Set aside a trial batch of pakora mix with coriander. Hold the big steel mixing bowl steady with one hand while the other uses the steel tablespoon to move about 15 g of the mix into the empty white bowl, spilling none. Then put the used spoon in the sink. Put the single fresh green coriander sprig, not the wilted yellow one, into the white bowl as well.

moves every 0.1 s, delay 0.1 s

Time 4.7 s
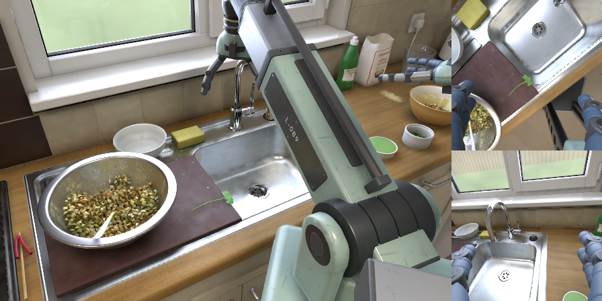C537 R611594457436529571575506565126t500425646i512574647m488574647e646581389 L508601442500600500596500473126t500575645i512426647m488426647e517551421

R501499500 L501499500
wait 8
R499500500t500501500i500499500m500499500 L499500499t500499500i500501500m500501500
R491502498497499500500t500512500i500488500m500488500 L495502497500500501500t500488500i500512500m500512500
R482505496494497501500 L490504494500499503500t500488500i500512500m500512500
R469509492489496501500t500510499i500490499m500490499 L484507490499498504500t500490500i500511500m500511500
R459513489486495502500t500507499i500490499m500490499 L479510486498498506500t500493500i500511500m500511500
R450516486483494502500t500506500i500489500m500489500 L474512482498498507500t500494500i500511500m500511500
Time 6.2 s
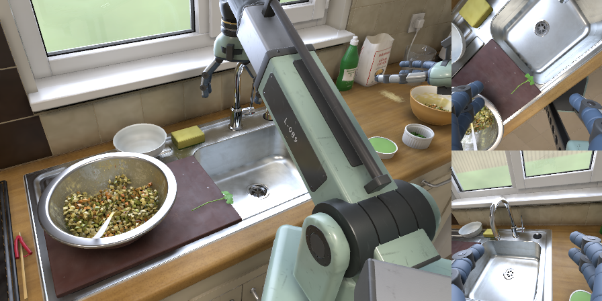C537 R605596456434534567573512567105t500438646i512560647m488560647e641580390 L505603440497600500596503474105t500562646i512440647m488440647e515553419

R445518484481493501500t500506500i500488500m500488500 L469514479497497508500t500494500i500511500m500511500
R443518483480494501500t500506500i500488500m500488500 L467515477497497508500t500494499i500511499m500511499
R442518482480494501500t500507500i500488500m500488500 L465517476496496508500t500493500i500511495m500511495
R442519481481495501500t500508500i500488500m500488500 L465517475496497508500t500492500i500512490m500512490
R442519480481495501500t500509500i500488500m500488500 L465517475495496507500t500491499i500513485m500513485
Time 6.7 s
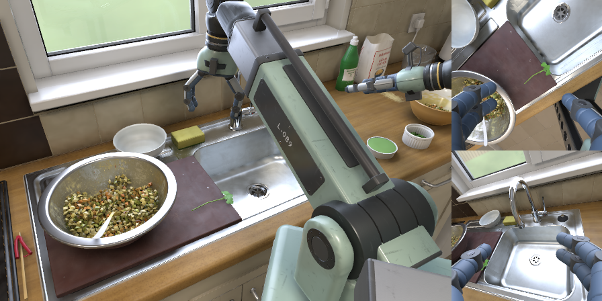C537 R582604449428547551568531567077t500448646i512542647m488542647e626580394 L492609431487599496597511477076t500552646i512459644m488459644e510559413

R442519480481496501500t500509500i500489500m500489500 L465517475495497507500t500491495i500509489m500509489
R442518480481496501500t500509500i500495500m500495500 L465517475494496507500t500491492i500503494m500503494
R442519480482496501500t500509500i500496500m500496500 L465517475494496507500t500491488i500501498m500501498
R442519480482496502500t500512500 L465517475494496506500t500489490i500501499m500501499
R442519480482496502500t500503499i500496499m500496499 L464516476494496506500t500489498i500507498m500507498
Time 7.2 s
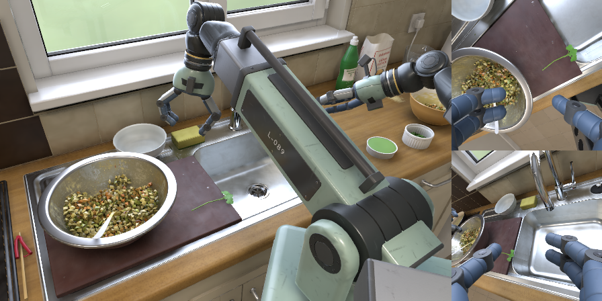C537 R558612441425557533563549560051t500462646i512531647m488531647e609582398 L477617422478597488596519481050t500536635i512469631m488469631e502566409

R442519479482496502500t500512498i500488498m500488498 L464515476493496506500t500501500i500501500m500501500
R442519479482496501500t500504500i500497500m500497500 L464515476493496507500t500501496
R443520479482496501500t500514497i500492498m500492498 L465515475493496507500t500501496i500497501m500497501
R443520480482496501500t500499501i500506501m500506501 L465516475494496507500t500496499i500503499m500503499
R443519480482496501500i500506501m500506501 L466517474494496508500t500501500i500499500m500499500
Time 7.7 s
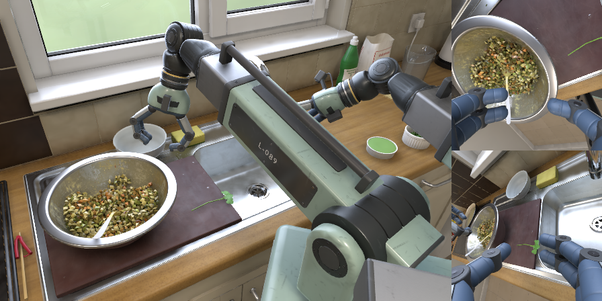C537 R534620433422561515559564549029t500476644i512522645m488522645e591586402 L462623412471593478595526485044t500532630i512471631m488471631e494573406

R442519480481496501500 L467518473493496508500t500497498i500502499m500502499
R442519480481496501500 L469520472493497508500t500501499i500498501m500498501
R442520481481496501500 L472521471493497508500
R442520481481496502500t500499500 L475523470494497508500t500501500
R442519481481496502500 L479524470494497508500i500499500m500499500
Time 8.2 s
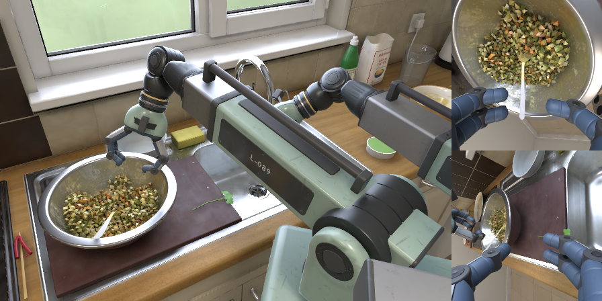C537 R511628425421561494555576534041t500471646i512529646m488529646e571593408 L448631401463587468593534487043t500531630i512471631m488471631e487582402

R444519481482496502500 L482523471494497508500
R448518482483496502500 L486521475495498507500
R454516483485496502500 L489518478496499506500
R464512486488497501500 L493513483497500504500
R474509490491498501500 L495509487498500503500
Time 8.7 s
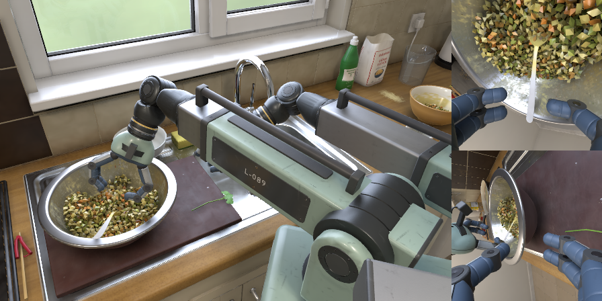C537 R489636418420555476552584518042t500470646i512529646m488529646e552602413 L441640390456581461590542487044t500531629i512470631m488470631e486592396

R485505494 L498505492
hold
R499500499
hold
hold
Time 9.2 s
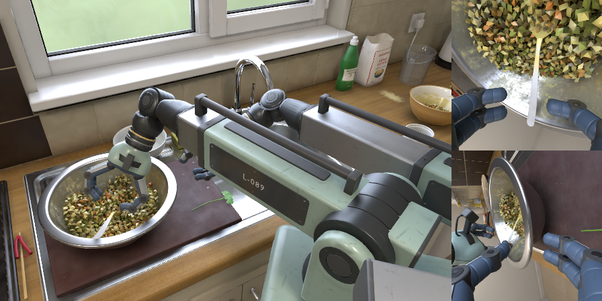C537 R483638416420553472551585513042t500470646i512529646m488529646e548604414 L439642388455580460589544486044t500531629i512470631m488470631e486594395

hold
hold
R503498500 L502497501
hold
hold
R502498501 L502498500
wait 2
Lt500491504i500508504m500508504
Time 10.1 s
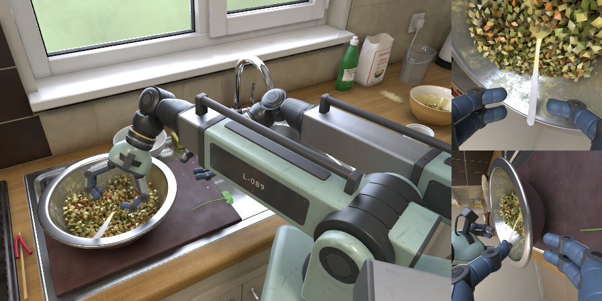C537 R484638416420553472551585513042t500470646i512529646m488529646e549604414 L440642388455580460589544486044t500531629i512470631m488470631e486593395

hold
Lt500493503i500516493m500516493
Lt500498502i500516492m500516492
Li500516492m500516492
Lt500501501i500514490m500514490
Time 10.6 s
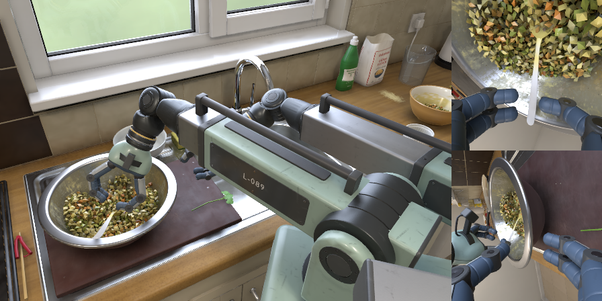C537 R484638416420553472551585513042t500470646i512529646m488529646e549604414 L440642388455580460589544486016t500523634i512490626m488490626e486593395

Lt500501502i500513489m500513489
Lt500502503i500512489m500512489
Lt500502503i500511489m500511489
Lt500502503i500510491m500510491
Lt500502503i500509492m500509492
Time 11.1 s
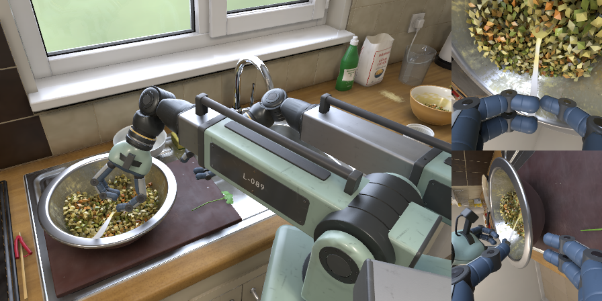C537 R484638416420553472551585513042t500470646i512529646m488529646e549604414 L440642388455580460589544486001t500525638i512507611m488507611e486593395

Lt500502502i500509492m500509492
Li500508492m500508492
Lt500499500i500508492m500508492
R498501498 L499503498
R492505496 L495510495500499500500t500499499
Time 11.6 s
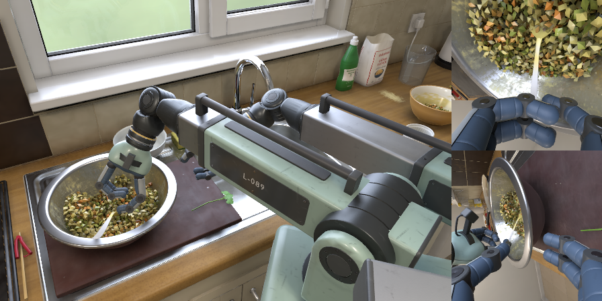C537 R484638416420553472551585513042t500470646i512529646m488529646e549604414 L440642388455580460589544486000t500527640i512519600m488519600e486594395

R485510494500499499500 L491516491
R481513493 L489521489500498500500
R481513494 L489521489
R483512494 L491518490
R486510494 L492515492
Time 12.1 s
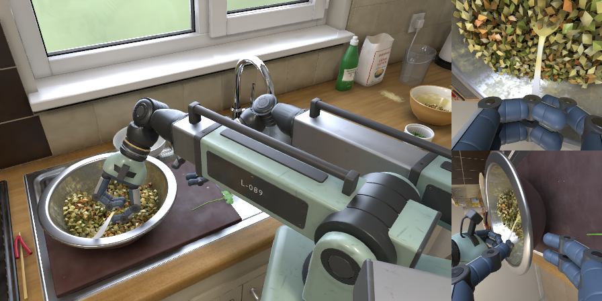C537 R477642414420553471552585514042t500470646i512529646m488529646e542608413 L436649384456580459589543488000t500526639i512521598m488521598e482600393

R487509494 L494512493
R488508495 L494511493
R488508495 L494511493
R491506496 L495509495
hold
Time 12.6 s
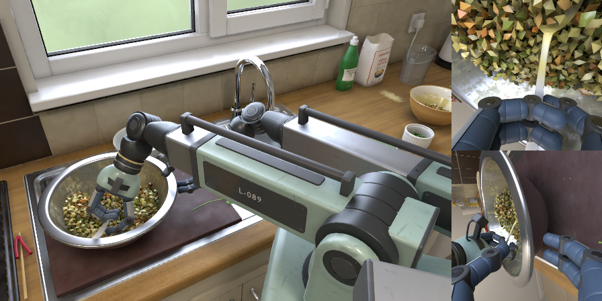C537 R472646412421553471552584514042t500470646i512529646m488529646e537611412 L432655381456580459589543488000t500526639i512521598m488521598e479604391

R498500499
hold
hold
hold
hold
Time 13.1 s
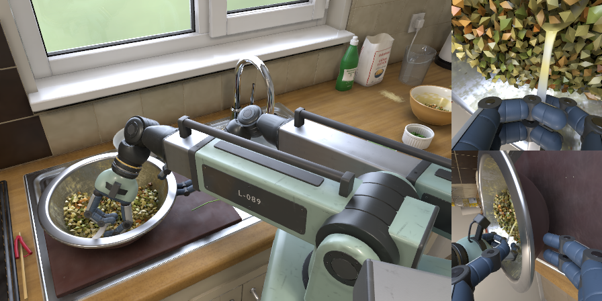C537 R470647412420553471552585514042t500470646i512529646m488529646e536611411 L432656381456580459589544488000t500526639i512521598m488521598e479604390

hold
Li500501499
hold
Rt500505500i500495500m500495500
hold
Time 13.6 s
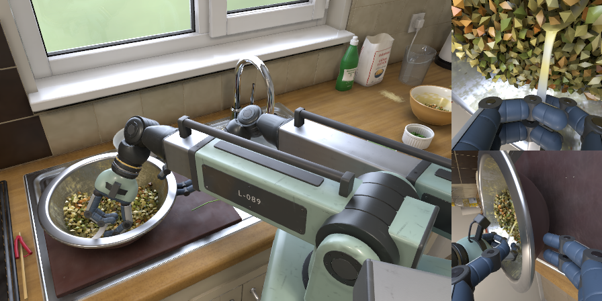C537 R470647412420553471552585514041t500470646i512529647m488529647e536611411 L432656381456580459589544488000t500526639i512522597m488521598e479604390

Rt500505500i500495500m500495500
Rt500505500i500495500m500495500 Li500499501
Rt500505500i500495500m500495500
Rt500505500i500495500m500495500
Rt500505500i500495500m500495500
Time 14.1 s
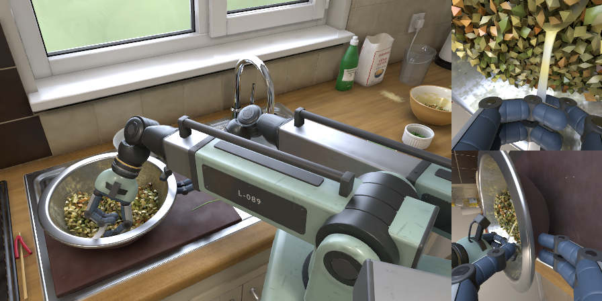C537 R470647412420553471552585514025t500478645i512521646m488521646e536611411 L432656381456580459589544488000t500526639i512522597m488521598e479604390

Rt500505500i500495500m500495500
Rt500505500i500495500m500495500
Rt500505500i500495500m500495500
Rt500505500i500495500m500495500
Rt500500499i500495500m500495500
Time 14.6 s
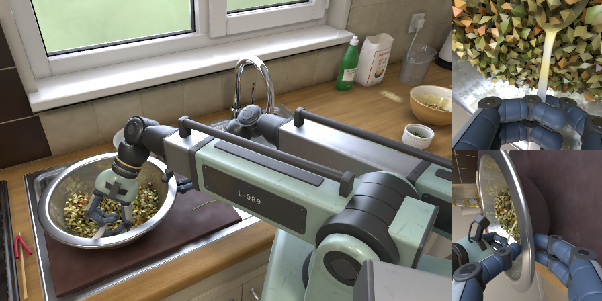C537 R470647412420553471552585514011t500485646i512514647m488514647e536611411 L432656381456580459589544488000t500526639i512521598m488521598e479604390

Rt500499500i500495500m500495500
Ri500495500m500495500
Ri500495500m500495500
Rt500502499i500499499m500499499
Rt500506497i500498498m500497498
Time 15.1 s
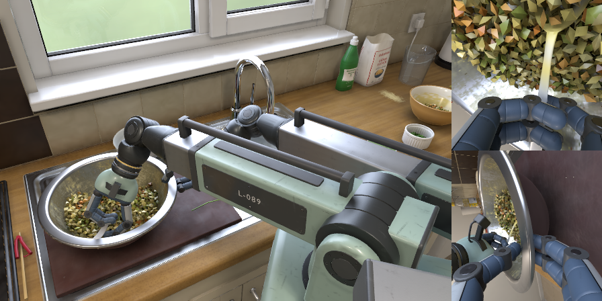C537 R470647412420553471552585514006t500484646i512507647m488508647e537611411 L432656381456580459589544488000t500526639i512521598m488521598e479604390

Rt500510496i500495497m500495497
Rt500510496i500494497m500493497
hold
Rt500508497
hold
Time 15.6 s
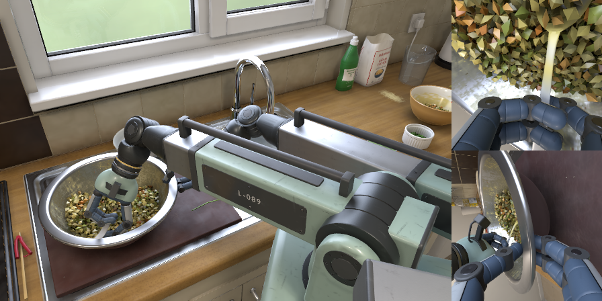C537 R470647412420553471552585514003t500487645i512507646m488508646e536611411 L432656381456580459589544488000t500526639i512521598m488521598e479604390

Rm500493497
hold
hold
hold
hold
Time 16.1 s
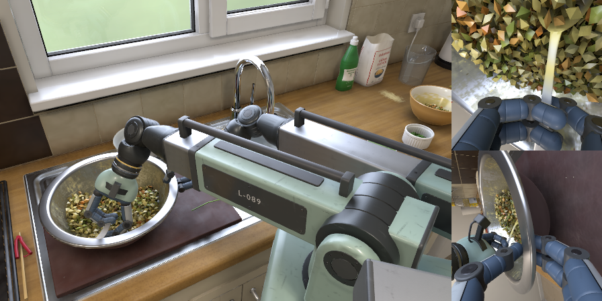C537 R470647412420553471552585514003t500487644i512507646m488508646e537611411 L432656381456580459589544488000t500526639i512521598m488521598e479604390

hold
Lt500509502
Lt500494500
Lt500482501
Lt500475494
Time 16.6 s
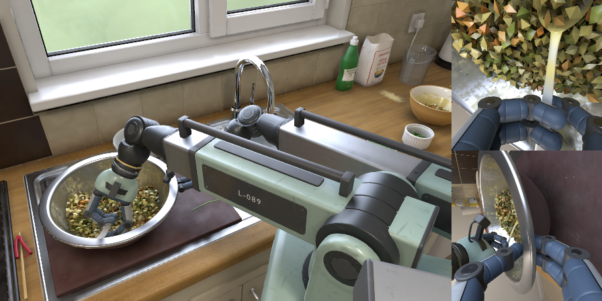C537 R470647412420553471552585514003t500487644i512507646m488508646e537611411 L432656381456580459589544488000t500526640i512521598m488521598e479604390

Lt500476491
Lt500477489
Lt500478487
Lt500479485
Lt500480484i500501499m500502499
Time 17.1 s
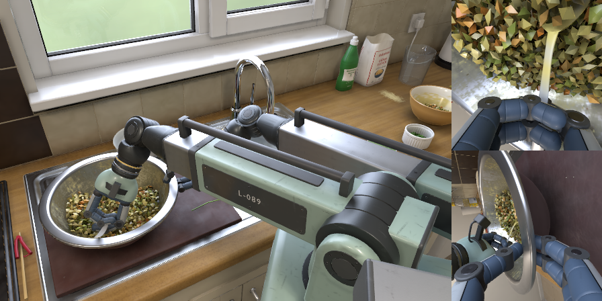C537 R470647412420553471552585514003t500487644i512507646m488508646e537611411 L432656381456580459589544488000t500494631i512520598m488520598e479604390

Lt500481484i500503499m500504499
Lt500481483i500506499m500507498
Li500508498m500508498
Lt500481483i500508498
hold
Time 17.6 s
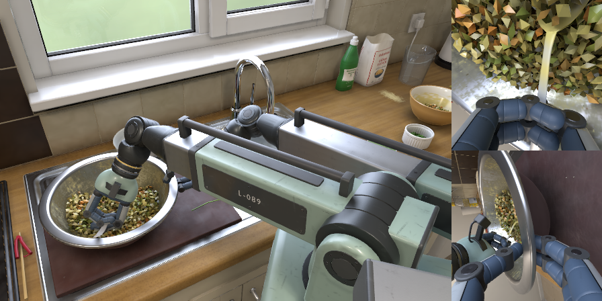C537 R470647412420553471552585514003t500487644i512507646m488508646e536611411 L432656381456580459589544488000t500492631i512520598m488520598e479604390

hold
hold
hold
hold
Rt500507498m500492497 L502497498498498498500
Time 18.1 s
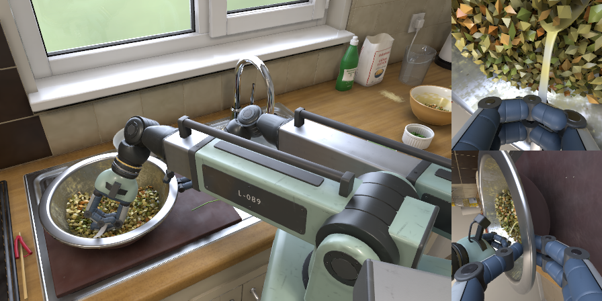C537 R470647412420553471552585514003t500487644i512507646m488508646e536611411 L432656381456580459589544488000t500493630i512521598m488521598e479604390

L503495496497496496500
L503494493495494494500
L504493492495493493500
L504493491495493493500
L504492491495493493500
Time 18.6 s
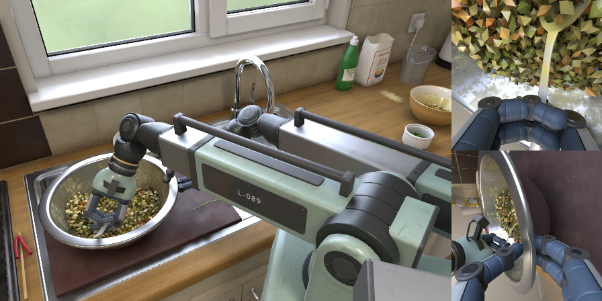C537 R470647412420553471551585514003t500487645i512507646m488508646e537611411 L433655379463580453592537492000t500493631i512521598m488521598e475603392

L505490492496493494500
L505488493498493495500
L507486495501492497500
L507485496503492499500
L508485499506493502500
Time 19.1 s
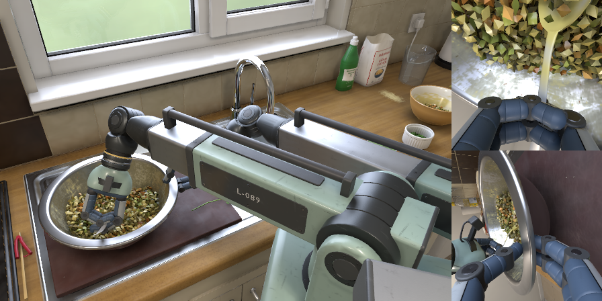C537 R470647412420553471551585514003t500487645i512507646m488508646e537611411 L435651376474581447595530500000t500493631i512521598m488521598e471599393

L507485503508494505500
L507487507511495508500
L506488511512495511500
L506490513513495512500
L506491514513496513500
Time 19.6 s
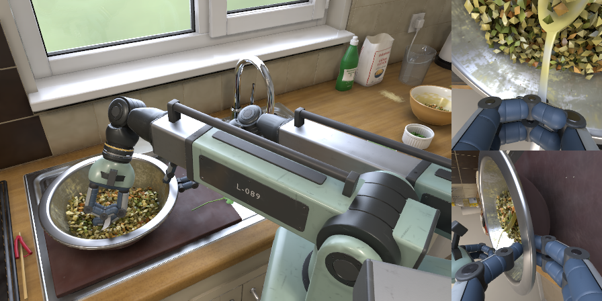C537 R470647412420553471551585514003t500487645i512507646m488508646e537611411 L437646378470585457591539513000t500493631i512521598m488521598e476594390

L505492516512496513500
L505492516512496514500
Ri500494498m500491496 L505493517511496514500
L505493517511495515500
L505494518510495514500
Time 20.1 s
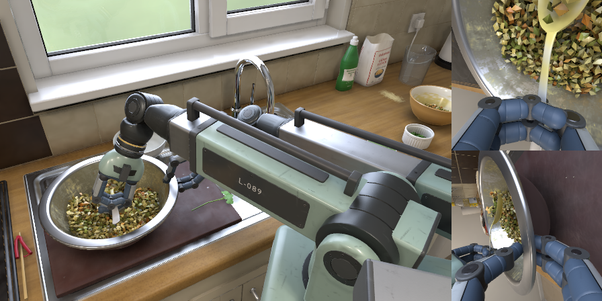C537 R470647412420553471551585514003t500487645i512507646m488508646e537611411 L438643384458585468583551524000t500493632i512521598m488521598e485592388

L505494518510495514500
L504495516509496513500
L504495514507496511500
L503496511505497509500
L503497509504497507500
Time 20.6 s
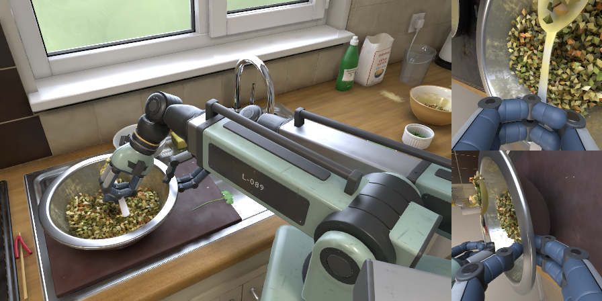C537 R470647412420553471551585514003t500487645i512507646m488508646e536611411 L439642391445580475571560536000t500493631i512521598m488521598e492593389

hold
hold
hold
hold
hold
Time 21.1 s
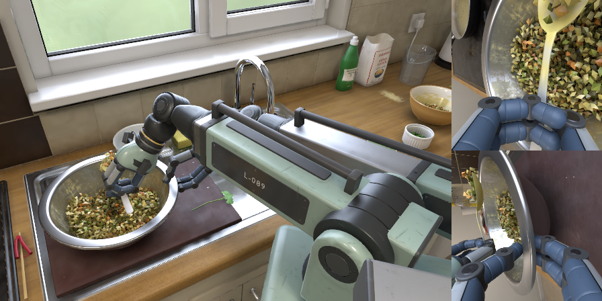C537 R470647412420553471551585514003t500487645i512507646m488508646e536611411 L440641393442578476567563540000t500493631i512521598m488521598e494594390

L501498500
hold
hold
hold
hold
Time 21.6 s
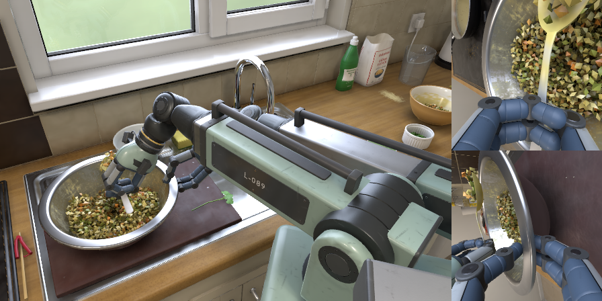C537 R470647412420553471551585514003t500487645i512507646m488508646e536611411 L440641393442578476567563539000t500493630i512521598m488521598e493594390

hold
hold
hold
hold
hold
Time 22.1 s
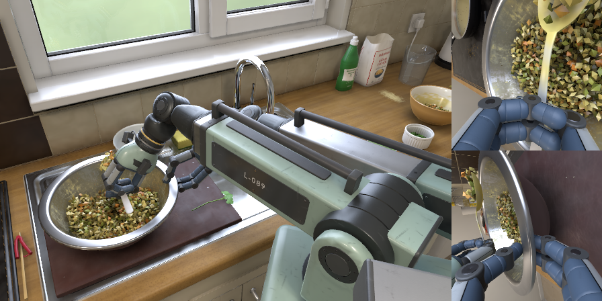C537 R470647412420553471551585514003t500487645i512507646m488508646e536611411 L440641392442578476567563539000t500493631i512521598m488521598e493594390

hold
hold
hold
hold
hold
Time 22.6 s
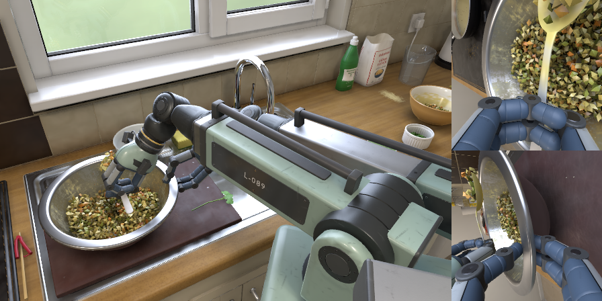C537 R470647412420553471551585514003t500487645i512507646m488508646e536611411 L440641392442578476567563539000t500493632i512521598m488521598e493594390

hold
hold
hold
hold
hold
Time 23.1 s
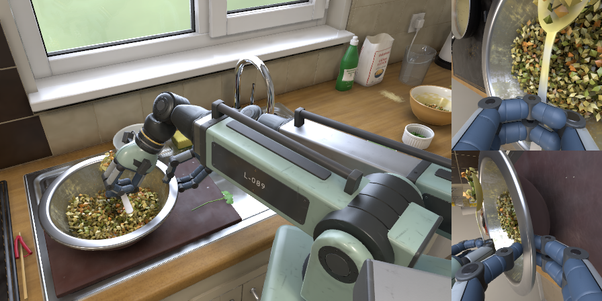C537 R470647412420553471551585514003t500487645i512507646m488508646e536611411 L440641392442578476567563539000t500493632i512521598m488521598e493594390

hold
hold
hold
hold
hold
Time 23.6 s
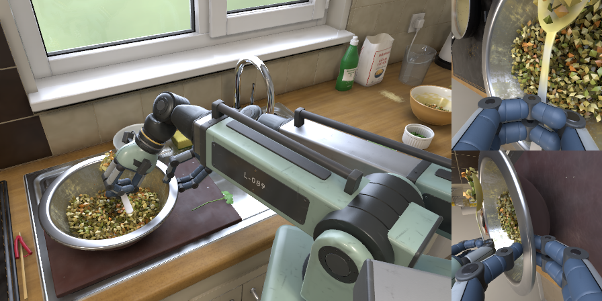C537 R470647412420553471551585514003t500487645i512507646m488508646e537611411 L440641392442578476567563539000t500493631i512521598m488521598e493594390

hold
hold
hold
hold
hold
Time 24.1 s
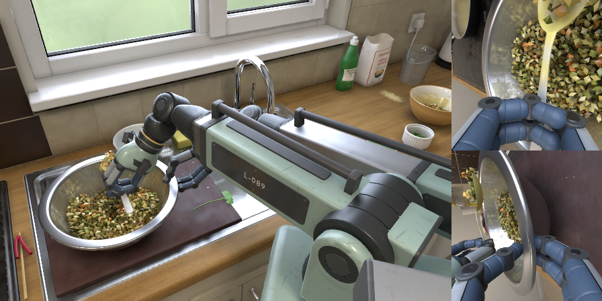C537 R470647412420553471551585514003t500487645i512507646m488508646e537611411 L440641392442578476567563539000t500493631i512521598m488521598e493594390

hold
hold
hold
hold
hold
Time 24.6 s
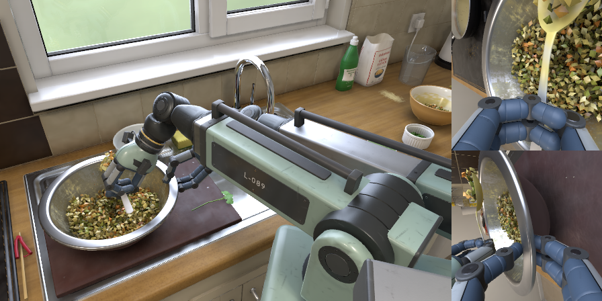C537 R470647412420553471551585514003t500487645i512507646m488508646e536611411 L440641392442578476567563539000t500493630i512521598m488521598e493594390

hold
hold
hold
hold
hold
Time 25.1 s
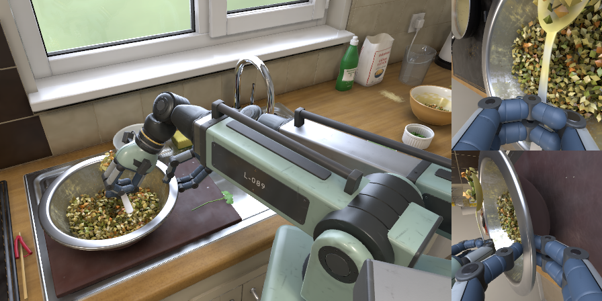C537 R470647412420553471551585514003t500487645i512507646m488508646e537611411 L440641392442578476567563539000t500493631i512521598m488521598e493594390

hold
hold
hold
hold
hold
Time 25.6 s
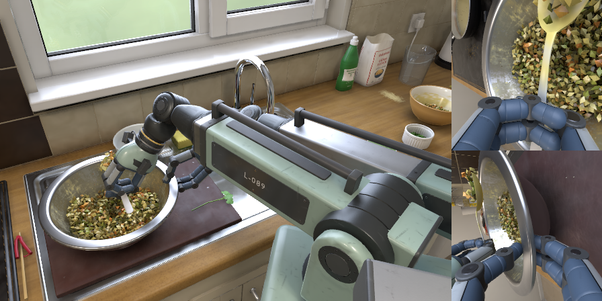C537 R470647412420553471551585514003t500487645i512507646m488508646e537611411 L440641392442578476567563539000t500493632i512521598m488521597e493594390

hold
hold
hold
hold
hold
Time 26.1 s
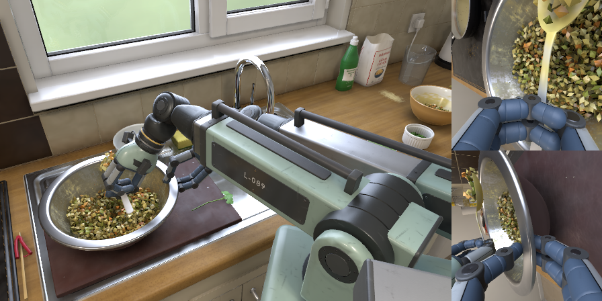C537 R470647412420553471551585514003t500487645i512507646m488508646e537611411 L440641392442578476567563539000t500493632i512521598m488521598e493594390

hold
hold
hold
hold
Rt500506498i500495498m500490495
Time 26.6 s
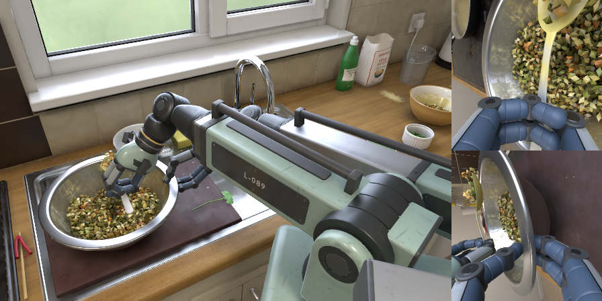C537 R470647412420553471551585514003t500487645i512507646m488508646e537611411 L440641392442578476567563539000t500493631i512521598m488521598e493594390

hold
L501498502
L501497510
L501497520501499501500
L501496532502499501500
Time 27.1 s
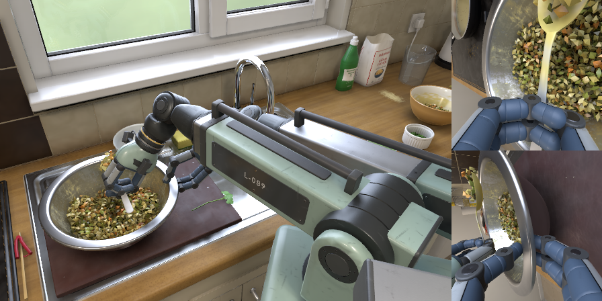C537 R470647412420553471551585514003t500487645i512507646m488507646e537611411 L440641394442578476567563540000t500493631i512521598m488521598e493594392

L501496540503498502500
L502496546503498501500
L504497548503498500500
L506499549502497499500
L508501549502496498500
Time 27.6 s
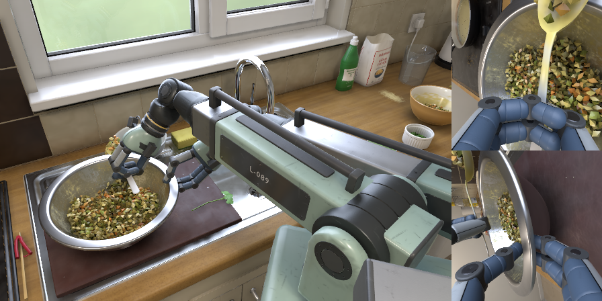C537 R470647412420553471551585514003t500487645i512507646m488507646e537611411 L440640410442578477565562543000t500493630i512521598m488521598e492593407

L510503548501495497500
L511504548501494495500
L512505547500494495500
L513506547500493494500
L514507547500494494500
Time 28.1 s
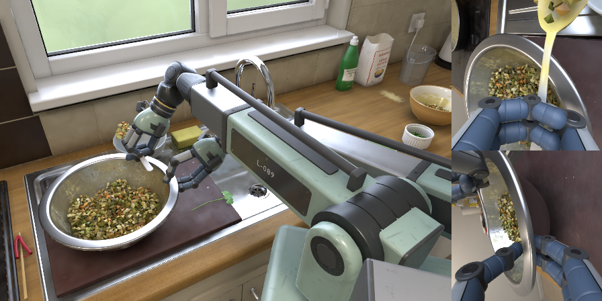C537 R470647412420553471551585514003t500487645i512507646m488507646e537611411 L444642429448581473565558549000t500493631i512521598m488521598e490593427

L514507546500493494500
L513506544500494494500
L512505539501494495500
L510504532501495495500
L507502523
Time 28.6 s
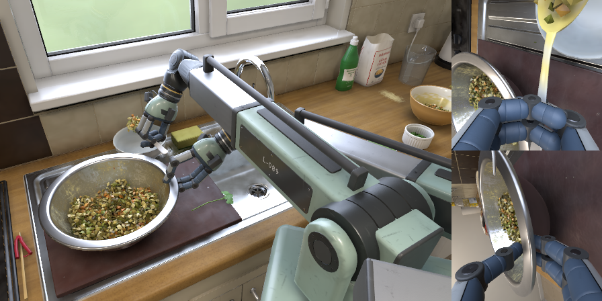C537 R470647412420553471551585514003t500487645i512507646m488507646e537611411 L450645447457585468565553554000t500493632i512521598m488521597e489594445

L505501514
L503499507500499499500
L502499502
hold
hold
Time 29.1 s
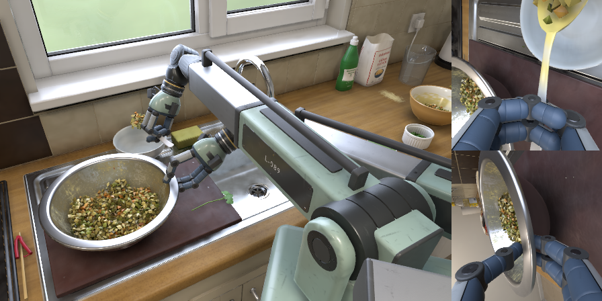C537 R470647412420553471551585514003t500487645i512507646m488507646e537611411 L451646452460586467565552556000t500493632i512521598m488521597e488594449

hold
hold
L500499499
hold
hold
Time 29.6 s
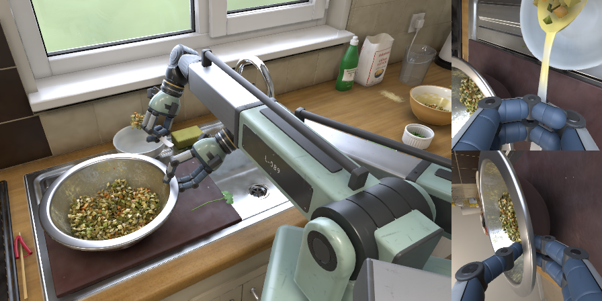C537 R470647412420553471551585514003t500487645i512507646m488507646e537611411 L451646451460586467565551556000t500493631i512521598m488521598e488594449

hold
hold
hold
hold
hold
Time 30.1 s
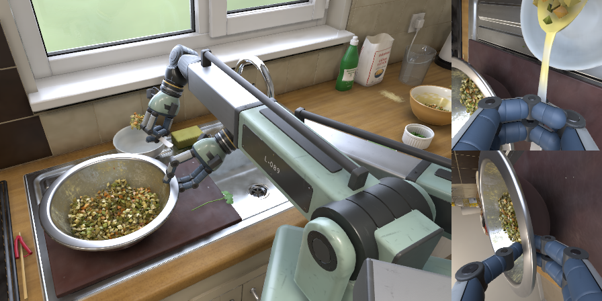C537 R470647412420553471552585514002t500487645i512507646m488507646e537611411 L451646451460586467565551556000t500493631i512521598m488521598e488594449

hold
hold
hold
hold
hold
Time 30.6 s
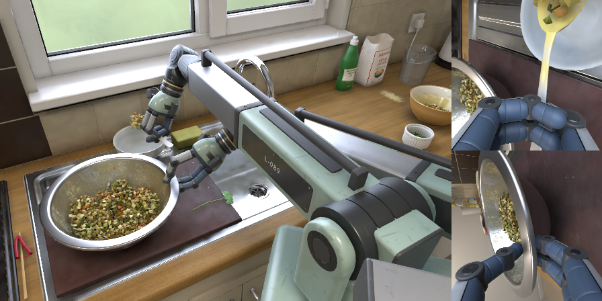C537 R470647412420553471552585514002t500487645i512507646m488507646e537611411 L451646451460586467565551556000t500493630i512521598m488521598e488594449

hold
hold
hold
hold
hold
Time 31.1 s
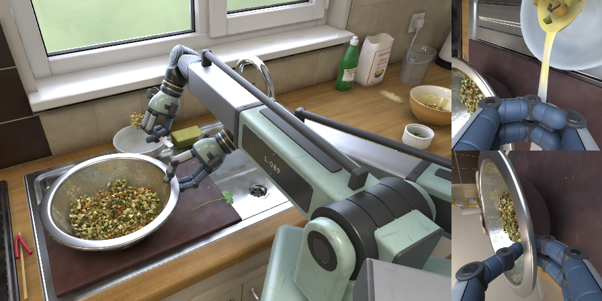C537 R471647412420553471552585514002t500487645i512507646m488507646e537611411 L451646451460586467565551556000t500493631i512521598m488521597e488594449

hold
hold
hold
hold
hold
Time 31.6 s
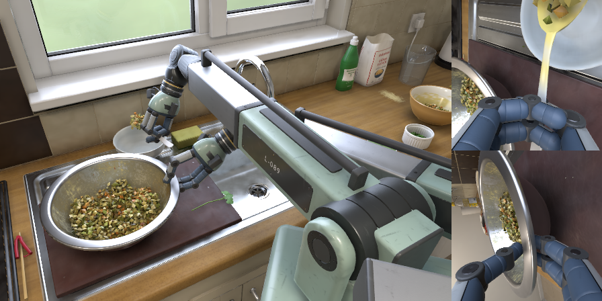C537 R471647412420553471552585514002t500487645i512507646m488507646e537611411 L451646451460586467565551556000t500493632i512521598m488521597e488594449

hold
hold
hold
hold
hold
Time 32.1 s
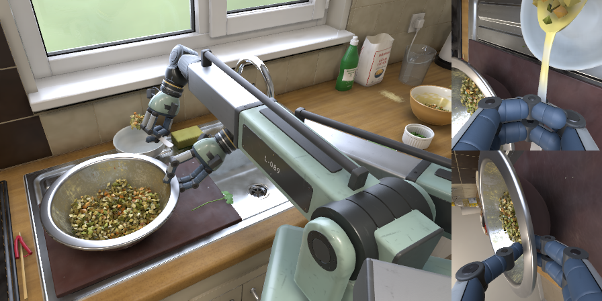C537 R471647412420553471552585514002t500488645i512507646m488507646e537611411 L451646451460586467565551556000t500493632i512521598m488521597e488594449

hold
hold
hold
hold
hold
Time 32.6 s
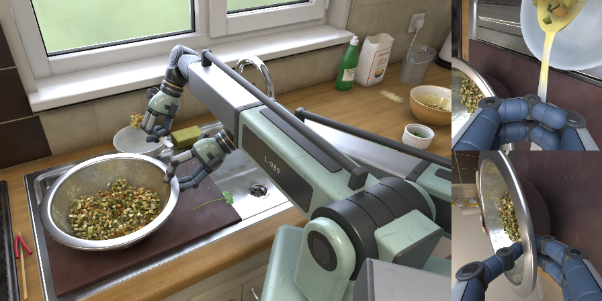C537 R471647412420553471552585514002t500488645i512507646m488507646e537611411 L451646451460586467565551556000t500493631i512521598m488521597e488594449

hold
Rm500492496
hold
hold
hold
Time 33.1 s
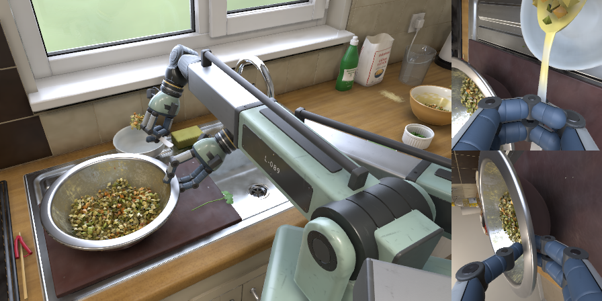C537 R470647412420553471552585514002t500488645i512507646m488507646e537611411 L451646451460586467565551556000t500493631i512521598m488521597e488594449

hold
hold
hold
hold
hold
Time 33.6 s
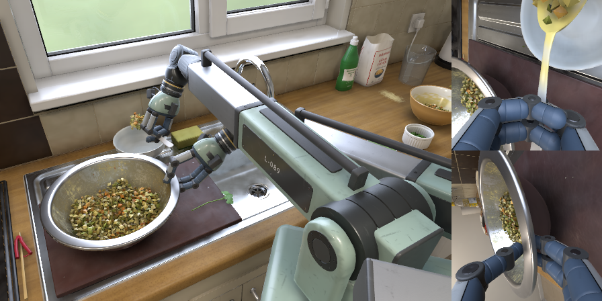C537 R471647412420553471552585514002t500488645i512507646m488508646e537611411 L451646451460586467565551556000t500493630i512521598m488521597e488594449

hold
hold
hold
hold
hold
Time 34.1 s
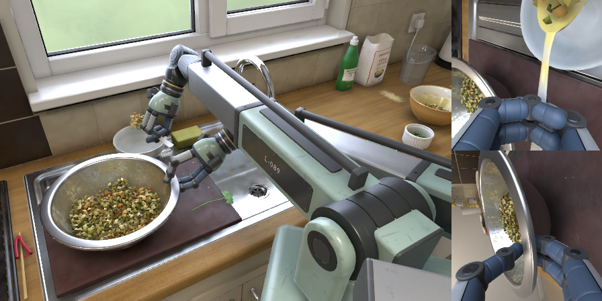C537 R471647412420553471552585514002t500488645i512507646m488508646e537611411 L451646451460586467565551556000t500493631i512521598m488521597e488594449

hold
hold
hold
hold
hold
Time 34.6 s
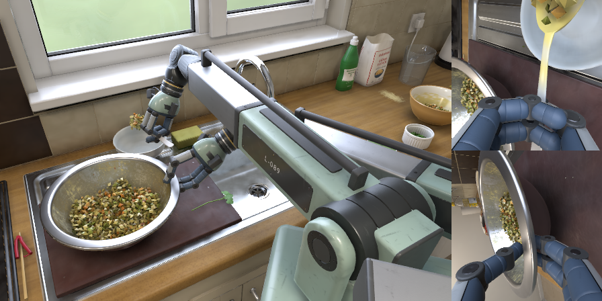C537 R471647412420553471552585514002t500488645i512507646m488508646e537611411 L451646451460586467565551556000t500493632i512521598m488521597e488594449

hold
hold
hold
hold
hold
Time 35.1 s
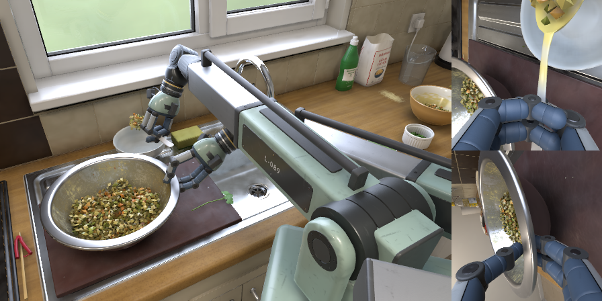C537 R471647412420553471552585514002t500488645i512507646m488508646e537611411 L451646451460586467565551556000t500493632i512521598m488521597e488594449

Ri500494498m500492497
hold
hold
hold
hold
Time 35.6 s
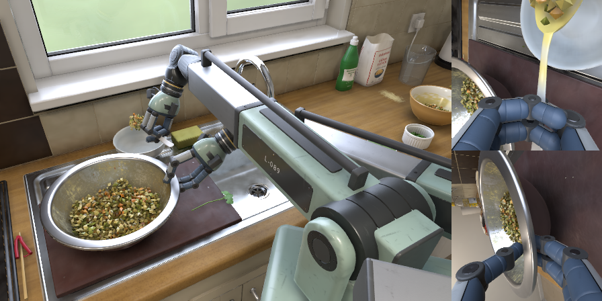C537 R470647412420553471552585514002t500488645i512506646m488508646e537611411 L451646451460586467565551556000t500493631i512521598m488521597e488594449

hold
hold
hold
hold
hold
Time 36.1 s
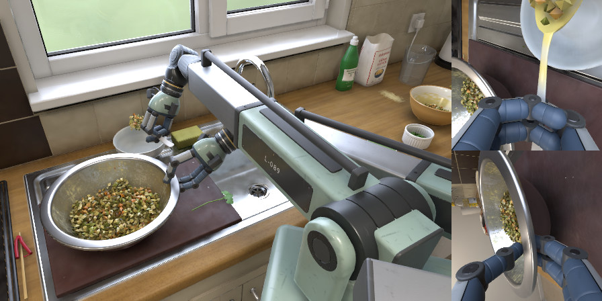C537 R470647412420553471552585514002t500488645i512506646m488508646e537611411 L451646451460586467565551556000t500493630i512521598m488521597e488594449

hold
hold
hold
hold
hold
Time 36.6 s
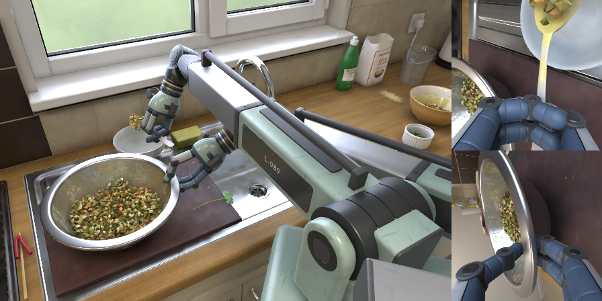C537 R471647412420553471552585514002t500488645i512506646m488508646e537611411 L451646451460586467565551556000t500492631i512522598m488521597e488594449

Li500500499m500501501
hold
Li500501498m500503501
Li500504498m500506501
Li500507498m500508499
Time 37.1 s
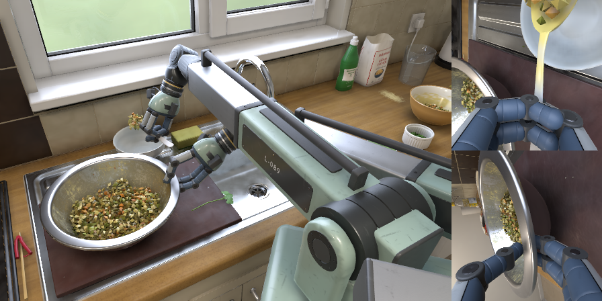C537 R471647412420553471552585514002t500488645i512506646m488508646e537611411 L451646451460586467565551556000t500490629i512519597m488519597e488594449

Li500508498m500508498
hold
hold
hold
hold
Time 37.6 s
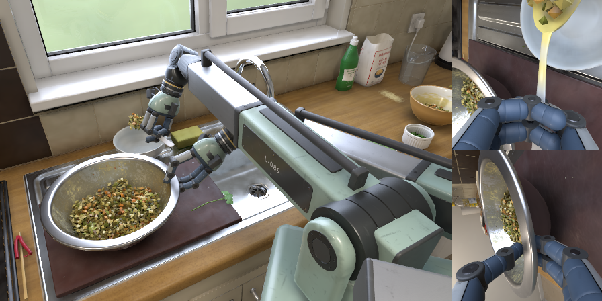C537 R471647412420553471552585514002t500488645i512506646m488508646e537611411 L451646451460586467565551556000t500492632i512521597m488521596e488594449

Rt500506497i500494496
hold
hold
hold
hold
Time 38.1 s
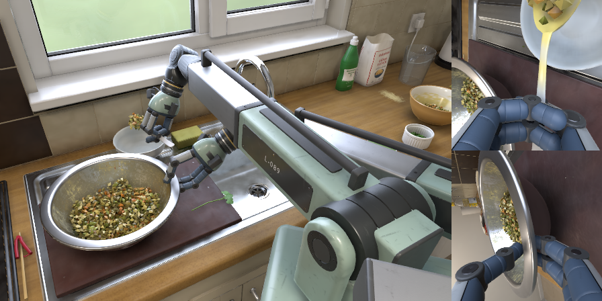C537 R470647412421553471552584514002t500488645i512507645m488508646e537611411 L451646451460586467565551556000t500492632i512521597m488521596e488594449

hold
hold
hold
hold
hold
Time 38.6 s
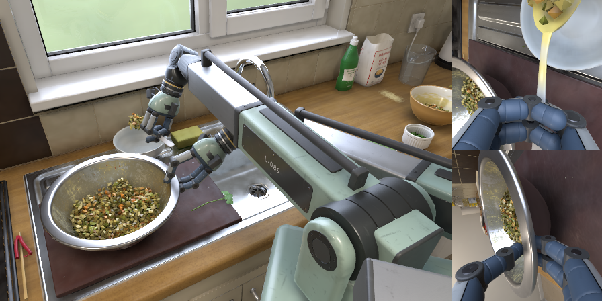C537 R471647412421553471552584514002t500488645i512507645m488508646e537611411 L451646451460586467565551556000t500492632i512521597m488521596e488594449

hold
hold
hold
hold
hold
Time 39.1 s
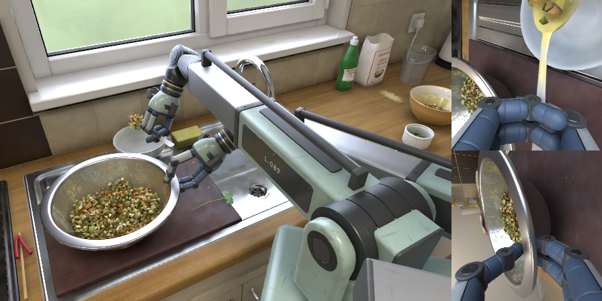C537 R471647412421553471552584514002t500488645i512507645m488508646e537611411 L451646451460586467565551556000t500492632i512521597m488521596e488594449

hold
hold
hold
hold
hold
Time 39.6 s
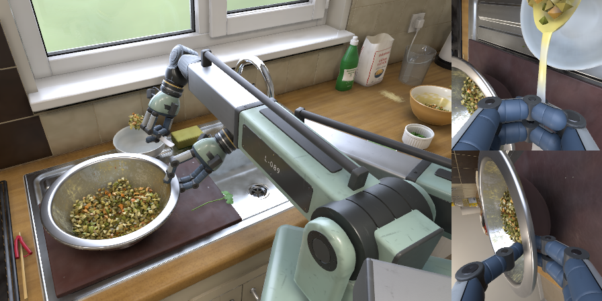C537 R471647412421553471552584514002t500488645i512507645m488508646e537611411 L451646451460586467565551556000t500492632i512521597m488521596e488594449

hold
L499497491500501502500
L496495481501503503500
L493493468501505504500
L490491459501506504500
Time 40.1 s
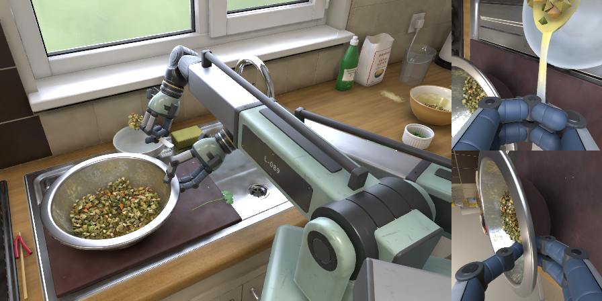C537 R471647412421553471552584514002t500488644i512507645m488508646e537611411 L450646448458585468565552555000t500492632i512521597m488521596e488594444

L489490454501507505500
L488490450502507505500
L488490449502507505500
L488490448501507504500
L489491449500507503500
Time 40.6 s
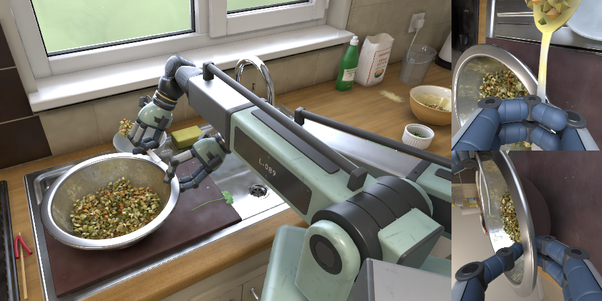C537 R471647412421553471552584514002t500488644i512507645m488508646e537611411 L444643430450583475567555550000t500492632i512521597m488521596e489592422

L490491449500507502500
L492493448499507501500
L494493447498506500500
L496494447497506498500
L497495447496506496500
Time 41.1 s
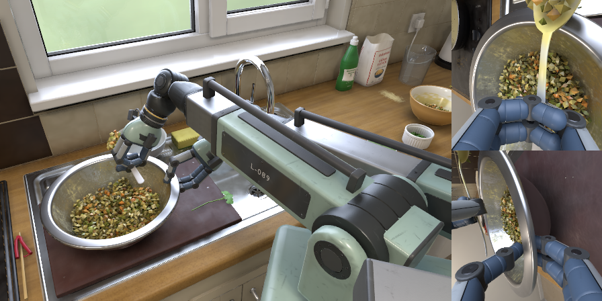C537 R470647412421553471552584514002t500488644i512507645m488508646e537611411 L440640409447582479570557543000t500492632i512521597m488521596e489591402

L498496447494506494500
L499498448493506492500
L499500451490506489500
L499502456489505487500
L499504464487505485500
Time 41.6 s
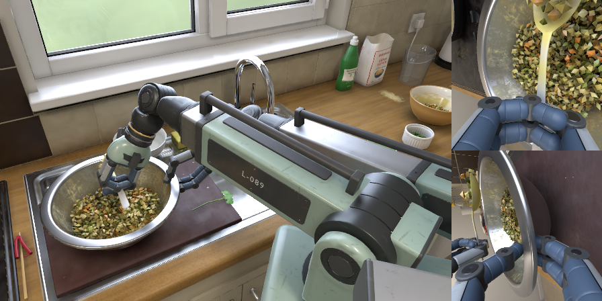C537 R470647412421553471552584514002t500488644i512507645m488508646e537611411 L438640389453585475579552531000t500492632i512521597m488521596e486589387

L499505472486504484500
L499507479485504484500
L498508484484503485500
L497510488485503486500
L497511490486503487500
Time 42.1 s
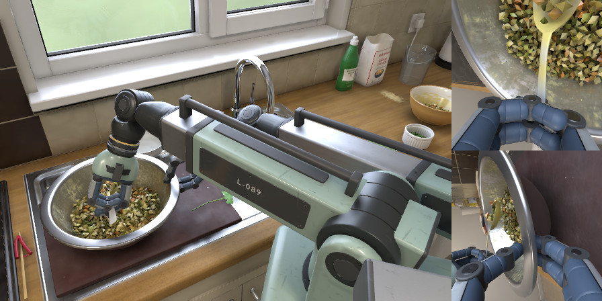C537 R470647412421553471552584514002t500488644i512507645m488508646e537611411 L438643378470586460590540517000t500492632i512521597m488521596e476591388

L497513493488504490500
L496514496491505493500
L495515500494507497500
L495515503497508500500i500501501m500501501
L495513505499509503500
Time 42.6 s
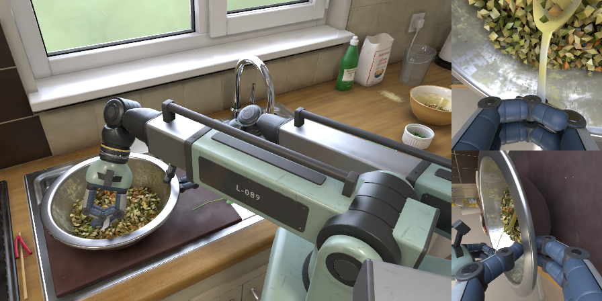C537 R471647412421553471552584514002t500488644i512507645m488508646e537611411 L436649376476583449595531506000t500493632i512521597m488521597e471598392

L495511507500509505500i500502502m500502502
L495510509501509507500i500505502m500504502
L495509510502509507500i500507500m500506501
L496508511502509508500i500508499m500507500
L497507511502509507500
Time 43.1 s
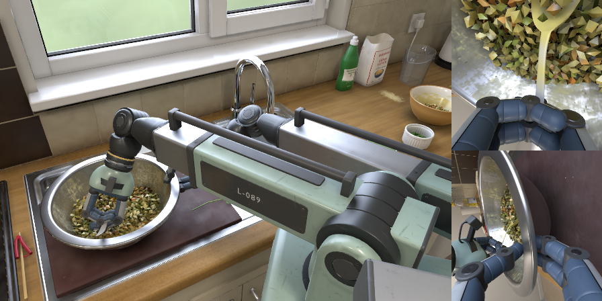C537 R471647412421553471552584514002t500488644i512507645m488508646e537611411 L433653379464581454592538495000t500492631i512520596m488521597e476602392

L498503507499506504500
L500498502496501500500
L501494497493497496500
L503491494492495494500i500501501m500500499
L503490493491494493500i500501501
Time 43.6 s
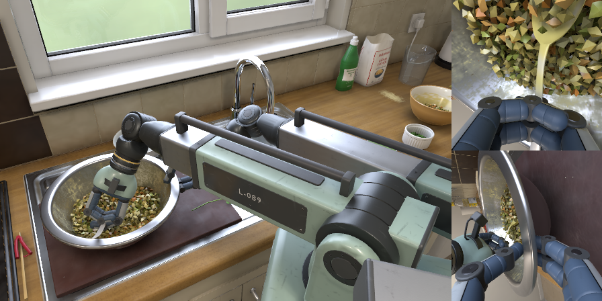C537 R471647412421553471552584514002t500488644i512507645m488508646e537611411 L432654381461579453591539490000t500492631i512521597m488522598e476603394

L504489492492494493500i500502501m500500498
L504490493493493494500i500506501m500503498
L505489492495493495500t500482484i500508498m500506498
L506489492498492496500m500509498
L507488491502492498500
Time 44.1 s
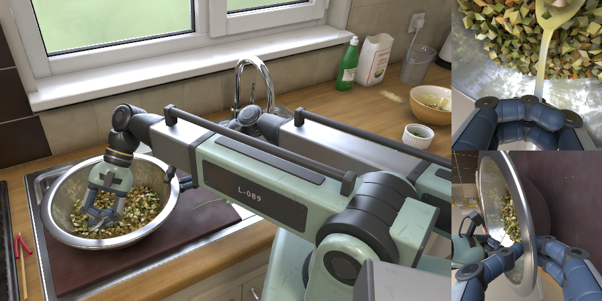C537 R471647412421553471552584514002t500488644i512507645m488508646e537611411 L433650378472577443595531495000t500491631i512520597m488520597e470601397

Rt500505498i500494498m500491496 L509486492507492501500i500503501m500503499
L511485493511491505500i500504501m500503499
L512484495513491509500i500505501m500504499
L512484497514491512500i500507500m500506498
L512484500513491515500i500508499m500507498
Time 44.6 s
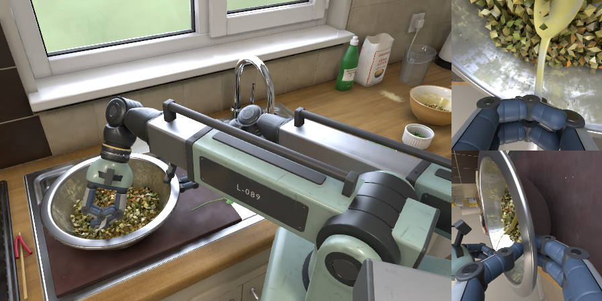C537 R470647412421553471552584514002t500488644i512507646m488508646e537611411 L437645375475582449593535510000t500492632i512521598m488520598e474594390

L513485502512491516500i500508498m500508498
L514487505510490517500
L514490506509489517500
L513493509507488517500
L513495510505487516500i500499498m500500499
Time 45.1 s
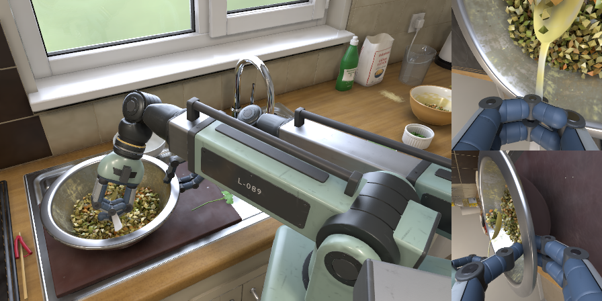C537 R470647412421553471552584514002t500488644i512507646m488508646e537611411 L442641376463583458581551528000t500493631i512522599m488522598e485591386

L512496510504488515500i500499497m500500498
L511497509503489513500t500480483i500499496m500500497
L509498507502492510500i500503496m500504497
L507499505501494507500i500507496m500508497
L504499503t500482483i500508498m500508498
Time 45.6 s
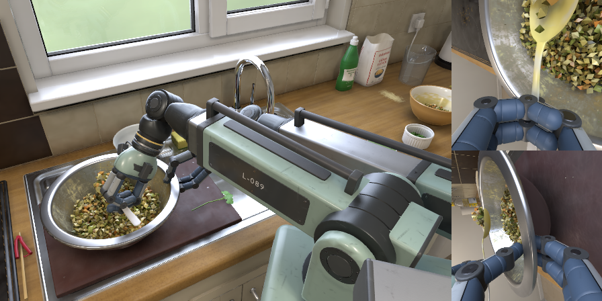C537 R470647412421553471552584514002t500488644i512507646m488508646e537611411 L445640379455577456565563542000t500489630i512518597m488518597e492593390

L502499502500498502500
hold
L501498500
hold
hold
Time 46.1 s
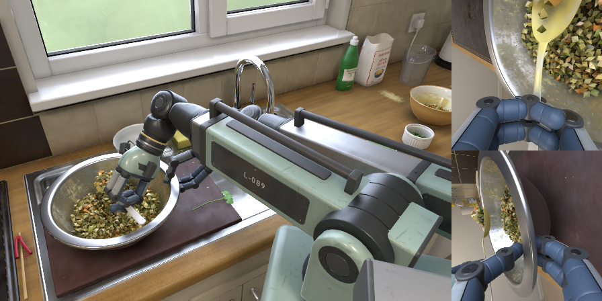C537 R470647412421553471552584514002t500488644i512507646m488508646e537611411 L446640380454576455563564544000t500491632i512520598m488520598e492593391

hold
hold
hold
hold
hold
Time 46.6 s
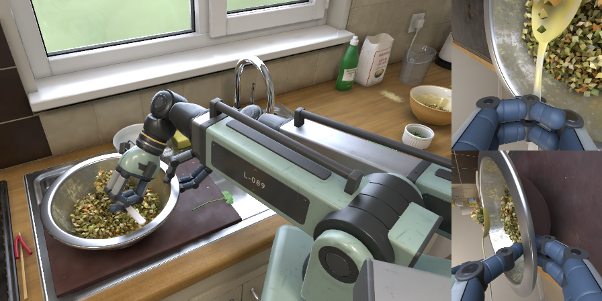C537 R470647412421553471552584514002t500488644i512507646m488508646e537611411 L446640380454576455563564544000t500491632i512520598m488520598e492593390

hold
hold
hold
hold
hold
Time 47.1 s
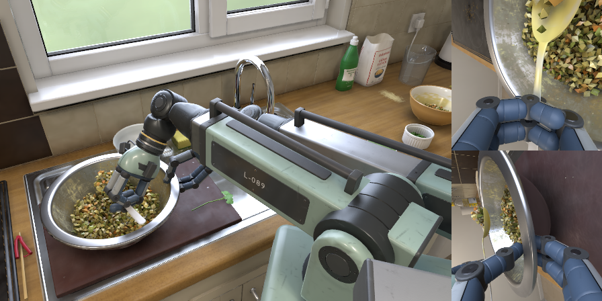C537 R470647412421553471552584514002t500488644i512507646m488508646e537611411 L446640380454576455563564544000t500491632i512520598m488520598e492593390

hold
hold
hold
hold
hold
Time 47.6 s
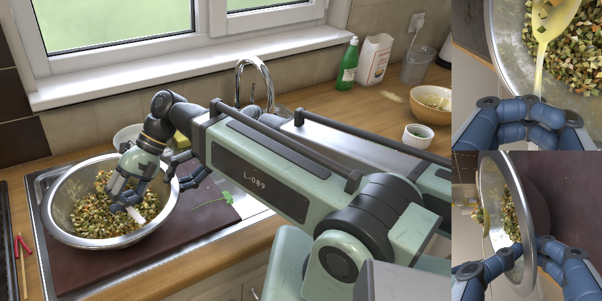C537 R470647412421553471552584514002t500488644i512507646m488508646e537611411 L446640380454576455563564544000t500491632i512520598m488520598e492593390

hold
hold
hold
hold
hold
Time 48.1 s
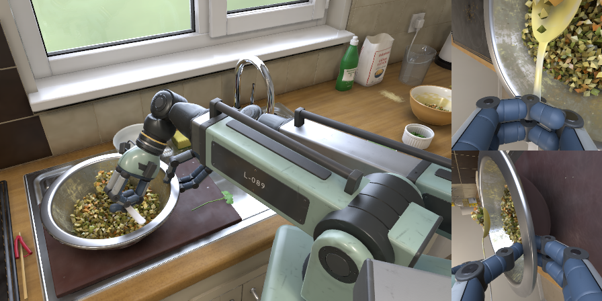C537 R470647412421553471552584514002t500488644i512507646m488508646e537611411 L446640380454576455563564544000t500491632i512520598m488520598e492593390

hold
hold
hold
hold
hold
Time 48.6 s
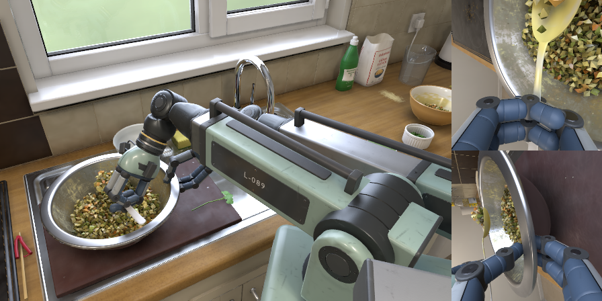C537 R470647412421553471552584514002t500488644i512507646m488508646e537611411 L446640380454576455563564544000t500491632i512520598m488520598e492593390

hold
hold
hold
hold
hold
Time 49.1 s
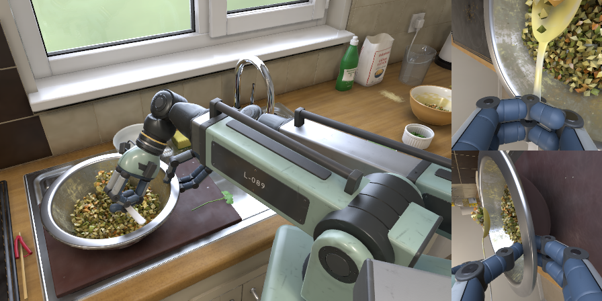C537 R470647412421553471552584514002t500488644i512507646m488508646e537611411 L446640380454576455563564544000t500491632i512520598m488520598e492593390

hold
hold
hold
L503500501502499497500
L504500502505497493500
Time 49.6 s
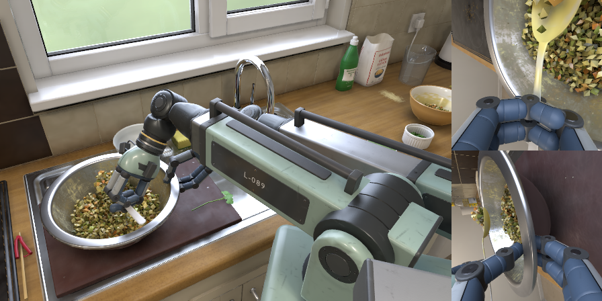C537 R470647412421553471552584514002t500488644i512507646m488508646e537611411 L446640380454576455563564544000t500491632i512520598m488520598e492593390

L506501503507495489500
L508502504510494485500
L510503506511493482500
L511503506512492480500
L511504506513491480500
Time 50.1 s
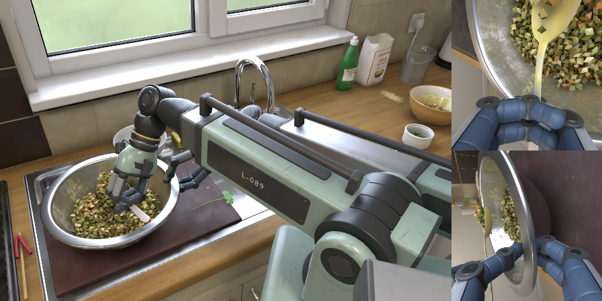C537 R470647412421553471552584514002t500488644i512507646m488508646e537611411 L449641382472587461569547555000t500491632i512520598m488520598e484589389

L511503506513491480500
L511503506514491480500
L511503507514491480500
L511504506514490481500
L510504506514490481500
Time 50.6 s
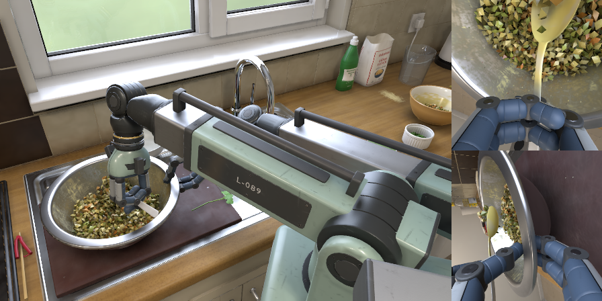C537 R470647412421553471552584514002t500488644i512507646m488508646e537611411 L453644385502597476571516569000t500491632i512520598m488520598e472586385

L510504506515490482500
L510504506515490482500
L511504505515489482500
L510504505515489482500
L510504505515489482500
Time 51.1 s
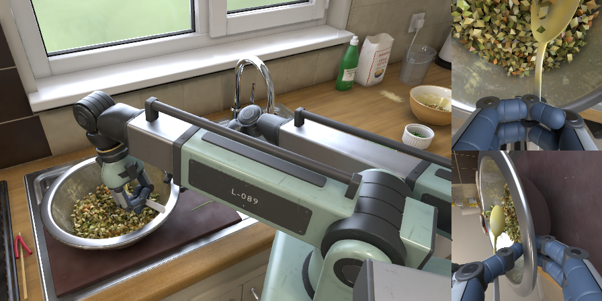C537 R470647412421553471552584514002t500488644i512507646m488508646e537611411 L458646387529596497560485579000t500491632i512520598m488520598e462589377

L510504506516489483500
L510503506516489483500
L509503506515489484500
L508503505513491486500
L507502504511492489500
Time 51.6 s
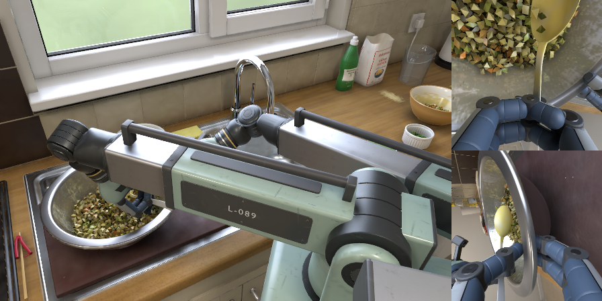C537 R471647412421553471552584514002t500488644i512507646m488508646e537611411 L462647390550584521540456580000t500491632i512520598m488520598e455596368

L505501502507495493500
hold
L500498499499501500500
L497497496495503504500
L494496493491506508500
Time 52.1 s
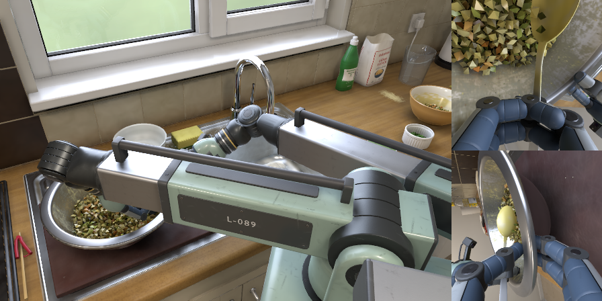C537 R471647412421553471552584514002t500488644i512507646m488508646e537611411 L463648391555578529533448579000t500491632i512520598m488520598e454599366

L491495490487508511500
L490495489485510513500
L489494488483511514500
L488494487483511514500
L488493487483511515500
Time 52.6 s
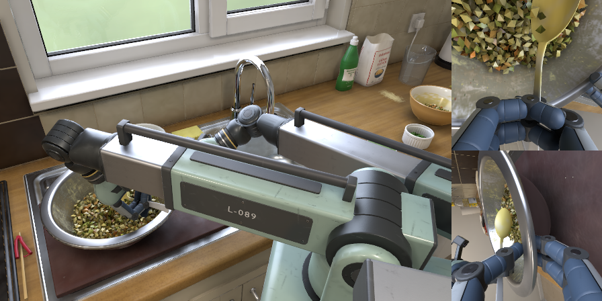C537 R471647412421553471552584514002t500488644i512507646m488508646e537611411 L459647386544589508549468581000t500491632i512520598m488520598e456592373

L488493487483511515500
L488493488482512514500
L488493488482512513500
L489494489482512513500
L489495489482512513500
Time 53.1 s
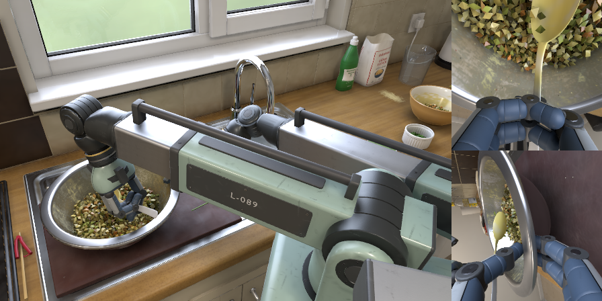C537 R471647412421553471552584514002t500488644i512507646m488508646e537611411 L453645381525595481565499576000t500491632i512520598m488520598e461588382

L490495490481513512500
L490495490481513512500
L490496491481513511500
L490496492482513511500
L489497492482513511500
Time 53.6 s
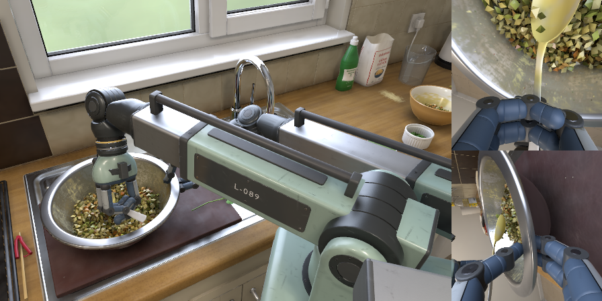C537 R471647412421553471552584514002t500488644i512507646m488508646e537611411 L448644376503589455575528560000t500491632i512520598m488520598e468591391

L489497493482514511500
L489498494482514511500
L490500497484513510500
L490503500487511509500
L490508504490509508500
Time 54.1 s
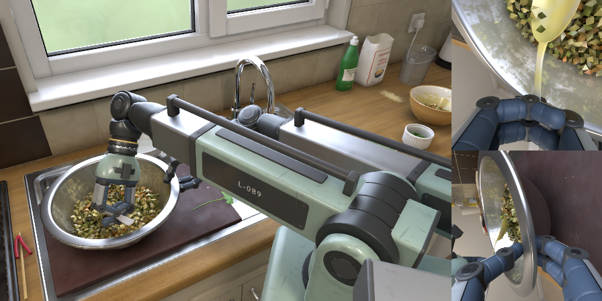C537 R471647412421553471552584514002t500488644i512507646m488508646e537611411 L443643373481575437578551537000t500491632i512520598m488520598e475597397

L490512507494506507500
L491513509497504505500
L492512510499502504500
L492511510
L492509510500501502500
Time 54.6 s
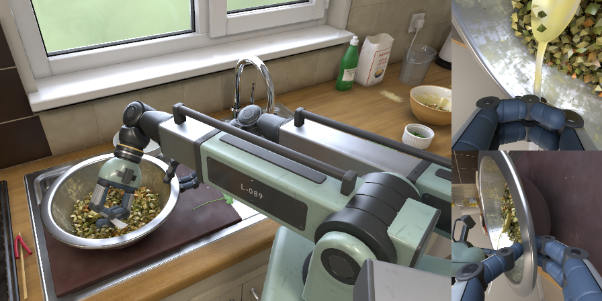C537 R471647412421553471552584514002t500488644i512507646m488508646e537611411 L438648376470568433576559527000t500491633i512520598m488520598e475604401

L492508510
L493508509
L495505506
hold
L500500501
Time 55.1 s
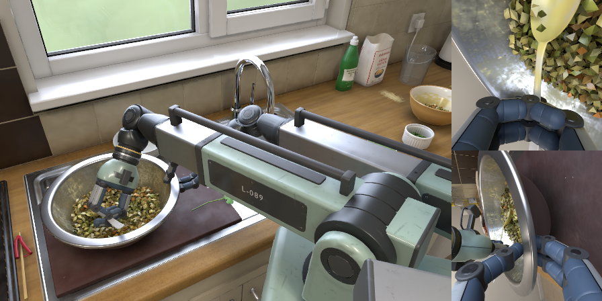C537 R471647412421553471552584514002t500488644i512507646m488508646e537611411 L435651380469568434575560527000t500491633i512520598m488520598e473606404

hold
L501499500500500500500
hold
hold
hold
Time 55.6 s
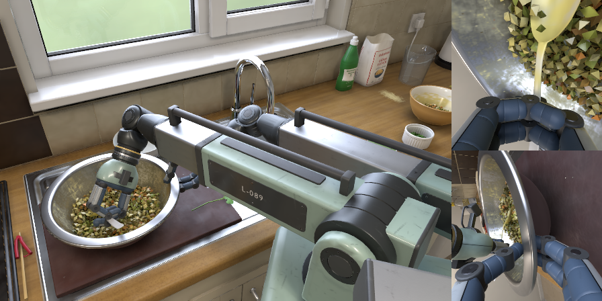C537 R471647412421553471552584514002t500488644i512507646m488508646e537611411 L435651380469568434575560527000t500491633i512520598m488520598e473607404

hold
L502495501502499502500
L503492501504498504500
L504488502506496506500
L506486503507496507500
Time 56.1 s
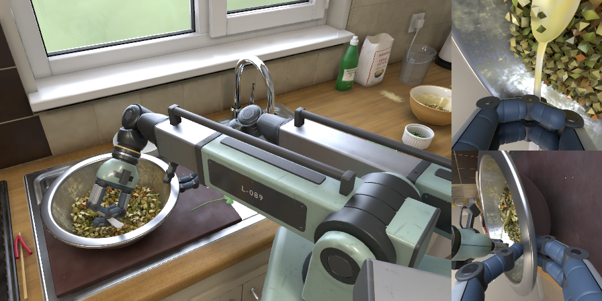C537 R470647412421553471552584514002t500488644i512507646m488508646e537611411 L435650380468569435573561530000t500492633i512520598m488520598e474605403

L508485505507495508500
L511485506507495508500
L515485509507495509500
L519485511507494510500
L520485512507494511500
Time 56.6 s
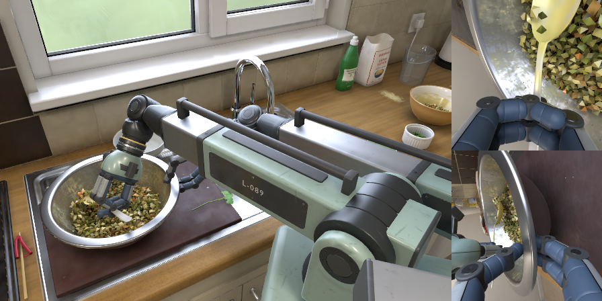C537 R470647412421553471552584514002t500488644i512507646m488508646e537611411 L439645383465572440564565540000t500492633i512520598m488520598e480599402

L518487511506495510500
L515489509505496508500
L511492507504497506500
L508494504
hold
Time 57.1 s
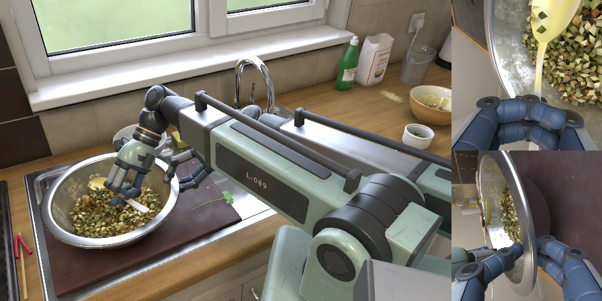C537 R470647412421553471552584514002t500488644i512507646m488508646e537611411 L445641386460572443554569549000t500492633i512520598m488520598e487596403

hold
Rt500504499i500493497
hold
hold
Rt500505498
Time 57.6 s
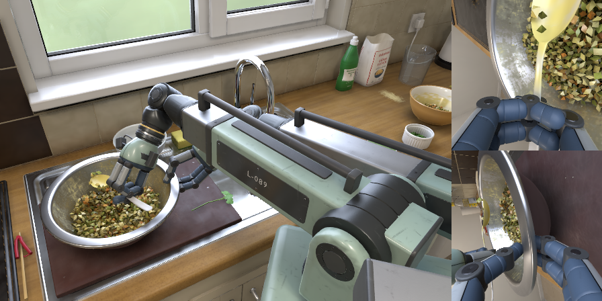C537 R470647412421553471552584514002t500487645i512506646m488507646e537611411 L445640387460572443553569550000t500492633i512520598m488520598e487596403

hold
hold
hold
hold
hold
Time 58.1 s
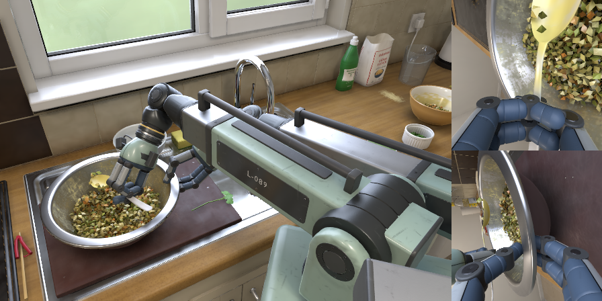C537 R470647412421553471552584514002t500488645i512506646m488507645e537611411 L445640387460572443553569550000t500492633i512520598m488520598e487596403

hold
hold
hold
hold
hold
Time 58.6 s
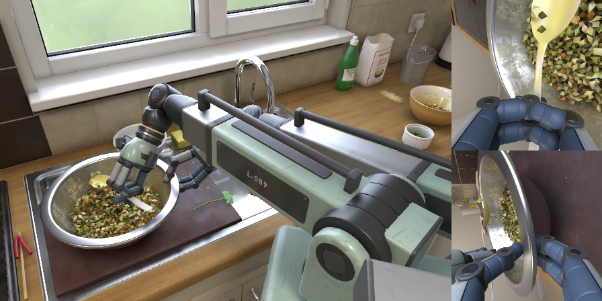C537 R470647412421553471552584514002t500488645i512506646m488507645e537611411 L445640387460572443553569550000t500492633i512520598m488520598e487596403

hold
hold
hold
hold
hold
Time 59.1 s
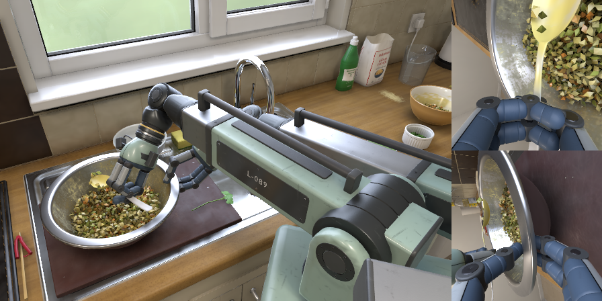C537 R470647412421553471552584514002t500488645i512506646m488507645e537611411 L445640387460572443553569550000t500492633i512520598m488520598e487596403

hold
hold
hold
hold
hold
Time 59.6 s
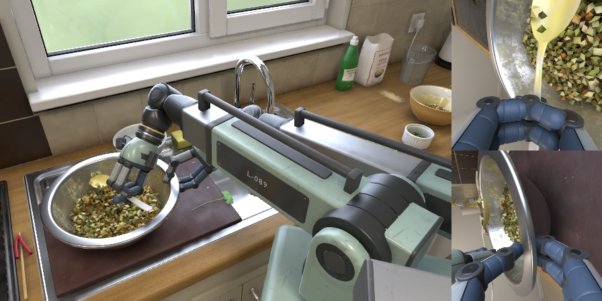C537 R470647412421553471552584514002t500488645i512506646m488507645e537611411 L445640387460572443553569550000t500492633i512520598m488520598e487596403

hold
hold
hold
hold
hold
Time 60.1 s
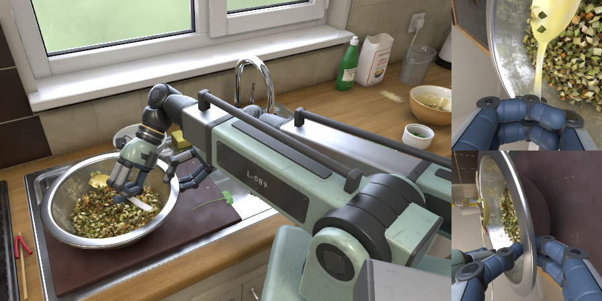C537 R471647412421553471552584514002t500488645i512506646m488507645e537611411 L445640387460572443553569550000t500492633i512520598m488520598e487596403

hold
hold
hold
hold
hold
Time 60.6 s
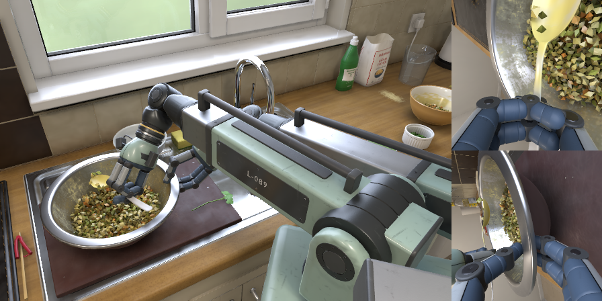C537 R470647412421553471552584514002t500488645i512506646m488507645e537611411 L445640387460572443553569550000t500492633i512520598m488520598e487596403

hold
hold
hold
hold
hold
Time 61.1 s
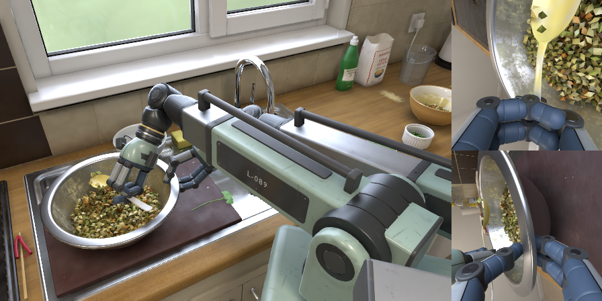C537 R470647412421553471552584514002t500488645i512506646m488507645e537611411 L445640387460572443553569550000t500492633i512520598m488520598e487596403

hold
hold
hold
hold
hold
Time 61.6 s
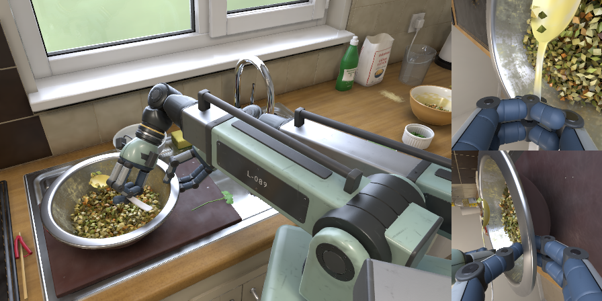C537 R470647412421553471552584514002t500488645i512506646m488507645e537611411 L445640387460572443553569550000t500492633i512520598m488520598e487596403

hold
hold
hold
hold
hold
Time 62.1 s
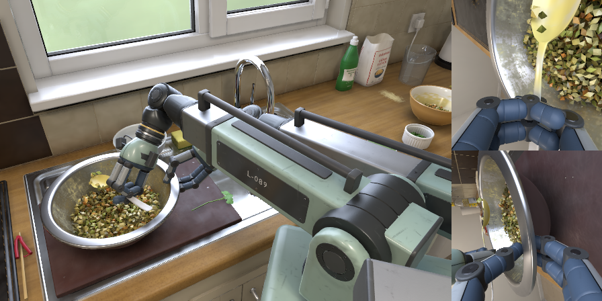C537 R470647412421553471552584514002t500488645i512506646m488507645e537611411 L445640387460572443553569550000t500492633i512520598m488520598e487596403

hold
hold
hold
hold
hold
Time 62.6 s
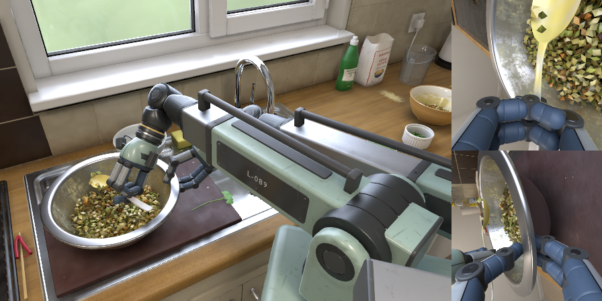C537 R471647412421553471552584514002t500488645i512506646m488507645e537611411 L445640387460572443553569550000t500492633i512520598m488520598e487596403

hold
Rt500506497i500494497m500492497
hold
hold
hold
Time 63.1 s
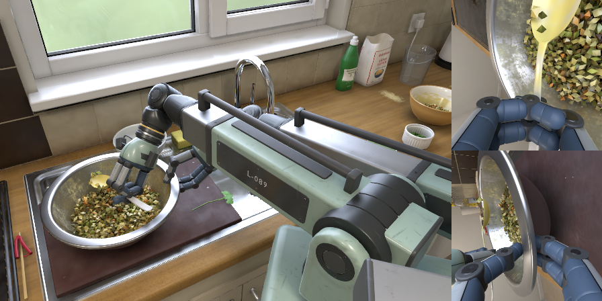C537 R470647412421553471552584514002t500488645i512506646m488507646e537611411 L445640387460572443553569550000t500492633i512520598m488520598e487596403

hold
R501498500
hold
hold
hold
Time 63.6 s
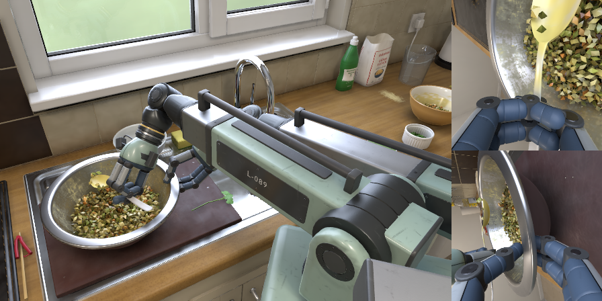C537 R471647412421553471552584514002t500488645i512506645m488507646e537611411 L445640387460572443553569550000t500492633i512520598m488520598e487596403

hold
L501499497500502498500
L501499493499504495500
L502499489498507492500
L502500485496509489500
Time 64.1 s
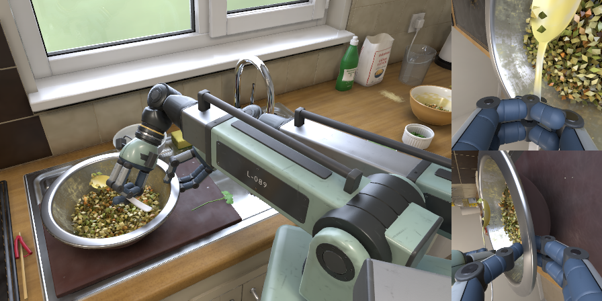C537 R471647412421553471552584514002t500488645i512506645m488507646e537611411 L445641386461573444556567548000t500492633i512520598m488520598e487596401

L502501483495511486500
L501501480493513484500
L501502480492514483500
L501503481491514483500
L500505483490513485500
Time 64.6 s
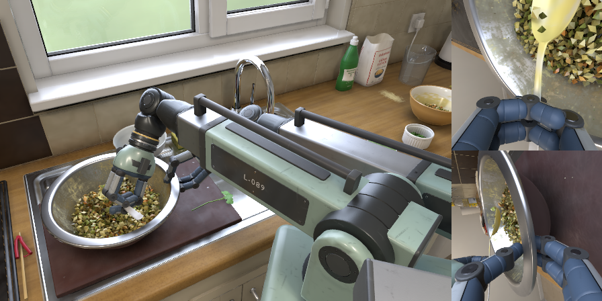C537 R471647412421554471552584514002t500488645i512506645m488507646e537611411 L445642378466575443575558532000t500492633i512520598m488520598e484595395

L499507487490513487500
L498511491491512491500
L497514496493511495500
L496517501496510499500
L495518506498508502500
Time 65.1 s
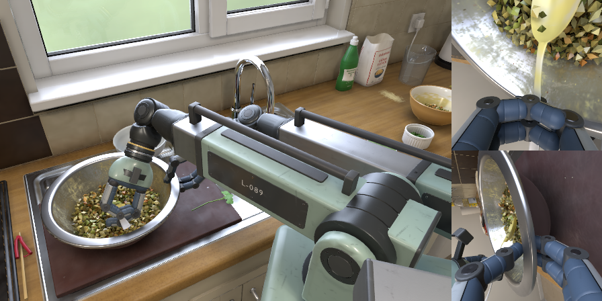C537 R471647412421554471552584514002t500488644i512506645m488507646e537611411 L444646374467573440587549511000t500492633i512520598m488520598e484601394

L495516509500507503500
L495513511502505504500i500503499m500502499
L495509513503503504500i500505498m500503498
L495507514503502504500i500507498m500505498
L495504514503501503500i500508498m500507497
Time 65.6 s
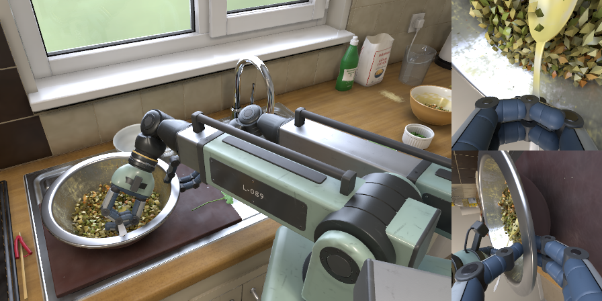C537 R471647412421554471552584514002t500488644i512506646m488508646e537611411 L442652378459572444585553506000t500491632i512520598m488520598e485605396

L496503515504500504500m500508497
L497501515505499504500i500508498m500508497
L498499515507497505500
L500496514509495507500
L503492514510493508500
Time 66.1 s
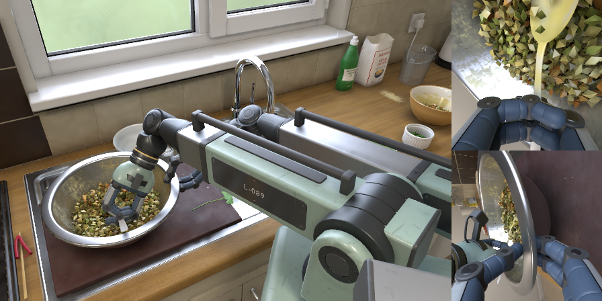C537 R471647412421554471552584514002t500488644i512506645m488507646e537611411 L440653384456573448582556510000t500493633i512521599m488521598e485605398

L505488513511491509500i500501498m500501499
L507485513510490509500i500501496m500501498
L508480514510488508500t500480483i500501495m500502497
L509476516509487507500i500504494m500506496
L509475517509487506500i500507494m500508497
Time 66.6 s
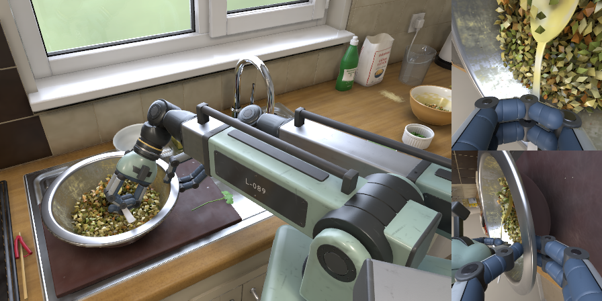C537 R471647412421553471552584514002t500488644i512506645m488507646e537611411 L442648390454575453573563529000t500489630i512518597m488518597e488600401

L509475517507487506500t500481483i500508497m500508498
L507479514506489505500
L506483511504492504500
L504490507
L503494503501498501500
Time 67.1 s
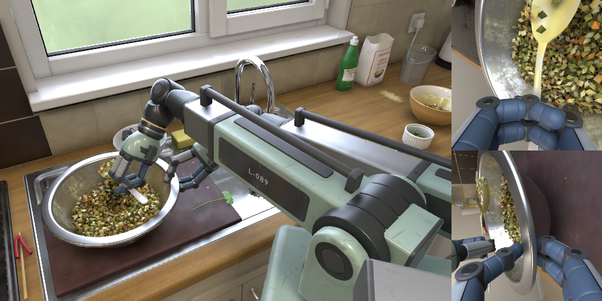C537 R471647412421553471552584514002t500488644i512506645m488507646e537611411 L445640395456576453563564545000t500491633i512520598m488520598e488593406

hold
hold
hold
hold
hold
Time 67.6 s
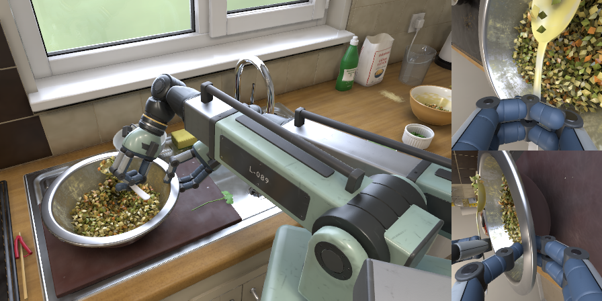C537 R471647412421553471552584514002t500488644i512506645m488507646e537611411 L445639396457576452562564546000t500491633i512520598m488520598e488593406

hold
hold
hold
hold
hold
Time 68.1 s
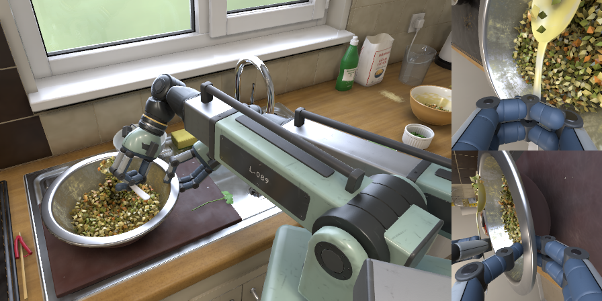C537 R471647412421553471552584514002t500488644i512506645m488507646e537611411 L445639396457576452562564546000t500491633i512520598m488520598e488593406

hold
hold
hold
hold
hold
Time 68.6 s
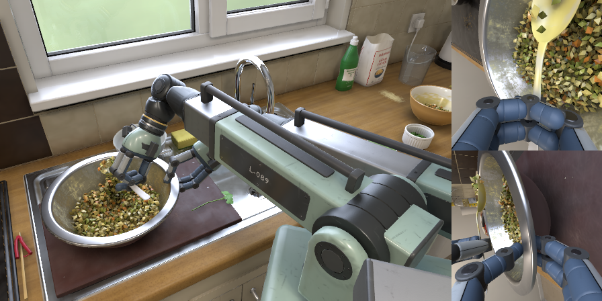C537 R471647412421553471552584514002t500488644i512506645m488507646e537611411 L445639396457576452562564546000t500491633i512520598m488520598e488593406

hold
hold
hold
hold
hold
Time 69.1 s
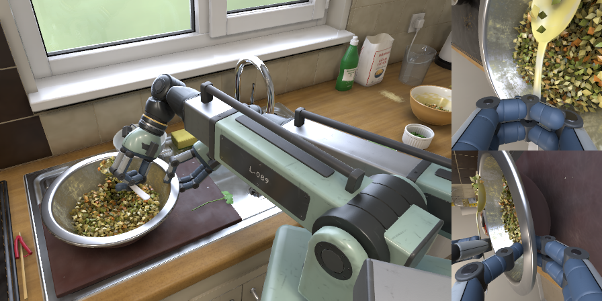C537 R471647412421553471552584514002t500488644i512506645m488507646e537611411 L445639396457576452562564546000t500491633i512520598m488520598e488593406

hold
hold
hold
hold
hold
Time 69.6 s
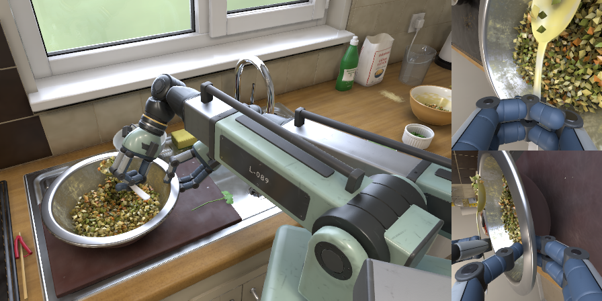C537 R471647412421553471552584514002t500488644i512506645m488507646e537611411 L445639396457576452562564546000t500491633i512520598m488520598e488593406

hold
hold
hold
hold
hold
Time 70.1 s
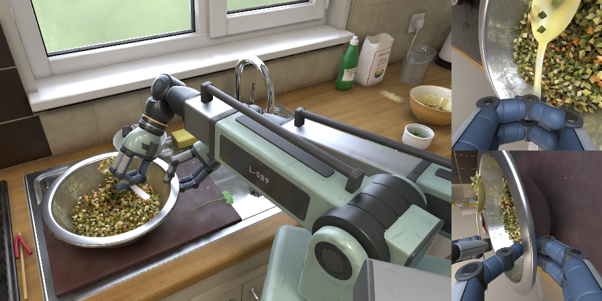C537 R471647412421553471552584514002t500488644i512506645m488507646e537611411 L445639396457576452562564546000t500491633i512520598m488520598e488593406

hold
hold
hold
hold
hold
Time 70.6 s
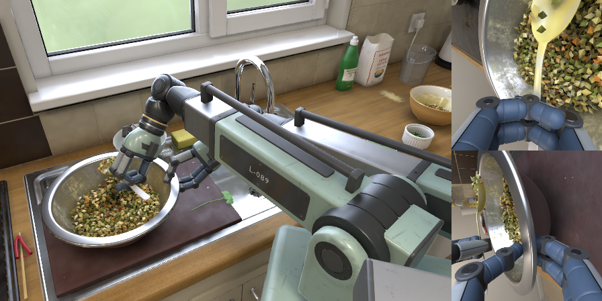C537 R471647412421553471552584514002t500488644i512506645m488507646e537611411 L445639396457576452562564546000t500491633i512520598m488520598e488593406

hold
L499498506501502502500
L497497514501505504500
L494496523502509506500
L492495530503512507500
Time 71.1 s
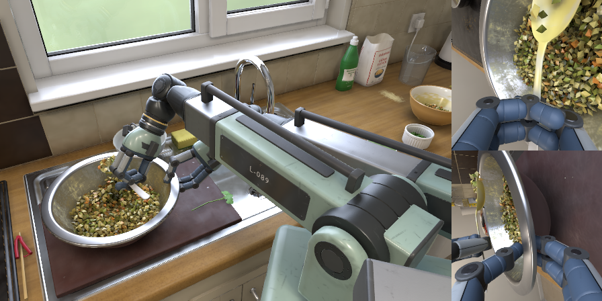C537 R471647412421554471552584514002t500488644i512506645m488507646e537611411 L444639398454576454562565545000t500491633i512520598m488520598e489593408

Rt500505498i500495498m500491496 L491495537504514508500
L490495541505514507500
L493497545505511505500
L496498546504509502500
L500501548504505499500
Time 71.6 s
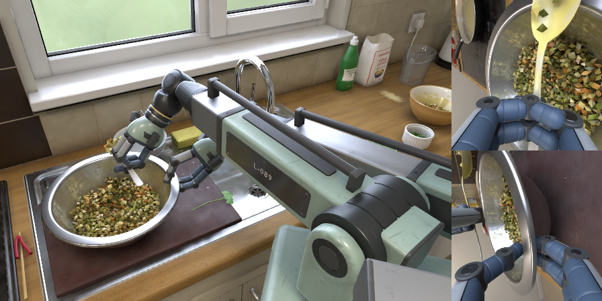C537 R471647412421553471552584514002t500488645i512506645m488507646e537611411 L440638414441573467563568538000t500491633i512520598m488520598e492593415

L503502548503503496500
L505503548503500494500
L508504548502498492500
L509505548502497491500
L510506547502496490500
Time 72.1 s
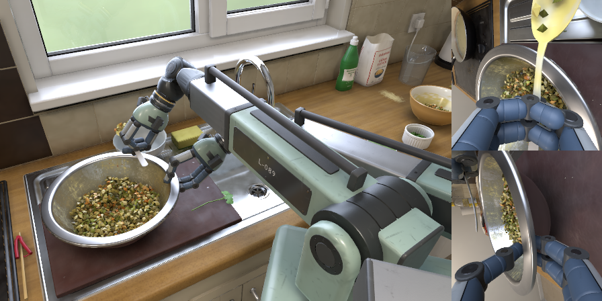C537 R471647412421553471552584514002t500488645i512506645m488507646e537611411 L442640433445578471568562539000t500491633i512520598m488520598e489592432

L509505545502496491500
L508504540502496492500
L507503533501497493500
L506502525501498494500
L504501514
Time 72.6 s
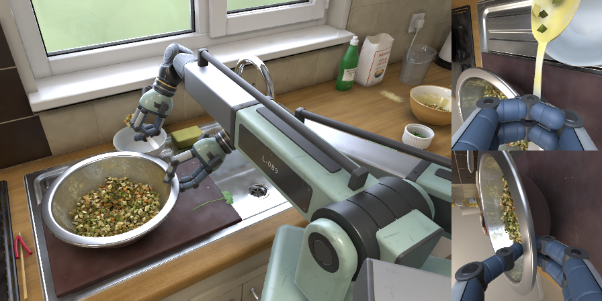C537 R471647412421553471552584514002t500488645i512506645m488507646e537611411 L445642450456585470573553543000t500491633i512520598m488520598e485591448

hold
hold
hold
L501498500
hold
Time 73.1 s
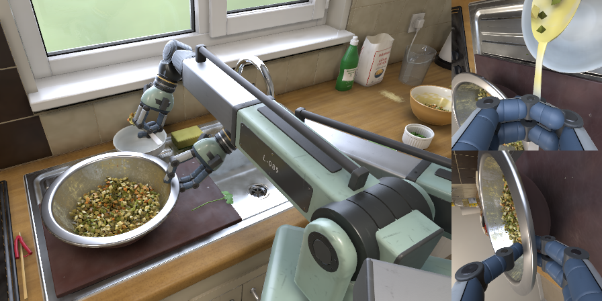C537 R471647412421553471552584514002t500488645i512506645m488507646e537611411 L446643452458586470574551544000t500491633i512520598m488520598e485591449

hold
hold
hold
hold
hold
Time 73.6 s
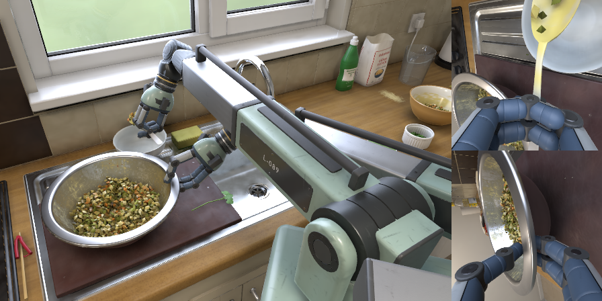C537 R471647412421553471552584514002t500488645i512506645m488507646e537611411 L446643452458586470574551544000t500491633i512520598m488520598e485591449

hold
hold
hold
hold
L502500500501498498500
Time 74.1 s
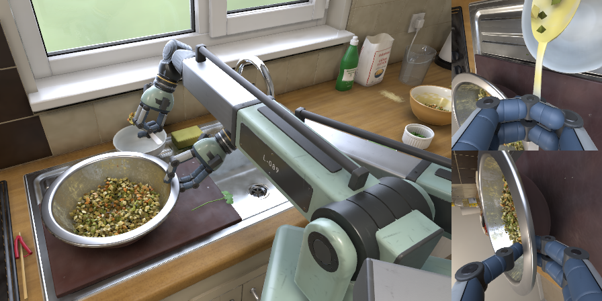C537 R471647412421553471552584514002t500488645i512506645m488507646e537611411 L446643452458586470574551544000t500491633i512520598m488520598e485591449

L502501501503497494500
L503503501505495490500
L504504502506494486500
L505505502507493483500
L505506503508492481500
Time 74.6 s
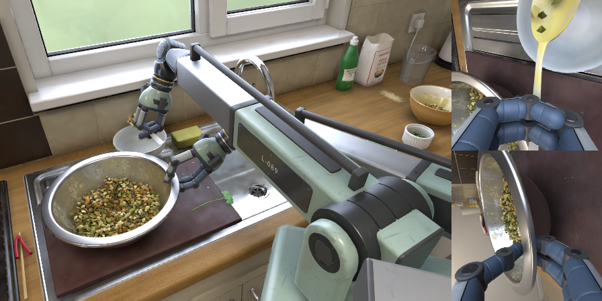C537 R471647412421553471552584514002t500488645i512506645m488507646e537611411 L447645453470591472577541550000t500491633i512520598m488520598e478589449

L505506503509491480500
L506507504510491480500
L506506504510491480500
L506506503510490481500
L506506504510490481500
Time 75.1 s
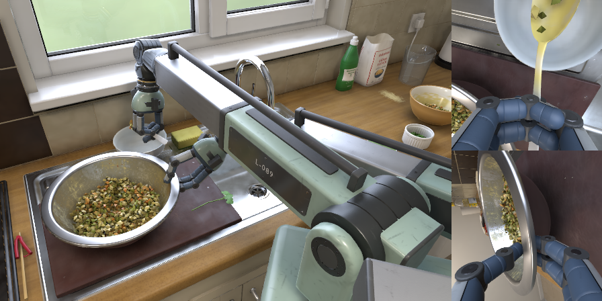C537 R471647412421553471552584514002t500488645i512506645m488507646e537611411 L450648454499598481577513562000t500491633i512520598m488520598e465589446

L506506504510489481500
L506506504511489481500
L506506504511489481500
L506506504511489481500
L506506505511489481500
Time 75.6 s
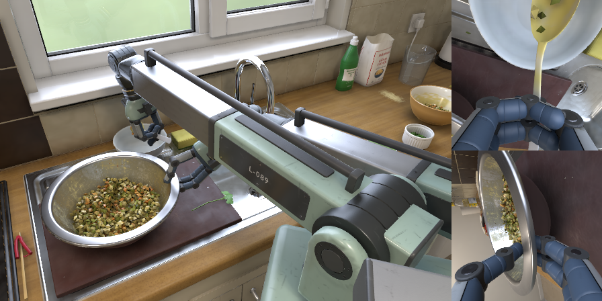C537 R471647412421553471552584514002t500488645i512506645m488507646e537611411 L453651457527596496567484573000t500491633i512520598m488520598e453593440

L505505505511489482500
L506505505511489483500
L505504504510489485500
L505503504508491487500
L503502503506492490500
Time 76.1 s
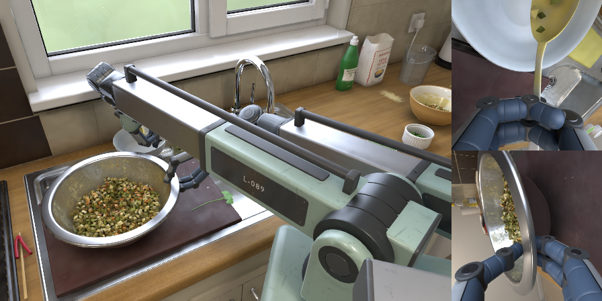C537 R471647412421553471552584514002t500488645i512506645m488507646e537611411 L455653459548586515548460578000t500491633i512520598m488520598e444600432

L503502503505494492500
hold
hold
hold
hold
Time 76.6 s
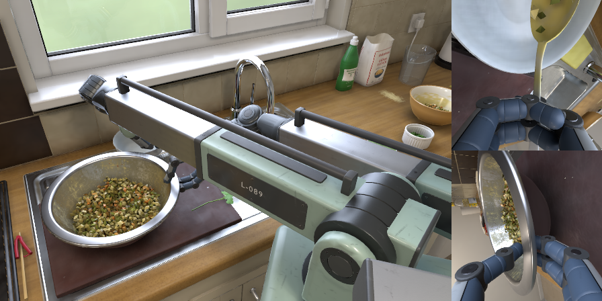C537 R471647412421553471552584514002t500488645i512506645m488507646e537611411 L456654460555581522539452578000t500491633i512520598m488520598e442603430

hold
hold
hold
hold
hold
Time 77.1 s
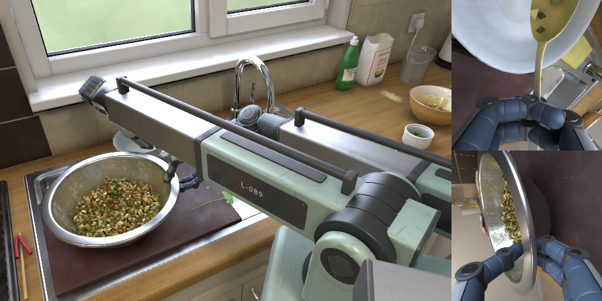C537 R471647412421553471552584514002t500488645i512506645m488507646e537611411 L456654460555581522539452578000t500491633i512520598m488520598e442603430

hold
hold
hold
hold
hold
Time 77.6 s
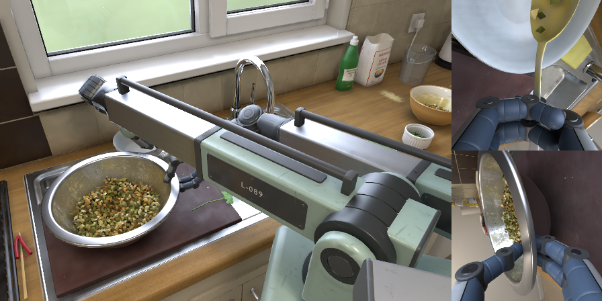C537 R471647412421553471552584514002t500488645i512506645m488507646e537611411 L456654460554581522539452578000t500491633i512520598m488520598e442603430

hold
hold
hold
hold
hold
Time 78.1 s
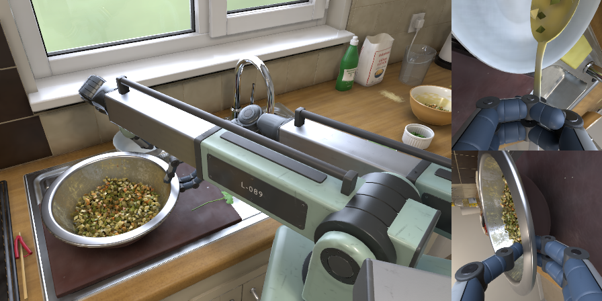C537 R471647412421553471552584514002t500488645i512506645m488507646e537611411 L456654460554581522539452578000t500491633i512520598m488520598e442603430

hold
hold
hold
hold
L501496499501501504500
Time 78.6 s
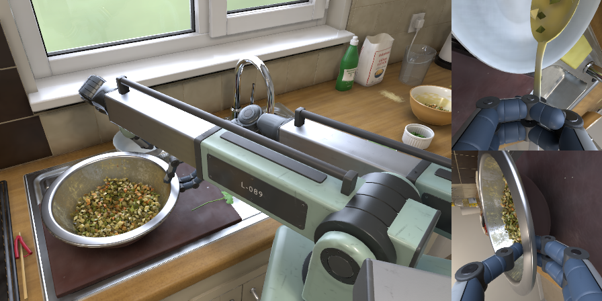C537 R471647412421553471552584514002t500488645i512506645m488507646e537611411 L456654460554581522539452578000t500491633i512520598m488520598e442603430

L501494498501502508500
L502490498501503514500
L501488497501504519500
L500488498501505523500
L499490498501505525500
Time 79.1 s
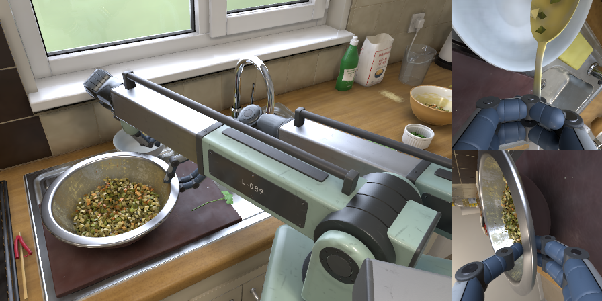C537 R471647412421553471552584514002t500488645i512506645m488507646e537611411 L456652459543588522549457576000t500491633i512520598m488520598e450596429

L497492499501505525500
L496494499502505525500
L494496500502504526500
L493497501502504526500
L492498502502503526500
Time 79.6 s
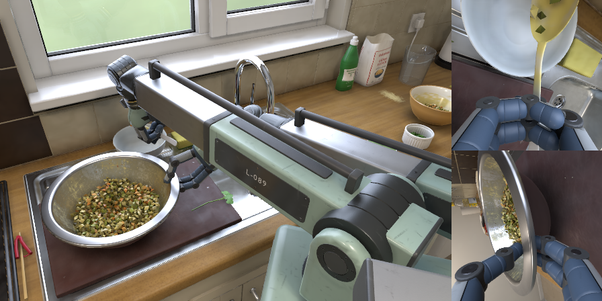C537 R471647412421553471552584514002t500488645i512506645m488507646e537611411 L453650459508597523567478571000t500491633i512520598m488520598e465591427

L491499503503503526500
L491500504503502524500
L491500504504502522500
L493499503503501518500
L495498503503501514500
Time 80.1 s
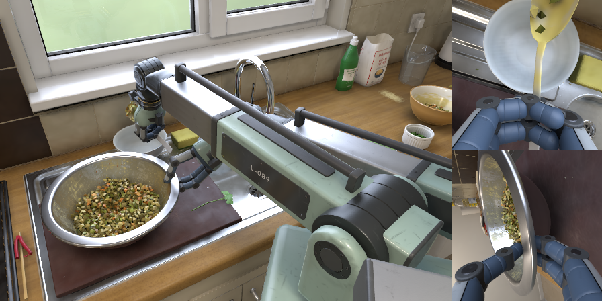C537 R471647412421553471552584514002t500488645i512506645m488507646e537611411 L448650461481594527573495569000t500491633i512520598m488520598e477593425

hold
L499498501501500504500
hold
hold
hold
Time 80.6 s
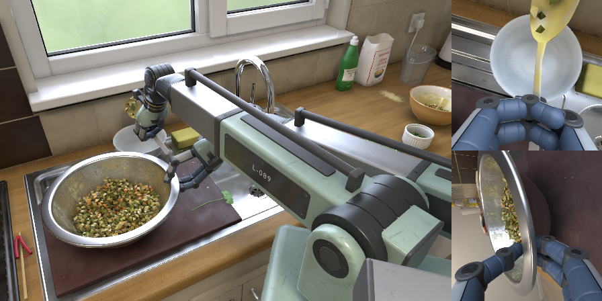C537 R471647412421553471552584514002t500488645i512506645m488507646e537611411 L447650462472592529573501568000t500491633i512520598m488520598e480594424

hold
hold
hold
hold
hold
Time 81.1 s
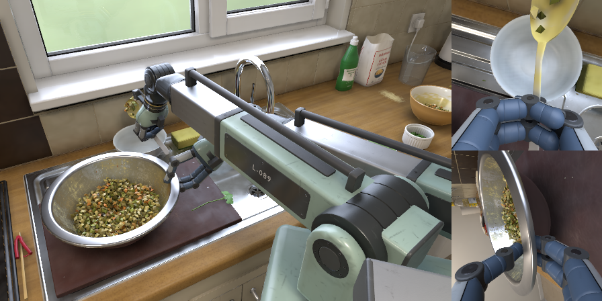C537 R471647412421553471552584514002t500488645i512506645m488507646e537611411 L447650462472592529573501568000t500491633i512520598m488520598e480594424

hold
hold
hold
hold
hold
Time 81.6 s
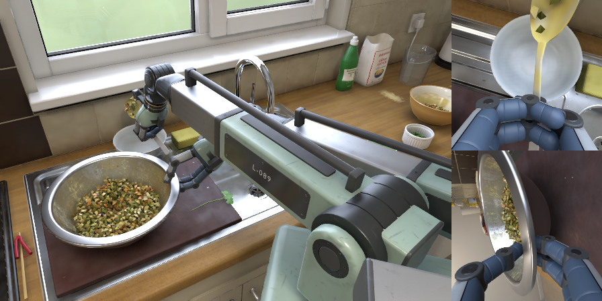C537 R471647412421553471552584514002t500488645i512506645m488507646e537611411 L447650462472592529573501568000t500491633i512520598m488520598e480594424

hold
Ri500496499m500490496
hold
hold
hold
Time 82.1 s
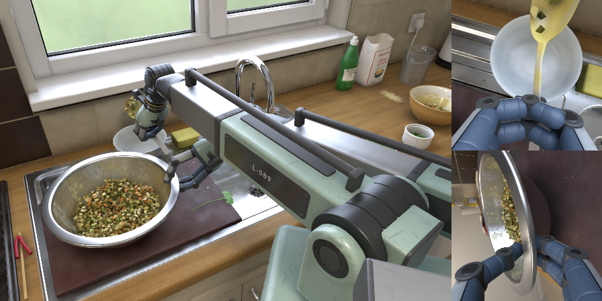C537 R471647412421553471552584514002t500488645i512507646m488507646e537611411 L447650462472592529573501568000t500491633i512520598m488520598e480594424

hold
hold
hold
hold
hold
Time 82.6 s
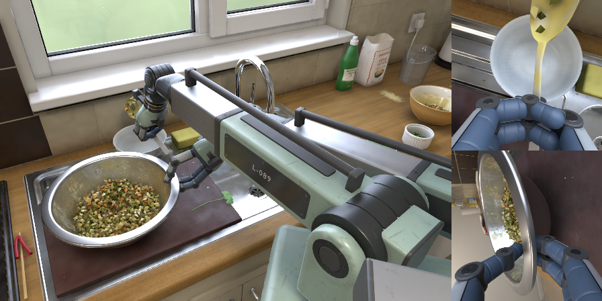C537 R471647412421553471552584514002t500488645i512507646m488507646e537611411 L447650462472592529573501568000t500491633i512520598m488520598e480594424

hold
hold
hold
hold
hold
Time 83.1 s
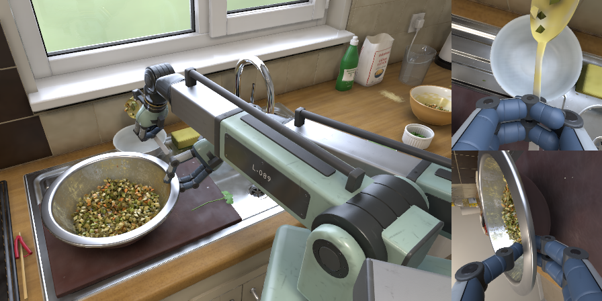C537 R471647412421553471552584514002t500488645i512507646m488507646e537611411 L447650462472592529573501568000t500491633i512520598m488520598e480594424

hold
hold
hold
hold
hold
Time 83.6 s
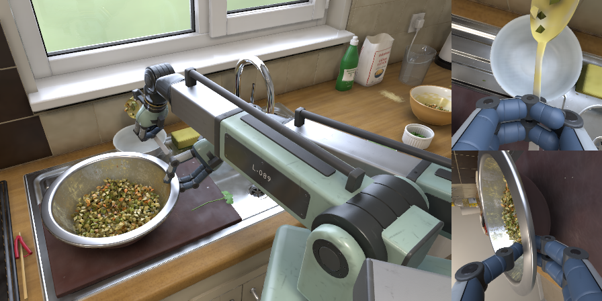C537 R471647412421553471552584514002t500488645i512507646m488507646e537611411 L447650462472592529573501568000t500491633i512520598m488520598e480594424

hold
hold
hold
hold
hold
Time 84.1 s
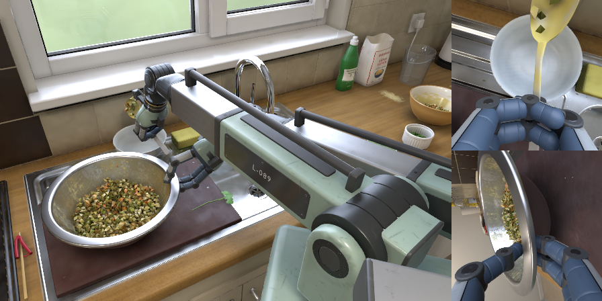C537 R471647412421553471552584514002t500488645i512507646m488507646e537611411 L447650462472592529573501568000t500491633i512520598m488520598e480594424

hold
hold
hold
hold
hold
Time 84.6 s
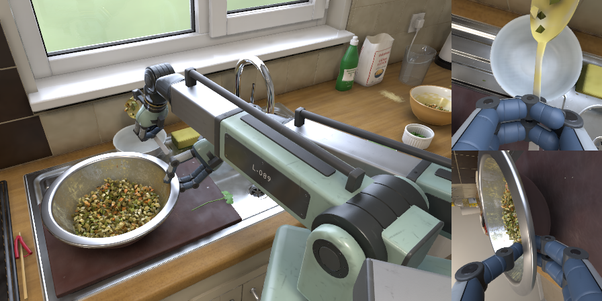C537 R471647412421553471552584514002t500488645i512506646m488507646e537611411 L447650462472592529573501568000t500491633i512520598m488520598e480594424

hold
hold
hold
hold
hold
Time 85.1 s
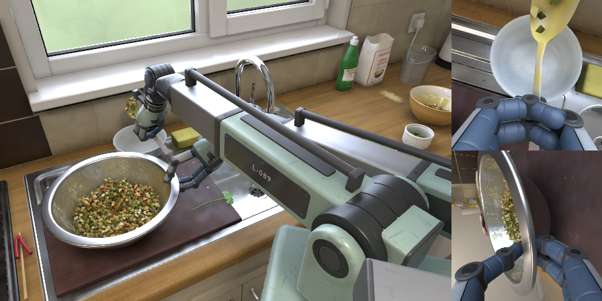C537 R471647412421553471552584514002t500488645i512506646m488507646e537611411 L447650462472592529573501568000t500491633i512520598m488520598e480594424

hold
hold
hold
hold
hold
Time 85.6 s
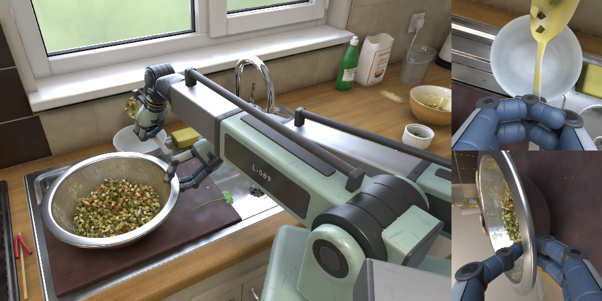C537 R471647412421553471552584514002t500488645i512506646m488507646e537611411 L447650462472592529573501568000t500491633i512520598m488520598e480594424

hold
hold
hold
hold
hold
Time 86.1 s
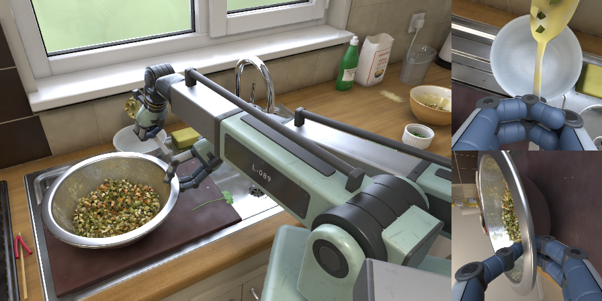C537 R471647412421553471552584514002t500488645i512506646m488507646e537611411 L447650462472592529573501568000t500491633i512520598m488520598e480594424

hold
hold
hold
hold
hold
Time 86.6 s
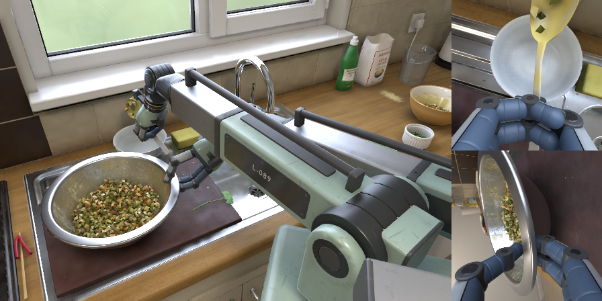C537 R471647412421553471552584514002t500488645i512506646m488507646e537611411 L447650462472592529573501568000t500491633i512520598m488520598e480594424

hold
hold
hold
Ri500495498
hold
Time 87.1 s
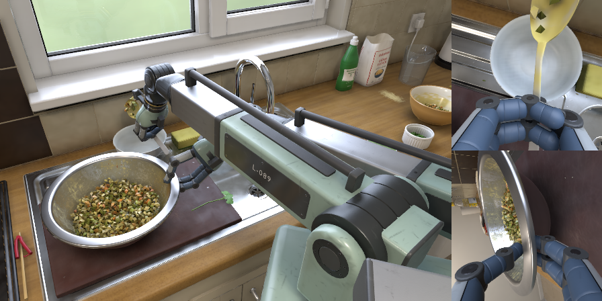C537 R471647412421553471552584514002t500488645i512506646m488507646e537611411 L447650462472592529573501568000t500491633i512520598m488520598e480594424

hold
hold
hold
hold
hold
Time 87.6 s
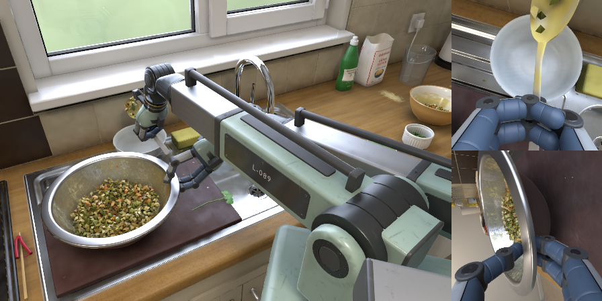C537 R471647412421553471552584514002t500488645i512506646m488507646e537611411 L447650462472592529573501568000t500491633i512520598m488520598e480594424

hold
hold
hold
hold
hold
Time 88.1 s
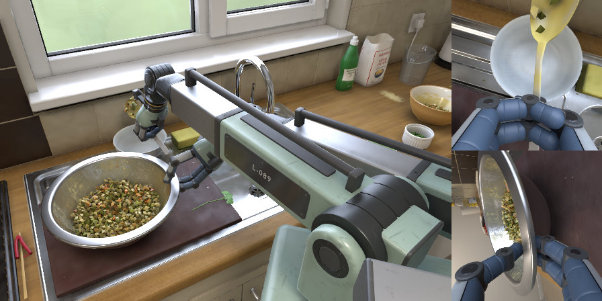C537 R471647412421553471552584514002t500488645i512506646m488507646e537611411 L447650462472592529573501568000t500491633i512520598m488520598e480594424

hold
hold
hold
hold
hold
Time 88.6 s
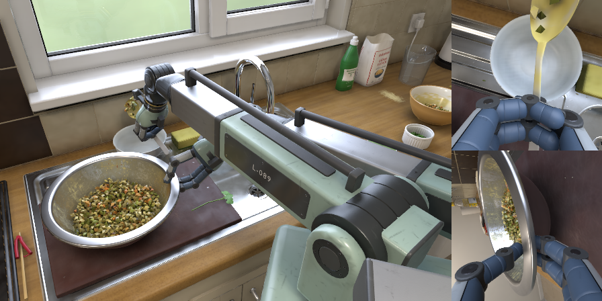C537 R471647412421553471552584514002t500488645i512506646m488507646e537611411 L447650462472592529573501568000t500491633i512520598m488520598e480594424

hold
hold
hold
hold
hold
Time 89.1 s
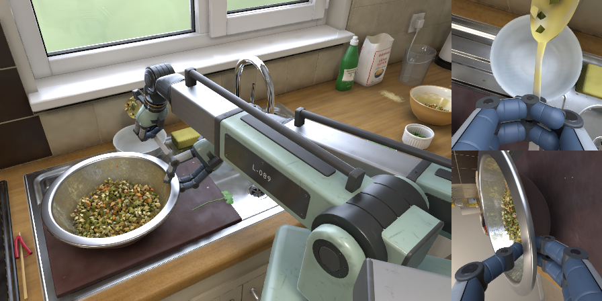C537 R471647412421553471552584514002t500488645i512506646m488507646e537611411 L447650462472592529573501568000t500491633i512520598m488520598e480594424

hold
hold
hold
hold
hold
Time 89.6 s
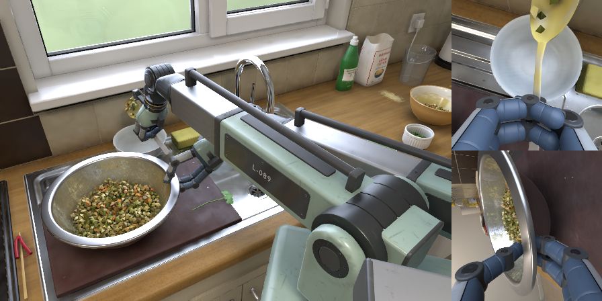C537 R471647412421553471552584514002t500488645i512506646m488507646e537611411 L447650462472592529573501568000t500491633i512520598m488520598e480594424

hold
hold
hold
hold
hold
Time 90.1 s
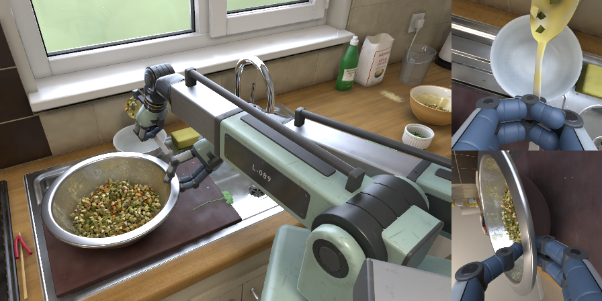C537 R471647412421553471552584514002t500488645i512506646m488507646e537611411 L447650462472592529573501568000t500491633i512520598m488520598e480594424

hold
hold
hold
L501496493497500501500
L500493485493499502500
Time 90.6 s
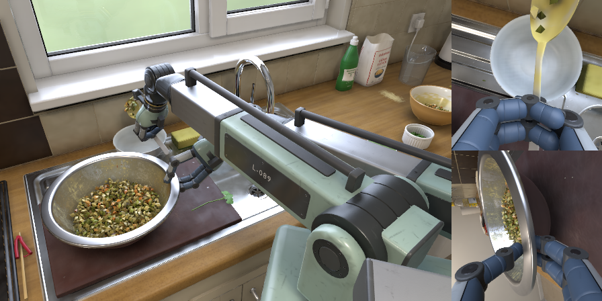C537 R471647412421553471552584514002t500488645i512506646m488507646e537611411 L447650462472592529573501568000t500491633i512520598m488520598e480594424

L499489475487499503500
L499486468483500503500
L498484461479500504500
L497482455477501505500
L497481450475501506500
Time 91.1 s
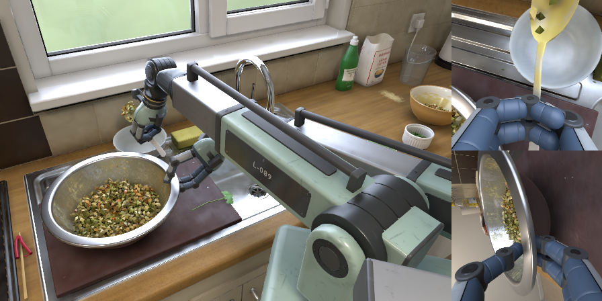C537 R471647412421553471552584514002t500488645i512506646m488507646e537611411 L446646450468594510573517567000t500491633i512520598m488520598e481589424

L497481445475501506500
L498483441476501505500
L498485438477501504500
L500488435479500503500
L502490434481499501500
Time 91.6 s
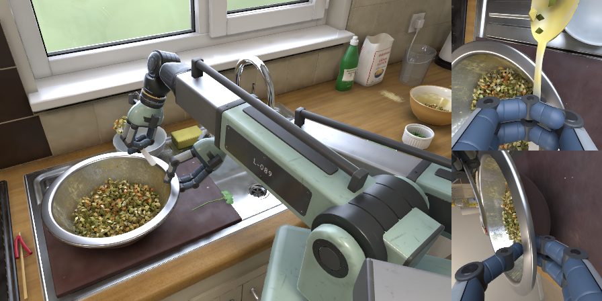C537 R471647412421553471552584514002t500488645i512506646m488507646e537611411 L444640427461590481572543555000t500491633i512520598m488520598e484586418

L504493435483498499500
L506496437483498497500
L509499442483498495500
L511502446483497492500
L513505450484496489500
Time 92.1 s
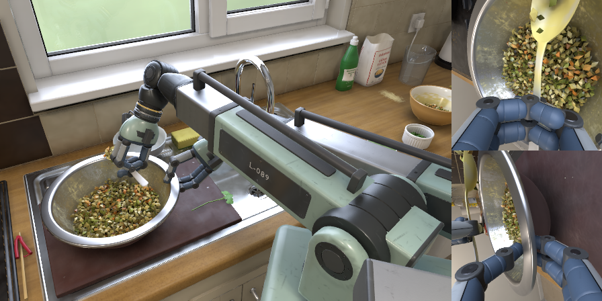C537 R471647412421554471552584514002t500488645i512506646m488507646e537611411 L445638401463584459572553545000t500491633i512520598m488520598e484589407

L514508453484495487500
L514510457484495486500
L513511462485495487500
L510513469487496489500
L507514476489498491500
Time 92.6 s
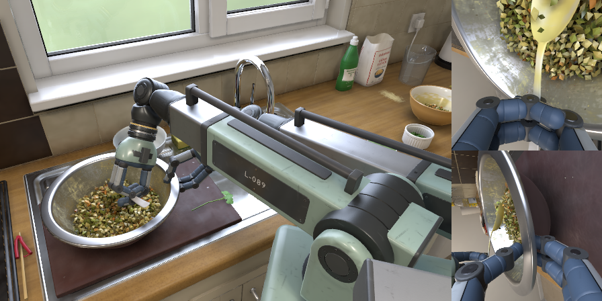C537 R471647412421554471552584514002t500488645i512506646m488507646e537611411 L450642383480577440578549538000t500491633i512520598m488520598e480595402

L503516484492501495500
L499518492494504498500
L495519499497506502500
L493518505499506504500
L492515508500505504500
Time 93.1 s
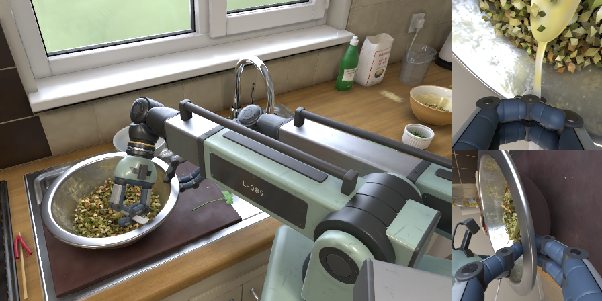C537 R471647412421554471552584514002t500488645i512506646m488507646e537611411 L449649378482572433581549531000t500491633i512520598m488520598e479604402

Ri500494497m500490495 L492511510501503504500i500503499m500503498
L491507511502502504500i500505498m500504497
L491505512502501504500i500507498m500505496
L491503513503500505500i500508498m500507496
L492502514503499505500i500508498m500508496
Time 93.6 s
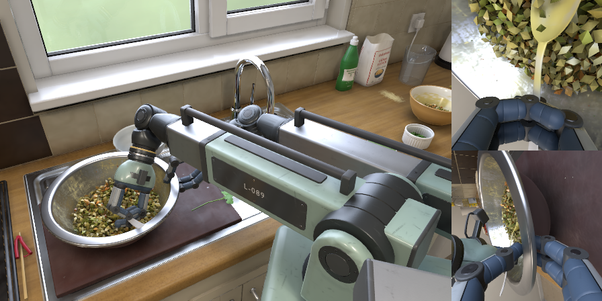C537 R471647412421554471552584514002t500487645i512506646m488507646e537611411 L446653382475572435580553529000t500491633i512520598m488520598e479606404

L493500514504498507500i500508498m500508497
L495497514506497508500
L498493514508494511500
L500489514509492512500
L502485514510491512500i500501497m500502498
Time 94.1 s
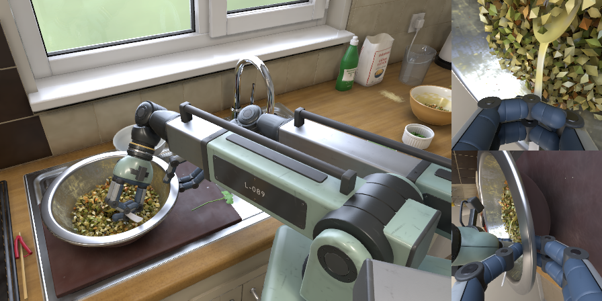C537 R470647412421553471552584514002t500487645i512506645m488507645e537611411 L443653388470574440572559536000t500492634i512521599m488521598e479605407

L503482514510492512500i500501496m500503498
L503477516512492512500i500501495m500504497
L504474518512493513500i500505495m500507497
L503472519512493512500i500508495m500508498
L502473518511494511500i500508497
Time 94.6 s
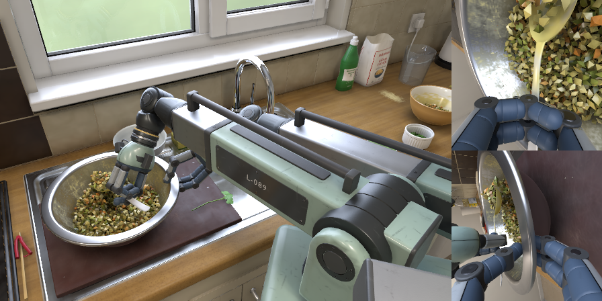C537 R471647412421553471552584514002t500487645i512506645m488507645e537611411 L444646394464577448557563553000t500490632i512518597m488519598e484597408

L501477515510495509500
L501483512508496507500
L502489507
L502494504502499503500
hold
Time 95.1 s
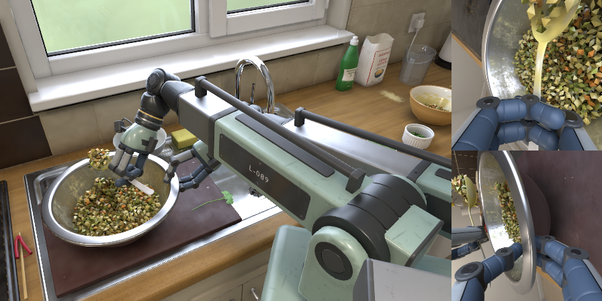C537 R471647412421554471552584514002t500487645i512506645m488507645e537611411 L444638400459579454547561563000t500491633i512520598m488520598e486591409

L501498500
hold
hold
hold
hold
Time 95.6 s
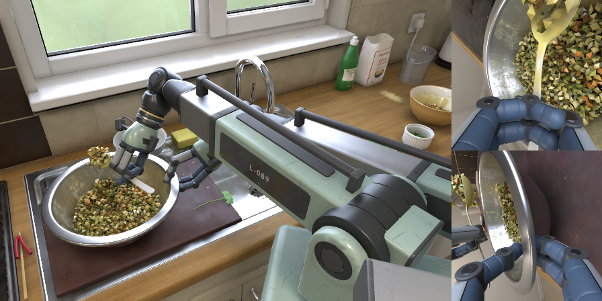C537 R471647412421554471552584514002t500487645i512506645m488507645e537611411 L444638400459579454547562563000t500491633i512520598m488520598e486591409

hold
hold
hold
hold
hold
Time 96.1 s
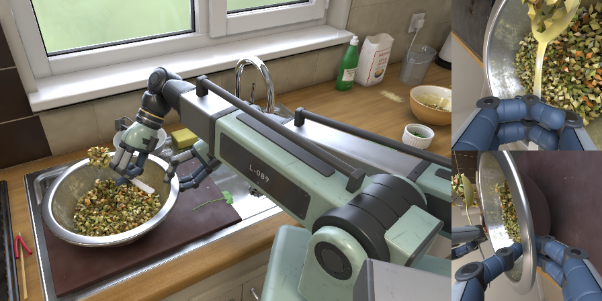C537 R471647412421554471552584514002t500487645i512506645m488507645e537611411 L444638400459579454547562563000t500491633i512520598m488520598e486591409

hold
hold
hold
hold
hold
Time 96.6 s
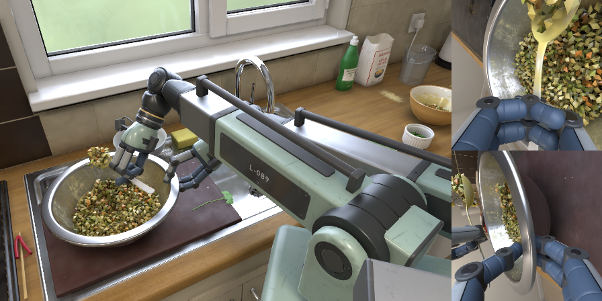C537 R471647412421554471552584514002t500487645i512506645m488507645e537611411 L444638400459579454547562563000t500491633i512520598m488520598e486591409

hold
hold
hold
hold
hold
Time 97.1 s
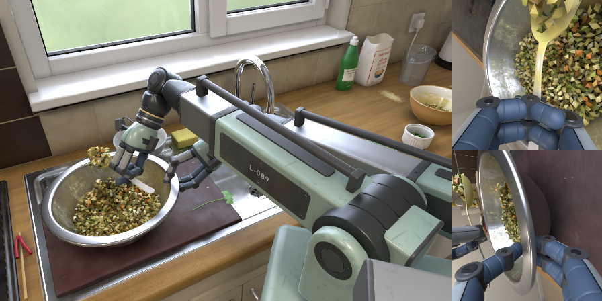C537 R471647412421554471552584514002t500487645i512506645m488507645e537611411 L444638400459579454547562563000t500491633i512520598m488520598e486591409

hold
hold
hold
hold
hold
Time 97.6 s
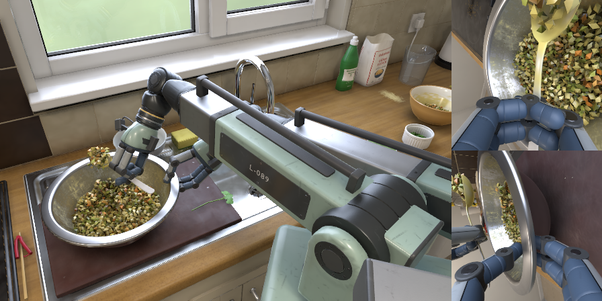C537 R471647412421554471552584514002t500487645i512506645m488507645e537611411 L444638400459579454547562563000t500491633i512520598m488520598e486591409

hold
hold
hold
hold
hold
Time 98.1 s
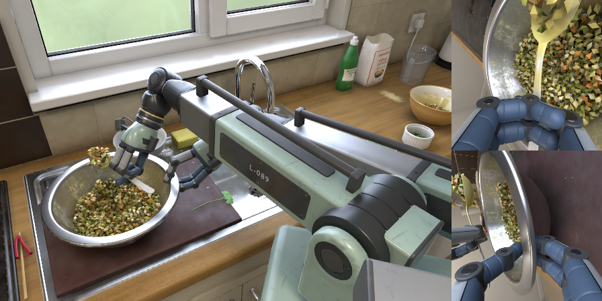C537 R471647412421554471552584514002t500487645i512506645m488507645e537611411 L444638400459579454547562563000t500491633i512520598m488520598e486591409

hold
hold
hold
L503500499502500497500
L505501497505499493500
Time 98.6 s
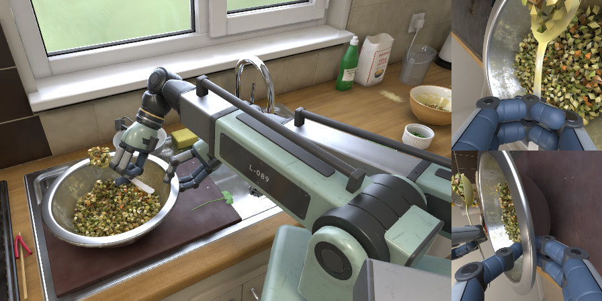C537 R471647412421554471552584514002t500487645i512506645m488507645e537611411 L444638400459579454547562563000t500491633i512520598m488520598e486591409

L508503495508499489500
L511505494510499485500
L513507494512499482500
L514508494513499480500
L514507494514498480500
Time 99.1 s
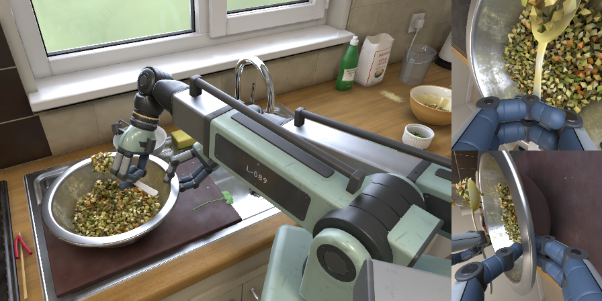C537 R471647412421554471552584514002t500487645i512506645m488507645e537611411 L447641398474589463556545570000t500491633i512520598m488520598e480588402

L513506495514497480500
L512505495515496480500
L511505496515495481500
L510505496515495481500
Ri500495498m500492496 L510504497515494481500
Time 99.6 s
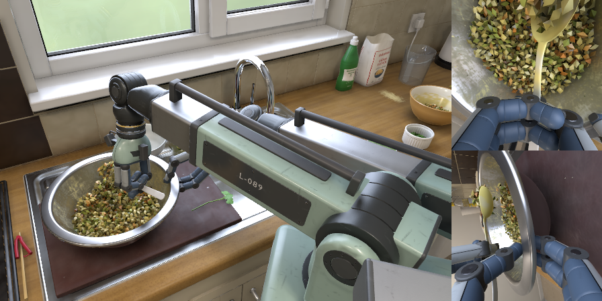C537 R471647412421554471552584514002t500487645i512506645m488507645e537611411 L453644396502598481561514578000t500491633i512520598m488520598e471586392

L509504498515494481500
L509503499516493482500
L508503499516493482500
L508502499516493483500
L508502499516493483500
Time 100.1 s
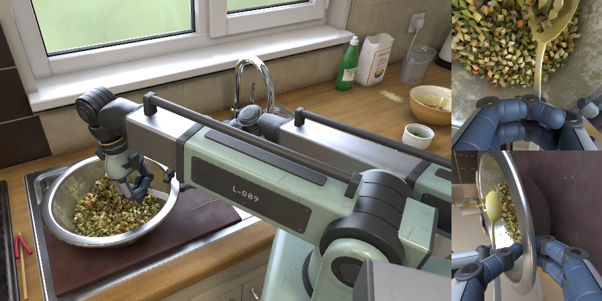C537 R471647412421553471552584514002t500487645i512506645m488507645e537611411 L457646396529596503553482583000t500491633i512520598m488520598e461589382

L508502499516492483500
L507502499515492483500
L507502499515492483500
L506501500513493485500
L505500500511494488500
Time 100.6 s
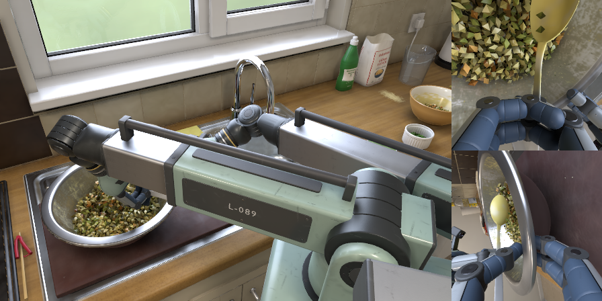C537 R471647412421554471552584514002t500487645i512506645m488507645e537611411 L460647396549583525536454581000t500491633i512520598m488520598e453597371

L504499500507496492500
L502499500
hold
hold
hold
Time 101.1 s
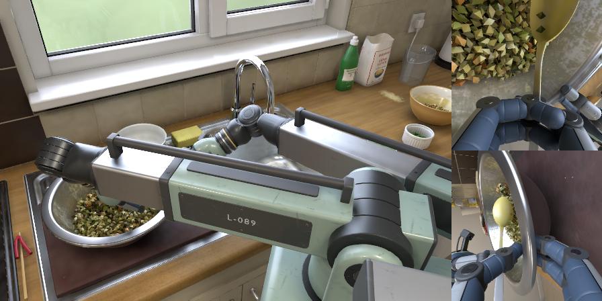C537 R471647412421554471552584514002t500487645i512506645m488507645e537611411 L461647397555576534528445579000t500491633i512520598m488520598e451599368

hold
hold
L502499501
hold
hold
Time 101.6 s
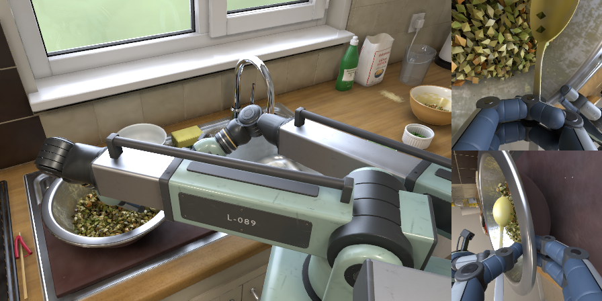C537 R471647412421554471552584514002t500487645i512506645m488507645e537611411 L461647397555576534528445579000t500491633i512520598m488520598e451600368

hold
hold
hold
hold
hold
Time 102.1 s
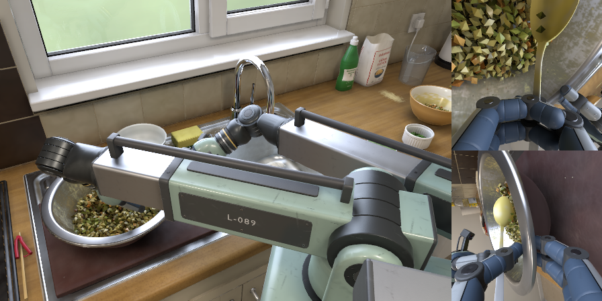C537 R471647412421554471552584514002t500487645i512506645m488507645e537611411 L461648397555576534528445579000t500491633i512520598m488520598e451600368

L500498497497501502500
L498497494494503504500
L496496491491506507500
L495495488488508509500
L494494485485510511500
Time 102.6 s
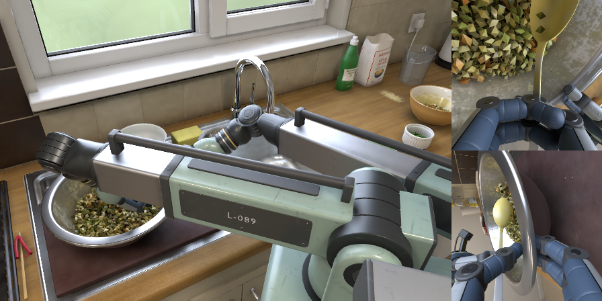C537 R471647412421554471552584514002t500487645i512506645m488507645e537611411 L460647395553581527533451581000t500491633i512520598m488520598e452596370

L493493483483511513500
L492493482481511514500
L492492482481512514500
L492492482480512514500
L493493482480512513500
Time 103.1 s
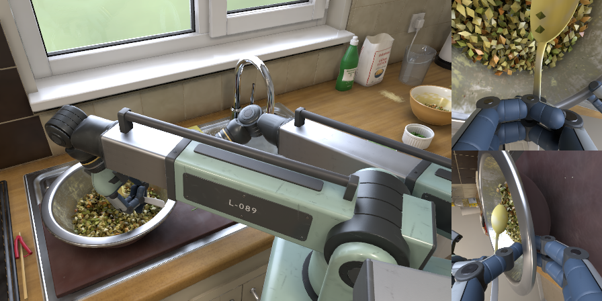C537 R471647412421554471552584514002t500487645i512506645m488507645e537611411 L456645387539592500552478583000t500491633i512520598m488520598e456589378

L493493482480512512500
L494494483479512511500
L495495484479512510500
L496495484478511510500
L497496484478512509500
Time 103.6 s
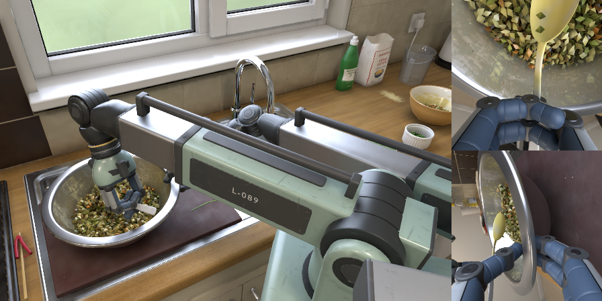C537 R471647412421554471552584514002t500487645i512506645m488507645e537611411 L452643379519592465567513573000t500491633i512520598m488520598e463589387

L497497485478512508500
L497498486478513507500
L496500487479513507500
L496503489482513507500
L495507492485512506500
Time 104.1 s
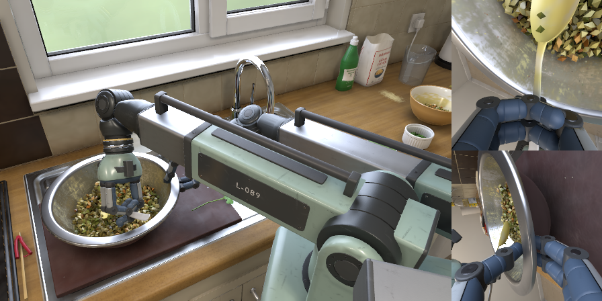C537 R471647412421554471552584514002t500487645i512506645m488507645e537611411 L450643373503580440575538555000t500491633i512520598m488520598e470595395

L494511496489511506500
L493515500493510505500
L492517503496508505500
L492516506498506505500
L491513508500504505500i500502499m500502498
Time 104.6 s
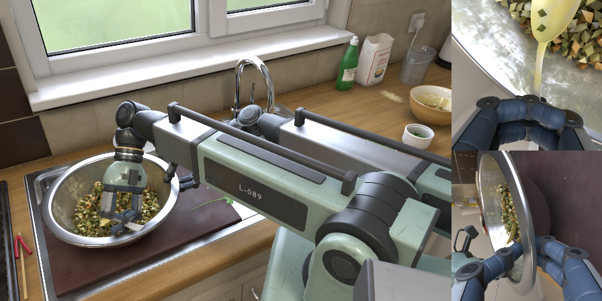C537 R471647412421554471552584514002t500487645i512506645m488507645e537611411 L447648372488572431578550539000t500491633i512520598m488520599e474603398

L491511509501503505500i500504499m500503497
L490507509502502505500i500506498m500505496
L490505511502501505500i500508498m500507496
L491502512503499505500m500508496
L492501513504498507500i500508498m500508498
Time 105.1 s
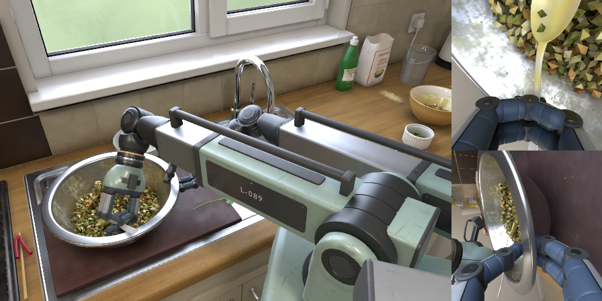C537 R471647412421553471552584514002t500487645i512506645m488507645e537611411 L443652376481572433575554537000t500491633i512520598m488520598e473605401

L494497513506496509500
L497494513507494512500
L500490514508493514500
L502487516508493515500i500501499m500501499
L504484519509495517500i500501497m500502498
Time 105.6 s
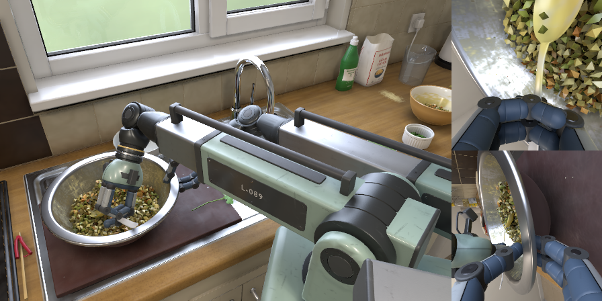C537 R471647412421553471552584514002t500487645i512506645m488507645e537611411 L441651381475574438565561546000t500492634i512521599m488521598e475603403

L505482521509498519500i500502496m500504497
L505482522508499519500i500505496m500507497
L505483521507500517500i500508496m500508498
Rt500506498m500493497 L504486517506500514500i500508498m500508498
L503489513505501510500
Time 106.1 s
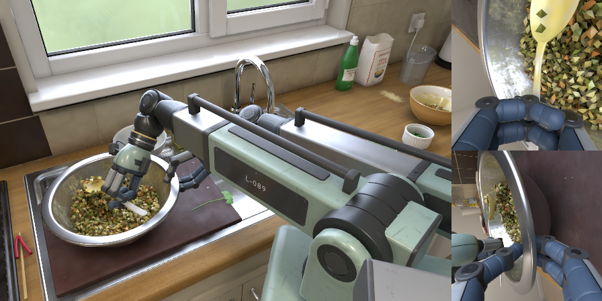C537 R471647412421553471552584514002t500487645i512506645m488507645e537611411 L442645390459573446548568556000t500491633i512520598m488520598e485598405

L502493507503500506500
hold
hold
hold
hold
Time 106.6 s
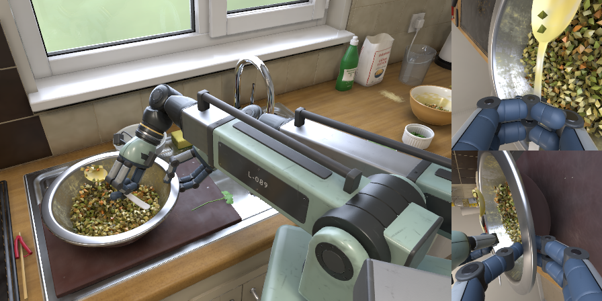C537 R471647412421553471552584514002t500488645i512507646m488507645e537611411 L442643392454572448543569558000t500492633i512520598m488520598e487598405

hold
hold
hold
hold
hold
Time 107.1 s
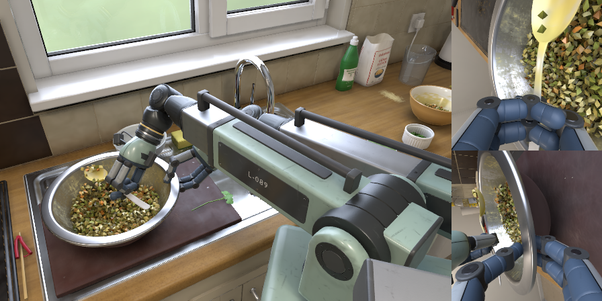C537 R471647412421553471552584514002t500488645i512507646m488507645e537611411 L442643392454572448543569558000t500492633i512521598m488520598e487598405

hold
hold
hold
hold
hold
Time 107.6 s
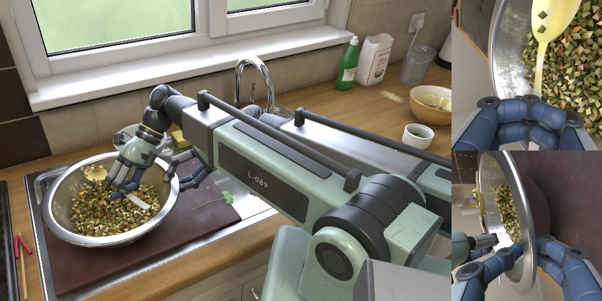C537 R471647412421553471552584514002t500488645i512507646m488507645e537611411 L442643392454572448543569558000t500492633i512521598m488520598e487598405

hold
hold
hold
hold
hold
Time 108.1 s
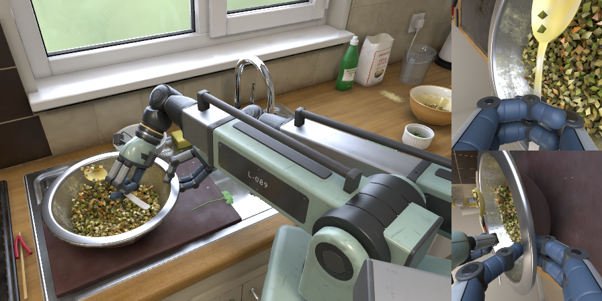C537 R471647412421553471552584514002t500488645i512507646m488507645e537611411 L442643392454572448543569558000t500492633i512521598m488520598e487598405

hold
hold
hold
hold
hold
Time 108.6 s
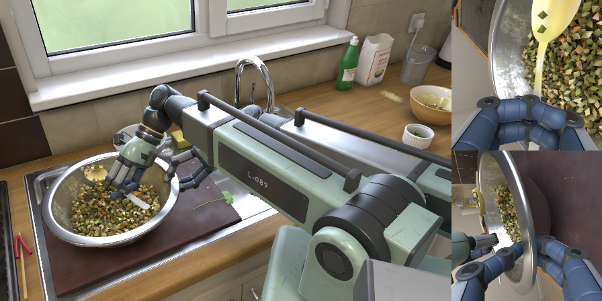C537 R471647412421553471552584514002t500488645i512507646m488507645e537611411 L442643392454572448543569558000t500492633i512521598m488520598e487598405

hold
hold
hold
hold
hold
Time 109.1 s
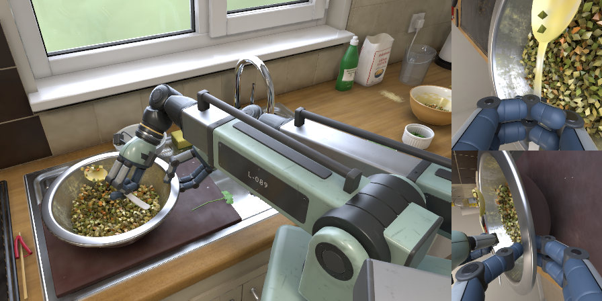C537 R471647412421553471552584514002t500488645i512507646m488507645e537611411 L442643392454572448543569558000t500492633i512521598m488520598e487598405

hold
hold
hold
hold
hold
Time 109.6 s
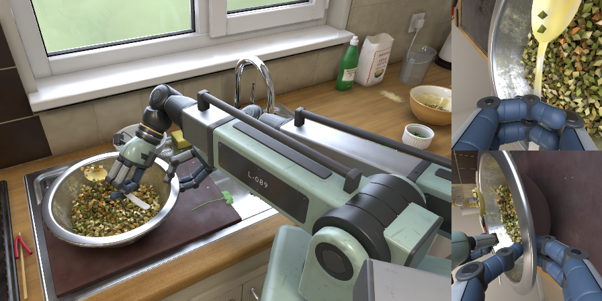C537 R471647412421553471552584514002t500488645i512507646m488507645e537611411 L442643392454572448543569558000t500492633i512521598m488520598e487598405

hold
hold
hold
hold
hold
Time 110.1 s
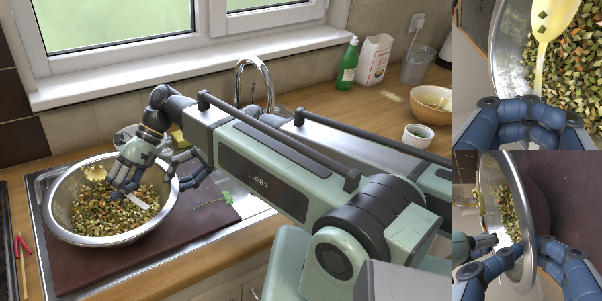C537 R471647412421553471552584514002t500488645i512507646m488507645e537611411 L442643392454572448543569558000t500492633i512521598m488520598e487598405

hold
hold
hold
hold
hold
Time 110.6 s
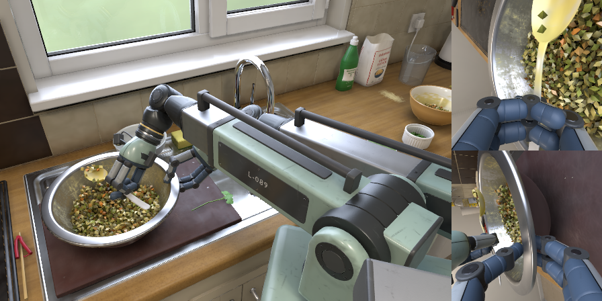C537 R471647412421553471552584514002t500488645i512507646m488507645e537611411 L442643392454572448543569558000t500492633i512521598m488520598e487598405

hold
hold
hold
hold
hold
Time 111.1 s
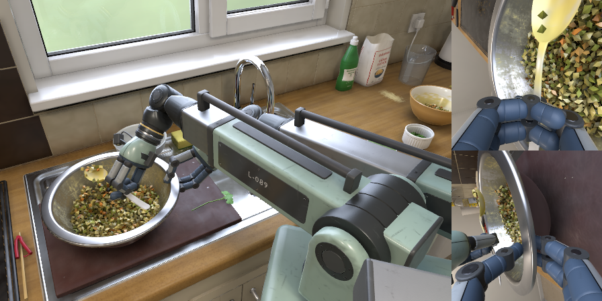C537 R471647412421553471552584514002t500488645i512507646m488507645e537611411 L442643392454572448543569558000t500492633i512521598m488520598e487598405

hold
hold
hold
hold
hold
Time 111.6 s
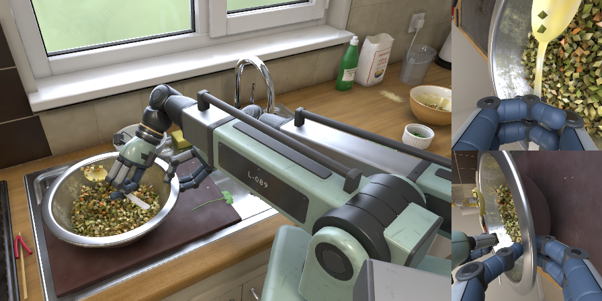C537 R471647412421553471552584514002t500488645i512507646m488507645e537611411 L442643392454572448543569558000t500492633i512521598m488520598e487598405

hold
hold
hold
hold
hold
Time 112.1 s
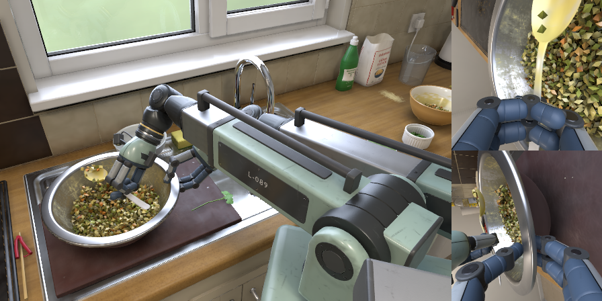C537 R471647412421553471552584514002t500488645i512507646m488507645e537611411 L442643392454572448543569558000t500492633i512521598m488520598e487598405

hold
hold
hold
hold
hold
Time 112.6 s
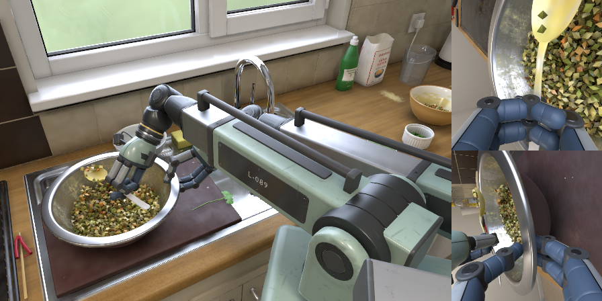C537 R471647412421553471552584514002t500488645i512507646m488507645e537611411 L442643392454572448543569558000t500492633i512521598m488520598e487598405

hold
L503498496499500498500
L504498492497500495500
L506498486495500490500
L508499482494500487500
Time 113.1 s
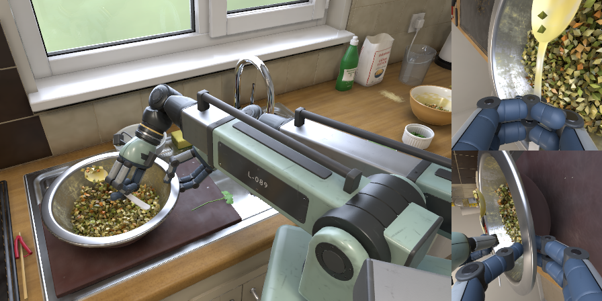C537 R471647412421553471552584514002t500488645i512507646m488507645e537611411 L442643391456572447545569557000t500492633i512521598m488520598e486597405

L509500478492499484500
L509500476491499483500
L507502478491499483500
Rt500507497m500493498 L505504481492499485500
L501508488493500489500
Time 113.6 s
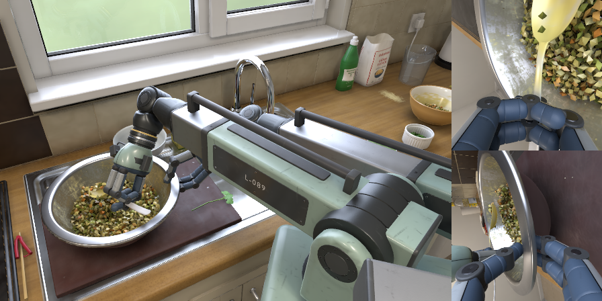C537 R471647412421553471552584514002t500488645i512507646m488507645e537611411 L445643382472574438559564549000t500492633i512521598m488520598e480598402

L498512495494500494500
L494512502
L491511507498501500500
L489507509499501501500
L488505509500501502500
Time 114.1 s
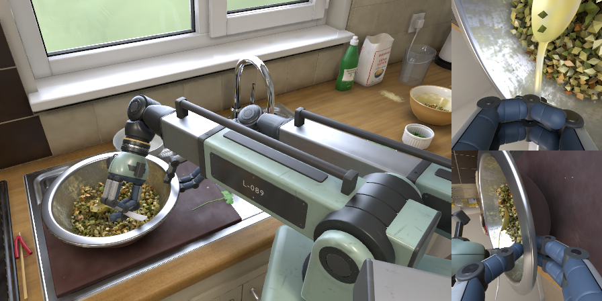C537 R471647412421554471552584514002t500488645i512507646m488508646e537611411 L443648381477571433564562545000t500492633i512521598m488520598e475603405

L488503509
L488502509501500502500
L488501509501500502500
L488500510501500503500
L488500510501501503500
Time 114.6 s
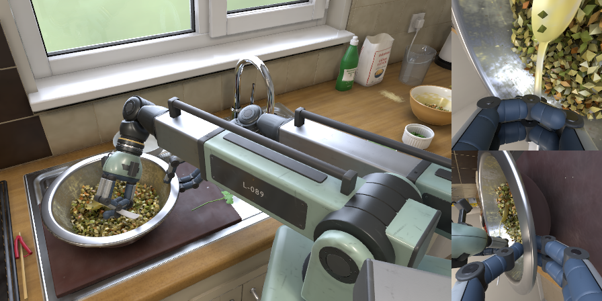C537 R471647412421553471552584514002t500488645i512507646m488508646e537611411 L438650385476571434563564545000t500492633i512521598m488521598e471604409

L489499509502501504500
L490499508504500506500
L492497507505500508500
L496494506507500510500
L501491505508500511500
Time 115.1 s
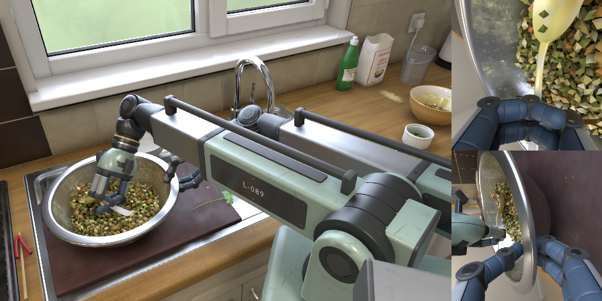C537 R471647412421553471552584514002t500488645i512507646m488508646e537611411 L434650389470572437558566548000t500492633i512521598m488521598e471603410

L508488506509499511500i500502499m500502499
L514486508509499511500i500502498m500503498
L518484510508499510500i500504497m500505497
L520483512508499509500i500506497m500507497
L519484511507499507500i500508496m500508497
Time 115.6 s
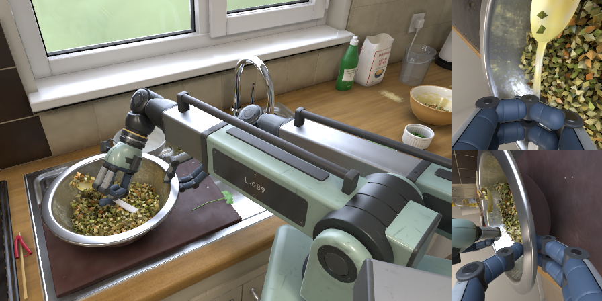C537 R471647412421553471552584514002t500488645i512507646m488508646e537611411 L437645392460574445548567556000t500491633i512520598m488520598e481598407

L516487509505499506500i500508498m500508498
L511491506503499504500
hold
hold
hold
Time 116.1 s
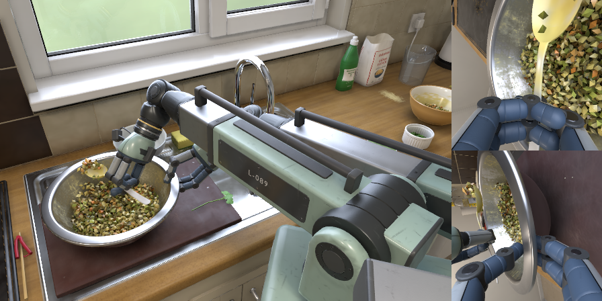C537 R471647412421553471552584514002t500488645i512507646m488508646e537611411 L442642395456574449543567560000t500492633i512521598m488521598e486596407

hold
hold
hold
hold
hold
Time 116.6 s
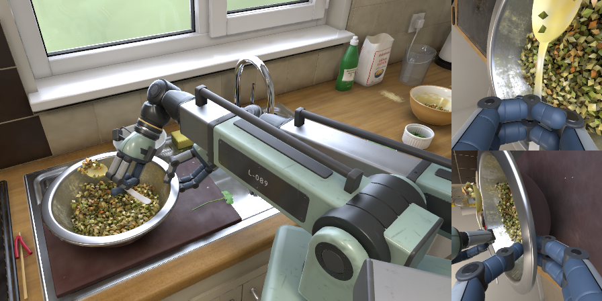C537 R471647412421553471552584514002t500488645i512507646m488508646e537611411 L442642395456574449543567560000t500492634i512521598m488521598e486596407

hold
hold
hold
hold
hold
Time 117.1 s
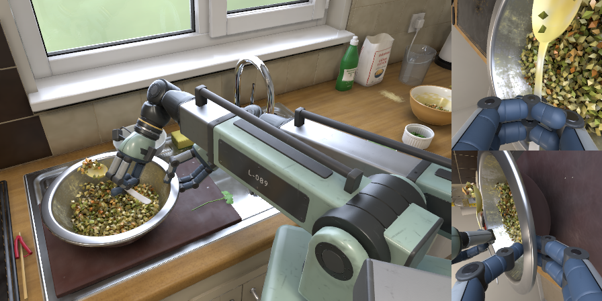C537 R471647412421553471552584514002t500488645i512507646m488508646e537611411 L442642395456574449543567560000t500492634i512521598m488521598e486596407

hold
hold
hold
hold
Rt500506498m500492497
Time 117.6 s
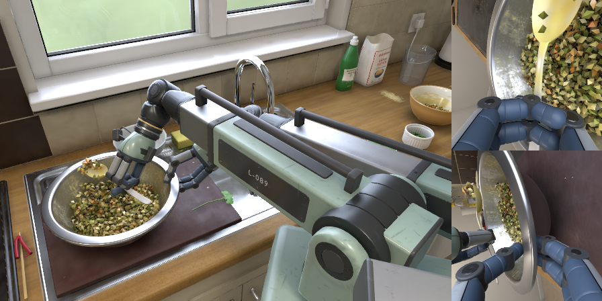C537 R471647412421553471552584514002t500488645i512507646m488508646e537611411 L442642395456574449543567560000t500492634i512521598m488521598e486596407

hold
hold
hold
hold
hold
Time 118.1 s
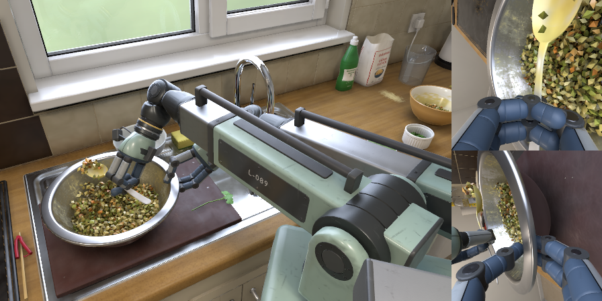C537 R471647412421553471552584514002t500488645i512507646m488508646e537611411 L442642395456574449543567560000t500492634i512521598m488521598e486596407

hold
hold
hold
hold
hold
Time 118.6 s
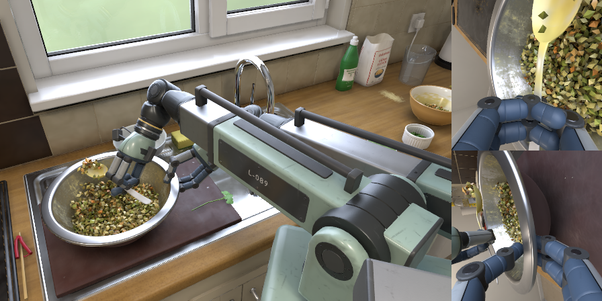C537 R471647412421553471552584514002t500488645i512507646m488508646e537611411 L442642395456574449543567560000t500492634i512521598m488521598e486596407

hold
hold
hold
hold
hold
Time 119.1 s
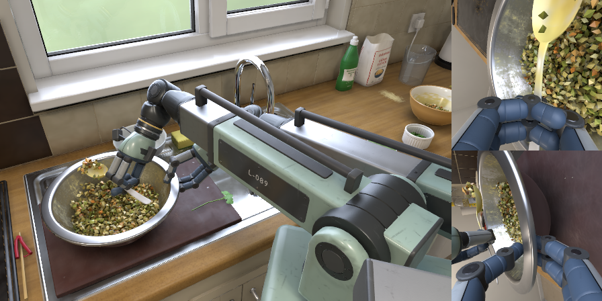C537 R471647412421553471552584514002t500488645i512507646m488508646e537611411 L442642395456574449543567560000t500492634i512521598m488521598e486596407

hold
hold
hold
hold
hold
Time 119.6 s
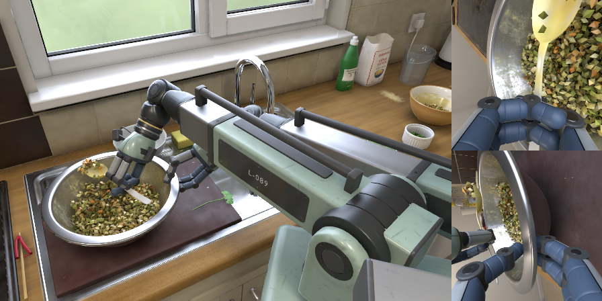C537 R471647412421553471552584514002t500488645i512507646m488508646e537611411 L442642395456574449543567560000t500492634i512521598m488521598e486596407

hold
hold
hold
hold
hold
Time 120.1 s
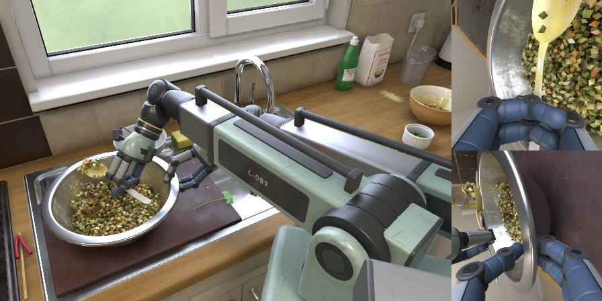C537 R471647412421553471552584514002t500488645i512507646m488508646e537611411 L442642395456574449543567560000t500492634i512521598m488521598e486596407

hold
hold
Rm500491496
hold
hold
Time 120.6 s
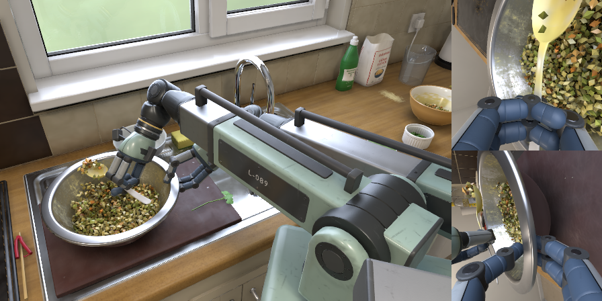C537 R471647412421553471552584514002t500488645i512507646m488508646e537611411 L442642395456574449543567560000t500492634i512521598m488521598e486596407

hold
hold
hold
hold
hold
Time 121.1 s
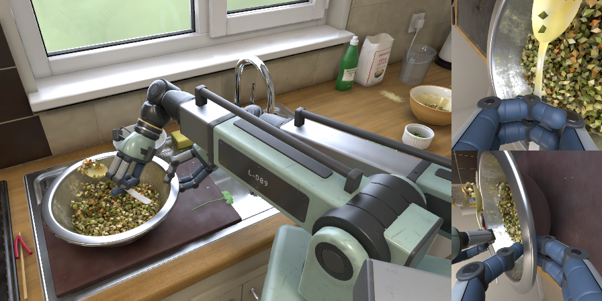C537 R471647412421553471552584514002t500488645i512507646m488507646e537611411 L442642395456574449543567560000t500492634i512521598m488521598e486596407

hold
hold
hold
hold
hold
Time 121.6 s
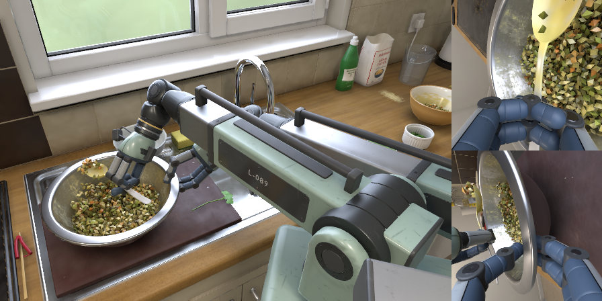C537 R471647412421553471552584514002t500488645i512507646m488507646e537611411 L442642395456574449543567560000t500492634i512521598m488521598e486596407

hold
hold
hold
hold
hold
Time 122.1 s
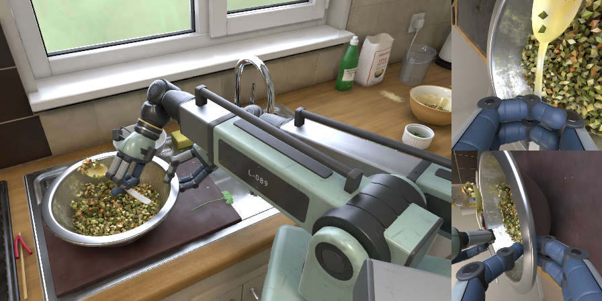C537 R471647412421553471552584514002t500488645i512507646m488507646e537611411 L442642395456574449543567560000t500492634i512521598m488521598e486596407

hold
Li500501498m500501498
Lt500479482i500501497m500502497
Li500503496m500503496
Lt500481483i500506496m500507496
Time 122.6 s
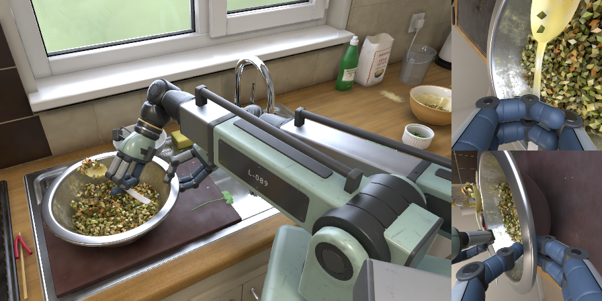C537 R471647412421553471552584514002t500488645i512507646m488507646e537611411 L442642395456574449543567560000t500490632i512519598m488519598e486596407

Li500508497m500508498
Li500508498
L501498500500501500500
L501497504500503501500
L502496509501506501500
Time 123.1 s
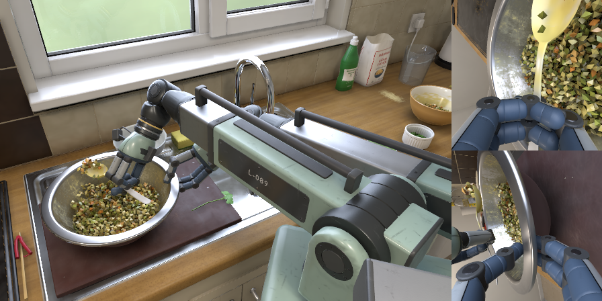C537 R471647412421553471552584514002t500488645i512507646m488507646e537611411 L442642395456574449544567560000t500491633i512520598m488520598e486596407

L502494516501509502500
L501493520501512502500
L500491525500515503500
L500491528501516502500
L501491534501517502500
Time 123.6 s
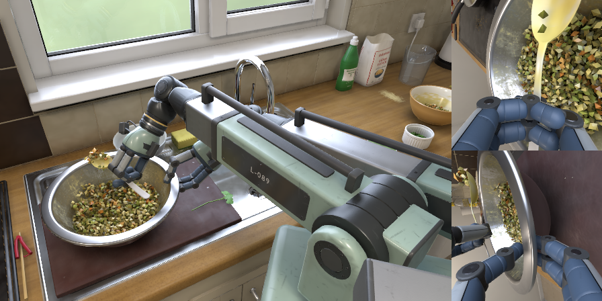C537 R471647412421554471552584514002t500488645i512507646m488507646e537611411 L442640402447573457550568554000t500492633i512520598m488520598e491594409

L502492539502516500500
L504495544502514498500
L505497547503510496500
L507501549503506494500
L508503549503503492500
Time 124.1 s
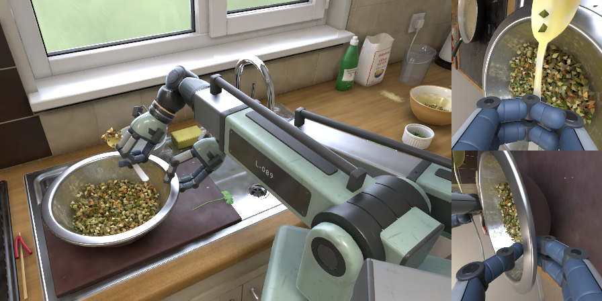C537 R471647412421554471552584514002t500488645i512507646m488508646e537611411 L443638419442575469561566545000t500492633i512520598m488520598e493592418

L510505549503501491500
L511506548503499490500
L511506547503498490500
L510506545503498490500
L509505540503498491500
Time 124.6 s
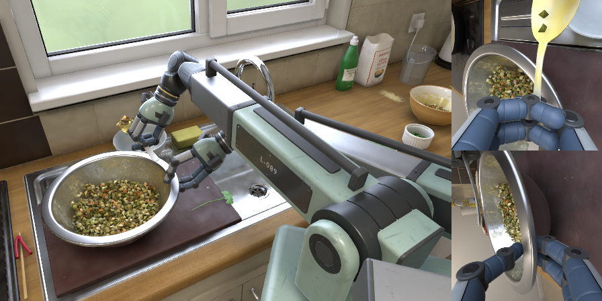C537 R471647412421554471552584514002t500488645i512507646m488508646e537611411 L447641438452583472569556547000t500492633i512520598m488520598e489591436

L508504534502498492500
L507503526502498494500
L506502519502499495500
L504501511
hold
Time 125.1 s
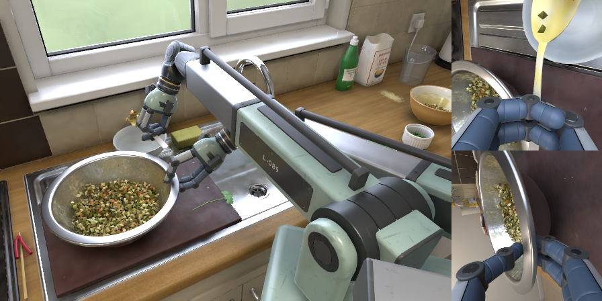C537 R471647412421553471552584514002t500488645i512507646m488508646e537611411 L450643450461588473573548550000t500492633i512520598m488520598e487590445

hold
hold
hold
hold
hold
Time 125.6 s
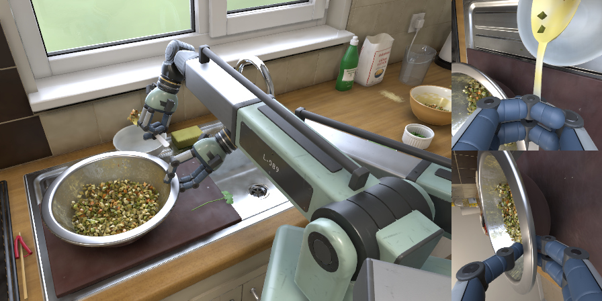C537 R471647412421553471552584514002t500488645i512507646m488508646e537611411 L450643451462588473573547550000t500492633i512520598m488520598e487590445

L500498499
hold
hold
hold
Ri500495498m500490495
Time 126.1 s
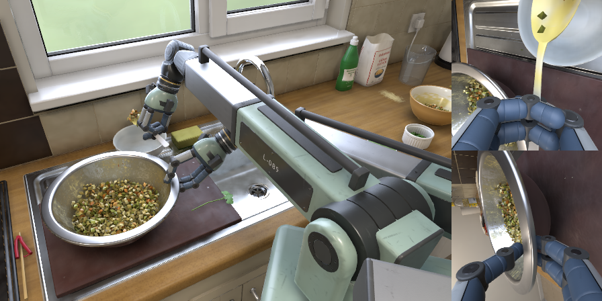C537 R471647412421553471552584514002t500488645i512507646m488508646e537611411 L450643451462588473573547550000t500492633i512520598m488520598e486590445

hold
hold
hold
hold
hold
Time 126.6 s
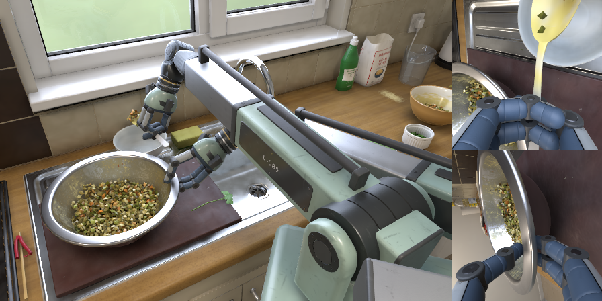C537 R471647412421553471552584514002t500488645i512507646m488507646e537611411 L450643451462588473573547550000t500492633i512520598m488520598e486590445

hold
hold
hold
hold
hold
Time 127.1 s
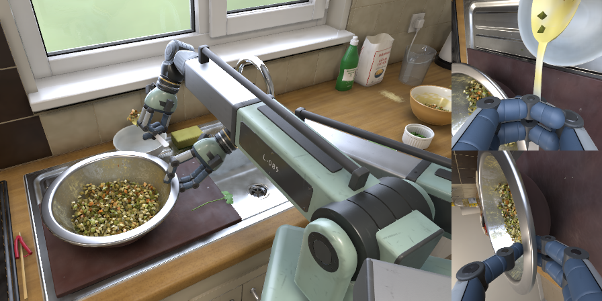C537 R471647412421553471552584514002t500488645i512507646m488507646e537611411 L450643451462588473573547550000t500492633i512520598m488520598e486590445

L502499500501498497500
L503499501502497493500
L504500502503495488500
L505500503505494484500
L505501504506492481500
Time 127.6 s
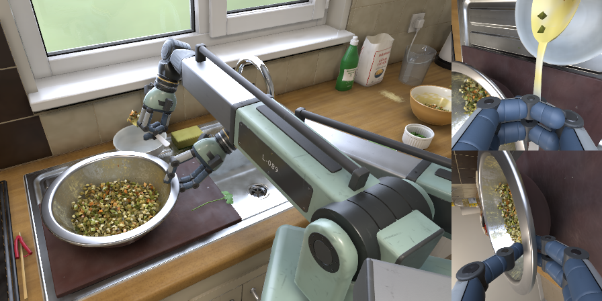C537 R471647412421553471552584514002t500488645i512507646m488507646e537611411 L451644451470592474575540553000t500492633i512520598m488520598e482588446

L506501504508490479500
L507501505508489478500
L507502505509489478500
L507501506509489479500
L506501505509489479500
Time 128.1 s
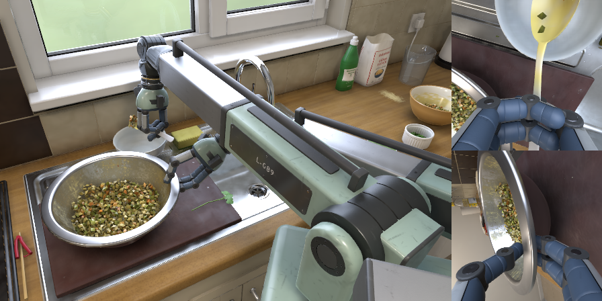C537 R471647412421553471552584514002t500488645i512507646m488508646e537611411 L454645453501598481574512566000t500492633i512520598m488520598e467586444

L506501506509488479500
L506501506509487479500
L506501506509487479500
L506500506510487480500
L505499506510487480500
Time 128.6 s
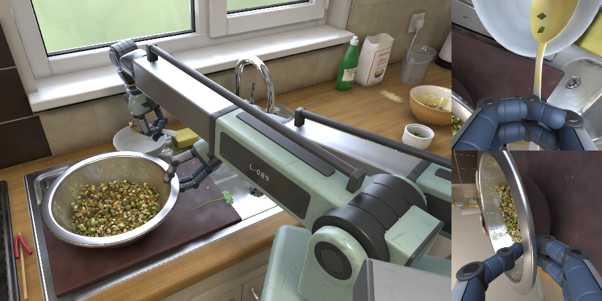C537 R471647412421553471552584514002t500488645i512507646m488508646e537611411 L457646456531595495561484577000t500492633i512520598m488520598e454589440

L505498507510486480500
L505498507509486480500
L504498507509485480500
L504497508509485481500
L503497508509484481500
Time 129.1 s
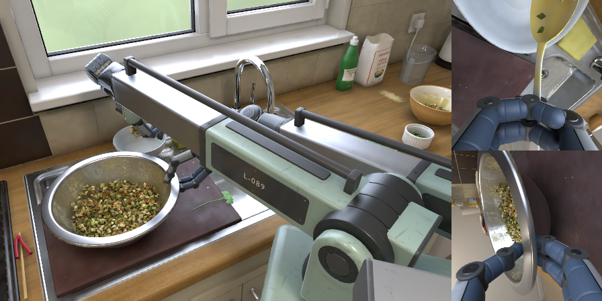C537 R471647412421554471552584514002t500488645i512507646m488508646e537611411 L459645459555582515538460584000t500492633i512520598m488520598e443596433

L503496508509484482500
L503496508509484482500
L502495508509484482500
L502495508509483482500
L501494508509483482500
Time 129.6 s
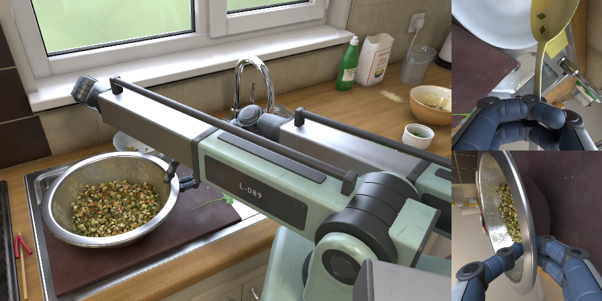C537 R471647412421554471552584514002t500488645i512507646m488508646e537611411 L460644463568563537507444583000t500492633i512520598m488520598e438604424

L501495509509483482500
L500495509508482483500
L500495509508482483500
L500494509508482484500
L499494508508482485500
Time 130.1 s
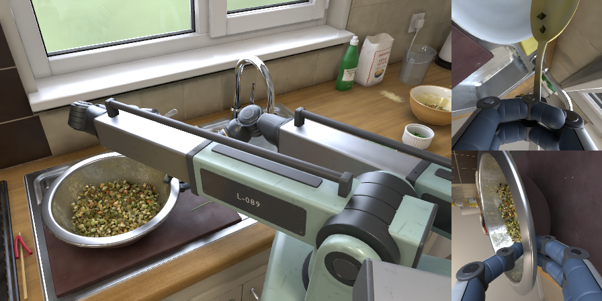C537 R471647412421554471552584514002t500488645i512507646m488508646e537611411 L460642468569539562470438573000t500492633i512520598m488520598e439614416

L499495508507483486500
L499495507506484488500
L499496506505488490500
L499497504503491493500
L500498502502494496500
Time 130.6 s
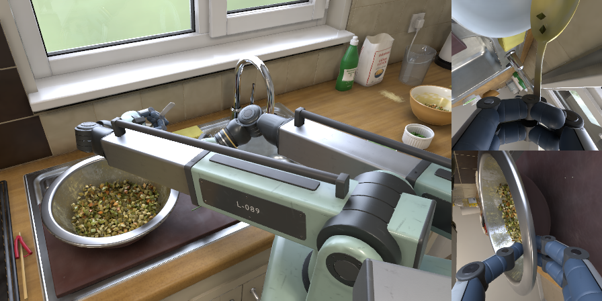C537 R471647412421553471552584514002t500488645i512507646m488508646e537611411 L459640471560523576447440560000t500492633i512520598m488520598e443621410

hold
hold
hold
hold
hold
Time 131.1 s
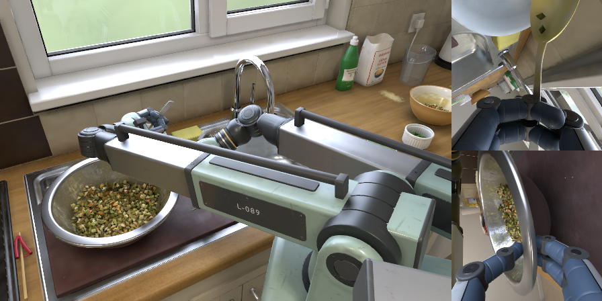C537 R471647412421553471552584514002t500488645i512507646m488508646e537611411 L459640471558521579443441557000t500492633i512520598m488520598e444622409

hold
L502499501
hold
hold
hold
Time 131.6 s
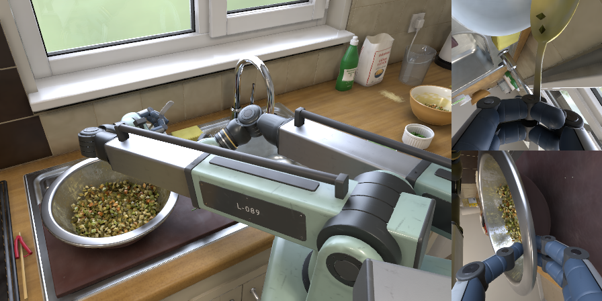C537 R471647412421553471552584514002t500488645i512507646m488508646e537611411 L459640472558521579443441557000t500492633i512520598m488520598e444622409

hold
L501498500
hold
L501479500
Rt500506497i500496499 L501451500
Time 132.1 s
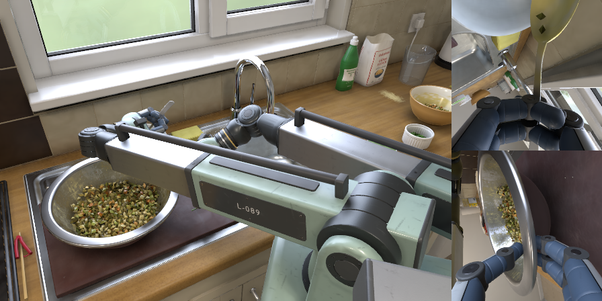C537 R471647412421553471552584514002t500488645i512507646m488508646e537611411 L459640472558521579443441557000t500492633i512520598m488520598e444621409

L501460500
L501503499
L501517499
L501489500
L501480500
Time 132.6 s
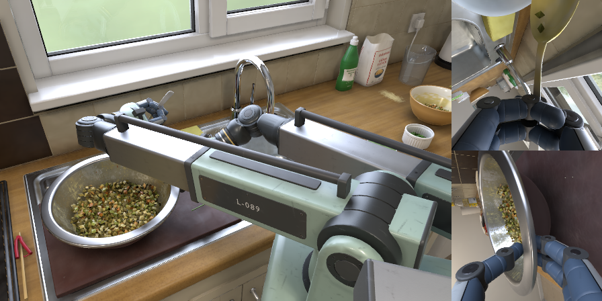C537 R471647412421554471552584514002t500488645i512507646m488508646e537611411 L459635472558521579443441557000t500492633i512520598m488520598e444616409

L502508500
L502536500
L501536500
hold
hold
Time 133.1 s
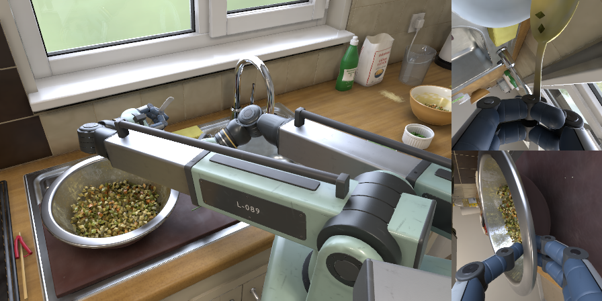C537 R471647412421554471552584514002t500488645i512507646m488508646e537611411 L459639472558521579443441557000t500492633i512520598m488520598e444621409

hold
L501499500
hold
hold
hold
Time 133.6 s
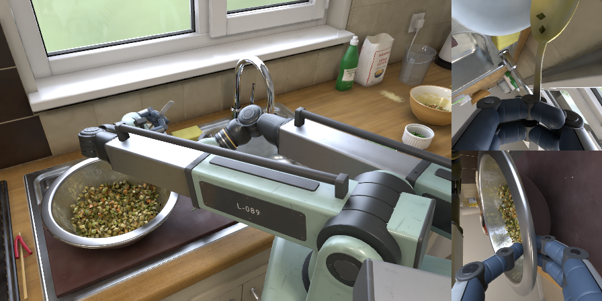C537 R471647412421554471552584514002t500488645i512507646m488508646e537611411 L459640472558521579443441557000t500492633i512520598m488520598e444622409

hold
hold
hold
L502499499499503503500
L502499497498506506500
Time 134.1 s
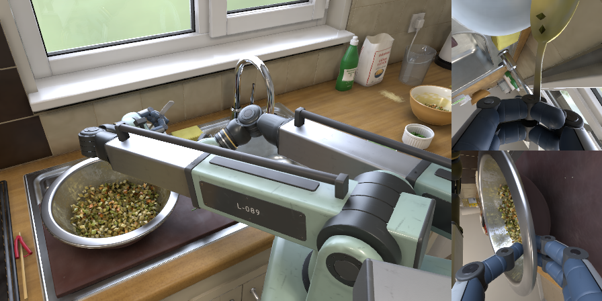C537 R471647412421554471552584514002t500488645i512507646m488508646e537611411 L459640472558521579443441557000t500492633i512520598m488520598e444621410

L503500495497511510500
L503501493495514513500
L503501493495516516500
L502501492494516517500
L502502492494517518500
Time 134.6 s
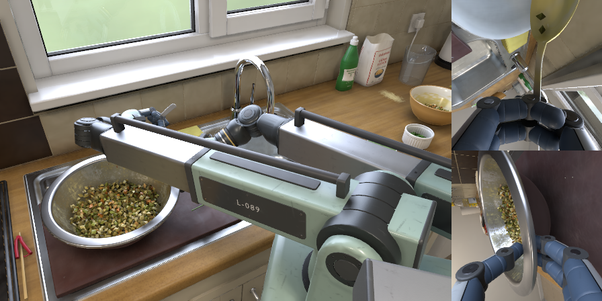C537 R471647412421554471552584514002t500488645i512507646m488508646e537611411 L460641469565534568463436568000t500492633i512520598m488520598e440615414

L502502492493517519500
L501502492493516519500
L501502492493516520500
L500502492493515520500
L500502493493515521500
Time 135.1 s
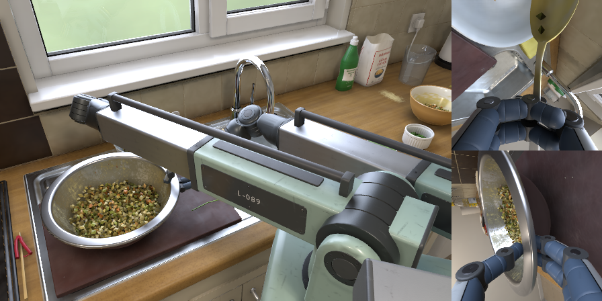C537 R471647412421554471552584514002t500488645i512507646m488508646e537611411 L460643466567557549496437578000t500492633i512520598m488520598e440605421

L499502493493514521500
L499502493494513522500
Ri500495498m500491496 L498502493494512522500
L497503494495511523500
L496503495496511523500
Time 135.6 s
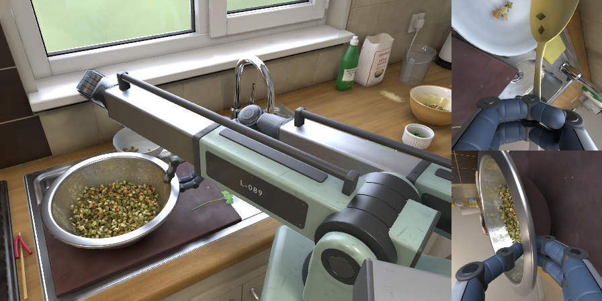C537 R471647412421554471552584514002t500488645i512507646m488508646e537611411 L459645462554578532528448581000t500492633i512520598m488520598e446596427

L496503496497510524500
L495503496497510524500
L495502496498509525500
L493502497499508525500
L493503498500507525500
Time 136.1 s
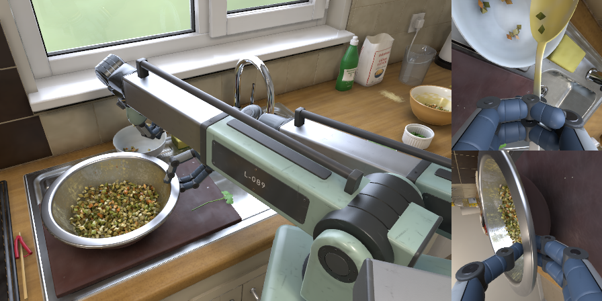C537 R471647412421554471552584514002t500488645i512507646m488508646e537611411 L456647461529593523554464576000t500492633i512520598m488520598e458590429

L492503499501506525500
L492503500501506525500
L491503500502505526500
L490502501503504526500i500502499m500502499
L490502501503503524500i500503497m500503498
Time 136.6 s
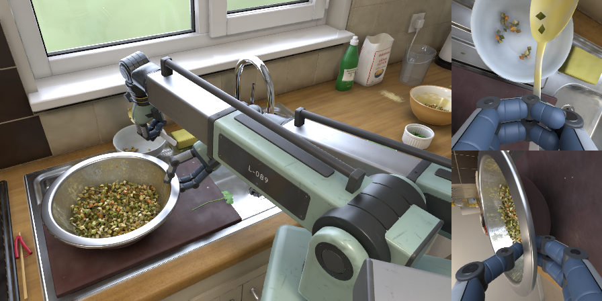C537 R471647412421554471552584514002t500488645i512507646m488508646e537611411 L452649461498597524569484571000t500492633i512520598m488520598e471591427

L491502502503502522500i500504497m500505498
L493501502503502518500i500507496m500507497
L495500502502501514500i500508496m500508497
Li500509498m500508498
L499499500501500504500
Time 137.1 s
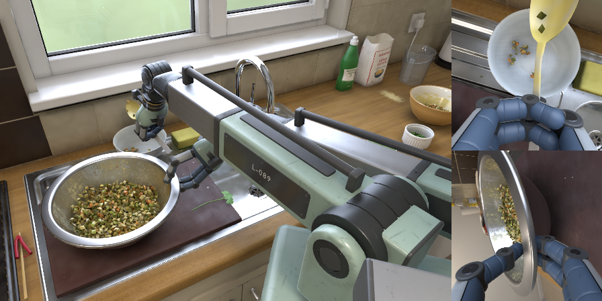C537 R471647412421554471552584514002t500488645i512507646m488508646e537611411 L447650461474592528573500568000t500491633i512520598m488520598e480594425

hold
hold
hold
L501498500i500501498m500501499
Li500501497m500501498
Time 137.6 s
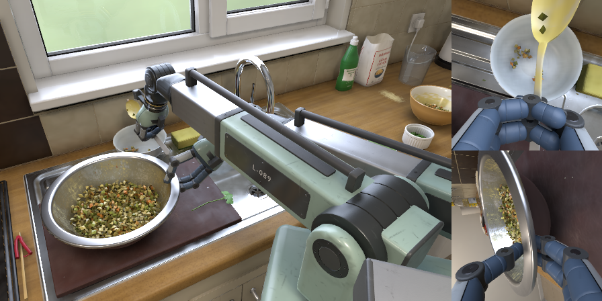C537 R471647412421554471552584514002t500488645i512507646m488508646e537611411 L447650462472592529573501568000t500492633i512521599m488521599e480594424

Li500502495m500503496
Li500505495m500506496
Li500508495m500508497
Lt500481483i500509498m500508498
hold
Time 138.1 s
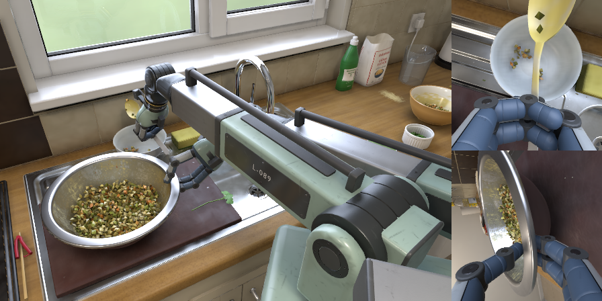C537 R471647412421554471552584514002t500488645i512507646m488508646e537611411 L447650462472592529573501568000t500490633i512519598m488519598e480594424

hold
hold
hold
hold
Rt500505498i500494497
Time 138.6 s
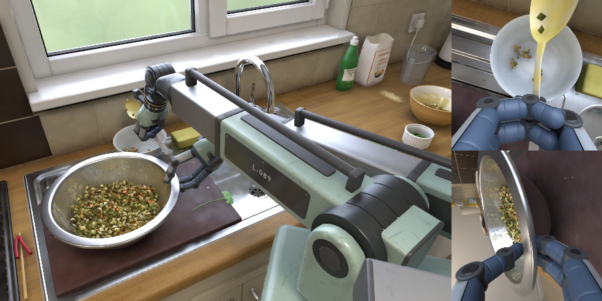C537 R471647412421554471552584514002t500488645i512507646m488508646e537611411 L447650462472592529573501568000t500491633i512520598m488520598e480594424

hold
hold
hold
hold
hold
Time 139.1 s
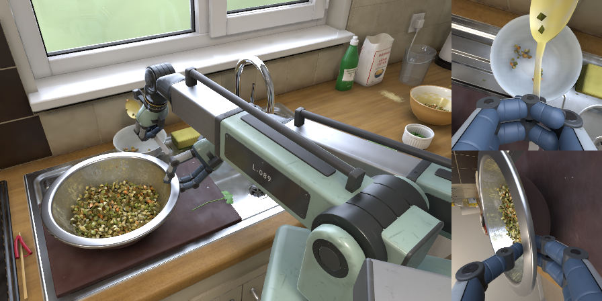C537 R471647412421554471552584514002t500488645i512506646m488508646e537611411 L447650462472592529573501568000t500491633i512520598m488520598e480594424

hold
hold
hold
hold
hold
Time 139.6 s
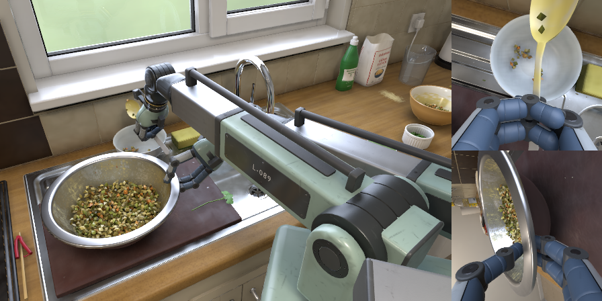C537 R471647412421554471552584514002t500488645i512506646m488508646e537611411 L447650462472592529573501568000t500491633i512520598m488520598e480594424

hold
hold
hold
hold
hold
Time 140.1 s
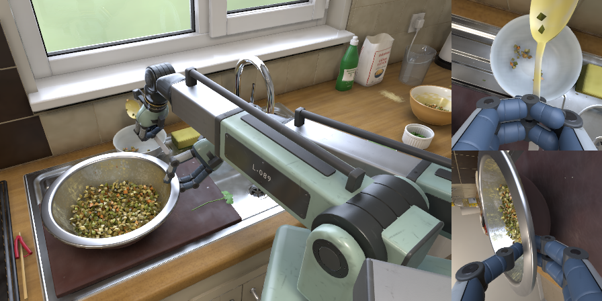C537 R471647412421554471552584514002t500488645i512506646m488508646e537611411 L447650462472592529573501568000t500491633i512520598m488520598e480594424

hold
hold
hold
hold
hold
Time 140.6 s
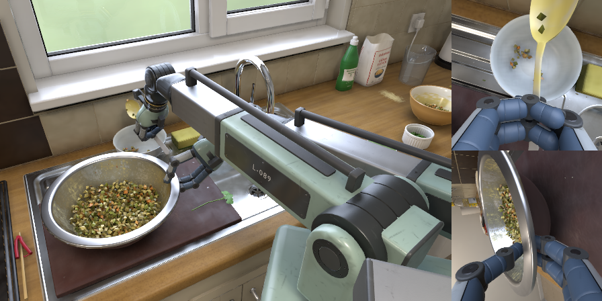C537 R471647412421554471552584514002t500488645i512506646m488508646e537611411 L447650462472592529573501568000t500491633i512520598m488520598e480594424

hold
hold
hold
hold
hold
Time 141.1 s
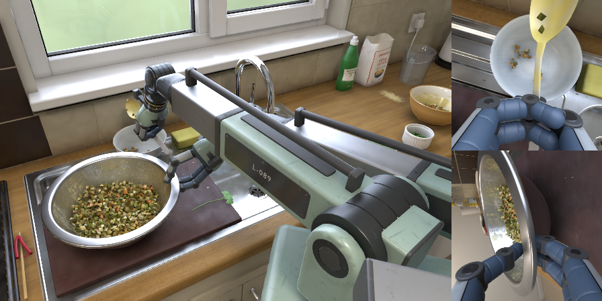C537 R471647412421554471552584514002t500488645i512506646m488508646e537611411 L447650462472592529573501568000t500491633i512520598m488520598e480594424

hold
hold
hold
hold
hold
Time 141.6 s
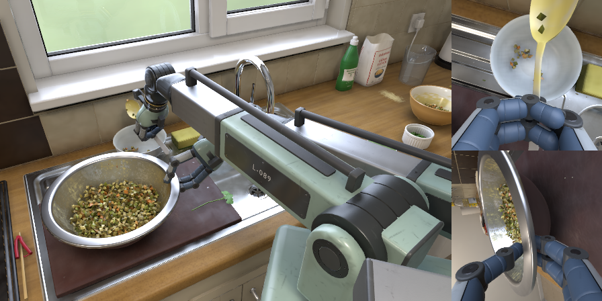C537 R471647412421554471552584514002t500488645i512506646m488508646e537611411 L447650462472592529573501568000t500491633i512520598m488520598e480594424

hold
hold
hold
hold
hold
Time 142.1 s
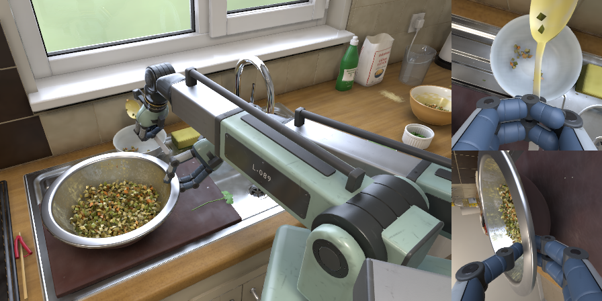C537 R471647412421554471552584514002t500488645i512506646m488507646e537611411 L447650462472592529573501568000t500491633i512520598m488520598e480594424

hold
Li500502499m500502499
Li500503498m500504498
Li500505497m500506498
Li500508496m500508498
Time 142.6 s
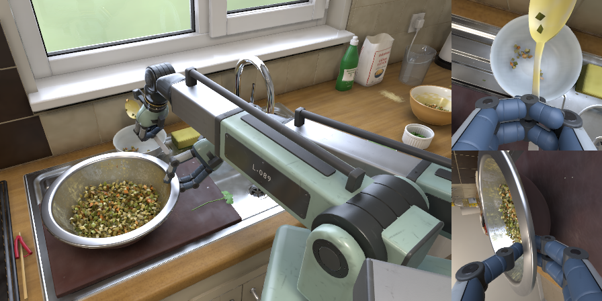C537 R471647412421554471552584514002t500488645i512506646m488507646e537611411 L447650462472592529573501568000t500490633i512519598m488519598e480594424

Lt500480482i500509498
Lm500508498
hold
hold
hold
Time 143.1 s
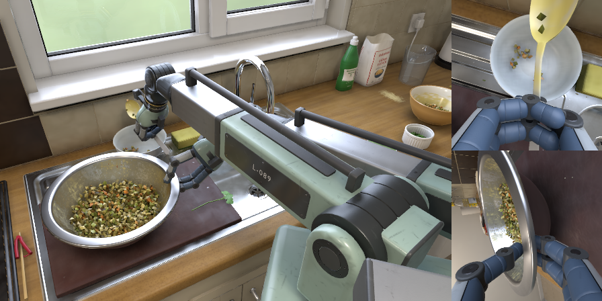C537 R471647412421554471552584514002t500488645i512506646m488507646e537611411 L447650462472592529573501568000t500492634i512521599m488521598e480594424

hold
hold
hold
hold
hold
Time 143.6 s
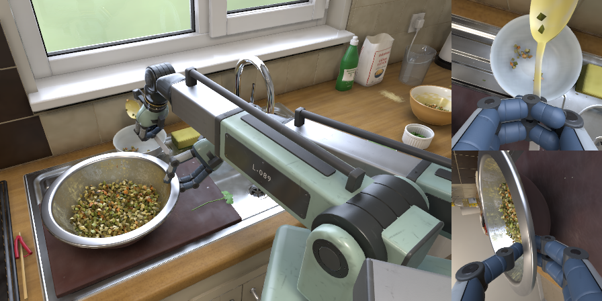C537 R471647412421554471552584514002t500488645i512506646m488507646e537611411 L447650462472592529573501568000t500492634i512521599m488521598e480594424

hold
hold
hold
hold
hold
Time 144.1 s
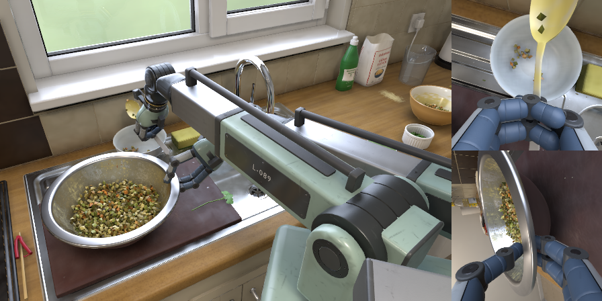C537 R471647412421554471552584514002t500488645i512506646m488507646e537611411 L447650462472592529573501568000t500492634i512521599m488521598e480594424

hold
hold
Li500501498m500502498
Li500502496m500503497
Li500503495m500504496
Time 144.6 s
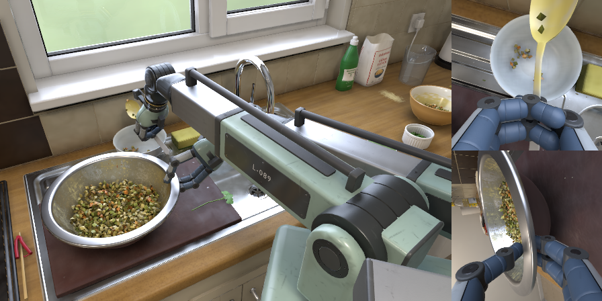C537 R471647412421554471552584514002t500488645i512506646m488507646e537611411 L447650462472592529573501568000t500491634i512520598m488520598e480594424

Li500506495m500507496
Lt500480482i500508496m500508497
Lt500480483i500509498m500508498
hold
Rt500504498i500495498m500493497
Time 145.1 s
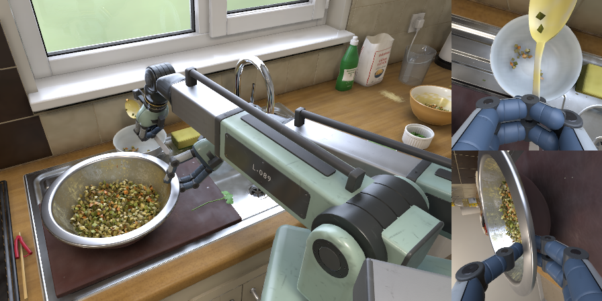C537 R471647412421554471552584514002t500488645i512506646m488507646e537611411 L447650462472592529573501568000t500491634i512520598m488520598e480594424

Rt500502499i500498499m500497499 L502493500
Rt500499500i500501500m500501500 L502487500
Rt500497500i500503500m500503500 L505483500500502501500
Rt500495500i500505500m500505500 L508483500499503501500
Rt500485500i500519500m500518500 L511488501498505501500
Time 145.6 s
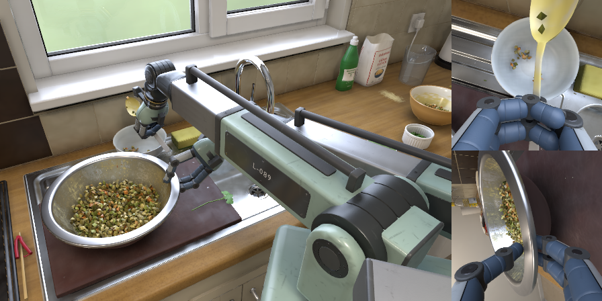C537 R470647412420553471552585514007t500486645i512509646m488510646e537611411 L448647462472592529574501568000t500492634i512520598m488520598e481591424

Rt500482501i500525500m500523500 L513493502498505501500
Ri500518500m500517500 L514498502498506501500
R502499500 L515502502498506501500
R509494503i500502500 L515504502498507501500
R518488507 L515505502498507501500
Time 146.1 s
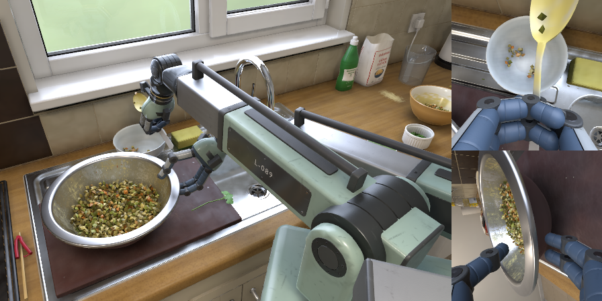C537 R471647412420553471552585514047t500468646i512532646m488532646e537611411 L452645462473592528578504562000t500492634i512520598m488520598e485590425

R531481514501501500500 L515505502498506501500
R542478520502503499500 L516505502498506501500
R552479527504505497500 L516506502498506501500
R557482532505508496500 L517507502498507501500
R559485535506509495500 L522509502496509501500
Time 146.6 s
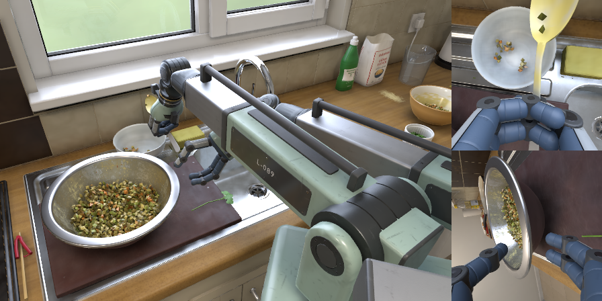C537 R485640418420555475553583514047t500467646i512532646m488532646e551603414 L458648463474592528584507555000t500492634i512520598m488520598e489592425

R560487536507510495500 L528511503495512502500
R560486537508510496500 L537514505493515502500
R560486537508511496500 L546517506491519502500
R560487537508511496500 L552519507489521502500
R560487537507511495500 L556521507488522502500
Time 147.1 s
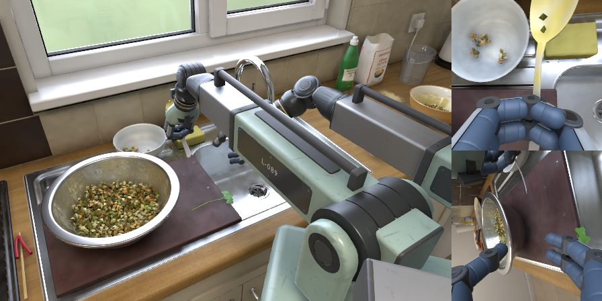C537 R508635433422562492560578514047t500467646i512532646m488532646e571596416 L471654464477594525592513537000t500492634i512520598m488520598e500596428

R560487537507511495500 L557522507487522502500
R560487538507510495500 L556522506487522502500
R559486537507510495500 L555523504487522502500
R559487537508511495500 L553524502488522502500
R559487537508511495500 L551526499489523502500
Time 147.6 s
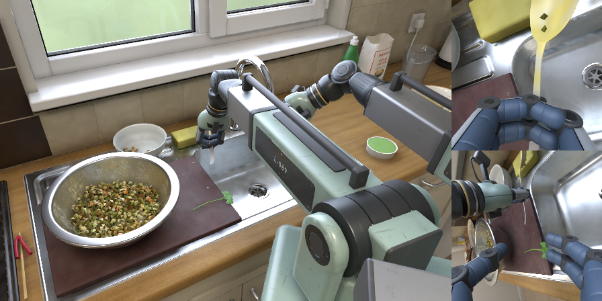C537 R532630448426567509568573512047t500467646i512532646m488532646e589590419 L493663466479597514598520504000t500492634i512520598m488520598e517603434

R560487537508511495500 L549528497490524501500
R559487537507511495500 L545529494491524501500
R559487537507511495500 L542529493492524501500
R555487535507510496500 L539529491493525501500
R550489532507509496500 L536529490493525501500
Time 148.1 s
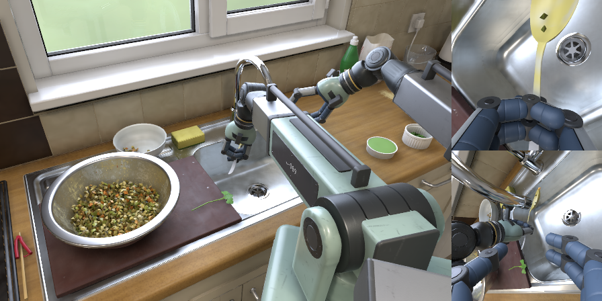C537 R556625463434570527574567508047t500467646i512532646m488532646e605584423 L512675464480598508593521470000t500492634i512520598m488520598e531612435

R541491525506507497500 L534529489494525502500
R531493519504506497500 L532527490494525502500
R519495511 L530526489494525503500
L528526489494525504500
L527530490494524504500
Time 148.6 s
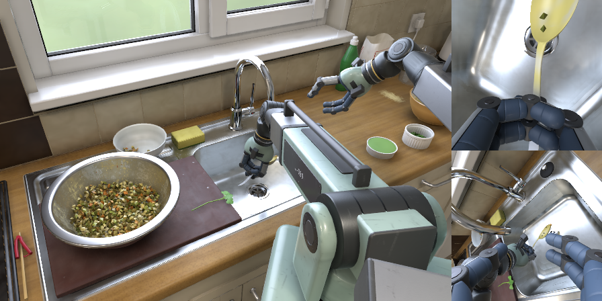C537 R571623472439570537577563506047t500467646i512532646m488532646e612582425 L526688459479598506574520435000t500492634i512520598m488520598e541621431

L525537490494522504500
L518541493496515503500
L511542496498509501500
L504537498
L501531499
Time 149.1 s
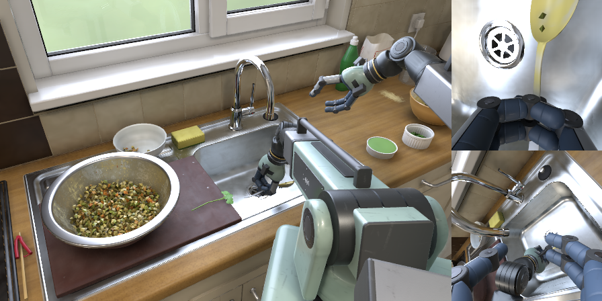C537 R571623472440571537577563506047t500467646i512532646m488532646e612582425 L532702456476597506558519421000t500492634i512520598m488520598e548634430

L501520500
L500510500500500500500
R501499500
hold
hold
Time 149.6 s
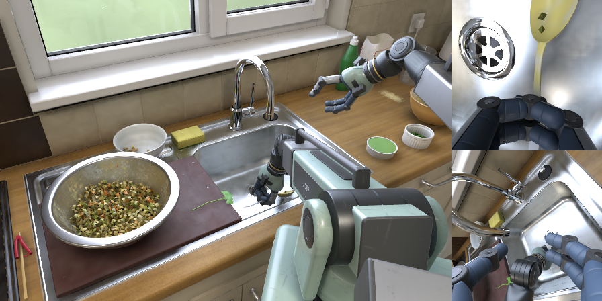C537 R571623472440571537577563506047t500467646i512532646m488532646e612582425 L532709456476597506558519421000t500492634i512520598m488520598e548639430

hold
hold
R500499499
hold
hold
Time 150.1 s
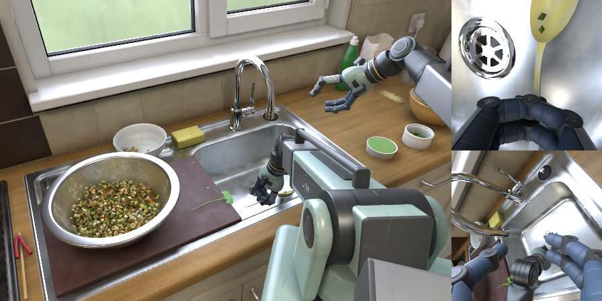C537 R571623472440571537577563506047t500467646i512532646m488532646e612582425 L532709456476597506558519421000t500492634i512520598m488520598e548639430

L500499499
R500499500
hold
L500499500
Lt500516512i500502498m500503498
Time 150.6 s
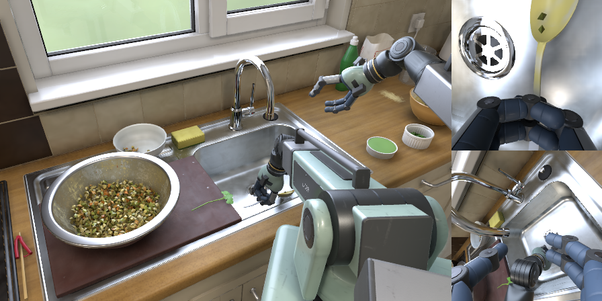C537 R571623472440571537577563506047t500467646i512532646m488532646e612582425 L532709456476597506558519421000t500492634i512520598m488520598e548639430

Lt500525513i500503497m500504497
Lt500527512i500504496m500505496
Lt500526507i500501499m500501498
Lt500517501
Lt500513499i500499501m500498501
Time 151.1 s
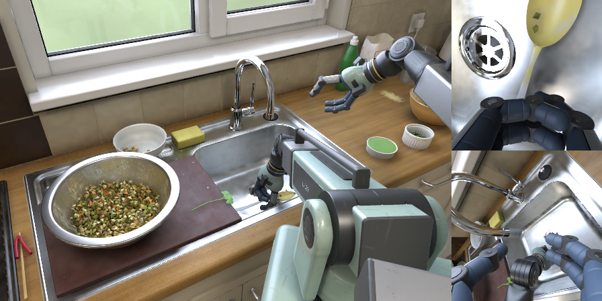C537 R571623472440571537577563506047t500467646i512532646m488532646e612582425 L532709456477597506558519421000t500525649i512523596m488524596e548639430

Lt500513498
Lt500513498
Lt500512497i500499500
Lt500512496
Lt500507497
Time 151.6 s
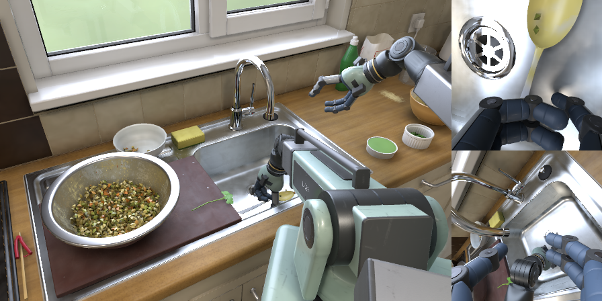C537 R571623472440571537577563506047t500467646i512532646m488532646e612582425 L532709456477597506558519421005t500544646i512522597m488522597e548639430

Lt500502498
Lt500498499
Lt500498499
hold
hold
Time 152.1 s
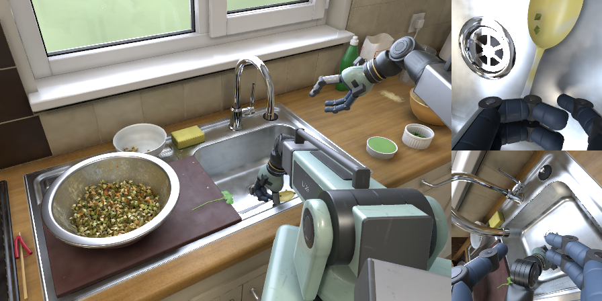C537 R571623472440571537577563506047t500467646i512532646m488532646e612582425 L532709456477597506558519421008t500547643i512522597m488522597e548639430

hold
hold
L500488500t500482490i500484519m500483519
L499475499t500486488i500453530m500452530
L496458496499501500500i500457526m500455528
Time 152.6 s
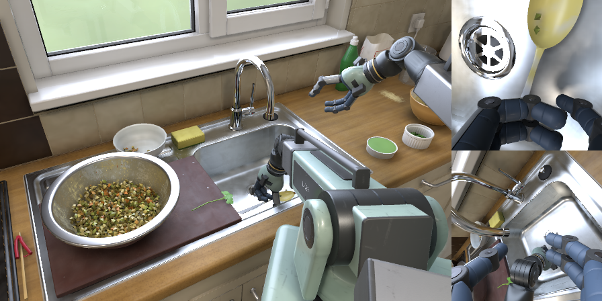C537 R571623472440571537577563506047t500467646i512532646m488532646e612582425 L532707456477597506558519421005t500536638i512514608m488514608e548637430

L490447490499503499500i500469514
L481441482498505497500t500500498i500481506m500482505
L473440474497508495500m500490502
L467442469495509493500t500500499
L464443467493510492500
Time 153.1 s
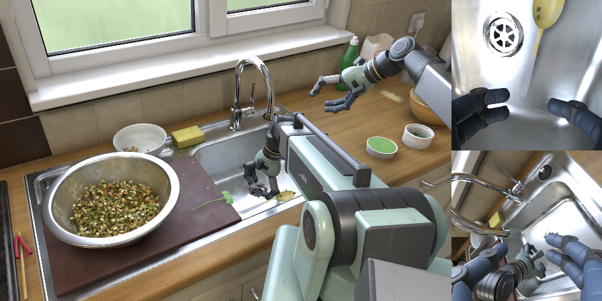C537 R571623472440570537577563506047t500467646i512532646m488532646e612582425 L526686451480598505553515417044t500532630i512471630m488471630e539618423

L462446465492510491500
L460449463493510491500
L457456459495509491500
L455462456497508492500
L455471455499508492500
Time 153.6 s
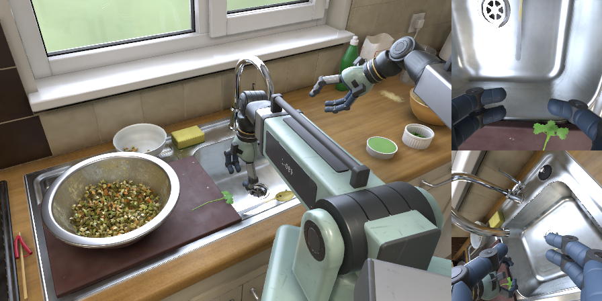C537 R571623472440570537577563506047t500467646i512532646m488532646e612582425 L510666436493600498543502410046t500532630i512469630m488469631e521602412

L458477457501507493500
L466484464502506494500
L475489473502504496500
L486494484501503498500
hold
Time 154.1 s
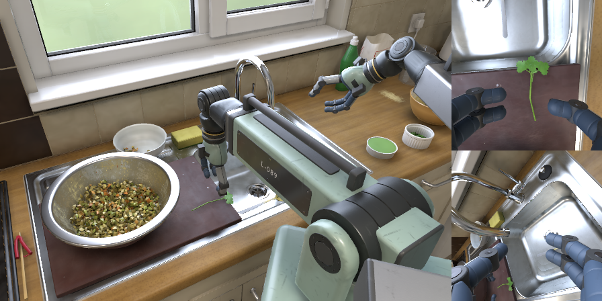C537 R570622472440571537577563506047t500467646i512532646m488532646e612582425 L495659422502600500535500406046t500532630i512469630m488469631e507597400

hold
L500499499
hold
hold
hold
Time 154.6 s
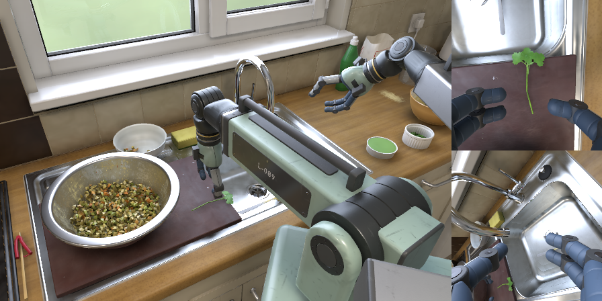C537 R570622472440571537577563506047t500467646i512532646m488532646e612582425 L494658421502600500534499406046t500532630i512469630m488469631e507597400

hold
hold
hold
hold
hold
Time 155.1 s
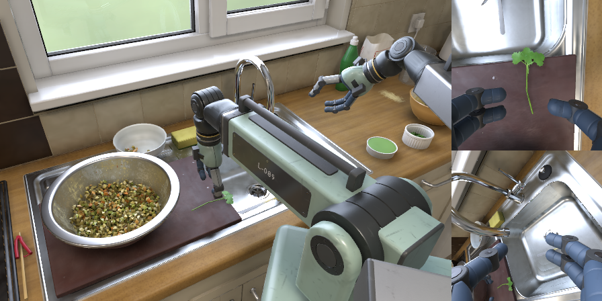C537 R570622472440571537577563506047t500467646i512532646m488532646e612582425 L494658421502600500534499406046t500532630i512469630m488469631e507597400

hold
L501499500
hold
hold
hold
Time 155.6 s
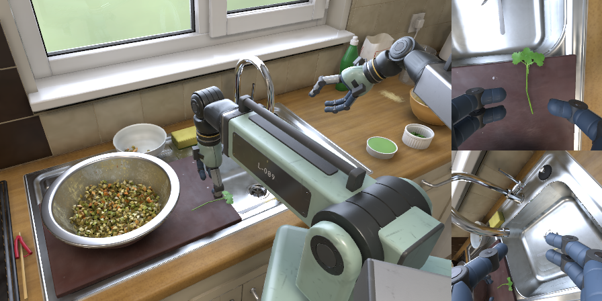C537 R570622472440571537577563506047t500467646i512532646m488532646e612582425 L494658421502600500534499406046t500532630i512469630m488469631e507597400

hold
hold
hold
hold
hold
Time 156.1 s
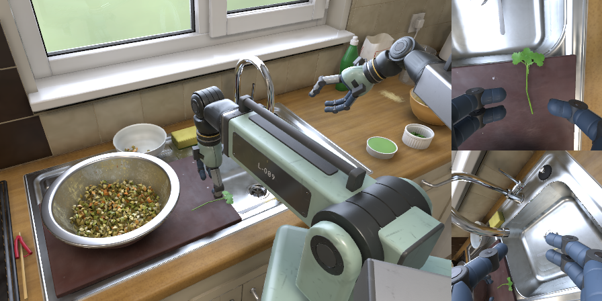C537 R571622472440571537577563506047t500467646i512532646m488532646e612582425 L494658421502600500534499406046t500532630i512469630m488469631e507597400

hold
hold
hold
hold
hold
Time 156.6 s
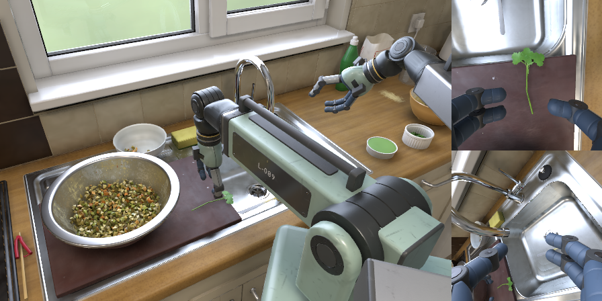C537 R571622472440571537577563506047t500467646i512532646m488532646e612582425 L494658421502600500534499406046t500532630i512469630m488469631e507597400

hold
hold
hold
hold
hold
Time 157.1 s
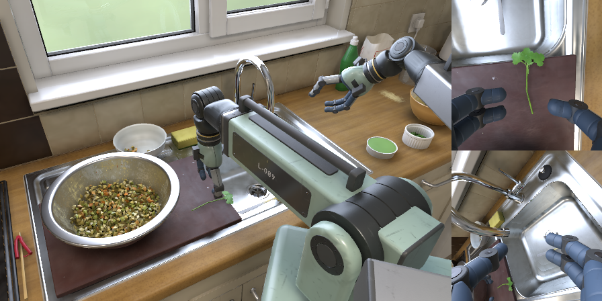C537 R571622472440571537577563506047t500467646i512532646m488532646e612582425 L494658421502600500534499406046t500532630i512469630m488469631e507597400

hold
hold
hold
hold
hold
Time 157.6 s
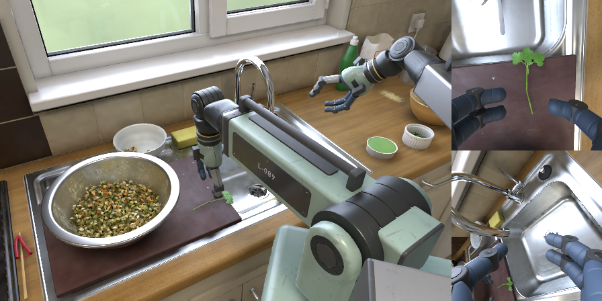C537 R571622472440571537577563506047t500467646i512532646m488532646e612582425 L494658421502600500534499406046t500532630i512469630m488469631e507597400

hold
hold
hold
hold
hold
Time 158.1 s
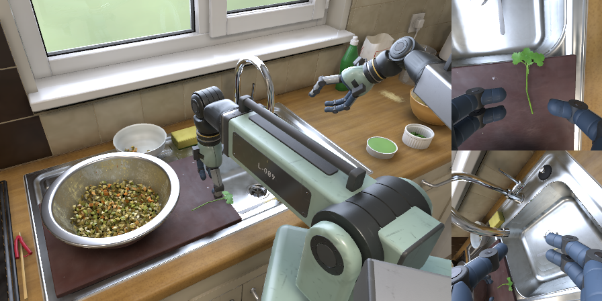C537 R571622472440571537577563506047t500467646i512532646m488532646e612582425 L494658421502600500534499406046t500532630i512469630m488469631e507597400

hold
hold
hold
L501500500i500501500m500501500
L501507500499499500500t500490500i500512500m500512500
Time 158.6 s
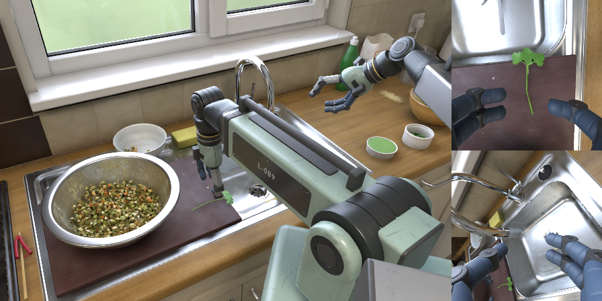C537 R571622472440571537577563506047t500467646i512532646m488532646e612582425 L494658421502600500534499406046t500532630i512469630m488469631e507597400

L501515500
L502521499500498500500t500488500i500511500m500512500
L502522499t500497498i500502499m500502499
L502520499t500501500i500503500m500503500
L502518499500499500500t500501500
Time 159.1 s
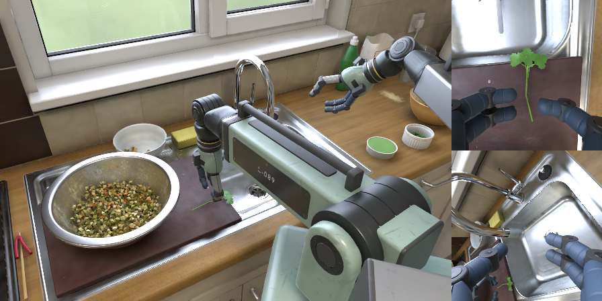C537 R570622472440571537577563506047t500467646i512532646m488532646e612582425 L494665420502600500535499407023t500521629i512481630m488481630e507602400

L501516499t500497500
L501514499t500499500m500501500
L501509500t500492496i500506497m500507497
Lt500497500i500501500m500501500
Lt500496499i500503499m500503499
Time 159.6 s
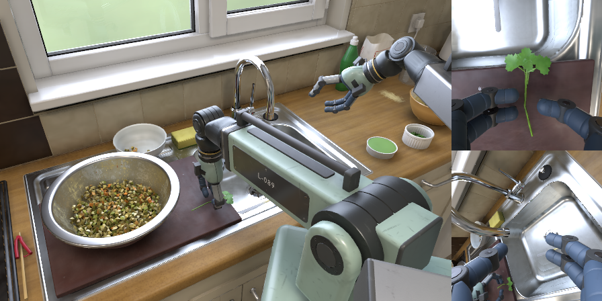C537 R570622472440571537577563506047t500467646i512532646m488532646e612582425 L495671420502600500536499407014t500517628i512486629m488486629e507606400

Lt500501502i500498501m500497501
Li500498501
hold
hold
hold
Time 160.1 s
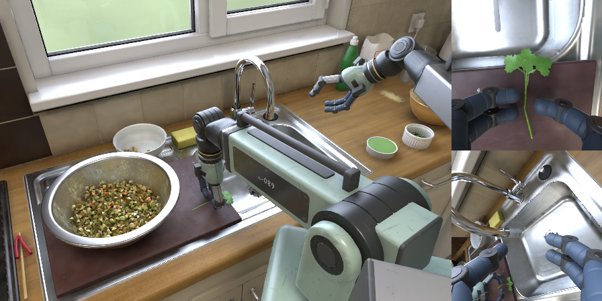C537 R570622472440571537577563506047t500467646i512532646m488532646e612582425 L495671420502600500536499407016t500517629i512484630m488484630e507607400

L500499500
hold
hold
hold
hold
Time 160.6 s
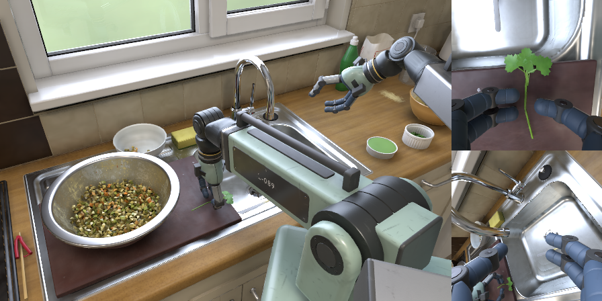C537 R570622472440571537577563506047t500467646i512532646m488532646e612582425 L495671420502600500536499407016t500517629i512484630m488484630e507607400

hold
hold
L500500500
L500502500
L500504500
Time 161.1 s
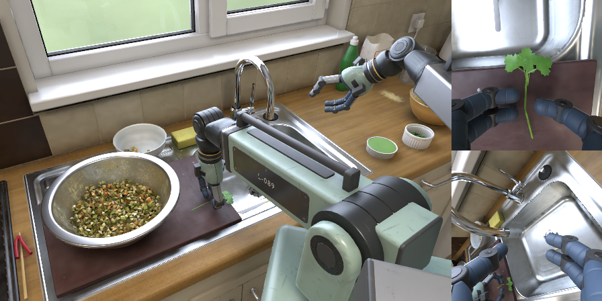C537 R571622472440571537577563506047t500467646i512532646m488532646e612582425 L494671420502600500536499407016t500517629i512484630m488484630e507607400

L501505500
L501505500
L501505500
L501505500
L501499500
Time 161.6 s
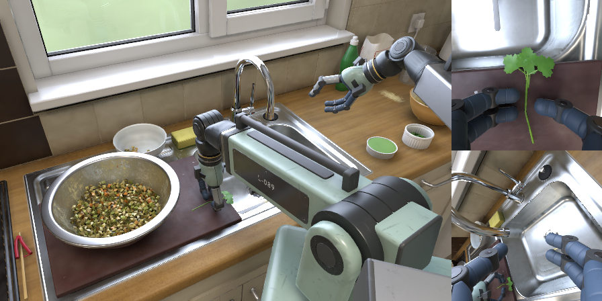C537 R571622472440571537577563506047t500467646i512532646m488532646e612582425 L494673420502600500536499407016t500517629i512484630m488484630e507608400

hold
Li500499501m500500501
hold
hold
hold
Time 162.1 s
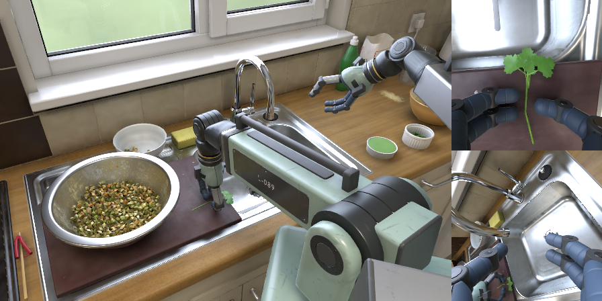C537 R571623472440571537577563506047t500467646i512532646m488532646e612582425 L494673420502600500536499407017t500517629i512484631m488484630e507608400

hold
Lm500499501
hold
hold
Lt500495500i500505500m500504501
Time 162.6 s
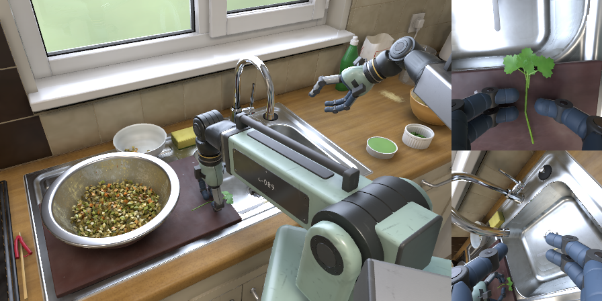C537 R571622472440571537577563506047t500467646i512532646m488532646e612582425 L494673420502600500536499407017t500518630i512483631m488484631e507608400

Lm500505500
Lt500495500i500505500m500505500
Lt500497500i500505500m500505500
Lt500497500i500505500m500505500
Lt500497500i500505500m500505500
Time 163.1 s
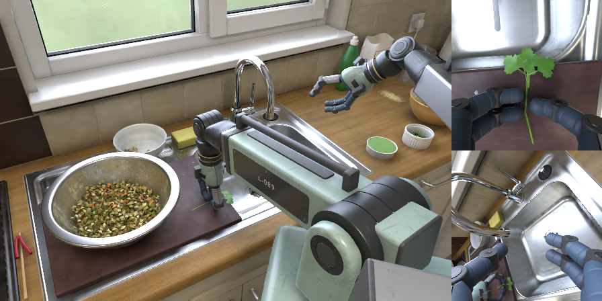C537 R571622472440571537577563506047t500467646i512532646m488532646e612582425 L495673420502600500536499407005t500512630i512490631m488490630e507608400

Lt500496500i500505500m500505500
Lt500499498i500501499m500501499
Lt500498497i500502498m500501498
Li500501498
Lt500498498
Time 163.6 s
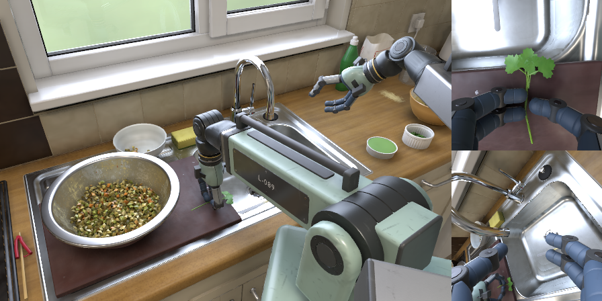C537 R571623472440571537577563506047t500467646i512532646m488532646e612582425 L495673420502600500536499407002t500511629i512492631m488492630e507608400

Lm500501500
hold
hold
hold
hold
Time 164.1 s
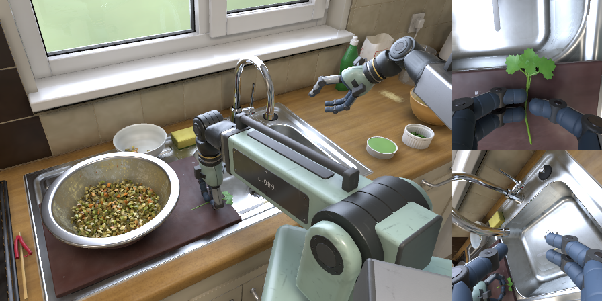C537 R571622472440571537577563506047t500467646i512532646m488532646e612582425 L495673420502600500536499407002t500511629i512492630m488491630e507608400

hold
L500498500
L500490501
L497482503
L488474512501500501500m500502499
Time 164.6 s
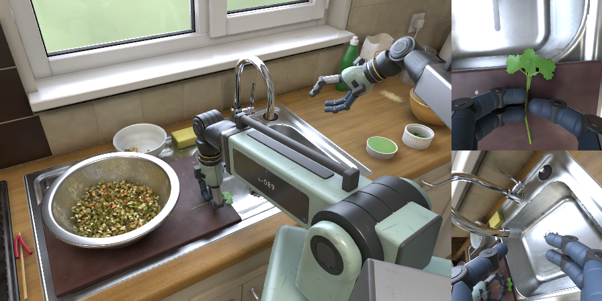C537 R570622472440571537577563506047t500467646i512532646m488532646e612582425 L494672420502600500536499407002t500511629i512492630m488491630e507607400

L477472523503500502500
L466475534504499502500
L459480542505499503500
L454484546505499504500t500498500
L453487547505500505500
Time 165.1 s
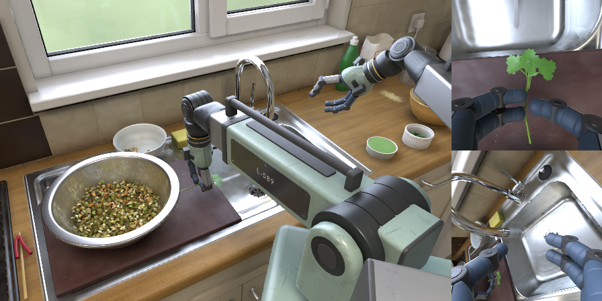C537 R570622472440571537577563506047t500467646i512532646m488532646e612582425 L484663432500600504537504407002t500511629i512492630m488491630e497600411

L452487547505500505500
L452487547505500504500
L452486547505499503500
L453485547506499502500
L453484547506499502500
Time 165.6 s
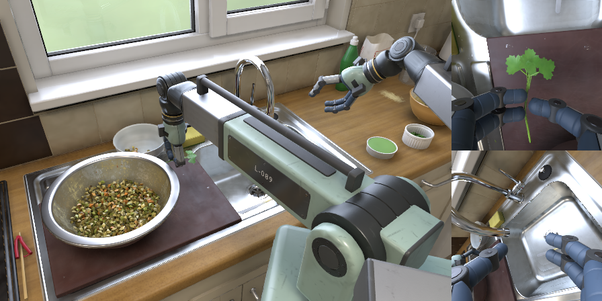C537 R570622472440571537577563506047t500467646i512532646m488532646e612582425 L464658451495599510537511408002t500511630i512492630m488491630e481596427

L453485547506499503500
L452489547506499505500
L453495546506499507500
L456505544506500508500
L462516538505500508500
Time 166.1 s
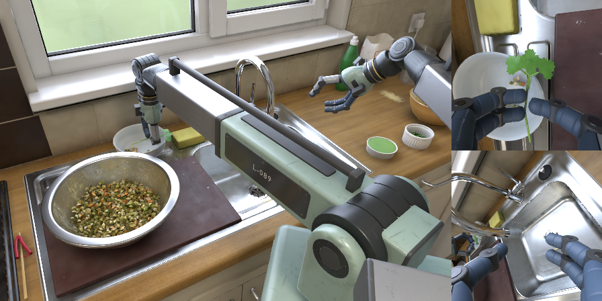C537 R570623472440571537577563506047t500467646i512532646m488532646e612582425 L445654471490598518537520410002t500511630i512492630m488491630e466594441

L474526527504500507500
L486530515
L495529506
L500524501
L501515500
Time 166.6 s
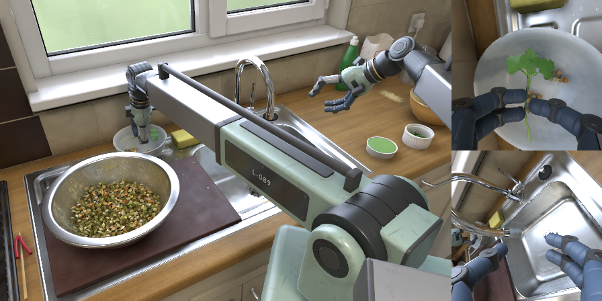C537 R570623472440571537577563506047t500467646i512532646m488532646e612582425 L436664480483596522536527411002t500511630i512492630m488491630e463605447

hold
hold
hold
hold
hold
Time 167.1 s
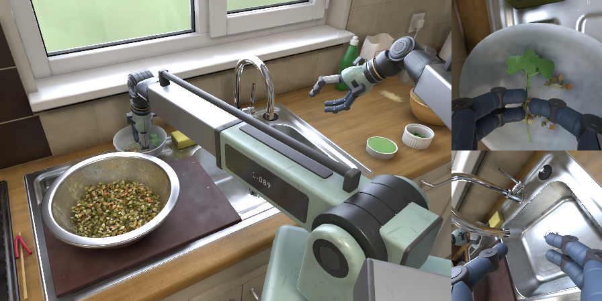C537 R570623472440571537577563506047t500467646i512532646m488532646e612582425 L437667480483596522536527411002t500511630i512492630m488491630e463606447

hold
Lt500497498i500501500m500503498
hold
hold
hold
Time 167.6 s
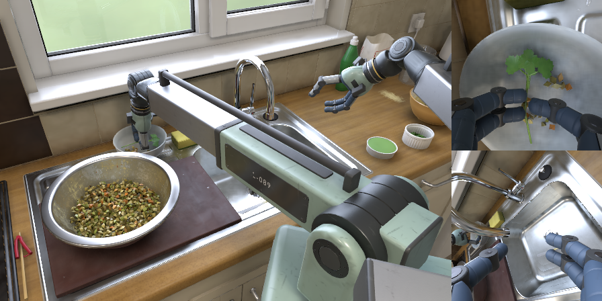C537 R570623472440571537577563506047t500467646i512532646m488532646e612582425 L437667480483596522536527411002t500511629i512492631m488492630e463606447

hold
hold
hold
hold
hold
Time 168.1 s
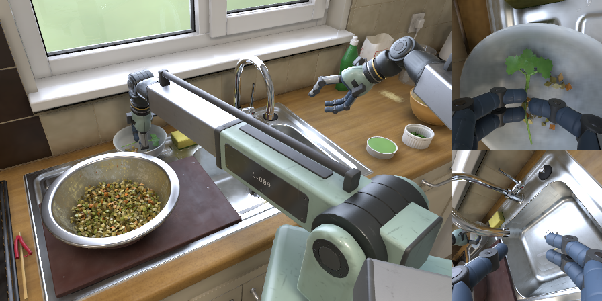C537 R570623472440571537577563506047t500467646i512532646m488532646e612582425 L437667480483596522536527411002t500511629i512492631m488492630e463606447

hold
hold
hold
hold
hold
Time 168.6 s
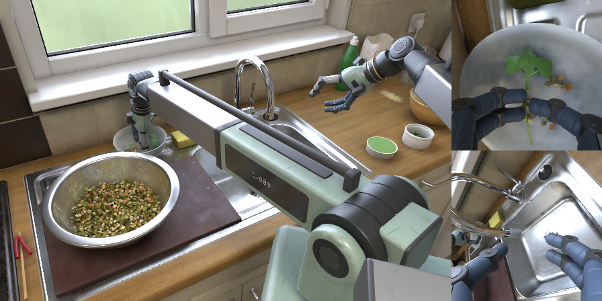C537 R570623472440571537577563506047t500467646i512532646m488532646e612582425 L437667480483596522536527411002t500511629i512492631m488492630e463606447

hold
hold
hold
hold
Lt500498499m500502500
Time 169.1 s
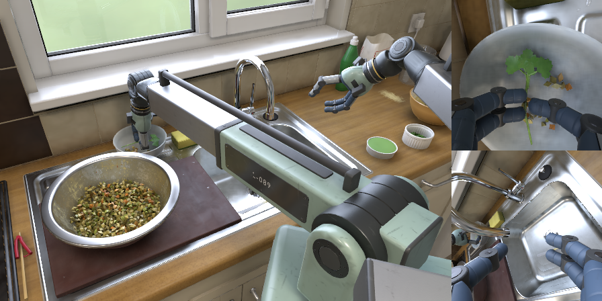C537 R570623472440571537577563506047t500467646i512532646m488532646e612582425 L437667480483596522536527411002t500511629i512492631m488492630e463606447

Lt500499500i500501500m500501500
Lt500501500i500499500m500499500
Lt500503500i500497500m500497500
Lt500506500i500494500m500494500
Lt500509500i500490500m500491500
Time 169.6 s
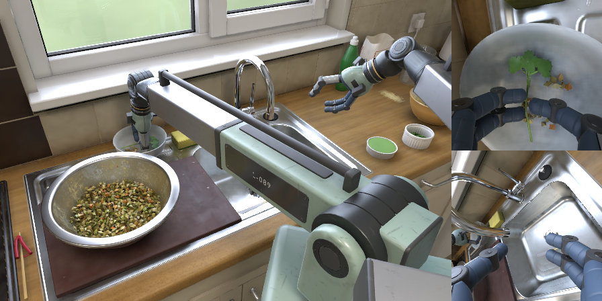C537 R570623472440571537577563506047t500467646i512532646m488532646e612582425 L437667480483596522536527411005t500513630i512490631m488490630e463606447

Lm500492500
Lt500504500
Lt500501500
hold
hold
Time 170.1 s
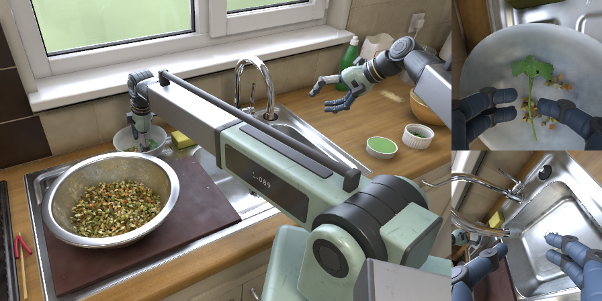C537 R570623472440571537577563506047t500467646i512532646m488532646e612582425 L437667480483596522536527411022t500520630i512481631m488481630e463606447

hold
hold
hold
hold
L501489500
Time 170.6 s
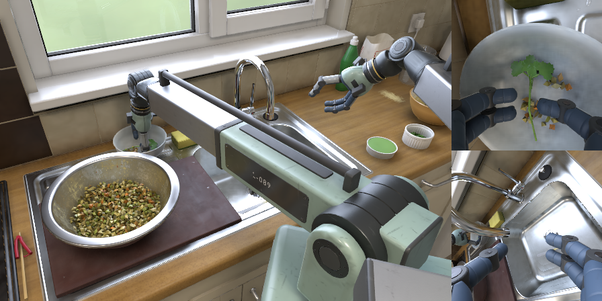C537 R570623472440571537577563506047t500467646i512532646m488532646e612582425 L437667480483596522536527411022t500520630i512481631m488481631e463606447

L501477499
L502460498
L504447496
L508437491
L513433485
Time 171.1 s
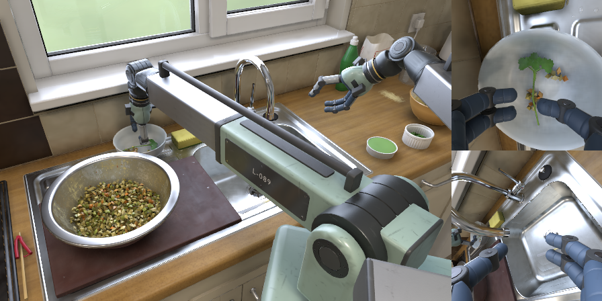C537 R570623472440571537577563506047t500467646i512532646m488532646e612582425 L437655479483596522536527411022t500520630i512481631m488481630e464594445

L520435476
L526439470
L528445467
L528452467
L524462472
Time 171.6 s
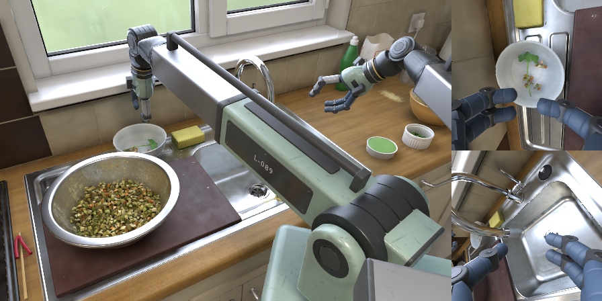C537 R570623472440571537577563506047t500467646i512532646m488532646e612582425 L445631469483596523536527411022t500520630i512481631m488481630e472574435

L518472479
L511482487
hold
hold
hold
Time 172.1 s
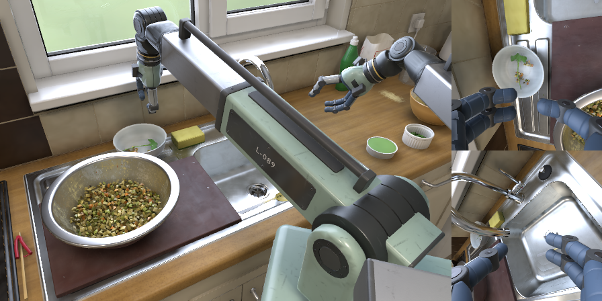C537 R570623472440571537577563506047t500467646i512532646m488532646e612582425 L450622462483596522536527411022t500520630i512481631m488481630e476568429

L501499500
hold
hold
hold
hold
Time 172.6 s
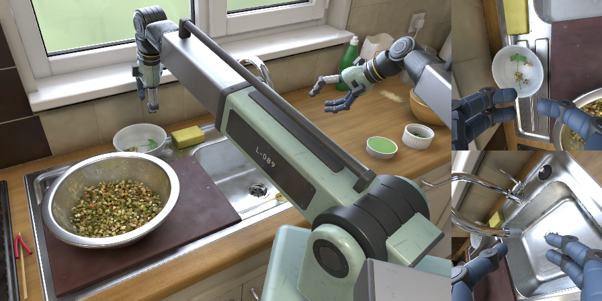C537 R570623472440571537577563506047t500467646i512532646m488532646e612582425 L450622462483596522536527411022t500520630i512481631m488481630e476568429

hold
hold
hold
hold
hold
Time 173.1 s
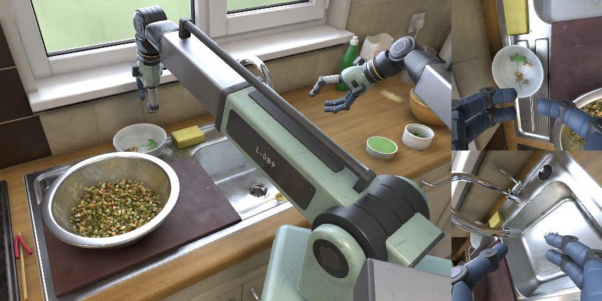C537 R570623472440571537577563506047t500467646i512532646m488532646e612582425 L450622462483596522536527411022t500520630i512481631m488481630e476568429

hold
hold
hold
hold
hold
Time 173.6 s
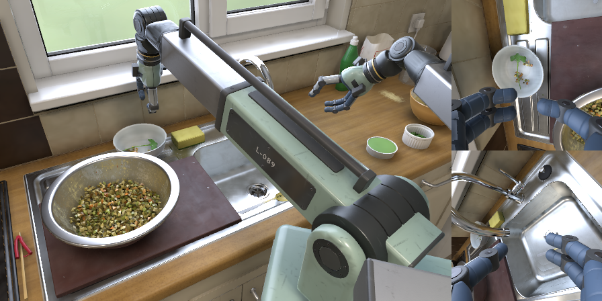C537 R570623472440571537577563506047t500467646i512532646m488532646e612582425 L450622462483596522536527411022t500520630i512481631m488481630e476568429

hold
hold
hold
hold
hold
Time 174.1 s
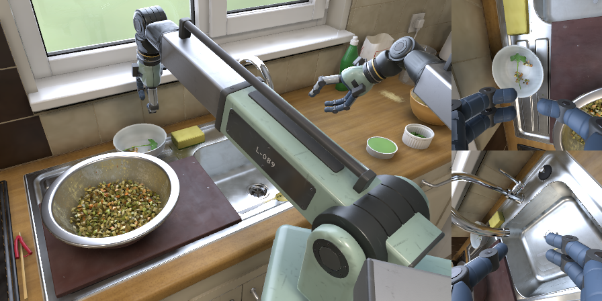C537 R570623472440571537577563506047t500467646i512532646m488532646e612582425 L450622462483596522536527411022t500520630i512481631m488481630e476568429

hold
hold
hold
hold
hold
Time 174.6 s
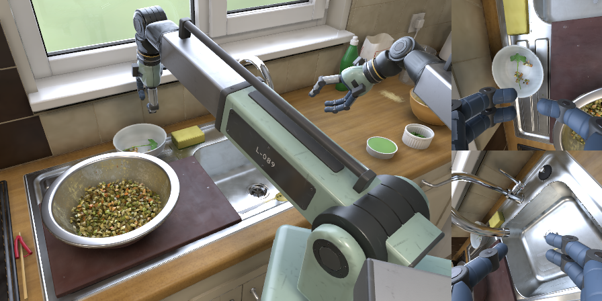C537 R570623472440571537577563506047t500467646i512532646m488532646e612582425 L450622462483596522536527411022t500520630i512481631m488481630e476568429

hold
hold
hold
hold
hold
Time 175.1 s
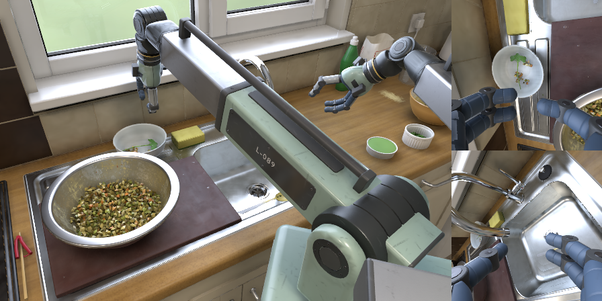C537 R570623472440571537577563506047t500467646i512532646m488532646e612582425 L450622462483596522536527411022t500520630i512481631m488481630e476568429

hold
hold
hold
hold
hold
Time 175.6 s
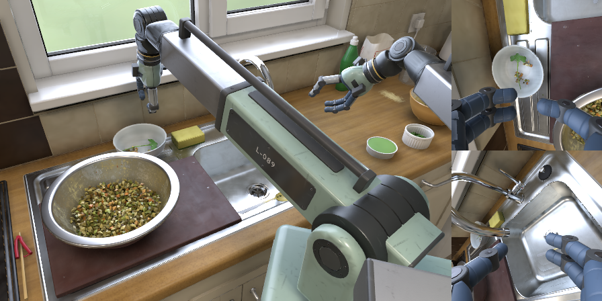C537 R570623472440571537577563506047t500467646i512532646m488532646e612582425 L450622462483596522536527411022t500520630i512481631m488481630e476568429

hold
hold
hold
hold
hold
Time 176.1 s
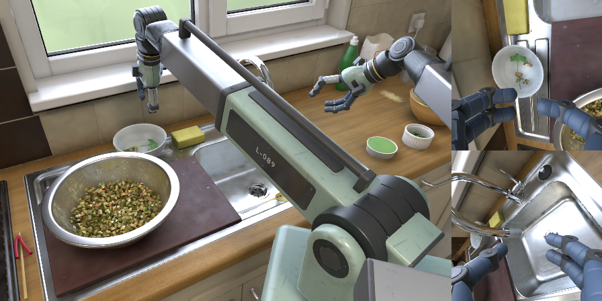C537 R570623472440571537577563506047t500467646i512532646m488532646e612582425 L450622462483596522536527411022t500520630i512481631m488481630e476568429

hold
hold
hold
hold
hold
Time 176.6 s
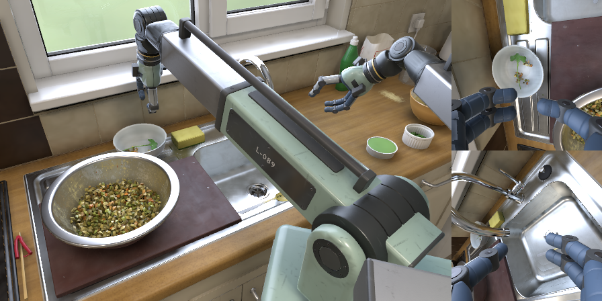C537 R570623472440571537577563506047t500467646i512532646m488532646e612582425 L450622462483596522536527411022t500520630i512481631m488481630e476568429

hold
hold
hold
hold
hold
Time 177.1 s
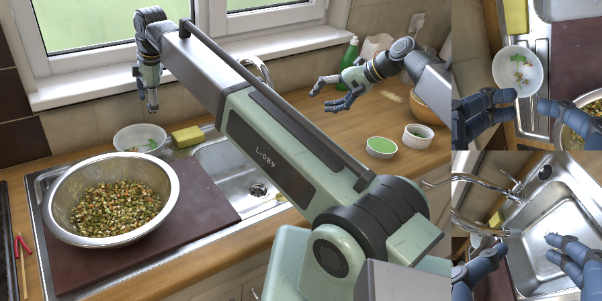C537 R570623472440571537577563506047t500467646i512532646m488532646e612582425 L450622462483596522536527411022t500520630i512481631m488481630e476568429

hold
hold
hold
hold
hold
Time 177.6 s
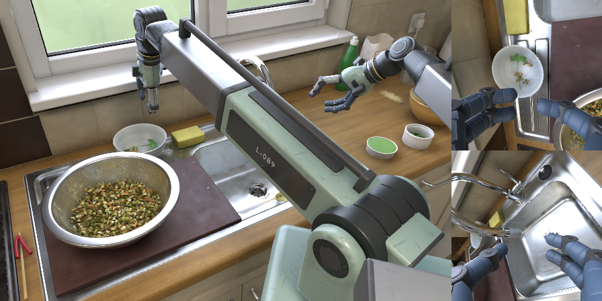C537 R570623472440571537577563506047t500467646i512532646m488532646e612582425 L450622462483596522536527411022t500520630i512481631m488481630e476568429

hold
hold
hold
hold
hold
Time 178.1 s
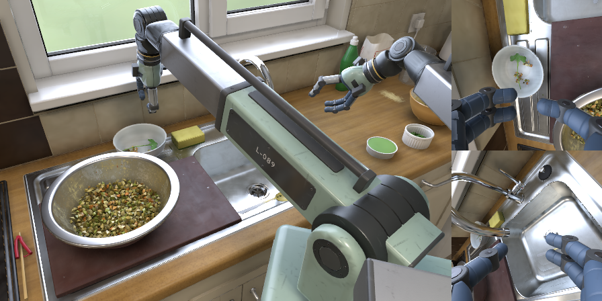C537 R570623472440571537577563506047t500467646i512532646m488532646e612582425 L450622462483596522536527411022t500520630i512481631m488481630e476568429

hold
hold
hold
hold
hold
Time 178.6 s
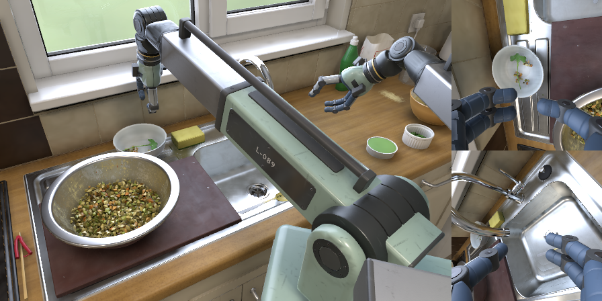C537 R570623472440571537577563506047t500467646i512532646m488532646e612582425 L450622462483596522536527411022t500520630i512481631m488481630e476568429

hold
hold
hold
hold
hold
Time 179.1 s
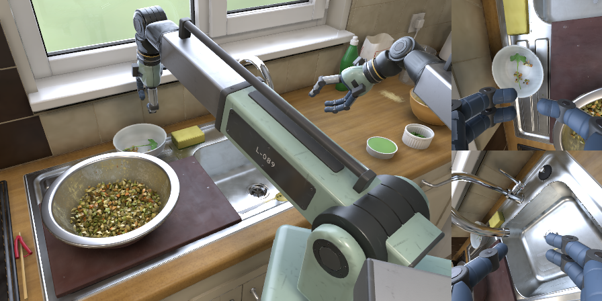C537 R570623472440571537577563506047t500467646i512532646m488532646e612582425 L450622462483596522536527411022t500520630i512481631m488481630e476568429

hold
hold
hold
hold
hold
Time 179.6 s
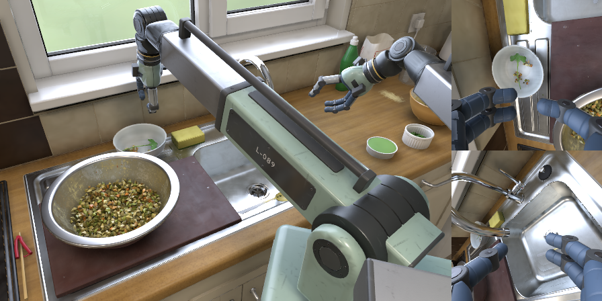C537 R570623472440571537577563506047t500467646i512532646m488532646e612582425 L450622462483596522536527411022t500520630i512481631m488481630e476568429

hold
hold
hold
hold
hold
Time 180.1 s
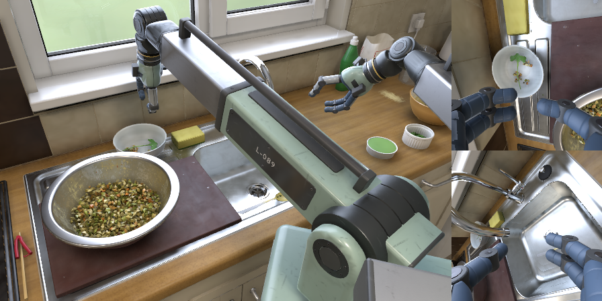C537 R570623472440571537577563506047t500467646i512532646m488532646e612582425 L450622462483596522536527411022t500520630i512481631m488481630e476568429

hold
hold
hold
hold
hold
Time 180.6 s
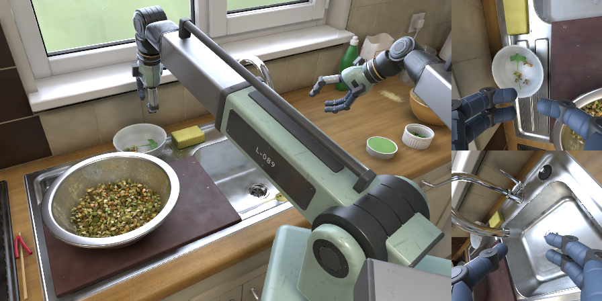C537 R570623472440571537577563506047t500467646i512532646m488532646e612582425 L450622462483596522536527411022t500520630i512481631m488481630e476568429

hold
hold
hold
hold
hold
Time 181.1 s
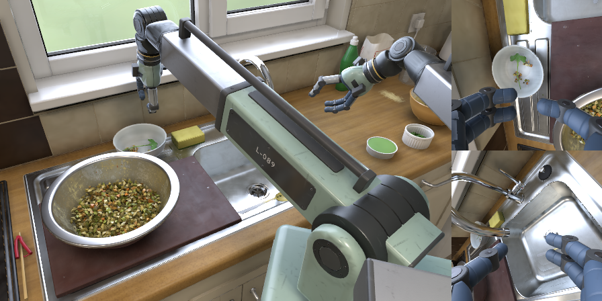C537 R570623472440571537577563506047t500467646i512532646m488532646e612582425 L450622462483596522536527411022t500520630i512481631m488481630e476568429

hold
hold
hold
hold
hold
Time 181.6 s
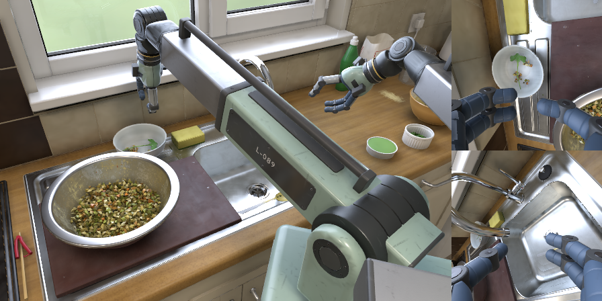C537 R570623472440571537577563506047t500467646i512532646m488532646e612582425 L450622462483596522536527411022t500520630i512481631m488481630e476568429

done
